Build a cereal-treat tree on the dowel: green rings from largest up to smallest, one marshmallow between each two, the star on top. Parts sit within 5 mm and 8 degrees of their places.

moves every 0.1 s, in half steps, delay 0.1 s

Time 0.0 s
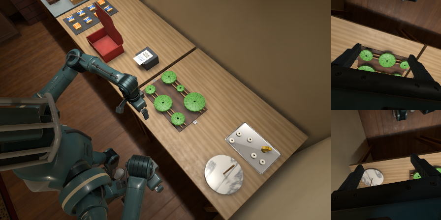C564 R473699277501600500431500572110e460658204 L453712355500600501431499572110e390668395

hold
L502500501
L510502507501502494500
L528502516501506485500
L543500529503510477500
L559498542508512468500
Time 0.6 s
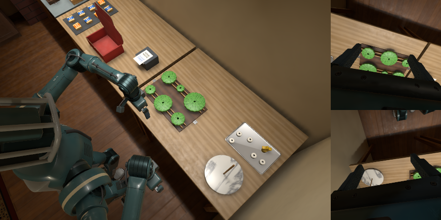C564 R473699277501600500431500572110e460658204 L456712357505600501432503574110e390669396

L571492555513518457500e479502518
L580482566519524451500e476502521
L587470579528528447500e475506523
L589456589537534442500e470510527
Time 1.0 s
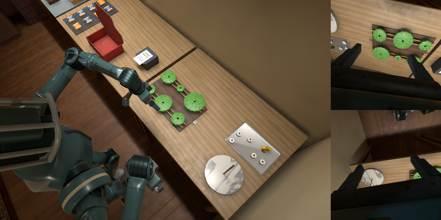C564 R473699277501600500431500572110e460658204 L471710368535593507446514583110e386670400

L585440593546538441500
L573426594559540443500
L559416587570542444500
L544410577579544447500
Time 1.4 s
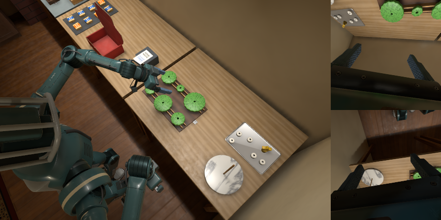C564 R473699277501600500431500572110e460657204 L490698388574565519476499597110e379672406

L525412560587544453500
L508420545591542459500
L495432527593538465500
L485450512592536471500
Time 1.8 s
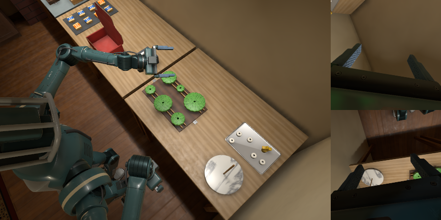C564 R473699277501600500431500572110e460657204 L496679402596521516498443582110e370675411

L476466499589534476500
L472482490583530480500
L471498487575526485500
L472510488566522489500
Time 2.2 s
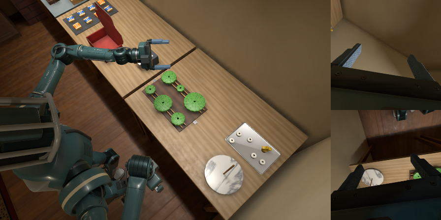C564 R473699277501600500431500572110e460657204 L491671402600497495498404528110e362679415

L474516489554520492500
L479516489541516494500
L483512494529510497500
L491508495517506498500
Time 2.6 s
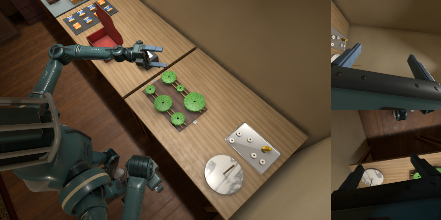C564 R473699277501600500431500572110e460657204 L485674400598496478493401486110e357681417

L496504498507504499500
hold
hold
hold
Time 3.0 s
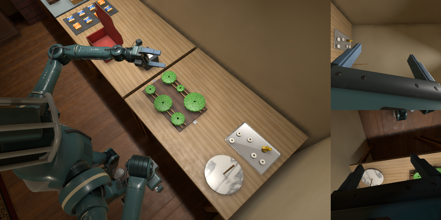C564 R473699277501600500431500572110e460657204 L484675399597497475491403478110e356681417

L498496499503500499500
L492492494508506497500
L483490489521512495500
L472488484533518492500
L461490480543524491500e478506504
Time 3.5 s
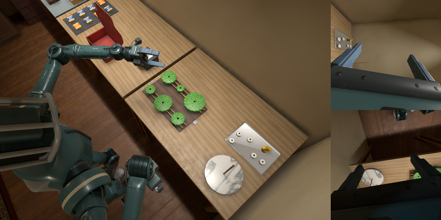C564 R473699277501600500431500572110e460657204 L482674398595497470488405471110e354681417

L449500481554528492500e472512506
L439514487562530494500e470504505
L432528496569530497500e464500504
L426544509572530504500e469504504
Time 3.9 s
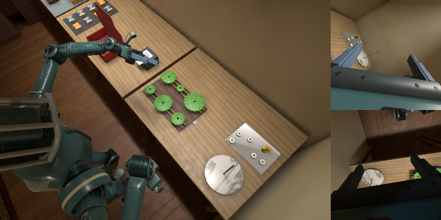C564 R473699277501600500431500572110e460657204 L471674394587507452473424440110e349682419

L421556527573528511500e467506503
L417564547572524517500e463504501
L416564562568518522500e466502500
L417558570561514525500e469502500
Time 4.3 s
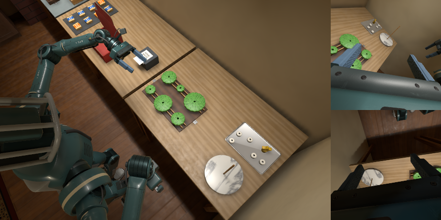C564 R473699277501600500431500572110e460658204 L454686400575541448461464415110e340683419

L420550571552510527500e473502500
L429540567543506525500e476502499
L441530557534504522500e485502499
L457518541523502516500e489502499
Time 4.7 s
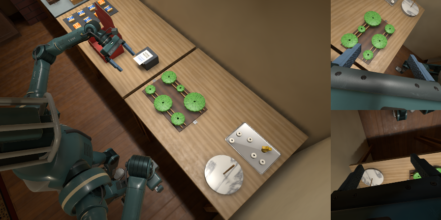C564 R473699277501600500431500572110e460657204 L436697415561572467458493409110e333683419

L475508523511500510500
L492504507504500505500
hold
L501500498
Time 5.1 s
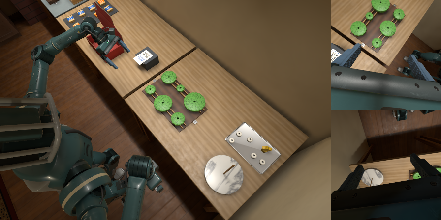C564 R473699277501600500431500572110e460658204 L430699422555580475458500409110e332684419

hold
hold
R502500501502502501500
R505502503505508503500
R508506506512516508500
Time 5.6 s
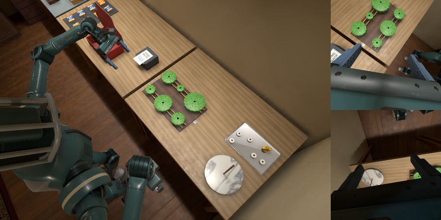C564 R474699277500600501432499573110e460658204 L430699421555580475458500409110e332683419

R512510511516522513500
R517512515518528518500e522550489
R520516522522534523500e529564492
R521522529524538528500e531574496
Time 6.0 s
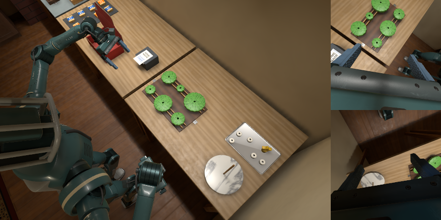C564 R477702280490598515448482583110e463666202 L430699421555580475458500409110e332683419

R520524540521540533500e537578506
R519526550518540539500e543580518
R517530563514538543500e548582529
R509530574510534546500e553582545
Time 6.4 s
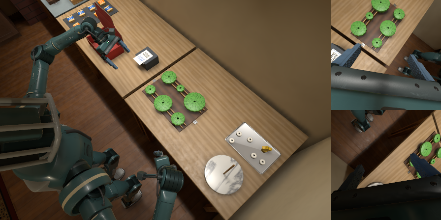C564 R481707290472589536483458589110e471683203 L430699421555580475458500409110e332683419

R502530584503532547500e555580560
R494528594497528546500e552558570
R484524600490522542500e551540580
R474522602485518537500e546536589
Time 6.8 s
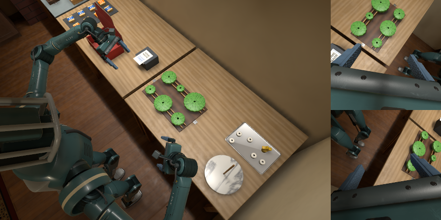C564 R481714309452575546520458589110e483699216 L430699421555580475458500409110e332683419

R467520598479514532500e541520591
R461520592475512526500e535506590
R459516584475510518500e527500586
R460514574475510514500e520494583
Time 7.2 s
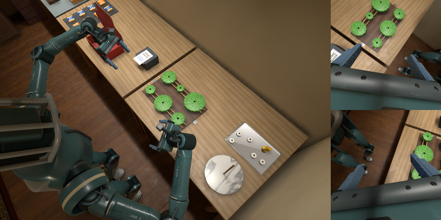C564 R474718330439569539536480591110e492704237 L430699421555580475458500409110e332684419

R464514560478508509500e513488565
R469514547480506503500e509484556
R474510536483506502500e506488546
R482506527488504501500e503490533
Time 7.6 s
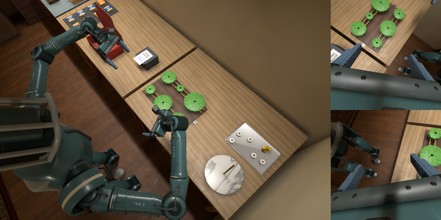C564 R466721343437571530542499591110e496702253 L430699421555580475458500409110e332683419

R490504515496502500500e502492519
hold
R500500500500500500500
hold
hold
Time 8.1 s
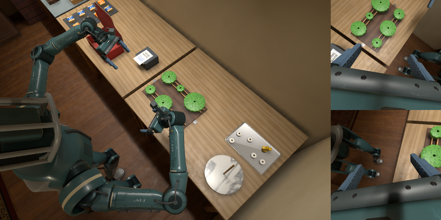C564 R464722346437572528543503590110e496700258 L430699421555580475458500409110e332683419

hold
R501496507500502500500
R505490530498508499500
R510480559496518495500
R511468587495526493500
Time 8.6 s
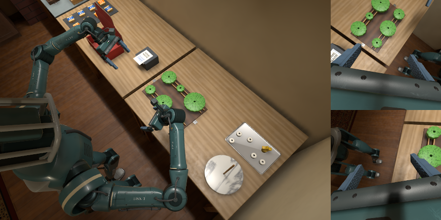C564 R465720351438573530547503588110e496700260 L430699421555580475458500409110e332683419

R510456607495532493500
R507448616494536490500e484446588
R504442615496538491500e476436589
R498440605498536490500e471442577
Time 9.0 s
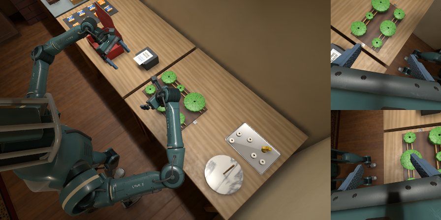C564 R467710374452578540567504574110e495691278 L430699421555580475458500409110e332684419

R494448585500532491500e470448566
R496462561501524494500
R498478535502514496500
hold
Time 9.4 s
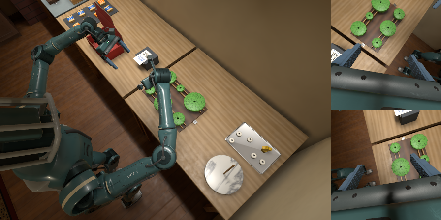C564 R466700391465580548581501558110e488680293 L430699421555580475458500409110e332683419

hold
hold
R500500500
R500502500 L500502500
R500510500e500508500 L500510500e500510500
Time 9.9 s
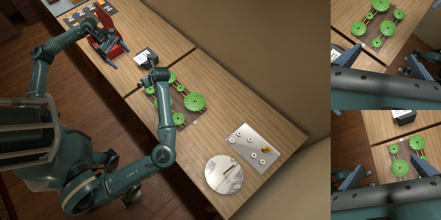C564 R466699391465580549582500557110e488679293 L430699421555580475458500409110e332683419

R500524500e500522500 L500524500e500526500
R500538500e501536498 L500538500e500538500
R500550500e501544498 L500550500e498544499
R500552500e501548498 L500552500e498546499
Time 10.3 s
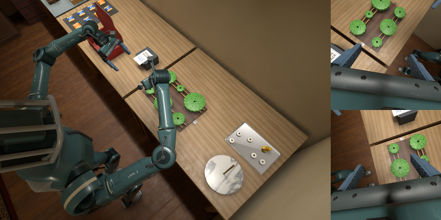C564 R466705391465580549582500557110e488684293 L430704421555580475458500409110e332688419

R500546500e500546500 L500546500e500544500
R500542500e500544500 L500544500e500544500
R500540500e500542500 L500540500e502542501
R500538500e500540500 L500538500e502540501
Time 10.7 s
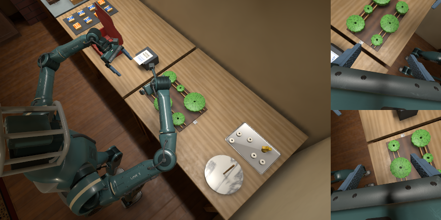C564 R466716391465580549582500557110e488694293 L430715421555580475458500409110e331699419

R500538500e500538500 L500536500e500538500
R500530500e499534502 L500530500e503534499
R500516500e497522501 L500516500e503522499
hold
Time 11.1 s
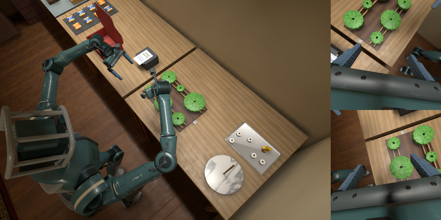C564 R466724391465580549582500557110e488703293 L430723421555580475458500409110e332707419

L500498500
hold
hold
hold
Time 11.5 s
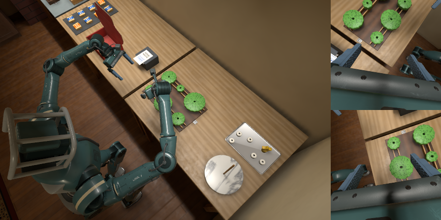C564 R466724391465580549582500557110e488704293 L430724421555580475458500409110e332708419

B505499494
B517498481
B532496464
B544493450
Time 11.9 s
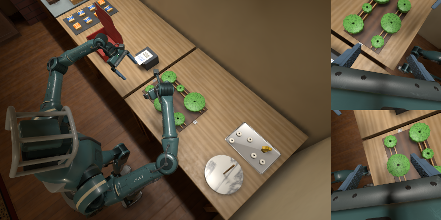C564 R473724390468580551584500554110e490704292 L438723422554580473454501411110e337708422

B552491441
B556491438
B554491439
B548492445
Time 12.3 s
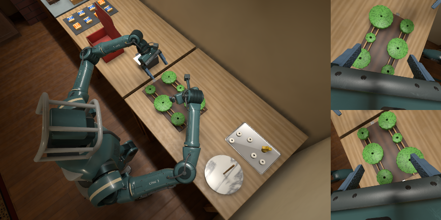C564 R510724383477580556593500538110e507704284 L481724420548580463439500421110e379708437

B538494456
B525497471
B511499487
hold
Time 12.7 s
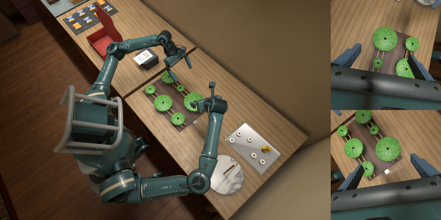C564 R532724374483580558596501527110e519704275 L509724414543580458430500429110e414708445

hold
hold
hold
hold
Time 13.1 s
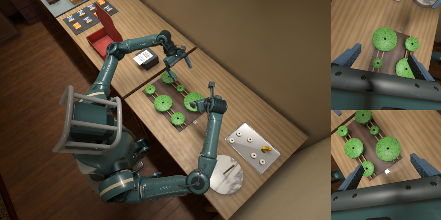C564 R531724374484580558596500527110e519704275 L508724414543580458430500429110e414708445

hold
R497528508 L507528493
R496558516 L514558484
R495582522 L519582478
R493594521 L520594474
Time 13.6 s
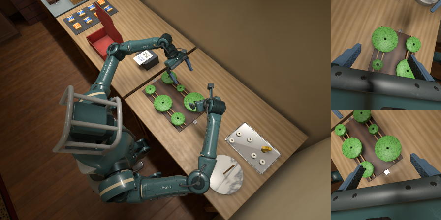C564 R531730376484580558596500527110e520707275 L509730413543580458430500429110e415710445

R491600521500502500500 L520600474500502500500
R493598519 L519600478
R496582516 L514584484
R496560512 L510562487
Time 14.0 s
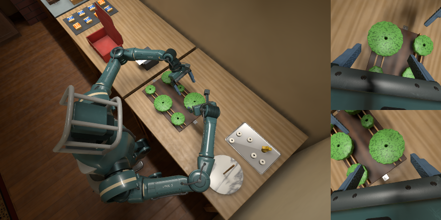C564 R529752381484580558597500526110e521717277 L514752407542580457429500429110e417718445

R497532506 L505532493
hold
hold
hold
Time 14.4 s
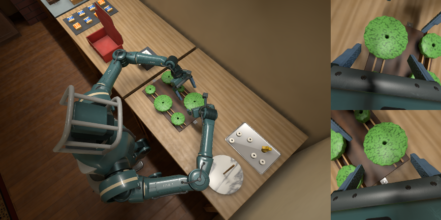C564 R529760382484580558597500526110e520721278 L515760406543580457429500429110e418722444

hold
R501512510 L502516500e500500500
R499526520 L504532499e504504499
R500534518 L506536499
R500532512500500498497 L504532499500500500497
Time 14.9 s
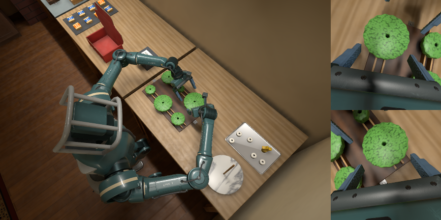C564 R529763384484580558597500526110e520723280 L516763405543580457429500429110e419722444

R499528506502500498496 L503528496
R498526502500500500497 L500524498
R500514500 L500514500500500500497
R500504500500500500497
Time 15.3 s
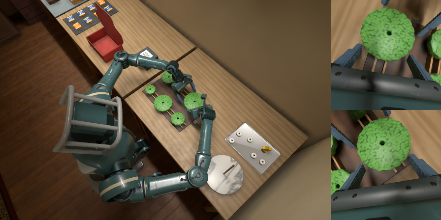C564 R529769386485580558597500526104e519726281 L517770405542580457429500430107e419724444

R500500502 L502500500500500500497
R500500502500500500497 L502500498
R497500504 L503500496500500500497
R495500505500500500497 L503500496
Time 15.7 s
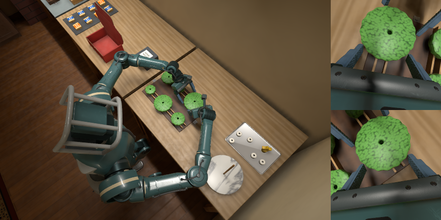C564 R529770386485580558597500525100e519726282 L517770405542580457429500430102e419725444

L505500495
R495500507
hold
hold
L503500492498500500497
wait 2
R495496505 L503496492
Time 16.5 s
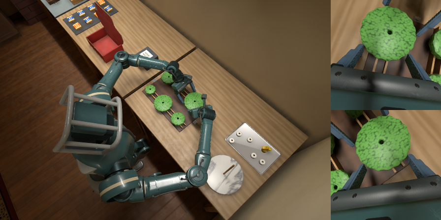C564 R529770386485580558597500525098e519726282 L517770405542580458429500429100e420725444

R495480505 L503482492
R493462505 L503462492
R490444499 L498444486
R485436490 L493434477
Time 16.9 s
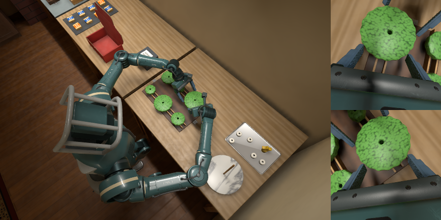C564 R529765386486581558597499525098e519724282 L517765405542580458429500429100e420723444

R482428481 L490426468
R479424475 L487422462
R478422473 L485420460
R476422472 L485420460
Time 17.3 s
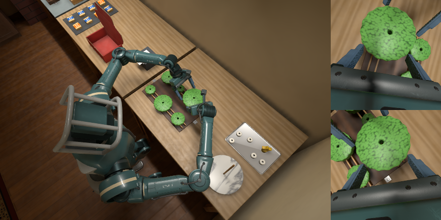C564 R526749380486580558597499525098e521717277 L514749399542580458430500429100e419718444

R476424472e500458474 L485422460e505462497
R476424470 L484422457498500498500
R474424468 L482422455
R472426468 L482424453
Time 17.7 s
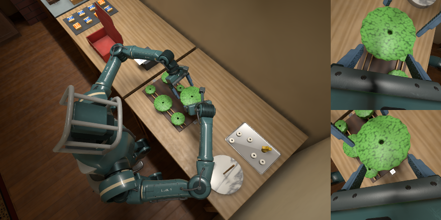C564 R522733373486580558597499525098e521708270 L510733392543580459430500429099e419710444

R472428466 L482426453
R472428466502496502500 L481426451
R471430464 L479428451
R470434466 L481434451
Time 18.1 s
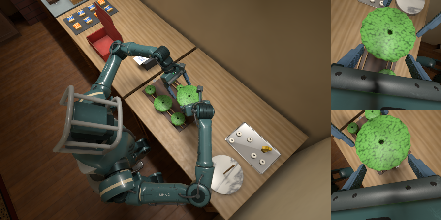C564 R517717364485580558597500525098e519701264 L505717384543581459430501428099e421703442

R476448472 L484446457
R480462481 L488460468
R487478492 L495478479496502499500
hold
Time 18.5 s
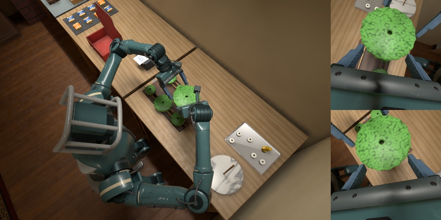C564 R514707358485580558597500526098e518696260 L501707377543581459430501428099e423697440

R493498505
R493500505
hold
B500499493
B501497480
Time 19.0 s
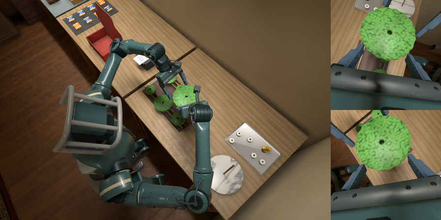C564 R513706358485580558597500526098e518696259 L501707377543580458430500429099e424697440

B502494466
B502492454
B503490444
B504489436
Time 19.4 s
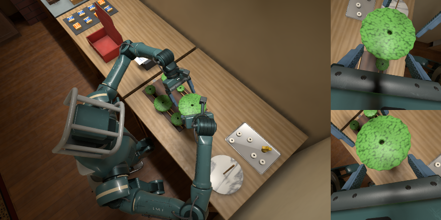C564 R520706343491580559599500514098e514696247 L510707363537580454422500437099e437697436

B504488431
B504488428
B504488428
L499498492 B503488431
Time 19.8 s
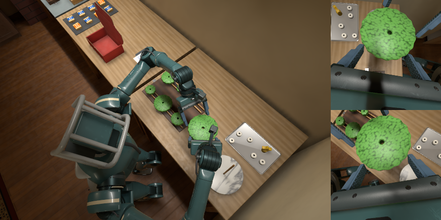C564 R527706314504580560600500492098e501696222 L522707336527580447411500455099e466697423

B503489437
B503490445
B503492455
B502495467
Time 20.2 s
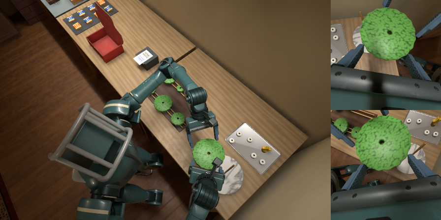C564 R529706288515580558597500474098e485696202 L527707310516581443404500473099e490697405

B501497481
hold
hold
R516504510 L515504495 B500500500
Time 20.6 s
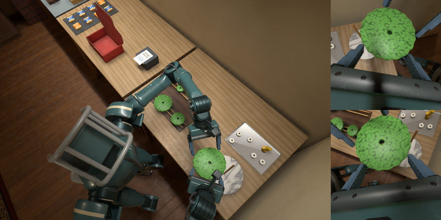C564 R528706281518580557595500469098e478696196 L528707303513581442403500477099e497697398

R535508508 L535508495
R547512507 L548512493
R553512509 L553514495
R553512510 L556514496
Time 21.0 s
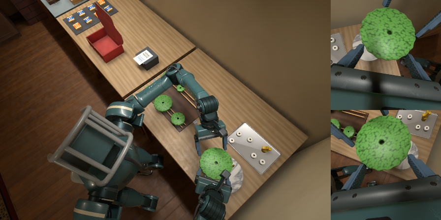C564 R536708281518580557595500469098e481697199 L536708304513580442403500478099e498698397

R553512510 L555514494
R553512509 L555514494
R553512509 L553512495
R546510509 L546510494
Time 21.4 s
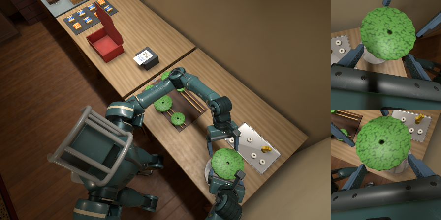C564 R548711281518580557595500470098e486698206 L548711304512580442402499478099e502700392

R535510508 L537510494
R517516508 L519516493
R503522507 L506522493
R499524507 L499524494
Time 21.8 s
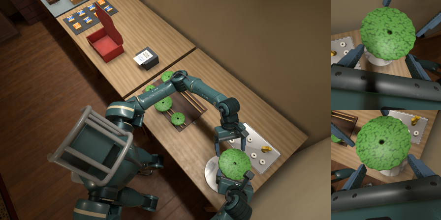C564 R555714281518580557595500469098e488699211 L555714304513580442402499478099e504701389

R497526508 L498526492
R498536510 L497536495
R498542510 L497542495
R495560509 L496560495
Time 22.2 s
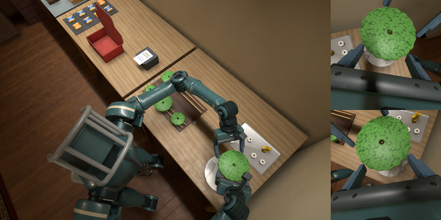C564 R555721281519580557595500469098e488702209 L555721304513580442403500477099e504704391

R495576509 L497576495e496528515
R498584510 L497584495
R495584509 L496584495
R495586509 L496586495
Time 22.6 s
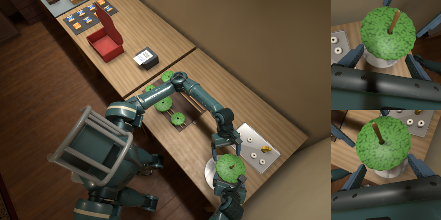C564 R555737281519580557595500469098e488710206 L555738304513580441403500477098e503711394

R496586511 L496586495
R495584509 L496584495
R495584509 L496584495
R496580511e498534501 L496580495
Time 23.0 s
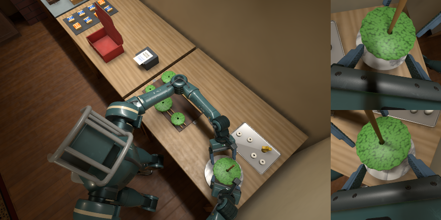C564 R555756281519580557595499469099e487720203 L555756304513580441403500478098e502719396

R496572511 L496572495
R496554511 L496554495
R495536509 L496536495
R495516509 L496516495
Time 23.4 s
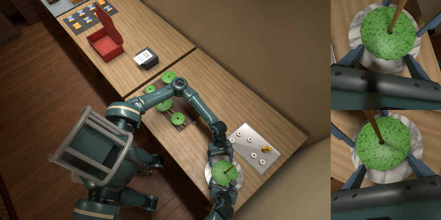C564 R555770281519580556595499469099e487726203 L555770304513580441403500478098e501726396

L496506495500502500497
hold
hold
L496500495
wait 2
R496500511503496501512 L496500495500502500513
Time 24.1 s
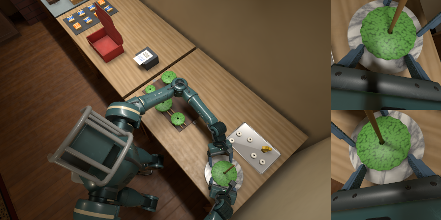C564 R555771281519580557595499469099e487727203 L555771304514580441403500477097e501727396

hold
hold
hold
R498500501500500500500
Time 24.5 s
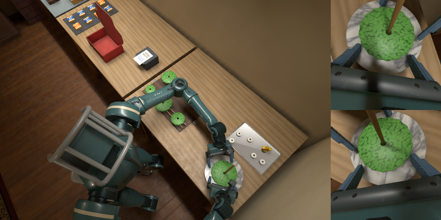C564 R555771282518580557595500470110e487728204 L555771303513580441402500478110e502726396

hold
R495492494 L496492511
R490482478 L495478531500498500500
R484468466500498500494 L512468541497492499460
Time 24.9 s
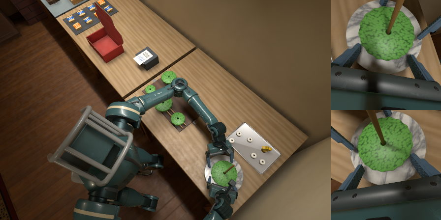C564 R555771282518580557595500470110e486728203 L554771304513580441402500478110e501726396

R476458463500500500500 L545468534493482499460
R463452469 L575474525490472498460e503492497
R450444477 L591482515489468496460e512492483
R439442482 L595492509489468494460
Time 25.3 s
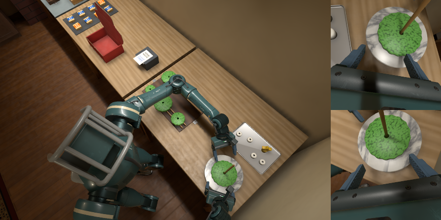C564 R549762274519580557595500470104e482724195 L563764312522577440406500466087e499724399

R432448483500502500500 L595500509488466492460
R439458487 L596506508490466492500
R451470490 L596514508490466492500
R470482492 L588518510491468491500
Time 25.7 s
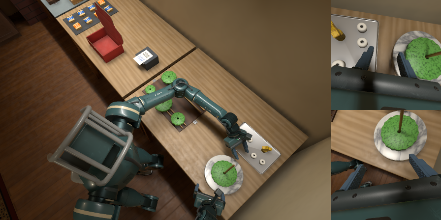C564 R535750271520580557595499469104e474718186 L584763314540570441418500443051e503725393

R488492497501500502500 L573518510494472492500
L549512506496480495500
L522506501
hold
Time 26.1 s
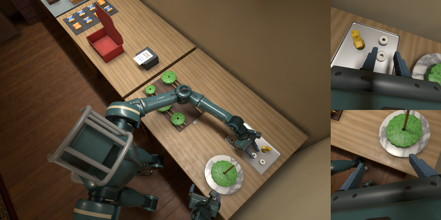C564 R531748270519580557595500468104e471717183 L600767315555565447431500428038e507728385

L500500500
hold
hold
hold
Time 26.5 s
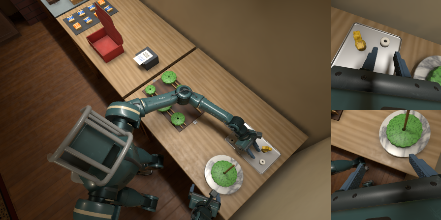C564 R531748270519580557595500469104e471717183 L601767315555565447431500427038e507728385

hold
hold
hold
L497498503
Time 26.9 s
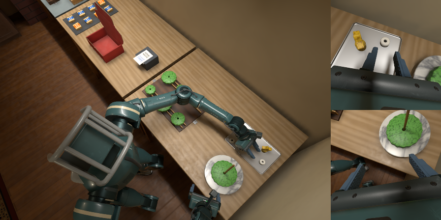C564 R531748270519580557595500469104e471717183 L601767315555565447431500427038e507728385

L481494520499492498500
L459492539499482498500
L438494557500476500500
L429498566500474500500
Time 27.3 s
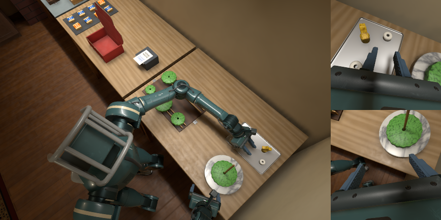C564 R531748270519580557595500469104e471717183 L595766321560564452438500422038e504726392

L437504558500476500500
L454508543500480500500
L476508524
L493502508
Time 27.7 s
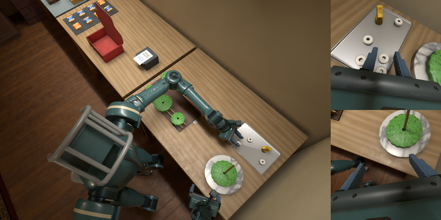C564 R531748270519580557595500469104e471718183 L583767333568564463452500412038e494724407

hold
hold
L505520496e507500492
L507540492501498502497
L508542494
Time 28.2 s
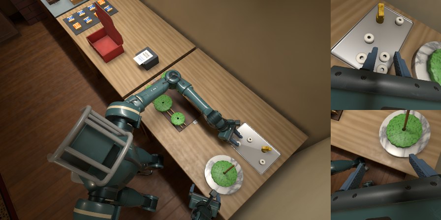C564 R531748270519580557595500469104e471718183 L582768333567564463452500412038e493725407

L505536496
L502520499500500500497
hold
L500500500500500500497
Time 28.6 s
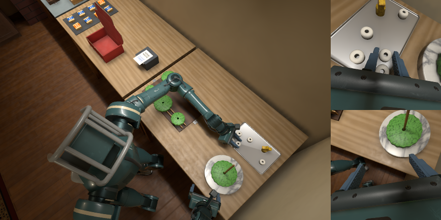C564 R531748270519580557595500469104e471718183 L584776332567565464452500412032e495727405

hold
L500500500500500500497
hold
L500500500500500500497
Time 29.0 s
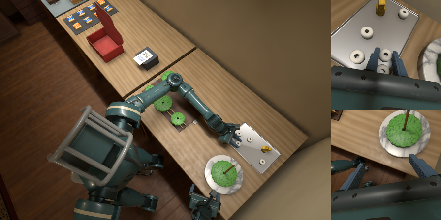C564 R531748270519580557595500469104e471718183 L584776332567565464452500412028e495727405

L500496500
L502476499500502500497
L507452497
L527436492502508504497
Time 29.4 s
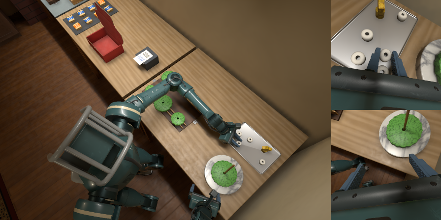C564 R531748270519580557595500469104e471718183 L584772332567565463452500412026e495727405

L547428487503516507500
L552420480503522507497
L542418472506524508500
L506418462506526508500
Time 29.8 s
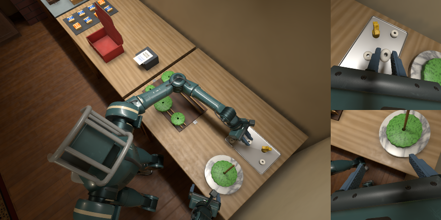C564 R531748270519580557595500469104e471718183 L594756328559569457441500419025e500720399

L470422454506526508497
L446428455508524507500
L434434453507522506500
L432438454507522506500
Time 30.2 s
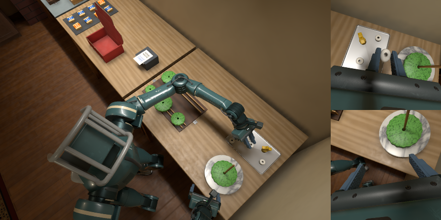C564 R531748270519580557595500469104e471717183 L586739318546574451427500432024e504713393

L432438454507522506497e498458492
L431436455507522506500e502460486
L431436455507522506500e501464484
L432438454507522506500
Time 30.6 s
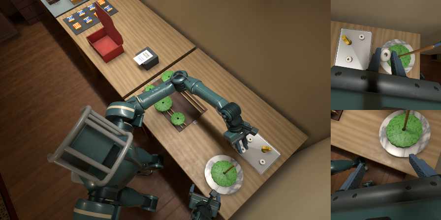C564 R531748270519580557595500469104e471717183 L570725309534579449416501445024e503704391

L435440455507520506500
L443450463506518504500
L459464473503514503500
R500500500 L479482488
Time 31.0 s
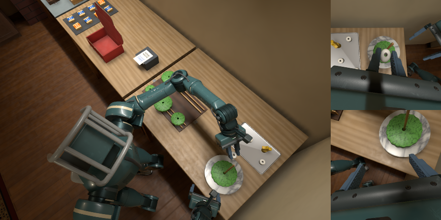C564 R531748270519580557595500469104e471717183 L557713300524582449409501458023e504697386

L494494496501502502500
L500500500
hold
hold
hold
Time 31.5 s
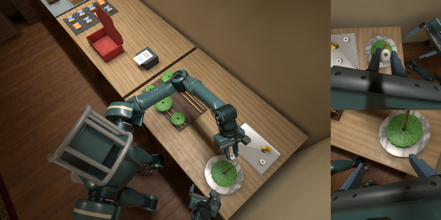C564 R531748270519580557595500469104e471717183 L555711299523583449409500460023e504695385

L508502483486500493500
L514502469473500488500
L514502469472498487500
L512502473474498488500
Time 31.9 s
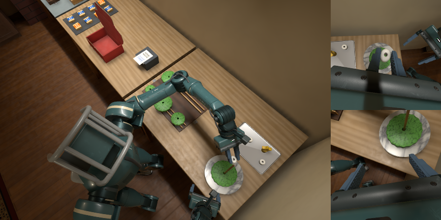C564 R531748270519580557595500469104e471717183 L557712295527574439409500460023e504699386

L508502479481500491500
L506504489489500494500
L502512495495500498500
L499522498
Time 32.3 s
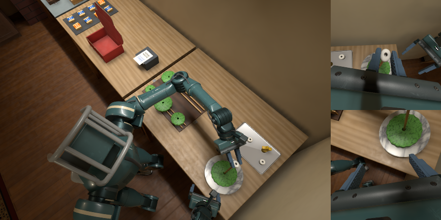C564 R531748270519580557595500469104e471717183 L559713291531564430409500459023e504704389

L500526500
L501526502
L501532502
L503542501
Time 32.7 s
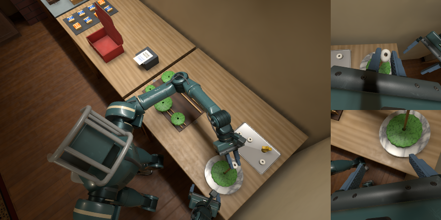C564 R531748270519580557595500469104e471717183 L559718291531564430409500459023e504706390

L502562499
L502584499500500500507
L502598499
L500600500500500500507e496538511
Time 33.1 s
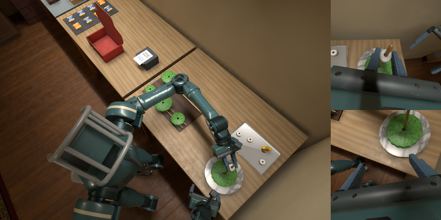C564 R531748270519580557595500469104e471717183 L559733290531564430409500459027e504712392

L500600500e495532509
L500598500e497536503
L500590500
L499576503
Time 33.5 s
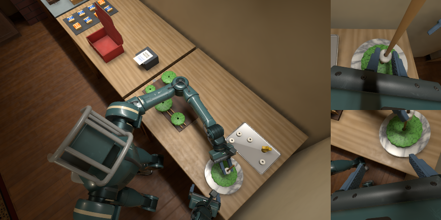C564 R531748270519580557595500469104e471718183 L559755290531564430409499459027e503721394

L499554503502500499507
L500532500
L500514500
L500504500500500500513
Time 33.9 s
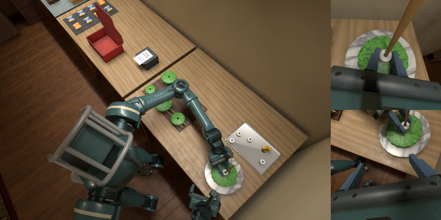C564 R531748270519580557595500469104e471718183 L559766290531564430409500459027e503726394

hold
hold
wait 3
L499498503
L491490519
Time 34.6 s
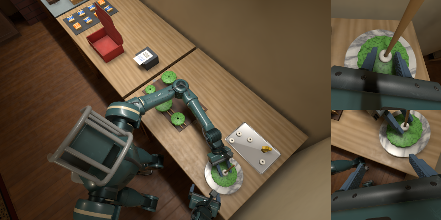C564 R531748270519580557595500469104e471718183 L559766291531564430409500459041e503727394

L484478536500500500540
L480468547503506501540
L480462547508514503540
L485462540511522506540
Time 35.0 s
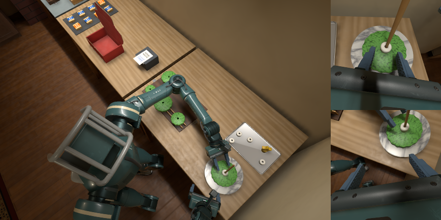C564 R531748270519580557595500469104e471718183 L555761299529566430407500462053e499725400

L490462531514528507540
L491464528518530505537
L492468526517530503500
L493470528514528502500
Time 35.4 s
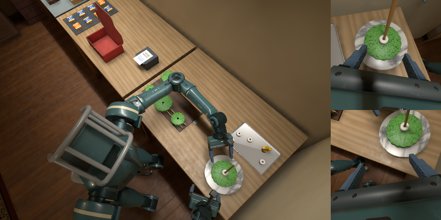C564 R531748270519580557595500469104e471718183 L553752306512575434402500482089e499721401

L495476527514524502500
L497484517510514502500
hold
hold
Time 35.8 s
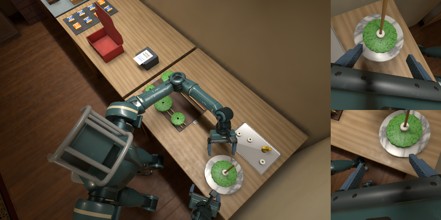C564 R531748270519580557595500469104e471718183 L552748311501580440400499497104e500717398

hold
B499501503
B497503513
B494506527
B490509541
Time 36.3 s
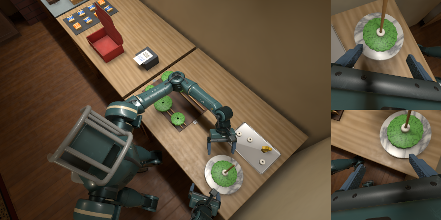C564 R531748272518580558595500470104e473718185 L551748313503580440400499495104e498717400

B487511553
B485513562
B484514568
B483514571
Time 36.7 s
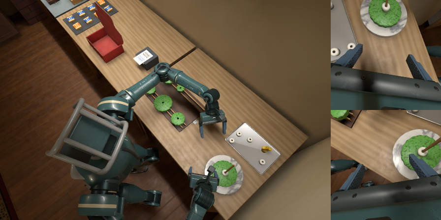C564 R529748296509580560599500485104e485718201 L543748340512580441402499479104e477717417

B482514571
B483514568
B485513563
B487511555
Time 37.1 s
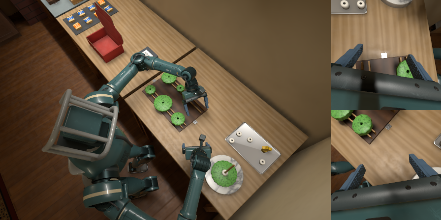C564 R520748328496580560600500507104e498718225 L524748373525580445409500459104e443717435

B490509543
B493507531
B496504517
hold
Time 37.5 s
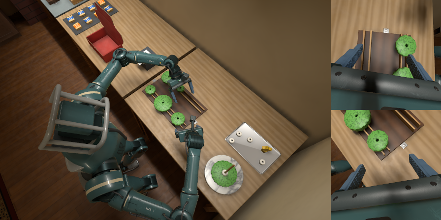C564 R511748347487580559598500521104e503718242 L508748393532580449416500446104e420717442

hold
hold
hold
hold
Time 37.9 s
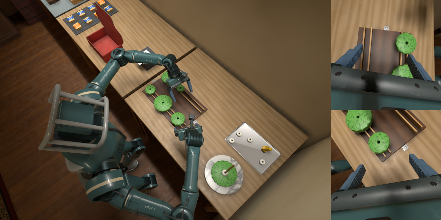C564 R511748348487580559598500522104e504718243 L508748394532580449416499446104e418717443

hold
R486502517500502500500 L479504508
R468504537500504500500 L454508517500498500500
R452506555498504500500 L433512525
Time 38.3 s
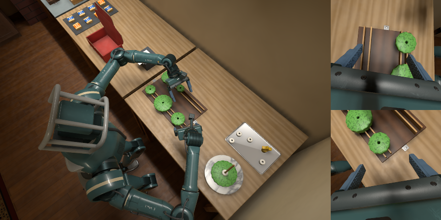C564 R510748349487580559598500521104e504718244 L506748394532580449416500446104e416717443

R447510565500506500500 L422516530500498500500
R445516569500508500500 L418524530500498500500
R443520566500508500500 L418530530500498500500
R443522566500506498500 L420534530500498502500
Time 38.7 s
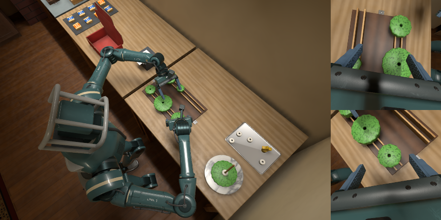C564 R498751363490580559599500517104e507717256 L489752401534580450417500444104e399719449

R445526567500506498500 L425534528500498502500
R447530565500506500500e499500570 L439530522500498500500
R450532559502506500500e495502568 L458524514
R459528548502506500500 L479514508
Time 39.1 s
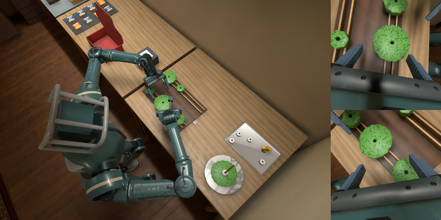C564 R486756378493580559599500512104e507716273 L473759407535580451418500442104e381720450

R470522535
R486512519500502500500 L500500500
hold
hold
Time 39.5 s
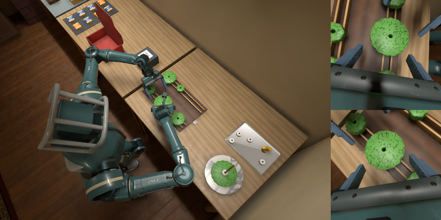C564 R479761386495580560600500509104e506718282 L471761408535580451418500442104e377720449

hold
hold
hold
R498512500 L501510486
R496526502 L503522474
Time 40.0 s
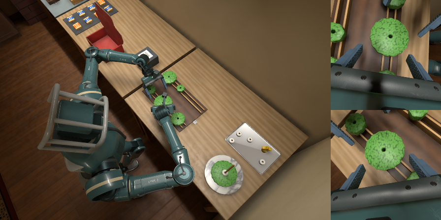C564 R479761386495580560600500509104e506718282 L471761407535580451418500442104e378720449

R498530502 L504528480
R498526502500500500497 L503530490500500500497
R500524502500500500496 L501530494
R500522502 L500526496
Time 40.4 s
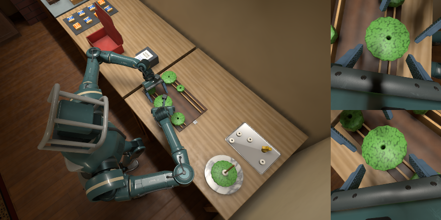C564 R478768386495580560600500509100e505721283 L471767403535580451418500442101e379721449

R500514500500500500497 L500516498500500500497
R500504500
R500500502500500500497 L500500500500500500497
hold
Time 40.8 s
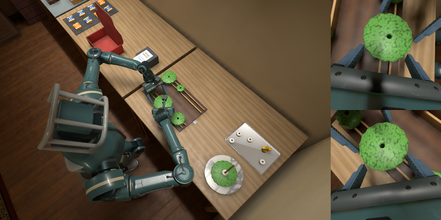C564 R478770387495580560600500509094e505723283 L471770403535580451418500442095e379722449

R500500502500500500497 L502500498500500500497
R500500504
L502500496
R500498504
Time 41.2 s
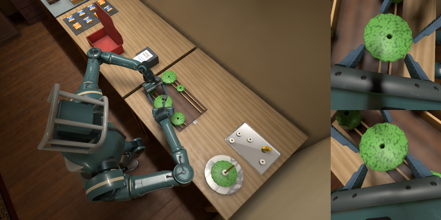C564 R478770387495580560600500509093e505723283 L472770403535580451418500442094e380722449

L503500494
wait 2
R498500504502500500497
L502500496500500500497
R498496504 L502496496500500500508
R498480504 L502480496
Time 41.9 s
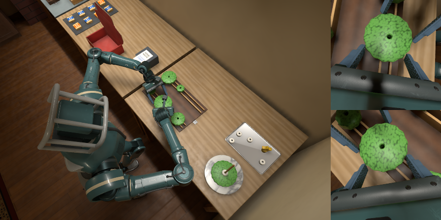C564 R478770387495580560600500509092e505723283 L472770403534580451418500442093e380722449

R500462502 L503462494
R504446496502498500500 L507446487
R511434487500496500500 L514434479498498500500
R518426480500494502500 L521426472498496500500
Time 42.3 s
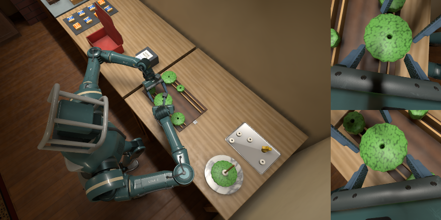C564 R480761386495580560600500509092e505719282 L473761402535580452419500442093e381721449

R523424476502494502500 L524424466498496500500
R525424474502494500500 L526422465498496498500
R525422474502494500500e500484484 L528422465498494498500e542472498
R525422474502494500500e499466472 L528422465498494500500
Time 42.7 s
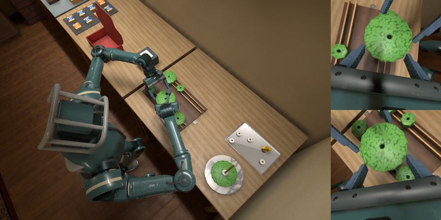C564 R485744380492580559599500513092e506712276 L478745396537580453421500438093e388718450

R527424473502494502500 L528422463498496500500
R527424471502494500500 L530422461498494500500
R527426471502494500500 L530426459
R529428469502494500500 L532426459498496498500
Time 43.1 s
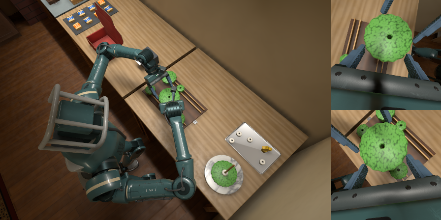C564 R492728373490580559599500517091e506705270 L483728388538581455424500435093e399711448

R530428467502494500500 L533428457498494498500
R530430467500494500500 L533430455498494500500
R530434467500494502500 L533434457498496500500
R525448474502494502500 L528446463498496498500
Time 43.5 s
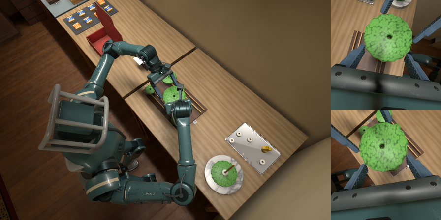C564 R499713365488580558598500521091e505700265 L490713380540581457427500432093e411703444

R516460482 L521460472
R507478493502498500500 L512478483
hold
R496498504 L503500494498500500500
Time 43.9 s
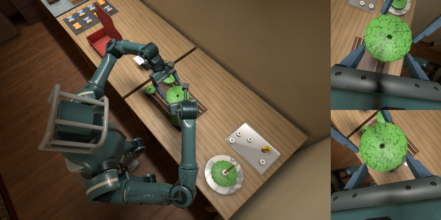C564 R503706361486580558597500523091e504698263 L493706376541580457428500431093e418698440

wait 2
B500500499
L502500496 B502498492
B505495480
B508492466
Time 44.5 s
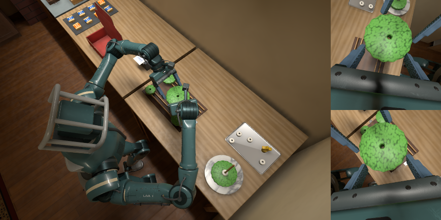C564 R503706360487580558598500522091e504698262 L494706375541580457427500431093e419698439

B511490453
B513488443
B515486435
B516484430
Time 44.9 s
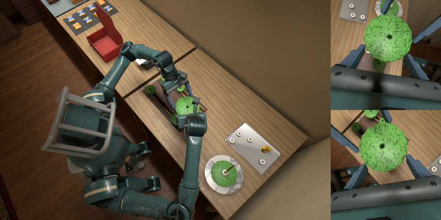C564 R514706342495580560600500509091e502698246 L507706359534580451419500442093e442698433

B516483429
B516484430
B515486435
L501500496498500499500 B513487442
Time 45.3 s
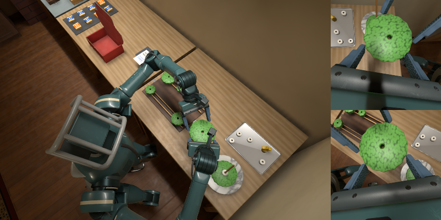C564 R527706311508580559599500487091e494698220 L524706329523581445408500461093e476698416

B511489452
B508492464
B505495477
hold
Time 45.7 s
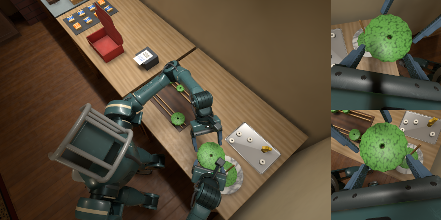C564 R531706288517580558596500472091e485698203 L531706306514580442403500476093e497698400

hold
hold
hold
L499500494
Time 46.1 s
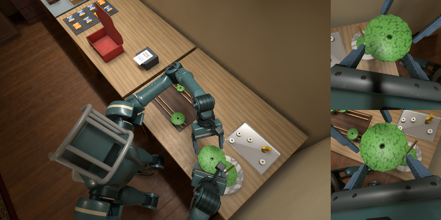C564 R531706287518580557595500470091e483698202 L531706304514580442403500477093e498698398

hold
hold
R520506504 L521506493
R542512501 L544512491
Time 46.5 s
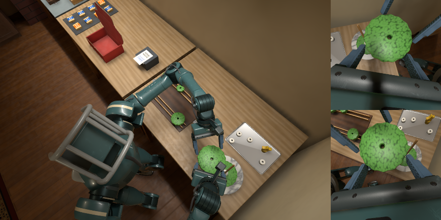C564 R532706286518580557596500470091e483698202 L532706304514580442403500477093e498698398

R556518498 L559518489
R561518499 L562520487
R563518498 L565520488
R562518500 L563518489
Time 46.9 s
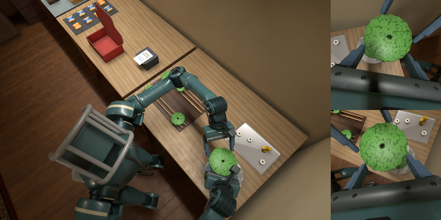C564 R545709285517580557596500471091e487699206 L544710303513580442403499477093e502700393

R555516499 L557516489
R542514501 L543516489
R523518503 L524518491
R507522506 L508522494
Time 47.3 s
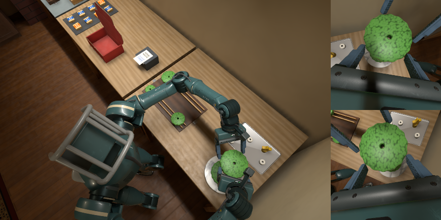C564 R555713283517580557596500471091e490701213 L555713301513580442403499477093e505701387

R499524507 L502526495
R497526508 L500528496
R497534508 L498534496
R497542508 L498542496
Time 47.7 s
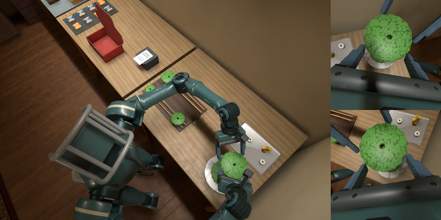C564 R556719283518580557595500470091e490703212 L556719301514580441403500477093e506704388

R497560508 L498560496
R497576508 L498576496
R497584508 L498584496
R496584506 L498586496e498532510
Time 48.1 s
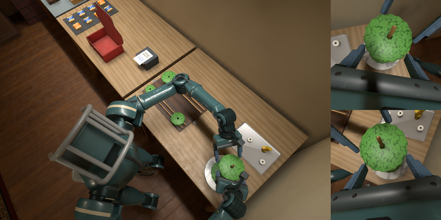C564 R556733283518580557595500470091e490710209 L556733301514580441403500477093e505710391

R496584506 L498586496
R496584506 L498584496
R497580508 L498582496
R497574508 L498574496
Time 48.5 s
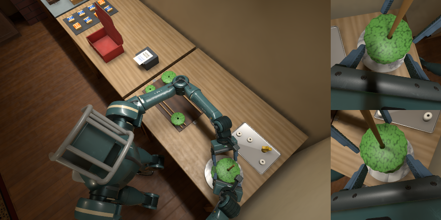C564 R556751283518580557595500470091e489720206 L556751301514580441403499477093e504718394

R495554509 L497556497
R494534507 L497536497
R494516507 L497516497
L498506496
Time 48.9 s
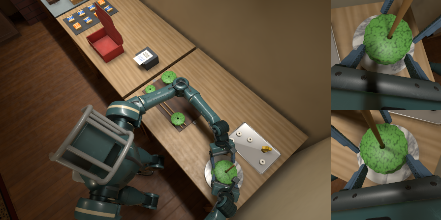C564 R556762283519580557595500470092e488726205 L556762301514580441403499477093e504723394

hold
R497500508
hold
R497500508503496501515 L497500497500500500514
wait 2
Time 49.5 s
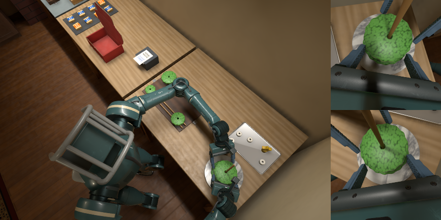C564 R556762284518580558596500471098e488727206 L556762301514580441403500476097e504724394

R498500501500500500500
hold
hold
R500498496 L499498503
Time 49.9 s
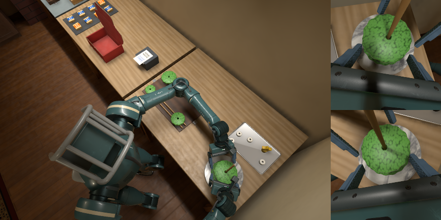C564 R556762284518580558596500471106e488727206 L555762301514580441403500477107e504724394

R495484480 L497488517
R491466465500500500460 L494476531
R489440470504500498460e485474472 L491466537495506498500
R493418485508500498460e493466484 L490462535490510498500
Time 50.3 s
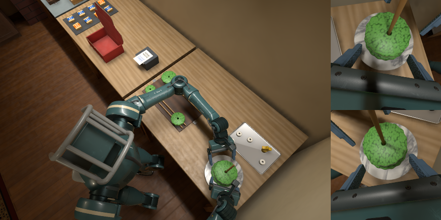C564 R554756279518580558596500471099e487725203 L555758305514579441403500477107e502723397

R499402503510500498460e502464499 L492462526483514497500
R502394514512500497460e505462506 L496464515479518497500e491506513
R503392521514500496462e508462514 L497466512477520497500
R504392523514500496500e507460516 L494470511479518498500
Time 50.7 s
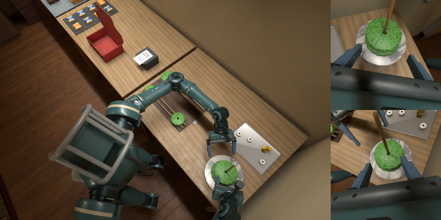C564 R554734280520574564596500471063e486717201 L553750310507570429401500489107e498723403

R505394524514500496500e510458522 L497482508487510500500
R505396524514500496500
R503414521512500497500
R502436514508500498500
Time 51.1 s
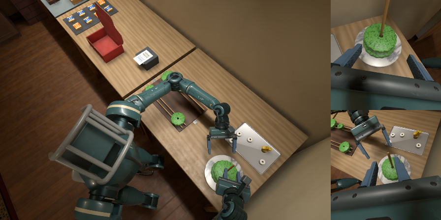C564 R555711285522566572596500471038e488708206 L552747312503564423400500496107e496725405

R502466508504500498500
hold
R500500500
R500500500
B500500501
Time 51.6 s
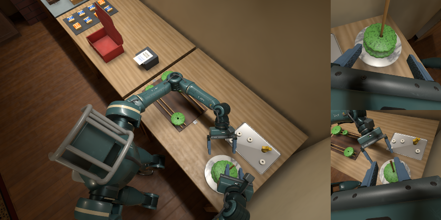C564 R555704287522564573596500471038e489705208 L552747312503564423400500496107e496725405

B502503509
B505508523
B508513539
B511518553
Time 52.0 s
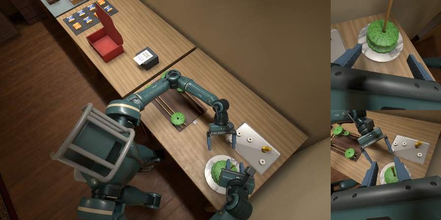C564 R557704295519564574597500475038e493705212 L553747320507564424400500491107e494725408

B513521562
B514523566
B514523566
B513521562
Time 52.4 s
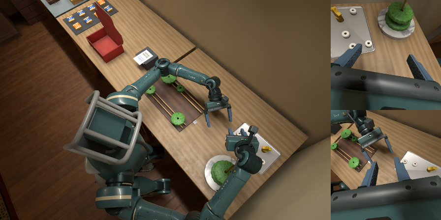C564 R562705332504564576600500495038e514705236 L554747355521564426404500472107e480725429

B511518554
B508514542
B505509526
B502503510
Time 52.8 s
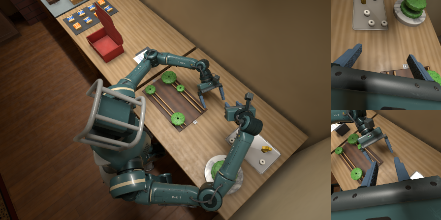C564 R561705361492565576600500510038e530705261 L549747383532564430409499458107e463725446

L500498496
hold
hold
hold
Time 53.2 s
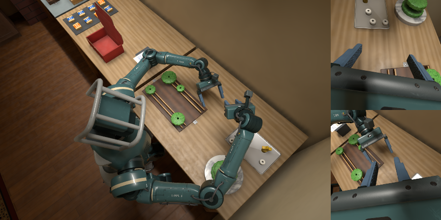C564 R561704361492564576599500510038e531705264 L549747383533564431410500457107e461725447

hold
hold
R516516484500506500500 L480500519500502500500
R533534465500512500500 L461502539500504500500
R547548451500518500500 L445502553500504500500
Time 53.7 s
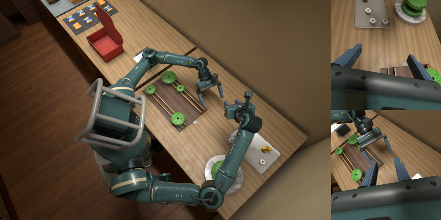C564 R562706360493564576600500509038e531705262 L547747385532564430409500458107e459725448

R554558443500522500500 L434504564500504500500
R558562440500522500500 L430506568500504500500
R558562440500522500500 L430508568500506500500
R556564440500524500500 L430510568500506500500
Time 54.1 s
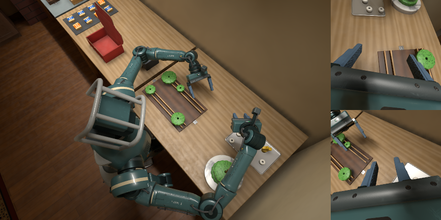C564 R574718348505564576600500493038e530712251 L534748399531564430408500460107e444725454

R554566441500524500500 L430510568500504500500
R554568443500522500500 L430514568500504502500
R554568443500522500500 L432516568500506502500
R554570443500522500500 L432516568500506500500
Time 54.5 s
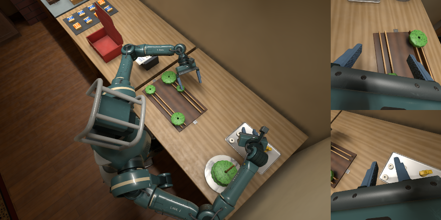C564 R586733335518564574597500476038e528720242 L518750414528564429407500463107e428723456

R552570443500524500500 L430518568502504500500
R551570445500524500500 L432522568502504500500
R551572447498522500500 L432524566500506502500
R551574447498522500500 L434524566
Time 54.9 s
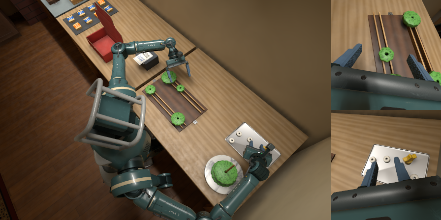C564 R598748322531564570591500459038e525726236 L503754429526564428406501467107e414720456

R549572449500522500500 L436524564500504500500
R541558457500520498500 L445522551500504500500
R529544467500514498500 L461518537
R516524482 L480510519
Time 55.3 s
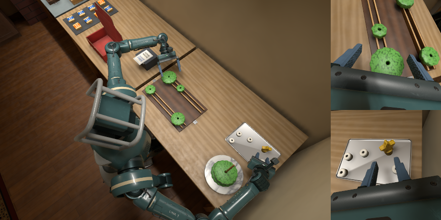C564 R608763311542564564584500445038e523732234 L489759443524564427405500469107e407717454

R504506494500502500500 L494502506
L500500500500502500500
hold
hold
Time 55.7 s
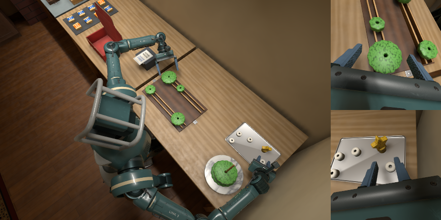C564 R610766309544564563582500442038e523733234 L486761445523564427405500470107e406716454

hold
hold
R508514500
R514526498
R510530500
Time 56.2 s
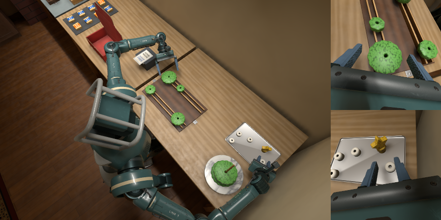C564 R611767309544564563582500442038e523733235 L486761445523564427404500470107e406716454

R504526502500500500497
R502526500
R502524500
R500514502500500500497
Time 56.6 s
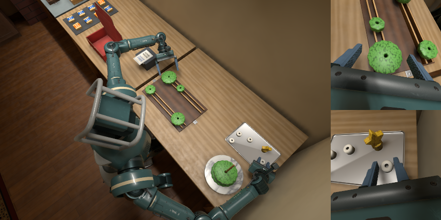C564 R612774309544564562582500442035e523736237 L487761445523564427404500470107e406716454

hold
R500500500500500500497
hold
R500500500500500500497
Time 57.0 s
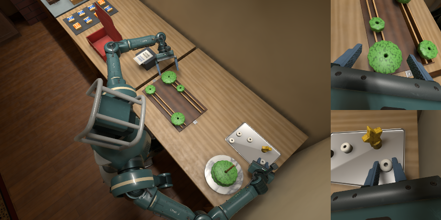C564 R612776309544564562582500442029e523737237 L487761445523564427404500470107e406716454

hold
hold
R500496500500500500497
R498476498
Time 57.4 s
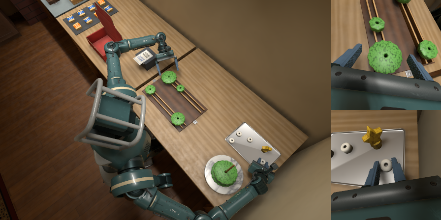C564 R612775309544564562582500442027e523737237 L487761445523564427404500470107e406716454

R494452496500500500497
R476432489498496502500
R457422479494490504497
R447418475492486506500e485452458
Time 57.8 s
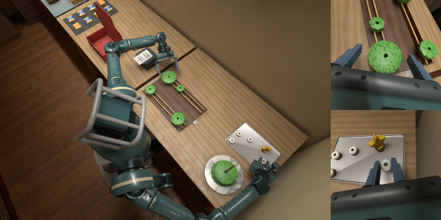C564 R610766308543565563582500443026e523733234 L487761445523564427404500470107e406716454

R443418474492486506497
R441418474492486504500
R441418474492486504500
R441418474490486506497
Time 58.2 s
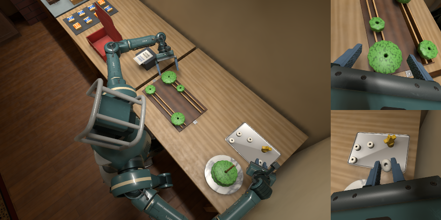C564 R598748302535570562588499452024e519723225 L487761445523564426404500470107e406717454

R441416474490486506500
R441416474492486504500
R439418472492486504500
R437420470490486504500
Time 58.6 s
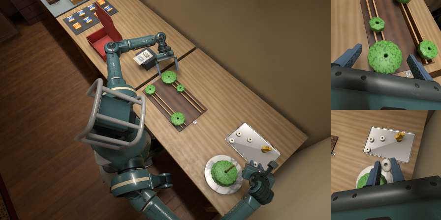C564 R584730296526575561592500461024e515716220 L487761445523564427404500470107e406717454

R433428470490486504497
R425442466490486504500
R419460462490486504500
R427478468492488502500
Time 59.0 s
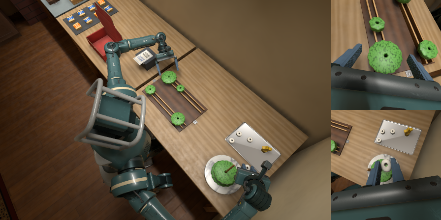C564 R569714289518580557596500471023e512710216 L487761445523564427404500470107e406717454

R443494476494490502500
R470500487
hold
hold
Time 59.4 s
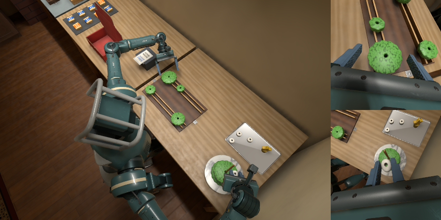C564 R557711284513583554597499477023e507710211 L486761445523564427404500470107e406717454

hold
R505502520516498498500 L498512492
R509502538530498495500e488516486 L498526484
R511502540530500493500e486512486 L500530484502500500500
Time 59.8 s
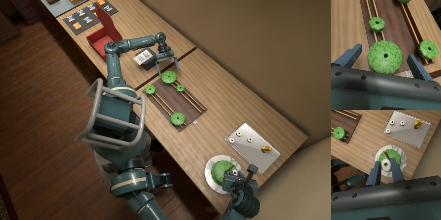C564 R557711285513580558598500478023e506710211 L486762444523564427404500470107e406716454

R509502536526500493500 L500530492502500500497
R507502526520500495500 L500528496
R504504516514500498500 L500522498500500500497
R502514508 L500514498
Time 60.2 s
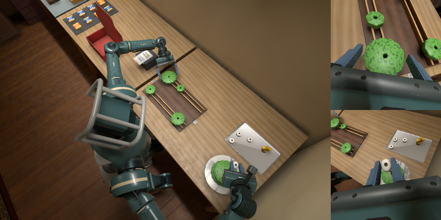C564 R559712293516567573598500478023e504713208 L486768442523565427404500470104e405717454

R500522502502500500500 L500506500500500500497
R500526500 L500500500
R500526498 L500498500500500500497
R500534500500500500497
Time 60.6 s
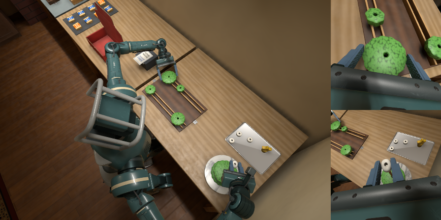C564 R559716294517564575598500478023e502715207 L486770442523564427404500470098e406717454

R500542500 L500500500500500500497
R500572502
R500590502500500500497 L502496500500500500497
R500600502 L502476498
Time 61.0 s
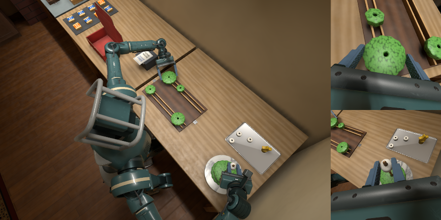C564 R559726294517564575598500478026e499718205 L486770442523564427404500471095e406717454

R500600502500500500507 L506454490500500500497
R498592500 L519448463502498502500
R498578500 L532450435504498502500
R500558500500500500507 L540454421506498502497
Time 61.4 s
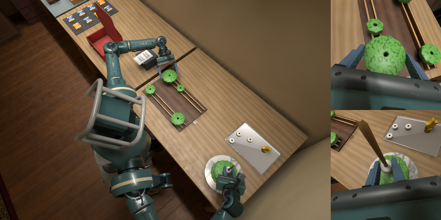C564 R559747294517564575598500478026e496722203 L488762438523565428405500470094e405716454

R500536498 L542456417506498502500
R500516498 L542456415506498502500
R498504500500500502515 L544456415506496502500
L544456415506496502500e552512511
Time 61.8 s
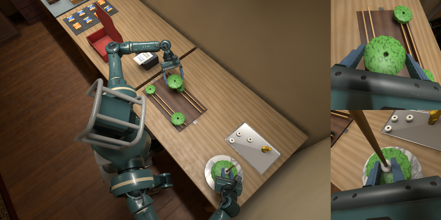C564 R559756294517564575598500478024e495724202 L497752420522569432405500469094e409718455

L542458415506498502500e566508508
L544458415506498502500e576506506
R500498496 L544460413506496502500
R497486478 L542460413506496502500
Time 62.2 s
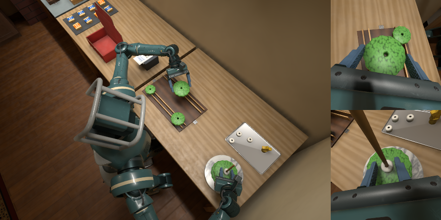C564 R559756294517564575598500478040e495724202 L507742401523573436406500467093e424720456

R491474458500500498540 L542460415506498504500
R479462449500496498540 L544460413506498504500
R469450447500490500540 L546462411504496502500
R453434455500482502535e478488489 L544464413504496502500e597472463
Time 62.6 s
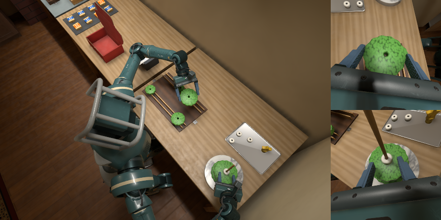C564 R557751286516564575598500479057e489721199 L516733381522578441406500465093e446720453

R437424464500476500500e466482485 L542464413506498502500
R427424464500472500500 L544466413506498502500
R425430462500472500500 L544466411506496502500
R435448466500476502500 L544470411506496502500
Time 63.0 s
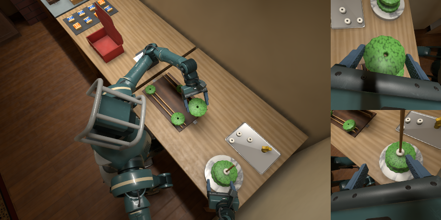C564 R544735277504564577600500495092e481717195 L526726362522581445407500463093e468712443

R449462473500482502500 L544468411506498502500
R472480487500490500500 L546470411506498502500
L546470411506498502500
R498500500 L546472411506498502500
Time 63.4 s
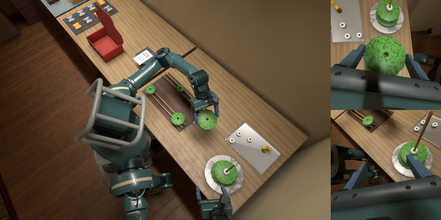C564 R533727271494564576600500508092e475715193 L535719341521584450408500461093e485703426

L544472411506498502500
L544470411506496502500
L542472415506496502500
L536478429504498502500
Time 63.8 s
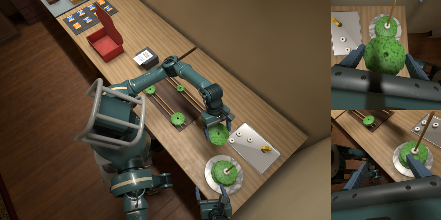C564 R532727271493564576600500509092e475715193 L545712321520587455409500459093e495694403

L527482447
L515490474500500500500
hold
hold
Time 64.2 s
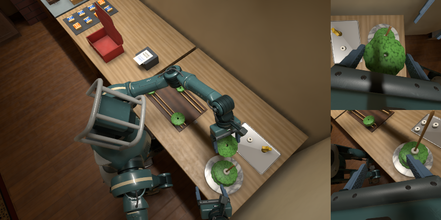C564 R532727271493564576600500509092e475715193 L551709309519588458409500458093e497690387

hold
L511502474486500492500
L523506447472500487500
L526508443468500485500
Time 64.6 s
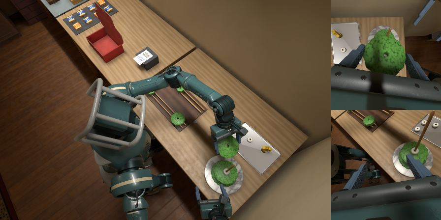C564 R532727271493564576600500509092e475715193 L552709307521586454409500458093e497691387

L525508445470500485500
L521508453474498487500
L515508462480500491500
L511508476486500494500
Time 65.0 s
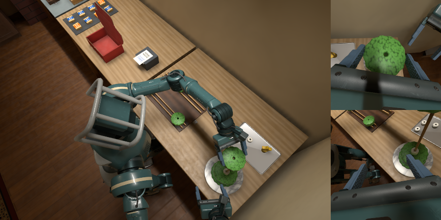C564 R532727271493564576600500509092e475715193 L557711295530571436409500458093e500699388

L508508484490500496500
L502516492
L500522498
L500524502
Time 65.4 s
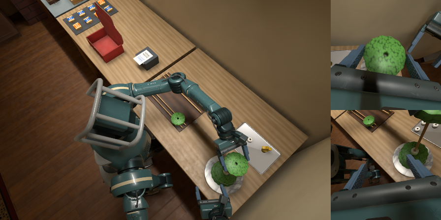C564 R532727271493564576600500509092e475715193 L559713291532564430409500458093e501703387

L500524502
L502528502
L502536500
L502558502
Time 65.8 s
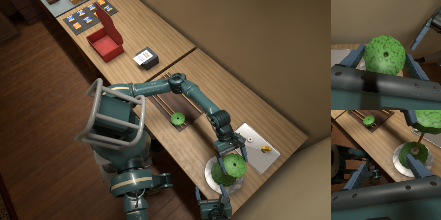C564 R532727271493564576600500509092e475715193 L559719291532564430409500458093e501706389

L502578502500500498497
L502590502
L502594502
L502586502
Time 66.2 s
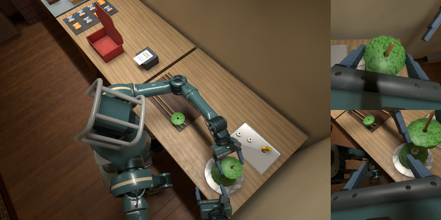C564 R532727271493564576600500509092e475715193 L559734291532564430409500459093e501715392

L502572502
L500552502
L500532502
L502514500
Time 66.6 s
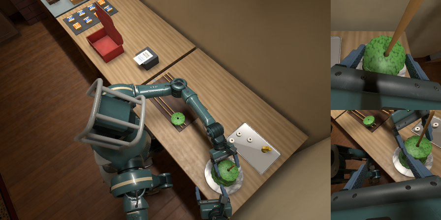C564 R532727271493564576600500509092e475715193 L559750291532564430409500459093e501723393

hold
hold
L500500500502498500517
hold
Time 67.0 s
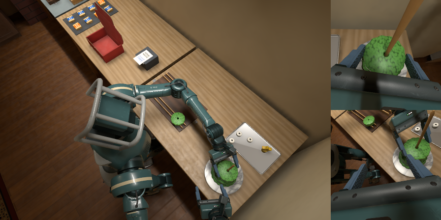C564 R532727271493564576600500509092e475715193 L559752291532564430409500459093e501724393

L500500500500500500500
hold
hold
hold
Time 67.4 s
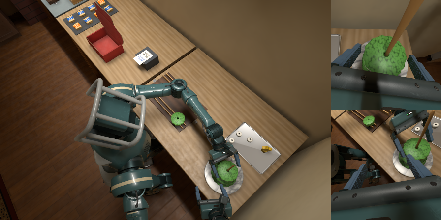C564 R532727271493564576600500509092e475715193 L559752291532564431409500458110e501724393

L498498504
L491492522
L483486540
L477484551
L477482555500500502460
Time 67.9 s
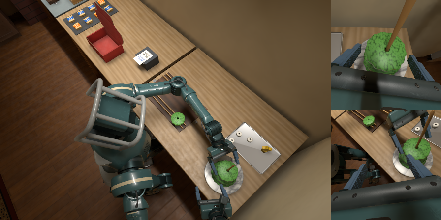C564 R532727271493564576600500509092e475715193 L557751296533564431409501458110e500723398

L492486562500494502460
L512492568500488500460
L546502567500478500460
L578514562500470500460
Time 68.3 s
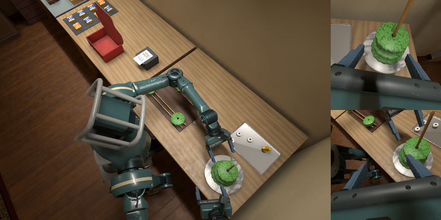C564 R532727271493564576600500509092e475715193 L555748309536564432411500454092e496722410

L590524560500466500460
L590530560500466500464e504500492
L588536560500466500500
L584542558502466500500
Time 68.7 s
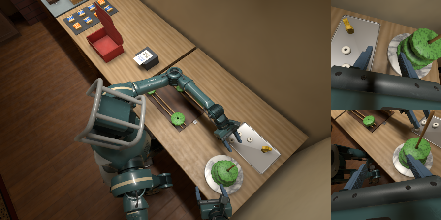C564 R532727271493564576600500509092e475715193 L574752323551564443425500434056e496723411

L580550556502466500500
L575552554500466500500
L563544544500472500500
L547534533500478500500
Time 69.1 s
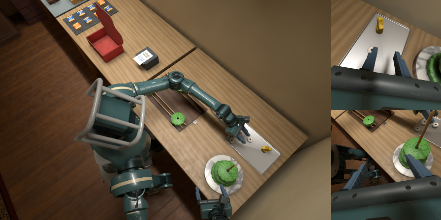C564 R532727271493564576600500509092e475715193 L592762336564565458445500417038e497726405

L524520517
L508506506500496498500
hold
hold
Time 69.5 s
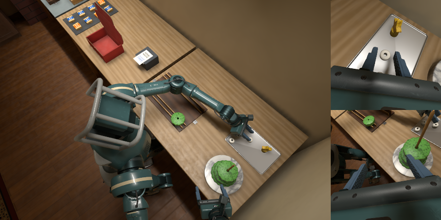C564 R532727271493564576600500509092e475715193 L599767340568564464453500412038e498728401

hold
hold
L506512492
L512524488
L512530490
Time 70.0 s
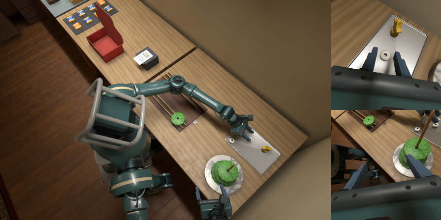C564 R532727271493564576600500509092e475715193 L599768340568564464454500411038e499729400

L508528496500500500497
L504526498
L502524498500500500497
L500514498
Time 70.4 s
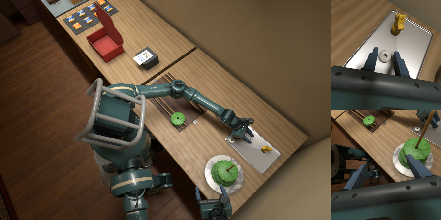C564 R532727271493564576600500509092e475715193 L601774338568564464454500411035e499732396

L500504500502500500497
hold
L500498500500500500497
hold
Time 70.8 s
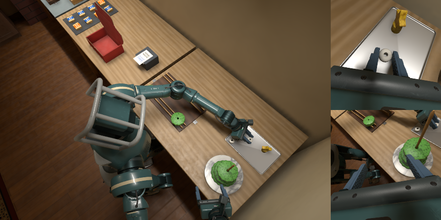C564 R532727271493564576600500509092e475715193 L601776338568564465453500412029e499733396

hold
L500500500500500500497
L500496500
L500476500500500500497
L496454496500502502500
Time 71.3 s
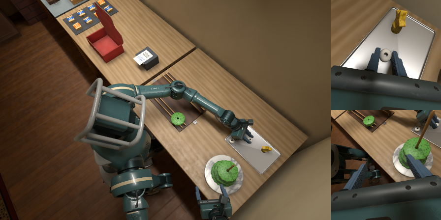C564 R532727271493564576600500509092e475715193 L601775338568564464453500412026e499732396

L482438482502508504497
L465428469502516506500
L455422461504522508497
L453422457506522508500
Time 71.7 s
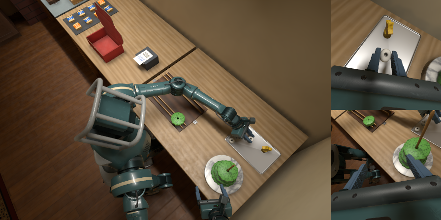C564 R532727271493564576600500509092e475715193 L597763334564566461448500415025e500726398

L451424455506522508500
L449424453504524508497
L449426453504524508500
L447428453506524508500
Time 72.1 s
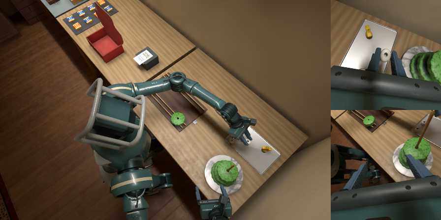C564 R532727271493564576600500509092e475715193 L586745325552572454434500425024e500716399

L445430453508522508500
L445432449508522506497
L443434450506524506500
L441436450506524506500
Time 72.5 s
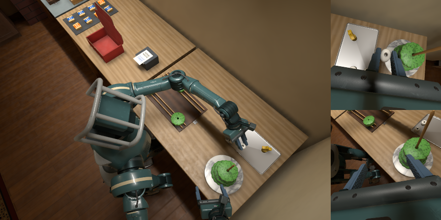C564 R532727271493564576600500509092e475715193 L573730314540577450422501438024e500707394

L441438450508522506500
L443442450508522506500
L453452457506518504500
L465464469504514504500
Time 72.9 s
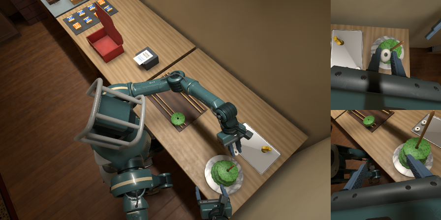C564 R532727271493564576600500509092e475715193 L560716303528582449412500453023e500698385

L482482484
L494494494
hold
hold
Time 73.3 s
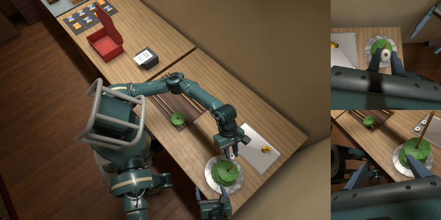C564 R532727271493564576600500509092e475715193 L555711299523583449409500458023e499695381

L508502486486500492500
L515504470474500487500
L515504470472500487500
L513502474476500489500
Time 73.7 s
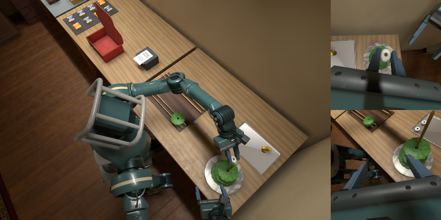C564 R532727271493564576600500509092e475715193 L557712294528574439409500458023e500698384

L509502480482500492500
L506506488488500494500
L504514494
L502522498
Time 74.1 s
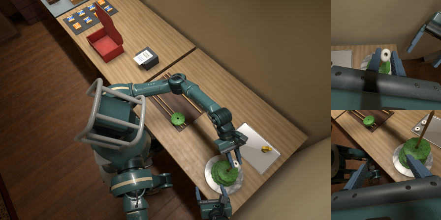C564 R532727271493564576600500509092e475715193 L559713291532565431409500459023e501704387

L500526500
L500528500
L500536502
L502548502500498500497
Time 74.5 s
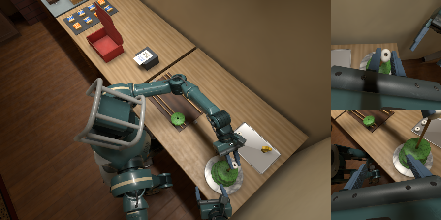C564 R532727271493564576600500509092e475715193 L559719290532565430409500459023e501707388

L502572502
L502592502
L502596500
L500584500500500500507
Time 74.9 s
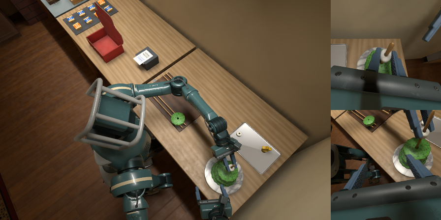C564 R532727271493564576600500509092e475715193 L559735290532564431409500458024e502715391

L500560500
L500536500500500500507
L500516500
L500506500500500500514
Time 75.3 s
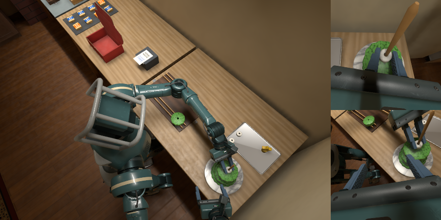C564 R532727271493564576600500509092e475715193 L559747290532564430409500458026e501723392

hold
hold
L500498500
hold
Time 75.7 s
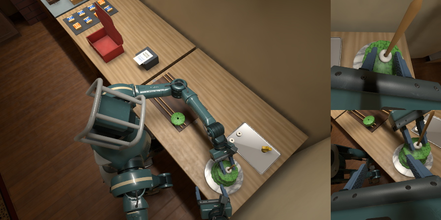C564 R532727271493564576600500509092e475715193 L559747290532564430409500458040e501723392

hold
L498498504
L491488520
L485478540500500500497
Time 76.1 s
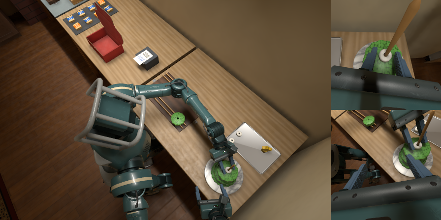C564 R532727271493564576600500509092e475715193 L558747291532564430409499458040e501723392

L492480562500496498500
L506488576500492500500
L530504585500488500500
L550522591502482500500
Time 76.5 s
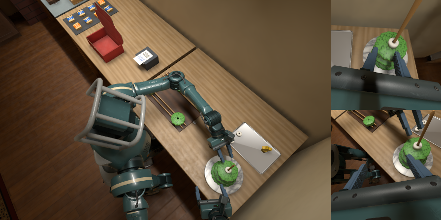C564 R532727271493564576600500509092e475715193 L558743306535564432411500454037e498722404

L559534592502480502500
L556538591500480500500
L554546587500480500500
L552552585500480500500
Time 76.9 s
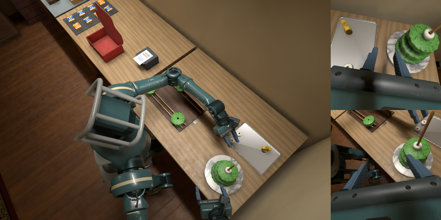C564 R532727271493564576600500509092e475715193 L571750326545564438419500441037e494725413

L550558583500480500500
L548558579500480500500
L540550565500482500500
L529538547502486500500
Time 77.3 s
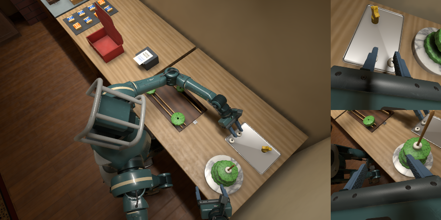C564 R532727271493564576600500509092e475715193 L582763344554564445429500430037e491731417

L515520526
L504506508500498500500
hold
hold
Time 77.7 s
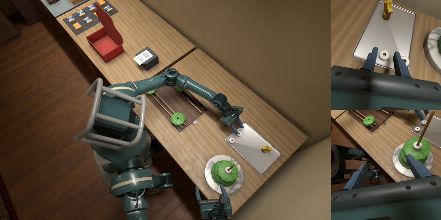C564 R532727271493564576600500509092e475715193 L585767348556564448432500426037e490733418

hold
hold
hold
L500500498
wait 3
R491506528500496500500
R482512557500492500500
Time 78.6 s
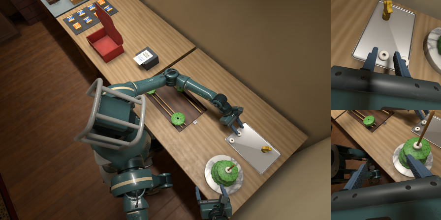C564 R532727272493564576600500509092e475715193 L585767348556564448432500427037e490733417

R476518579500490500500
R470522591500488500500
R469524595500488500500
R469524595500488500500e565512528
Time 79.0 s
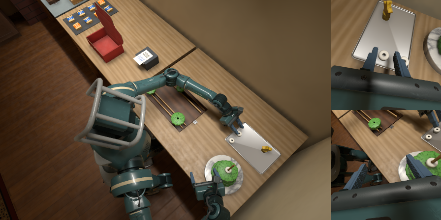C564 R526731290486564575598500518092e483717196 L585767348556564448432500427037e490733417

R469526597500486500500e571510536
R469528595502486500500 Le500496502
R469530595502486500500
R468530593500488500500
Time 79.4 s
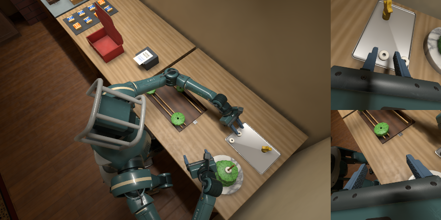C564 R519737312478564574596500528092e498720204 L585767348556564448432500427037e490733418

R468532593500488500500
R468534593500488500500
R470536593500488500500
R470536593500486500500
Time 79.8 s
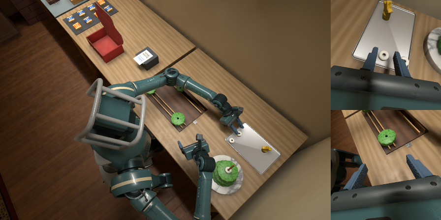C564 R512745333471564571593500538092e515725219 L585767348556564448432500427037e491733418

R470538591500486500500e550512591
R472540591500488498500
R472540589502488498500
R472540587502488500500
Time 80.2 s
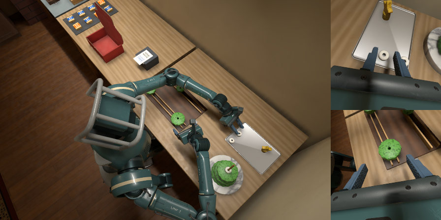C564 R506753354464564567588500547092e526728240 L585767348556564448432500427037e491733418

R478536573500490500500
R485526552500494500500
R493514526
hold
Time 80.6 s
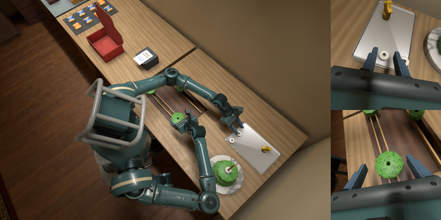C564 R501760368459564565585500553092e530733257 L585767348556564448432500427037e491733418

R502500500
hold
hold
R500500500500498500500
R498510504
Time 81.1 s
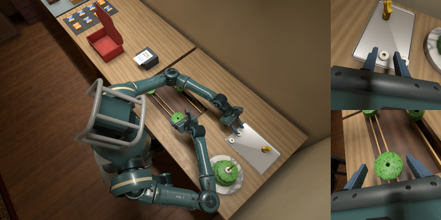C564 R501760368459564565585500553092e530733258 L585767348556564448432500427037e490733418

R494530512
R492542514500500500497
R494540512
R498530506500500498497
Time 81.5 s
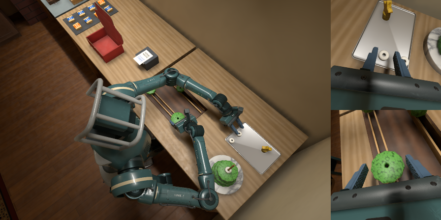C564 R500767371459564565584500554089e530736260 L585767348556564448432500427037e490733418

hold
R500502500500500500497
hold
R500500500500502500497
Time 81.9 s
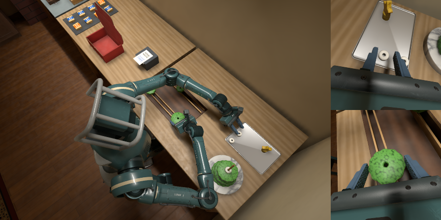C564 R500770371459564565584500554083e529738261 L585767348556564448432500427037e490733418

hold
R500500500500500500500
R500500500500500500497
R500486498
R500464496500500500497
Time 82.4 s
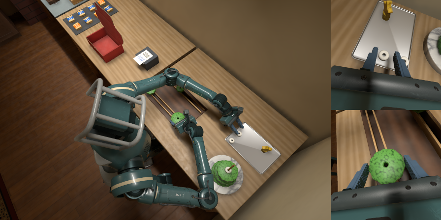C564 R500770371459564565585500553082e529738261 L585767348556564448432500427037e490733418

R507446478498504500500
R519440447494512498500
R526442425492516496497
R528444417492518496500e488446414
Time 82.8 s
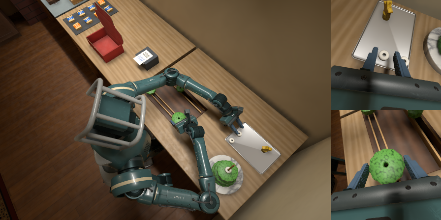C564 R502759365463566565587500549081e530732255 L585767348556564448432500427037e490733418

R530446415492518496500e480450415
R528446415492518496500
R528446415492518496500
R530446413490518496500
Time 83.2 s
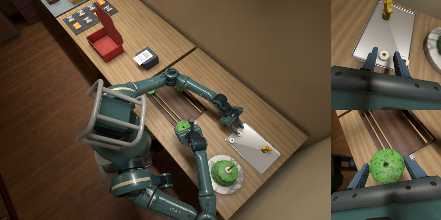C564 R508747346474571566593500537080e525721237 L585767348556564448432500427037e491733418

R530446413490518498500
R530446413490518498500
R532446415490518498500e452472439
R534448415490520498500
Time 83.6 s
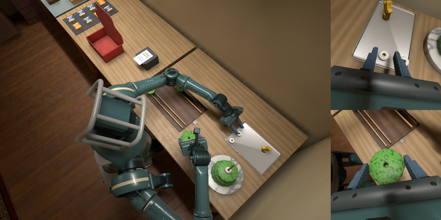C564 R514735327485576564597500523080e516715221 L585767348556564448432500427037e491733418

R540450415490520498500
R546452417490518500500
R554452421490518500500
R560456422490520500500
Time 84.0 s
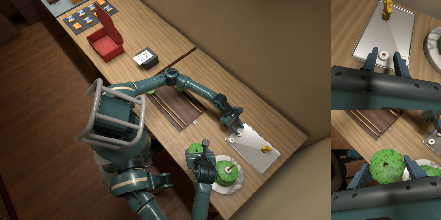C564 R522724308495580559600500508080e506711210 L585767348556564448432500427037e490733418

R566460426490520500500
R572464428488520500500
R578468432488520500500
R584472438490520500500e508482510
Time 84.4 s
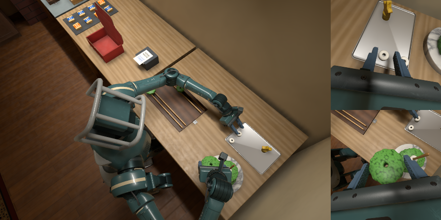C564 R536715291503585553600500493080e503709208 L585767348556564448432500427037e490733418

R579476448492518500500
R565482460492514500500
R543490475494510500500
R520498489
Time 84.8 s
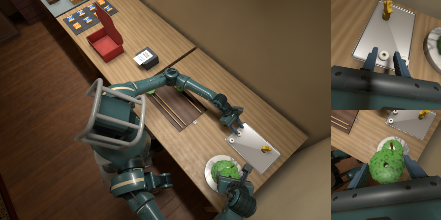C564 R552709279509588547598500480080e505706211 L585767348556564448432500427037e490733418

hold
hold
R507504524514500496500 L506520494
R513506548530500493500 L512538488500500500497
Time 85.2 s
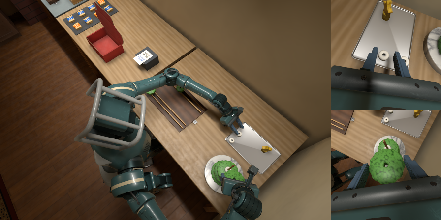C564 R555709278510588546597500478080e506705211 L585767348556564448432500427037e490733418

R515506552534500493500 L512544490
R513506548534500493500 L508536494500500500497
R511506542530500493500 L502520498
R509506532524500493500 L500506500500500500497
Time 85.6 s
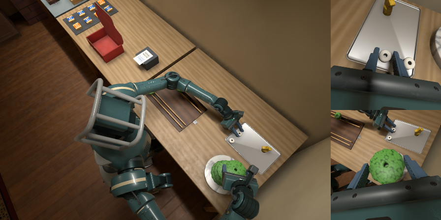C564 R558710289515574565598500478080e505710209 L587775346556564448432500427031e492737414

R507506522516500496500
R504510514510500498500 L500500500500500500497
R502516506
R500522502 L500500500500500500497
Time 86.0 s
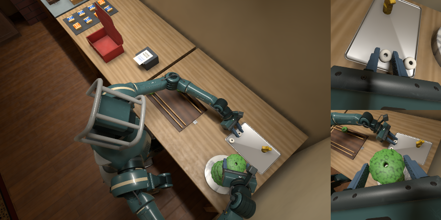C564 R560712294517565574598500478080e503713208 L587775346556564448432500427029e492737413

R498524500
R500526500 L500496500500500500497
R500530500 L500478500
R500538500 L498456496502500500497
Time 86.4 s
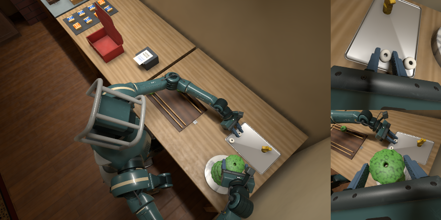C564 R559717294517564575597500478080e502715207 L587775346556564448432500427027e492737413

R500558500 L487436480504504502500
R500578500 L477428463504510506497
R500580500 L471424451504514506500
R500572500 L469422447506514506500
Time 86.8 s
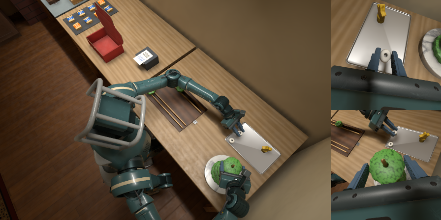C564 R560730294517564575597500478080e499718204 L584763342553566447429500429025e493730414

R500552500 L467422447508514508497
R498532500 L465424445508514508500
R498514500 L465426445506514506500
R500504500500500500514 L464428443506514506500
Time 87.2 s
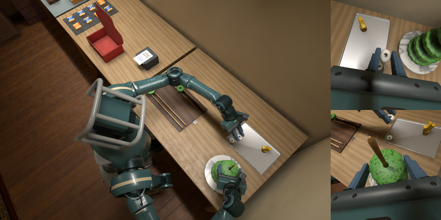C564 R559742294517564574597500478080e496720203 L577746330544572446422500437024e497719409

L464430441508514506500
L462432439508514506497
L460432439508514506500
R500498496 L460434439508514506500
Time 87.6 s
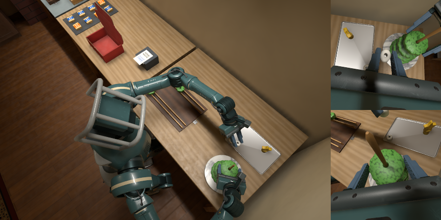C564 R559742294517564574597500478080e496721203 L568730317535577446416500446024e499708399

R495490476 L458438437508514504500
R491484454 L460440437506514504500
R486482444 L467450447506510504500
R482478442500498502497 L475464463504508502500
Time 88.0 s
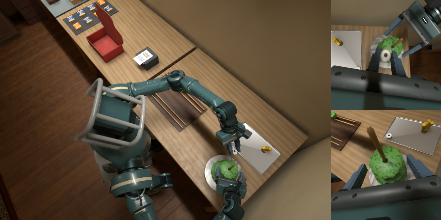C564 R558740289517564574597499478094e493720201 L559716303526581448411500455024e500698386

R464468445500488502500 L487482480
R445460451500480500500
R427456462500472500497
R415460472500466500500
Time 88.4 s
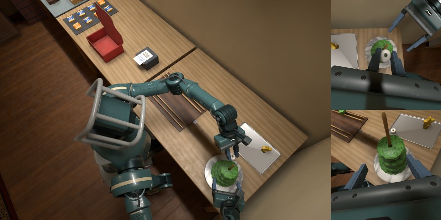C564 R551734277511564576599500485091e483717196 L556711298524583449409500458024e499694380

R421472480500470500497
R436482484500476502500
R464492491500486502497
hold
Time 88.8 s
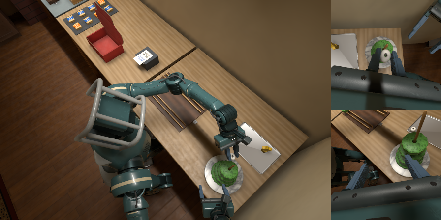C564 R534727272495564576600500507085e476716194 L556711298524583449409500458024e499694381

R500500500500498500497
R500500500500500500500
R500500500500500500497
hold
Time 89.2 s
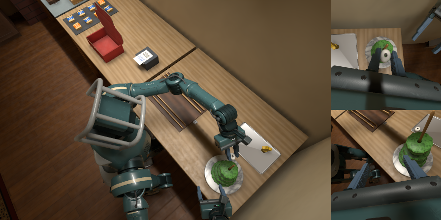C564 R532727271493564576600500509079e475715193 L556711298524583449409500458024e499694381

R500500500500500500497
hold
R500500500500500500497
L502500494496500498500
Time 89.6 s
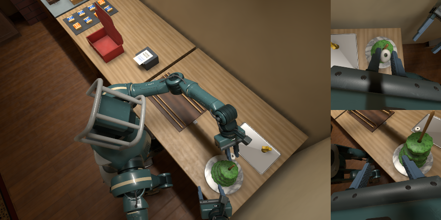C564 R532727271493564576600500509073e475715193 L556711298524583449409500458024e499694381

R500500502500500500497 L507502480484500492500
L511502472474500489500
R500500500500500500497 L511502472472500487500
L509502476476500489500
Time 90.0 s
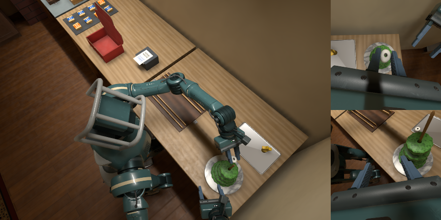C564 R532727272493564576600500509067e475715193 L557712294527575440409500458024e500698383

R500500500500500500497 L506504482484500492500
L504508490492500496500
L502518496496500498500
L500526498
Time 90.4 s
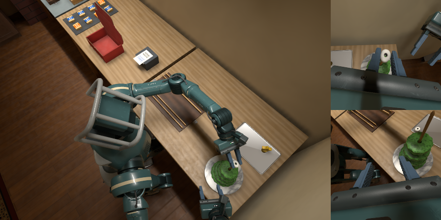C564 R532727272493564576600500509061e475715193 L559713290532565431409500458024e501704386

L500526500
L500530500
L502546500
L502560500
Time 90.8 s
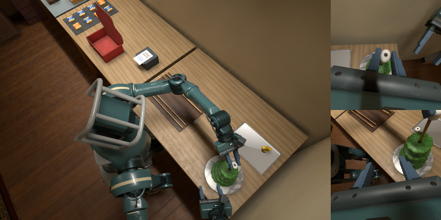C564 R532727272493564576600500509061e475715193 L559718290532564430409500458024e501707388

L502578500
L502576500
L500556500
L500534500500498500507
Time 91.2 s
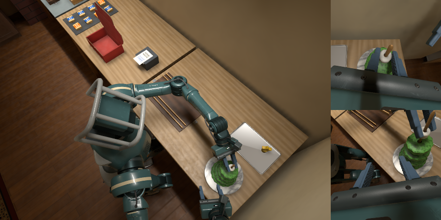C564 R532727272493564576600500509061e475715193 L559733290532564430409500459027e502715390

L500514500
L500502500502500500513
hold
hold
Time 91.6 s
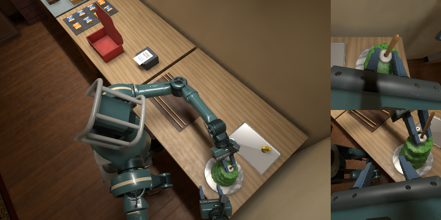C564 R532727272493564576600500509061e475715193 L559738290532564431409500458028e502717391

hold
hold
hold
hold
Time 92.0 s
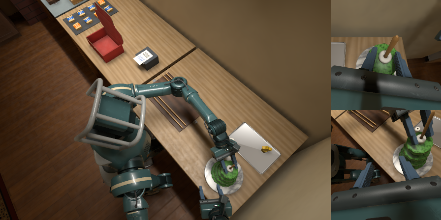C564 R532727272493564576600500509061e475715193 L559738290532565431409500458040e502717391

hold
L496496508
L489484526
R500500500 L477476547498500500536
L466478561498502500500
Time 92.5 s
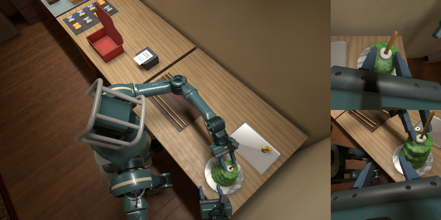C564 R532727272493564576600500509061e475715193 L557735294532564431409500458041e501716394

L454486569
L442498578500504500500
L434508584502506500500e456508593
L432512586502506500500e450508591
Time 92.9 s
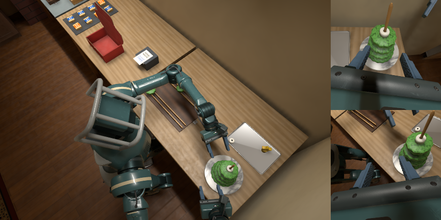C564 R532727272493564576600500509061e475715193 L546733310531564430408500460076e496717411

L430514584500506502500e440514590
L430514584500506502500
L430512584500506502500
L430512586500506500500
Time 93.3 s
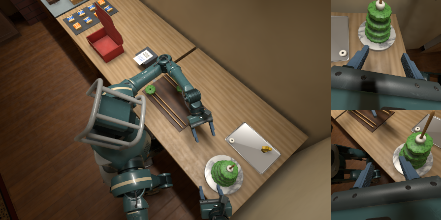C564 R532727272493564576600500509061e475716193 L531736329528564429407500463076e483720431

L432516586502506500500
L432516584502508502500
L430516584500508502500
L430518586500506500500
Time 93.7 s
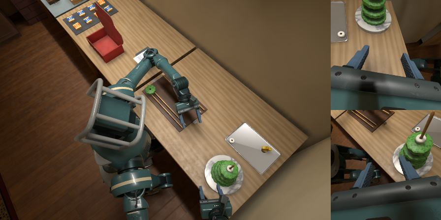C564 R532727272493564576600500509061e475716193 L516739348525564428405500468076e463723446

L432520586500506500500
L432522584500506502500
L432522584500506502500
L430522584502506500500
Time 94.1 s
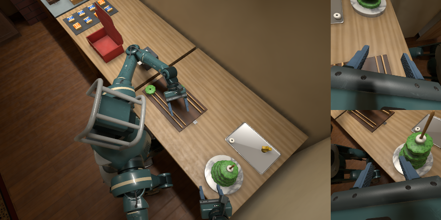C564 R532727272493564576600500509061e475716193 L501743367522564427404500471076e436725455

L432524584502506500500
L432526584500508500500
L432526586500508500500
L432528586500506502500e405458469
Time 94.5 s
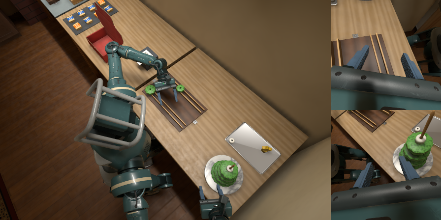C564 R532727272493564576600500509061e475716193 L486749385519564426403501475076e408717455

L432528584500506502500e419468466
L432528586500506500500
L432530586500506500500
L432530584500506500500
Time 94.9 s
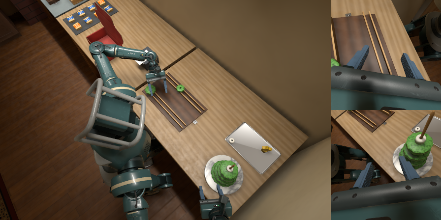C564 R532727272493564576600500509061e475716193 L471755404516564425402500479076e389708447

L438526580502506502500
L450522565502504502500
L463516547
L483508522500502500500
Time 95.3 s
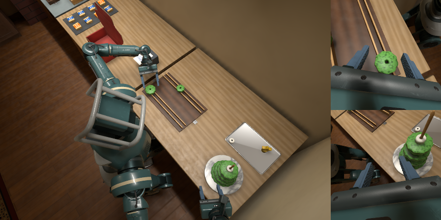C564 R532727272493564576600500509061e475716193 L458760419514564425402500482076e381704442

L496504506
hold
hold
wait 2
L502500502
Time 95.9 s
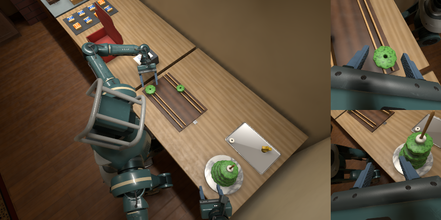C564 R532727272493564576600500509061e475716193 L457761421513564424401500483076e381704441

hold
hold
hold
L498514492
L496528486
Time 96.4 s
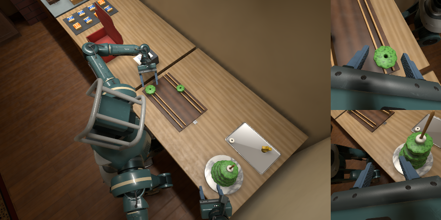C564 R532727272493564576600500509061e475716193 L457761421513564424401500483076e381704441

L496530486
L498530492500500500497
L500528496
L500524498500500500497
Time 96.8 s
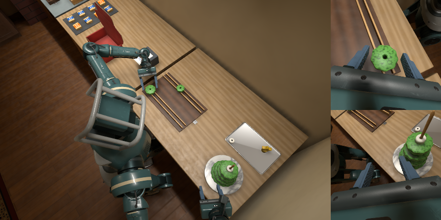C564 R532727272493564576600500509061e475716193 L457767419513564424401500483073e382704442

L500514500
L500504500502500500497
hold
L500500500500500500497
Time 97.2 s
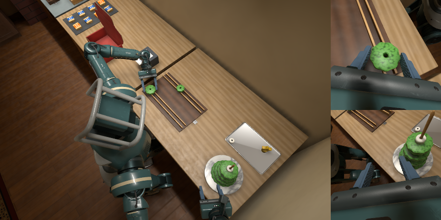C564 R532727272493564576600500509061e475716193 L457770418513564425401500483067e383705443

hold
L500500500500500500497
hold
L500496500500500500497
L502476498
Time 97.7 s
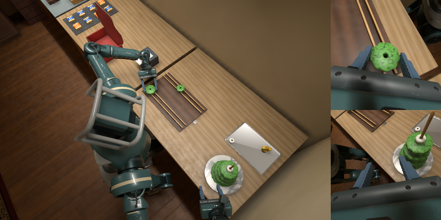C564 R532727272493564576600500509061e475716193 L457770418513564425401500483065e382704443

L508454492
L527446467502498502497e494504498
L548450443506496502500e512512510
L560456430508496502500e523512519
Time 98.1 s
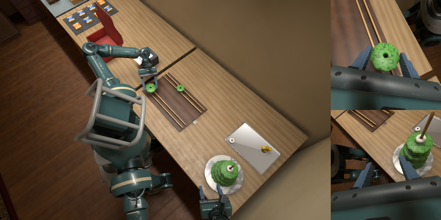C564 R532727272493564576600500509061e475716193 L459762415513565425402500482065e381704442

L562458426506494500500e537518525
L564458426506494500500
L564456426506494502500
L564456426504494502500
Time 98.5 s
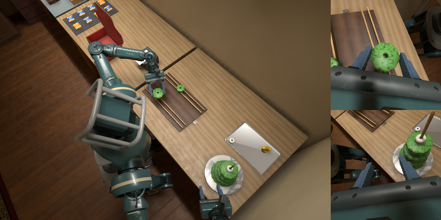C564 R532727272493564576600500509061e476716194 L473752399515570430402500479064e390709448

L564458426504494500500
L564458424506494502500
L564458424506494502500e641540520
L564460424506494502500e650526502
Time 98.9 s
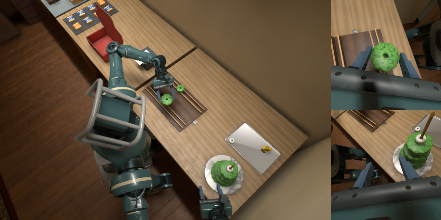C564 R532727272493564576600500509061e476716194 L487743382517574434403500475064e414719456

L564462424506494502500e650508486
L564464424506494502500
L564464424506494502500
L564464422506494502500
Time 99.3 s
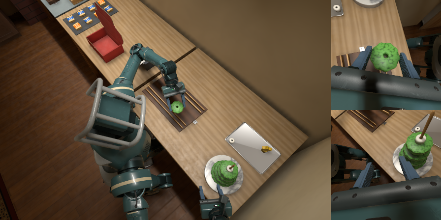C564 R532727272493564576600500509061e475715193 L501734366518577439404500471064e447721453

L564464422506494502500
L564466422506496502500
L566468422506496502500
L566470424506494502500
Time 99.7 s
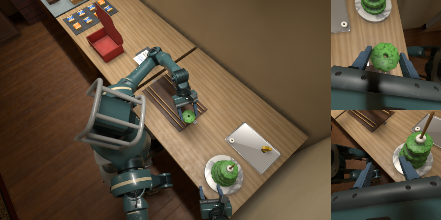C564 R532727272493565576600500509061e475715193 L515726349519581444405500468064e473715439

L564470424504494502500
L564470422504496502500
L566472422506496502500
L568472422506494502500
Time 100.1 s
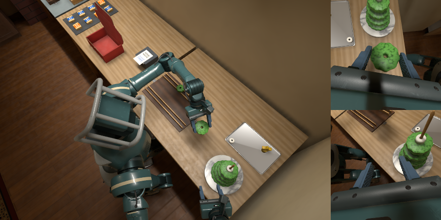C564 R532727272493565576600500509061e475715193 L529719331519584449407499464064e489706421

L566472424506494502500
L566472424506496502500
L564474426506496502500
L554478439504496502500
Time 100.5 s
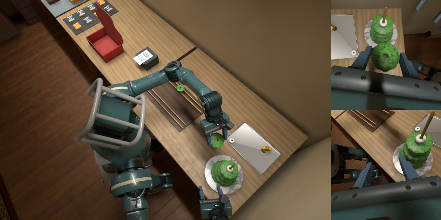C564 R532727272493565576600500509061e475715193 L544713314519587455408500460064e497697397

L541484455502496500500
L523492477
hold
hold
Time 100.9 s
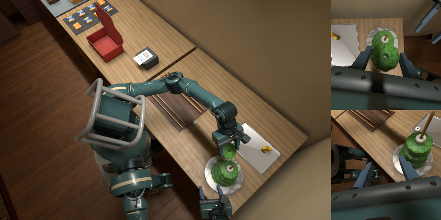C564 R532727271493564576600500509061e475715193 L553710303519589458409500458064e498692380

hold
L510502482486500492500
L519504463472500487500
L521504459468500485500
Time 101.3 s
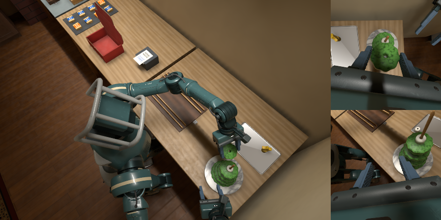C564 R532727272493564576600500509061e475715193 L554710302522586454409500458064e499693381

L519504461470500487500
L517506466474500489500
L513506474480500491500
L508506482486500492500
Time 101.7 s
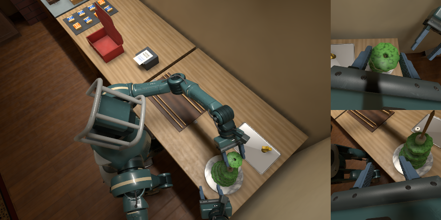C564 R532727272493564576600500509061e475715193 L558711293529571436409500458064e501701385

L506508488490500494500
L504516494
L500522500
L500526500
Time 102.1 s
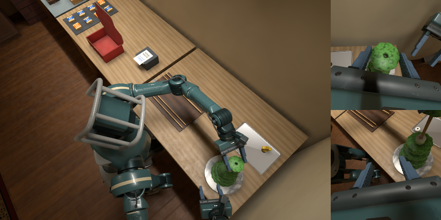C564 R532727272493564576600500509061e475715193 L559713290532564430409500458064e501706386

L500526500
L502532502
L502540502
L502554502
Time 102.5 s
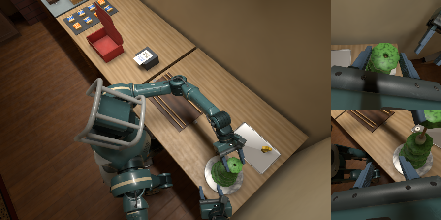C564 R532727272493564576600500509061e475715193 L559719290532564430409500458064e502709387

L502564500
L502552500500500500497
L502534502
L500516502
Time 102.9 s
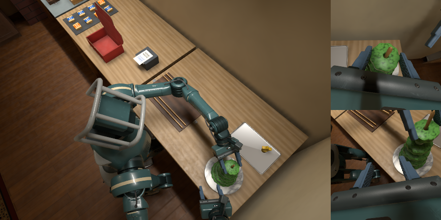C564 R532727272493564576600500509061e475715193 L559731290532564430409500459064e502716389

L502506502
hold
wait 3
L502500502502498500515
hold
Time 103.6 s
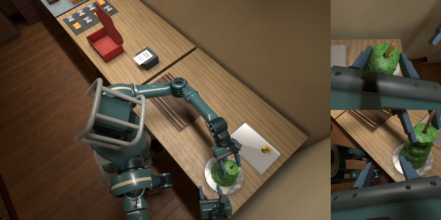C564 R532727272493564576600500509061e475715193 L559733290532564430409500459064e502717390

hold
hold
hold
hold
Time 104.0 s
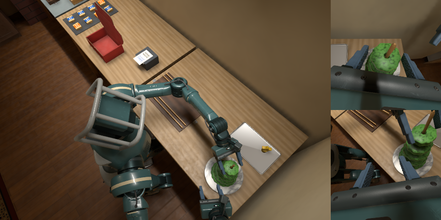C564 R532727272493564576600500509061e475715193 L559733290532565431409500458079e502717390

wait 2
L494496508
L487488526
L481482545
L479480551
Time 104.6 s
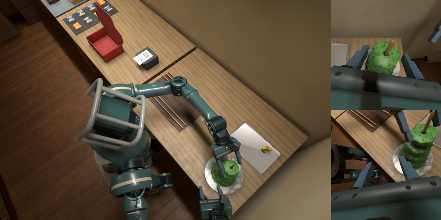C564 R532727271493564576600500509061e475715193 L558732293532565431409500458079e501716393

L488492556500498500460
L502512566500496500500
L518532572500492502500
L532548569500488500500
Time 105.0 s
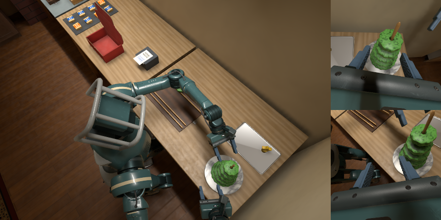C564 R532727272493564576600500509061e475715193 L556731306534564431410501456067e498717405

L540560567500488500500
L540564565500488500500
L538568561500486500500
L534572557500486500500
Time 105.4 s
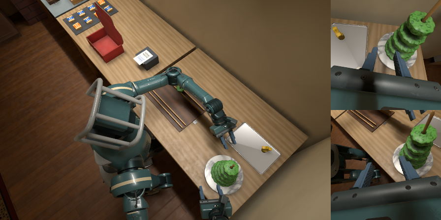C564 R532727272493564576600500509061e475715193 L564743321540564434414500448039e494724413

L531574555500488500500
L531576555500488500500
L527568547502488500500
L521552537502490500500
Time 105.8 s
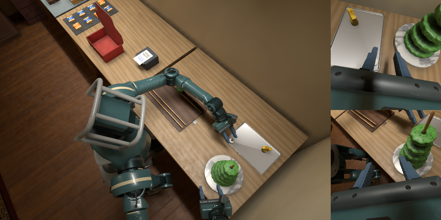C564 R532727272493564576600500509061e475715193 L571759333546564438420500440039e490733418

L515532524500494500500
L506514510
hold
hold
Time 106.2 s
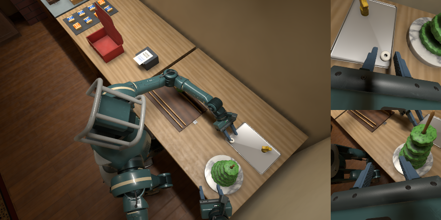C564 R532727272493564576600500509061e475715193 L575767339549564441423500436039e489736419

hold
hold
L498500498
hold
hold
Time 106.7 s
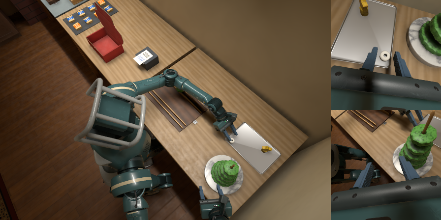C564 R532727272493564576600500509061e475715193 L574767339549564441423500436039e489736419

hold
L504518492
L506538486500500500497
L506544488
L504534494500500500497e502510492
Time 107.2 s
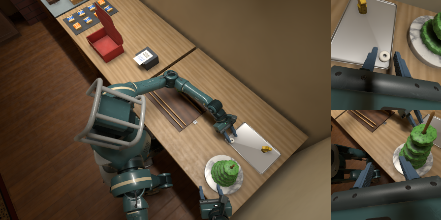C564 R532727272493564576600500509061e475715193 L575771337549564441423500436035e489738417

R500500500 L502520498
L500506500500500500497
hold
L500500500500500500497
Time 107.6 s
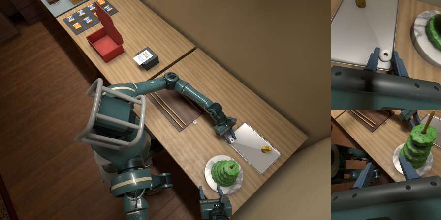C564 R532727272493564576600500509061e475715193 L575776336549564441423500436030e490740416

hold
L500500500500500500497
L500500500500500500497
L500496500
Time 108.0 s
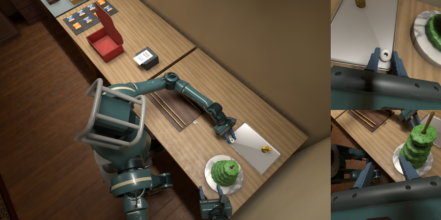C564 R532727272493564576600500509061e475715193 L575776336549564441423500436027e489740416

L500476498500500500497
L498452496
L492434482504504502497
L483422468506508506500
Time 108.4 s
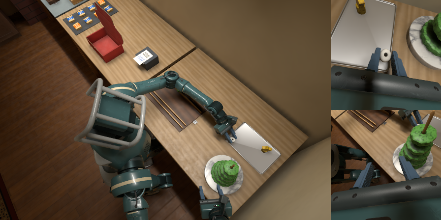C564 R532727272493564576600500509061e475715193 L575769335548565441423500436026e490737416

L479414457508510506497
L477412455508510506500
L475414453508510508500
L475416451510510508497
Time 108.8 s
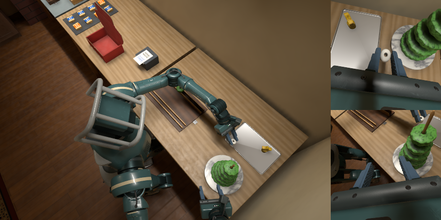C564 R532727272493564576600500509061e475715193 L570750326541570442418500442025e495726412

L475416449510512506500
L473418447508512506500
L471422445508510506500
L470422443510510506500
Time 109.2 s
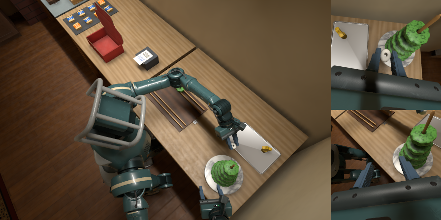C564 R532727272493564576600500509061e475715193 L564732315532576444414500449024e499713402

L470424441510510506500
L470428443508510506500
L475442453506508504500
L481458464506506502500
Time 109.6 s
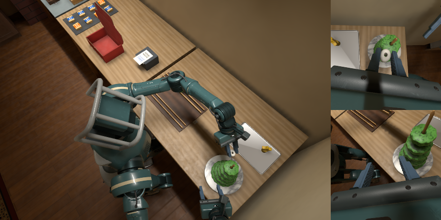C564 R532727272493564576600500509061e475715193 L557715302525582448410500456024e500700387

L489478480
L498494494500502500500
hold
hold
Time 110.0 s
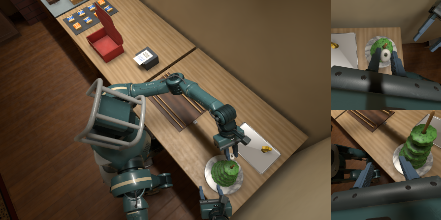C564 R532727272493564576600500509061e475715193 L555711298523583449409500458024e499695381

hold
hold
L508502486488500494500
L515502472474498487500
L515502470472498487500
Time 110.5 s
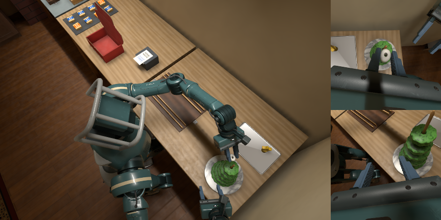C564 R532727271493564576600500509061e475715193 L556712296526579444409500458024e500697382

L511500472474500489500
L507502478482500490500
L506506488488500494500
L504512496
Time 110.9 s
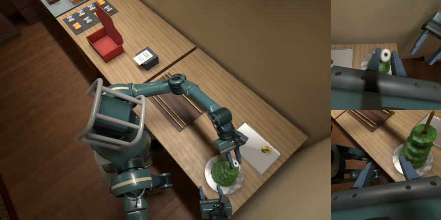C564 R533727272493564576600500509061e475715193 L558712291532566432409500458024e501704386

L502520500
L500522500
L500522500
L500524500
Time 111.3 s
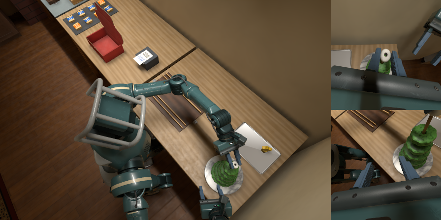C564 R532727272493564576600500509061e475715193 L559716290532564430409500458024e501707387

L502530500
L500538500500500500497
L500546502
L502538500
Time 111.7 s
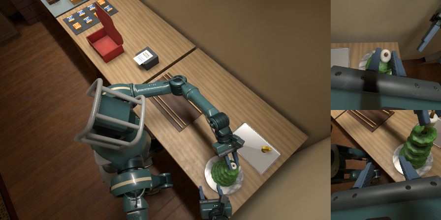C564 R532727272493564576600500509061e475715193 L559723290532564430409500458024e502710389

L502526500
L502512500
L500504502500500500517
hold
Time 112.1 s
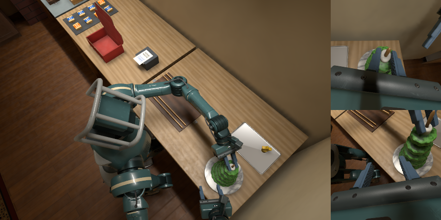C564 R532727272493564576600500509061e475715193 L559728290532564430409500458024e502714389

L500500498
hold
hold
hold
L498498504
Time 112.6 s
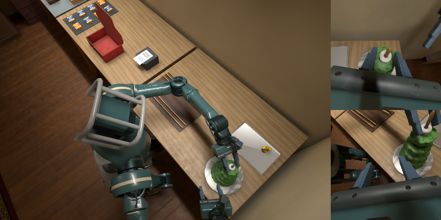C564 R532727272493564576600500509061e475715193 L559728290532564430409500458040e502714390

L491488520
L483478540
L480474559
L478476571
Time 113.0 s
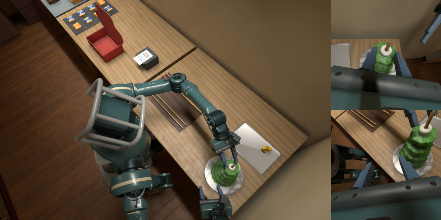C564 R532727272493564576600500509061e475715193 L556725296532564430409500458040e501713394

L480482585
L485490598
L485494604
L485494604
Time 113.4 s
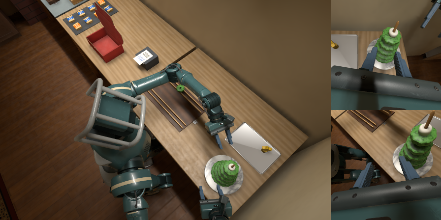C564 R532727272493564576600500509061e475715193 L552722316532564430409500458040e496714410

L485494604
L485496604502500500500
L487496604
L487496604
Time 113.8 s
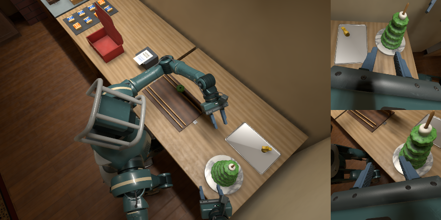C564 R533727272493564576600500509061e475715193 L549720340532564431409500458040e486717427

L485500604
L485502604
L485504604
L487504604
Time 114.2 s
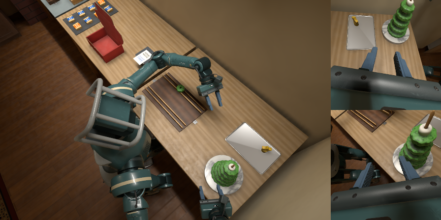C564 R532727272493564576600500509061e475715193 L546720363532564431409500458040e475720438

L485508602
L485510602
L487510604e451502527
L487512604
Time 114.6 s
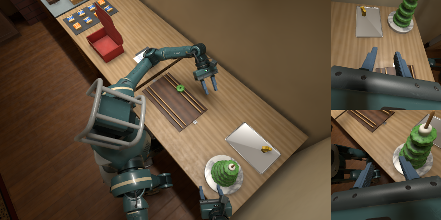C564 R532727272493564576600500509061e475715193 L543722387532564430409500458040e463722446

L485512604
L485514602
L485516602
L487516600
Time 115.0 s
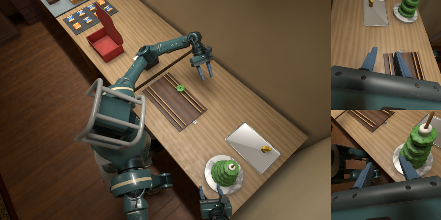C564 R532727272493564576600500509061e475716193 L539724410532564430409500458040e455723450

L488510582
L492508560
L495504532
hold
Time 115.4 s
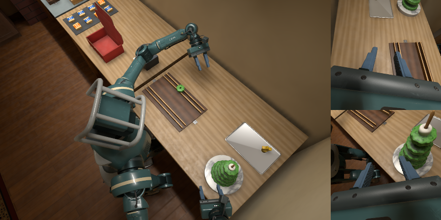C564 R532727272493564576600500509061e475716193 L537727426532564430409500458040e452723452

L500500500
hold
R504496502 L498504498500498500520
R520482509500504500500 L480516497
R543464519500508500500 L458534493500496500500
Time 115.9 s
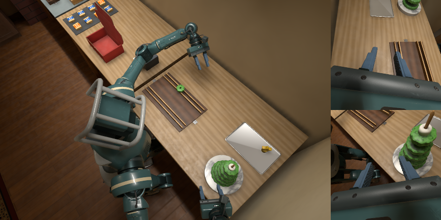C564 R533727272493564576600500509061e476716194 L537727427533564431410500457040e451723452

R561450530498510500500e573502530 L440550492500494500500
R575444536496512500500e585494540 L430562490500492500500
R585450542496514500500e585488548 L428568490500492500500
R587458546498516500500 L430572490500494500500
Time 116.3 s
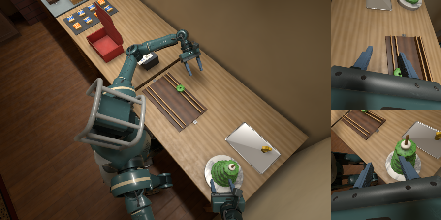C564 R546716277498565576600500502061e491716200 L525737425536564432412500453060e433725456

R591472548498518498500 L436576490500494500500
R593486550498518498500 L440574492500494500500
R593506552498518500500 L450564493500494500500
R591524554496518500500 L464548495
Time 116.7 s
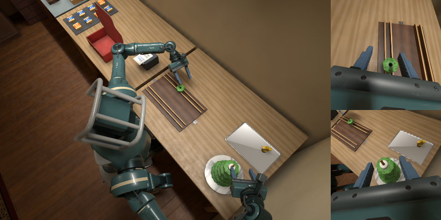C564 R565710288507566574599500490061e508712212 L510754422540564434414500449060e413720456

R585540552496518498500 L482526496500498502500
R579554550498518498500e533504543 L494508500
R573566546498516500500
R567574544498516500500
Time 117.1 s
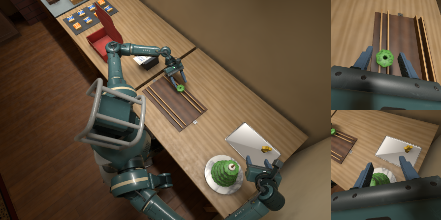C564 R584717299517568571597500477061e518712224 L505761422541564435416500447060e408717455

R563582542498514500500
R559584540498514498500
R555586539498514498500
R553588539498512500500
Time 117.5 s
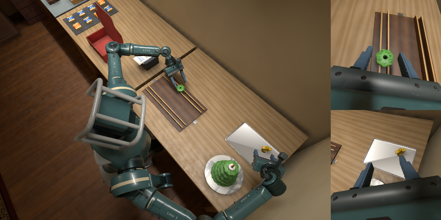C564 R598734309524569568594500467061e524717234 L505761422541564435415500447060e408717455

R555586539498512500500
R553582539498512500500
R545568531498512500500
R533552521500508498500
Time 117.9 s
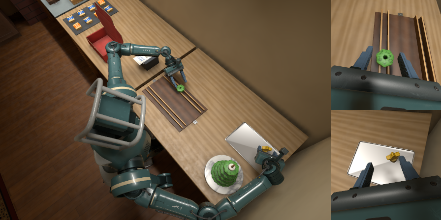C564 R610752318529571565591501458061e529723247 L505761422541564435415500447060e408717455

R518528510500504498500
hold
R500500500
hold
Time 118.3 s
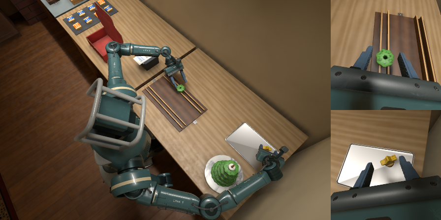C564 R615759321532571563589500455061e530725253 L505761422541564435415500447060e408717455

L500502498
L500514494
L498528490
L498530490
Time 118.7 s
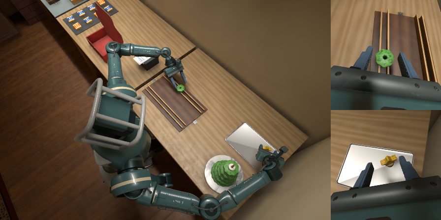C564 R615759321532571563589500455061e530725253 L505763421541564435415500447060e408717455

L500528494500500500497
L500526496
L502524498500500500497
L500514500
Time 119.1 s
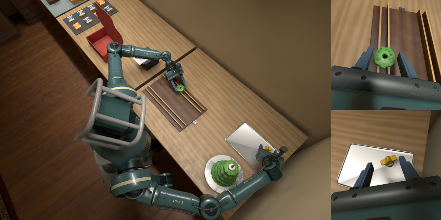C564 R615759321532571563589500455061e530725253 L505769420541564435415500447055e409718455

L500506500500500500497
hold
L500500500500500500497
hold
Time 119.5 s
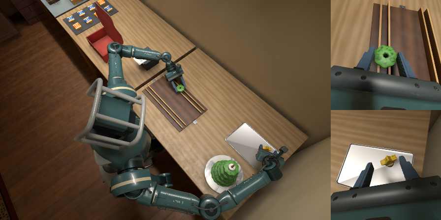C564 R615759321532571563589500455061e530725253 L505770420541564435415500447052e409718455

hold
L500498500500500500497
L500494500
L502474498
L506454490502500500497
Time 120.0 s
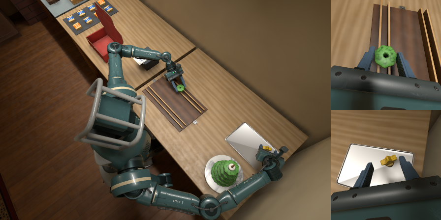C564 R615759321532571563589500455061e530725253 L505769420541564435415500447050e409718455

L517446460504502502500
L528446431506502504500
L536448417506502504500
L538450413506502504500
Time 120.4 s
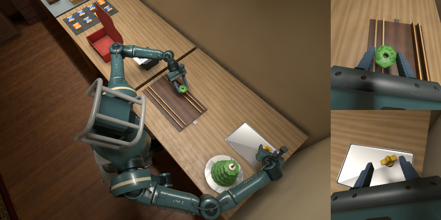C564 R615759321532571563589500455061e530725253 L510757409539567437415500448050e412720455

L538450411506502504500e588524502
L538450411506502504500
L538452411506502504500
L538454411506502506500
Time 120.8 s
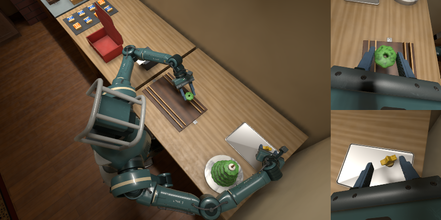C564 R615759321532571563589500455061e530725253 L518746389535572440414500450050e431726456

L538454409506504506500
L538454409506504504500
L538456409506502504500
L538458409506502504500
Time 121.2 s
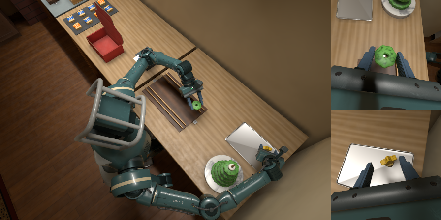C564 R615759321532571563589500455061e530725253 L526736369531576443412500452050e456726449

L540458409506502504500
L540460407506502504500
L538460407506504502500
L538462407508504502500
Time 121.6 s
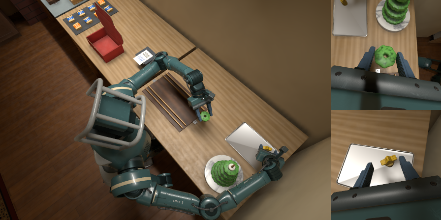C564 R615759321532571563589500455061e530725253 L535727348527581447411499454050e479718435

L540464407508502504500
L539466405506502504500
L539466405506504502500
L539468405506504502500
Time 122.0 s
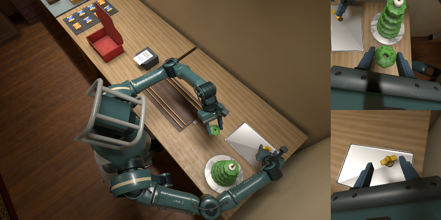C564 R615759321532571563589500455061e530725253 L543719327524584452410500456050e493708414

L537468405506502504500
L538468409506502504500
L532472423506502502500
L524480443504502500500
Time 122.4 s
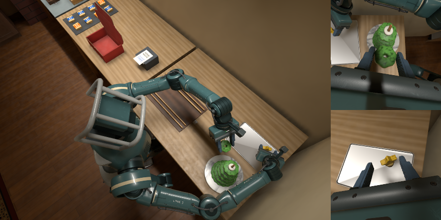C564 R615759321532571563589500455061e530725253 L551712307520588456409499457050e499698388

L513490472
hold
L502498502
L502498500500500500500
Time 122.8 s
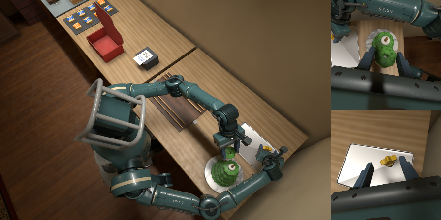C564 R615759321532571563589500455061e530725253 L554710301520588457409500458050e499694377

hold
L500500500
hold
hold
hold
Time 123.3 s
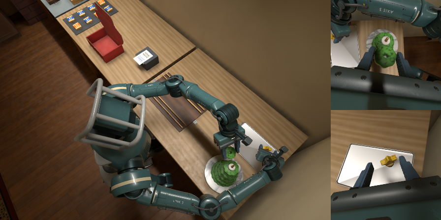C564 R615759321532571563589500455061e530725253 L554710301520588457409500458050e499694377

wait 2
L510502486486500492500
L517504470472500487500
L517506466468500487500
L515506466470500487500
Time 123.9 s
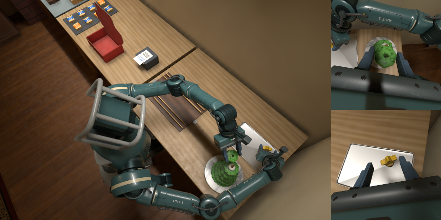C564 R615759321532571563589500455061e530725253 L556711297525580446409500458050e500697380

L513504472474500487500
L511504478480500489500
L508506486486500492500
L504508490490500496500
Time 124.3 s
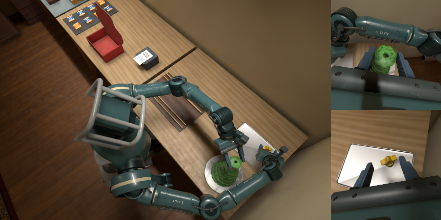C564 R615759321532571563589500455061e530725253 L559712291531567432409500458050e501705384

L502514496
L500520498
L500524500
L500524500
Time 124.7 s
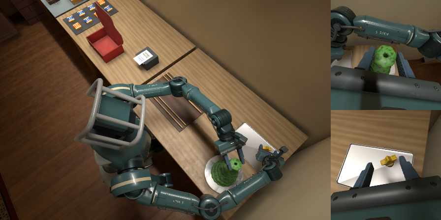C564 R615759321532571563589500455061e530725253 L559715290532564430409500458050e502709386

L500526500
L502530500
L502528502
L500524502
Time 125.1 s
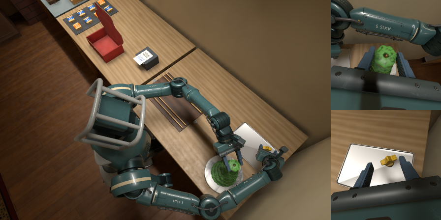C564 R615759321532571563589500455061e530725253 L559721290532564430409500458050e502712387

L500516502
L502506500500500500512
hold
hold
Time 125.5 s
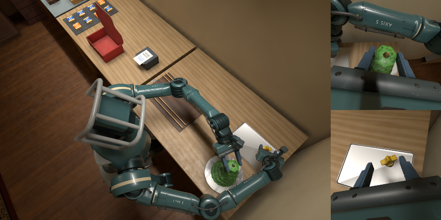C564 R615759321532571563589500455061e530725253 L559724290532564430409500458055e502714388

hold
R500500500
hold
L498498504
L491490520
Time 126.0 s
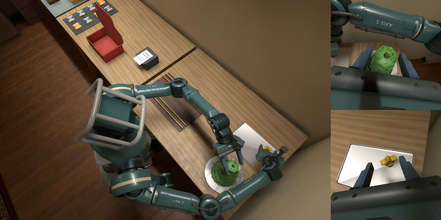C564 R615759321532571563589500455061e530725253 L559724290532564430409500459062e502714388

L481480541
L475472555
L474466561
L474456567
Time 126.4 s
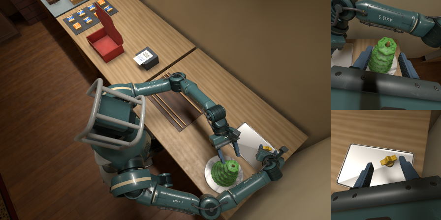C564 R615759321532571563589500455061e530725253 L555719300532564430409500458062e501713396

L474450577
L472450585
L470456587
L476468577
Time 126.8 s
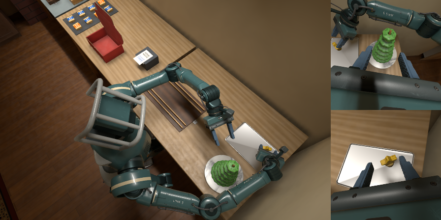C564 R615759321532571563589500455061e530726253 L549708317532564430409500458062e496711409

L482480559
L491492530
hold
hold
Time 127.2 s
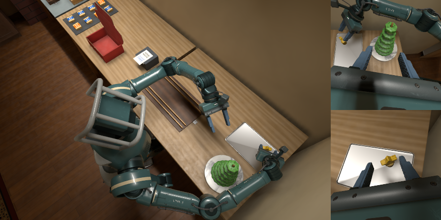C564 R615759321532571563589500455061e530726253 L545704328532564430409500459062e491710418

hold
R508514508 L500500500
R516530516
R515534520
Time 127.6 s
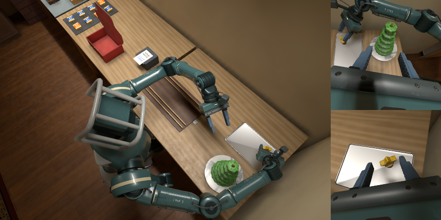C564 R616761322532571563589500455061e531726254 L545705328532564430409500459062e491710418

R510530518500500500497
R508528514
R506524512
R504514506500502500497
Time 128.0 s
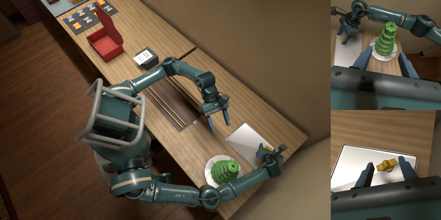C564 R618768326532571563589500455058e531728262 L546705328532564430409500458062e491710418

hold
R500500500500500500497
hold
R500500500500500500497
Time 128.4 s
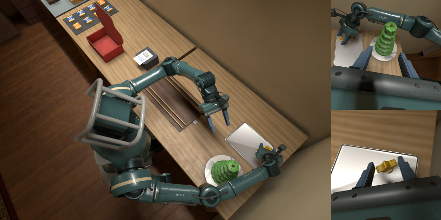C564 R619769326532571563589500455054e531729264 L546705328532564430409500459062e491710418

hold
R500500500500500500497
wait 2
R500496500500500500497
R498476500
R494452496
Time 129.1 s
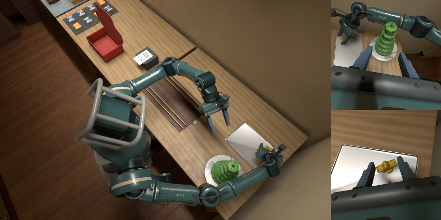C564 R619769326532571563589500455052e531729264 L546705328532564430409500459062e491710418

R478434487498504500500
R459426475494508502500
R447422467494510504500
R443422466494510504500
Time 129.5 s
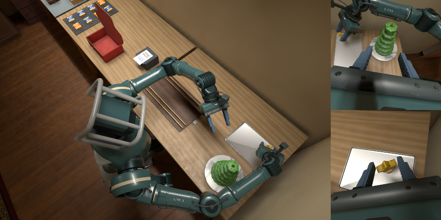C564 R614755323534572561588500452052e531723253 L546705328532564430409500459062e491710418

R443422466494510504500e480448437
R445420467494510504500e481450451
R443422468494510506500e479456457
R443424466492510506500e477462461
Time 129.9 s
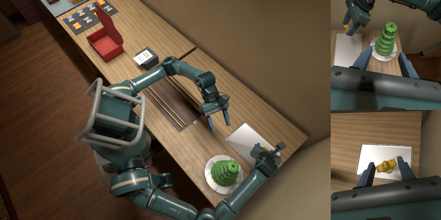C564 R601738316537575555583499445052e526713238 L546705328532564430409500458062e491710418

R445418465494510504500
R445420467494510504500
R445422467494510506500
R443422468494510506500
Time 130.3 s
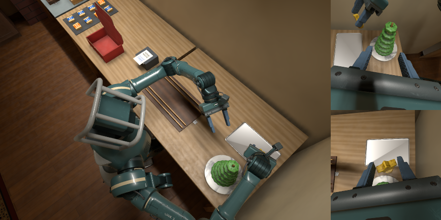C564 R588720309538579548579500438052e521704230 L546705328532564430409500459062e491710418

R441422466494510506500
R439430464494512506500
R431448458492512506500
R423466452492512506500
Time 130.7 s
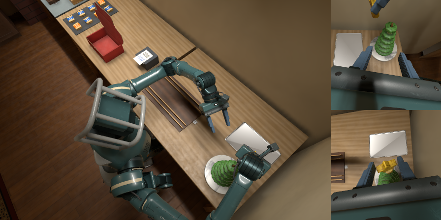C564 R575704301538583541573500432052e516697226 L546705328532564430409500459062e491710418

R419494450494512506500
R421518452494512506500e459508451
R435528462496510506500e463512457
R453528473496506506500
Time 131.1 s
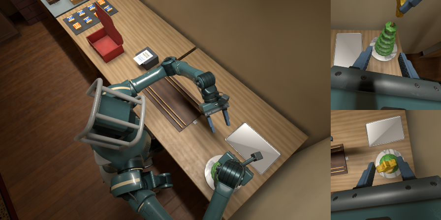C564 R557701290539586533566499425052e508696217 L546705328532564430409500459062e491710418

R476520485
hold
hold
hold
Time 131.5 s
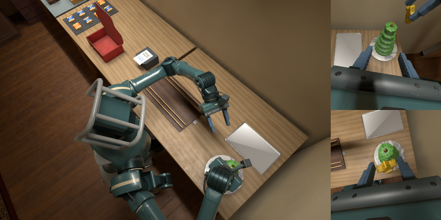C564 R551705286537587531564500423052e505698212 L546705328532564430409500459062e491710418

R518498516510500490500
R535498529519500477500
R535498529521500475500
R531498523517500478500
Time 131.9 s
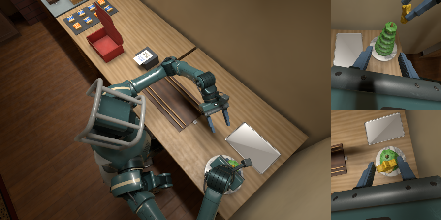C564 R555705290544582537564500423052e505700212 L546705328532564430409500459062e491710418

R522498517514500484500
R514502512510500490500
R506508506
R500516502
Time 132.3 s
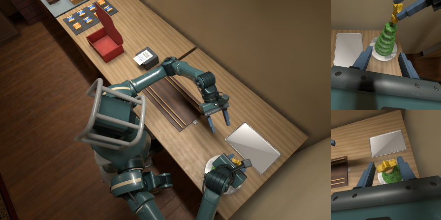C564 R560705294554571545564500423052e503703210 L546705328532564430409500458062e491710418

R500518500
R500520500
R500520500
R500518500
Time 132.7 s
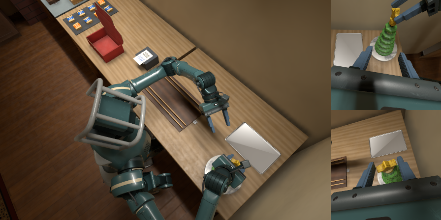C564 R560709294554571545564500423052e503705209 L546705328532564430409500458062e491710418

hold
R500504500500500500513
hold
hold
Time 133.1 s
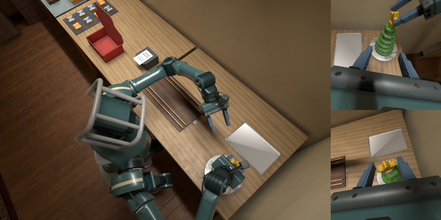C564 R560711294554571545564500423053e502706208 L546705328532564430409500458062e491710418

hold
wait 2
R498498498
R488488488
R475476477
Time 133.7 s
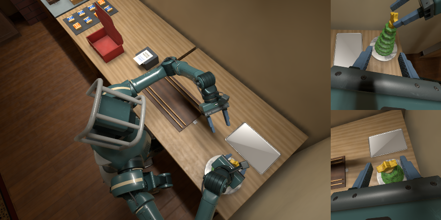C564 R560711294554571545564500423065e502706208 L546705328532564430409500458062e491710418

R469466469
R471458467
R477452463
R485446458
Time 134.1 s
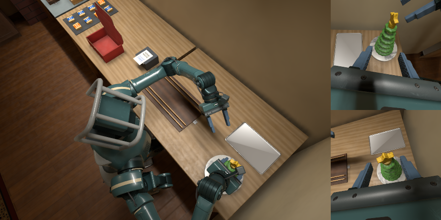C564 R554704287555571545564500423065e498705205 L546705328532564430409500459062e491710418

R489444456
R491444456e490482498
R493450462
R495460470
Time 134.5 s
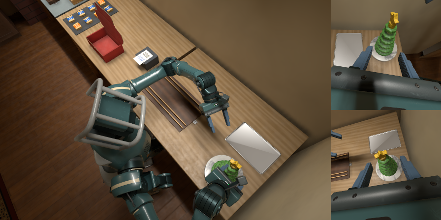C564 R551692278554571545564500423065e495703204 L546705328532564430409500459062e491710418

R498480484
R500494496
hold
hold
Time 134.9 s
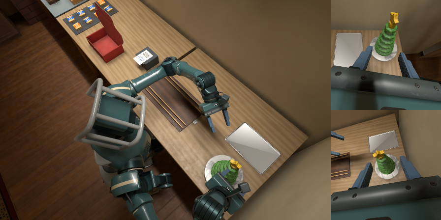C564 R550686274554571545564500423065e495702204 L546705328532564430409500459062e491710418

hold
hold
hold
hold
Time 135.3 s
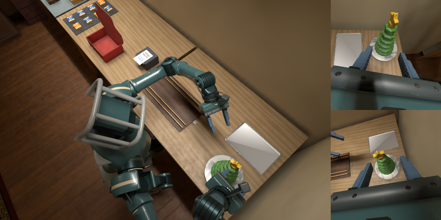C564 R550686274554571545564500423065e495702204 L546705328532564430409500458062e491710418

hold
hold
hold
hold
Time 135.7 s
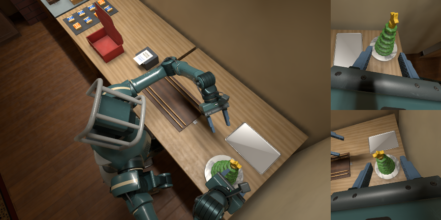C564 R550686274554571545564500423065e495702204 L546705328532564430409500458062e491710418

done
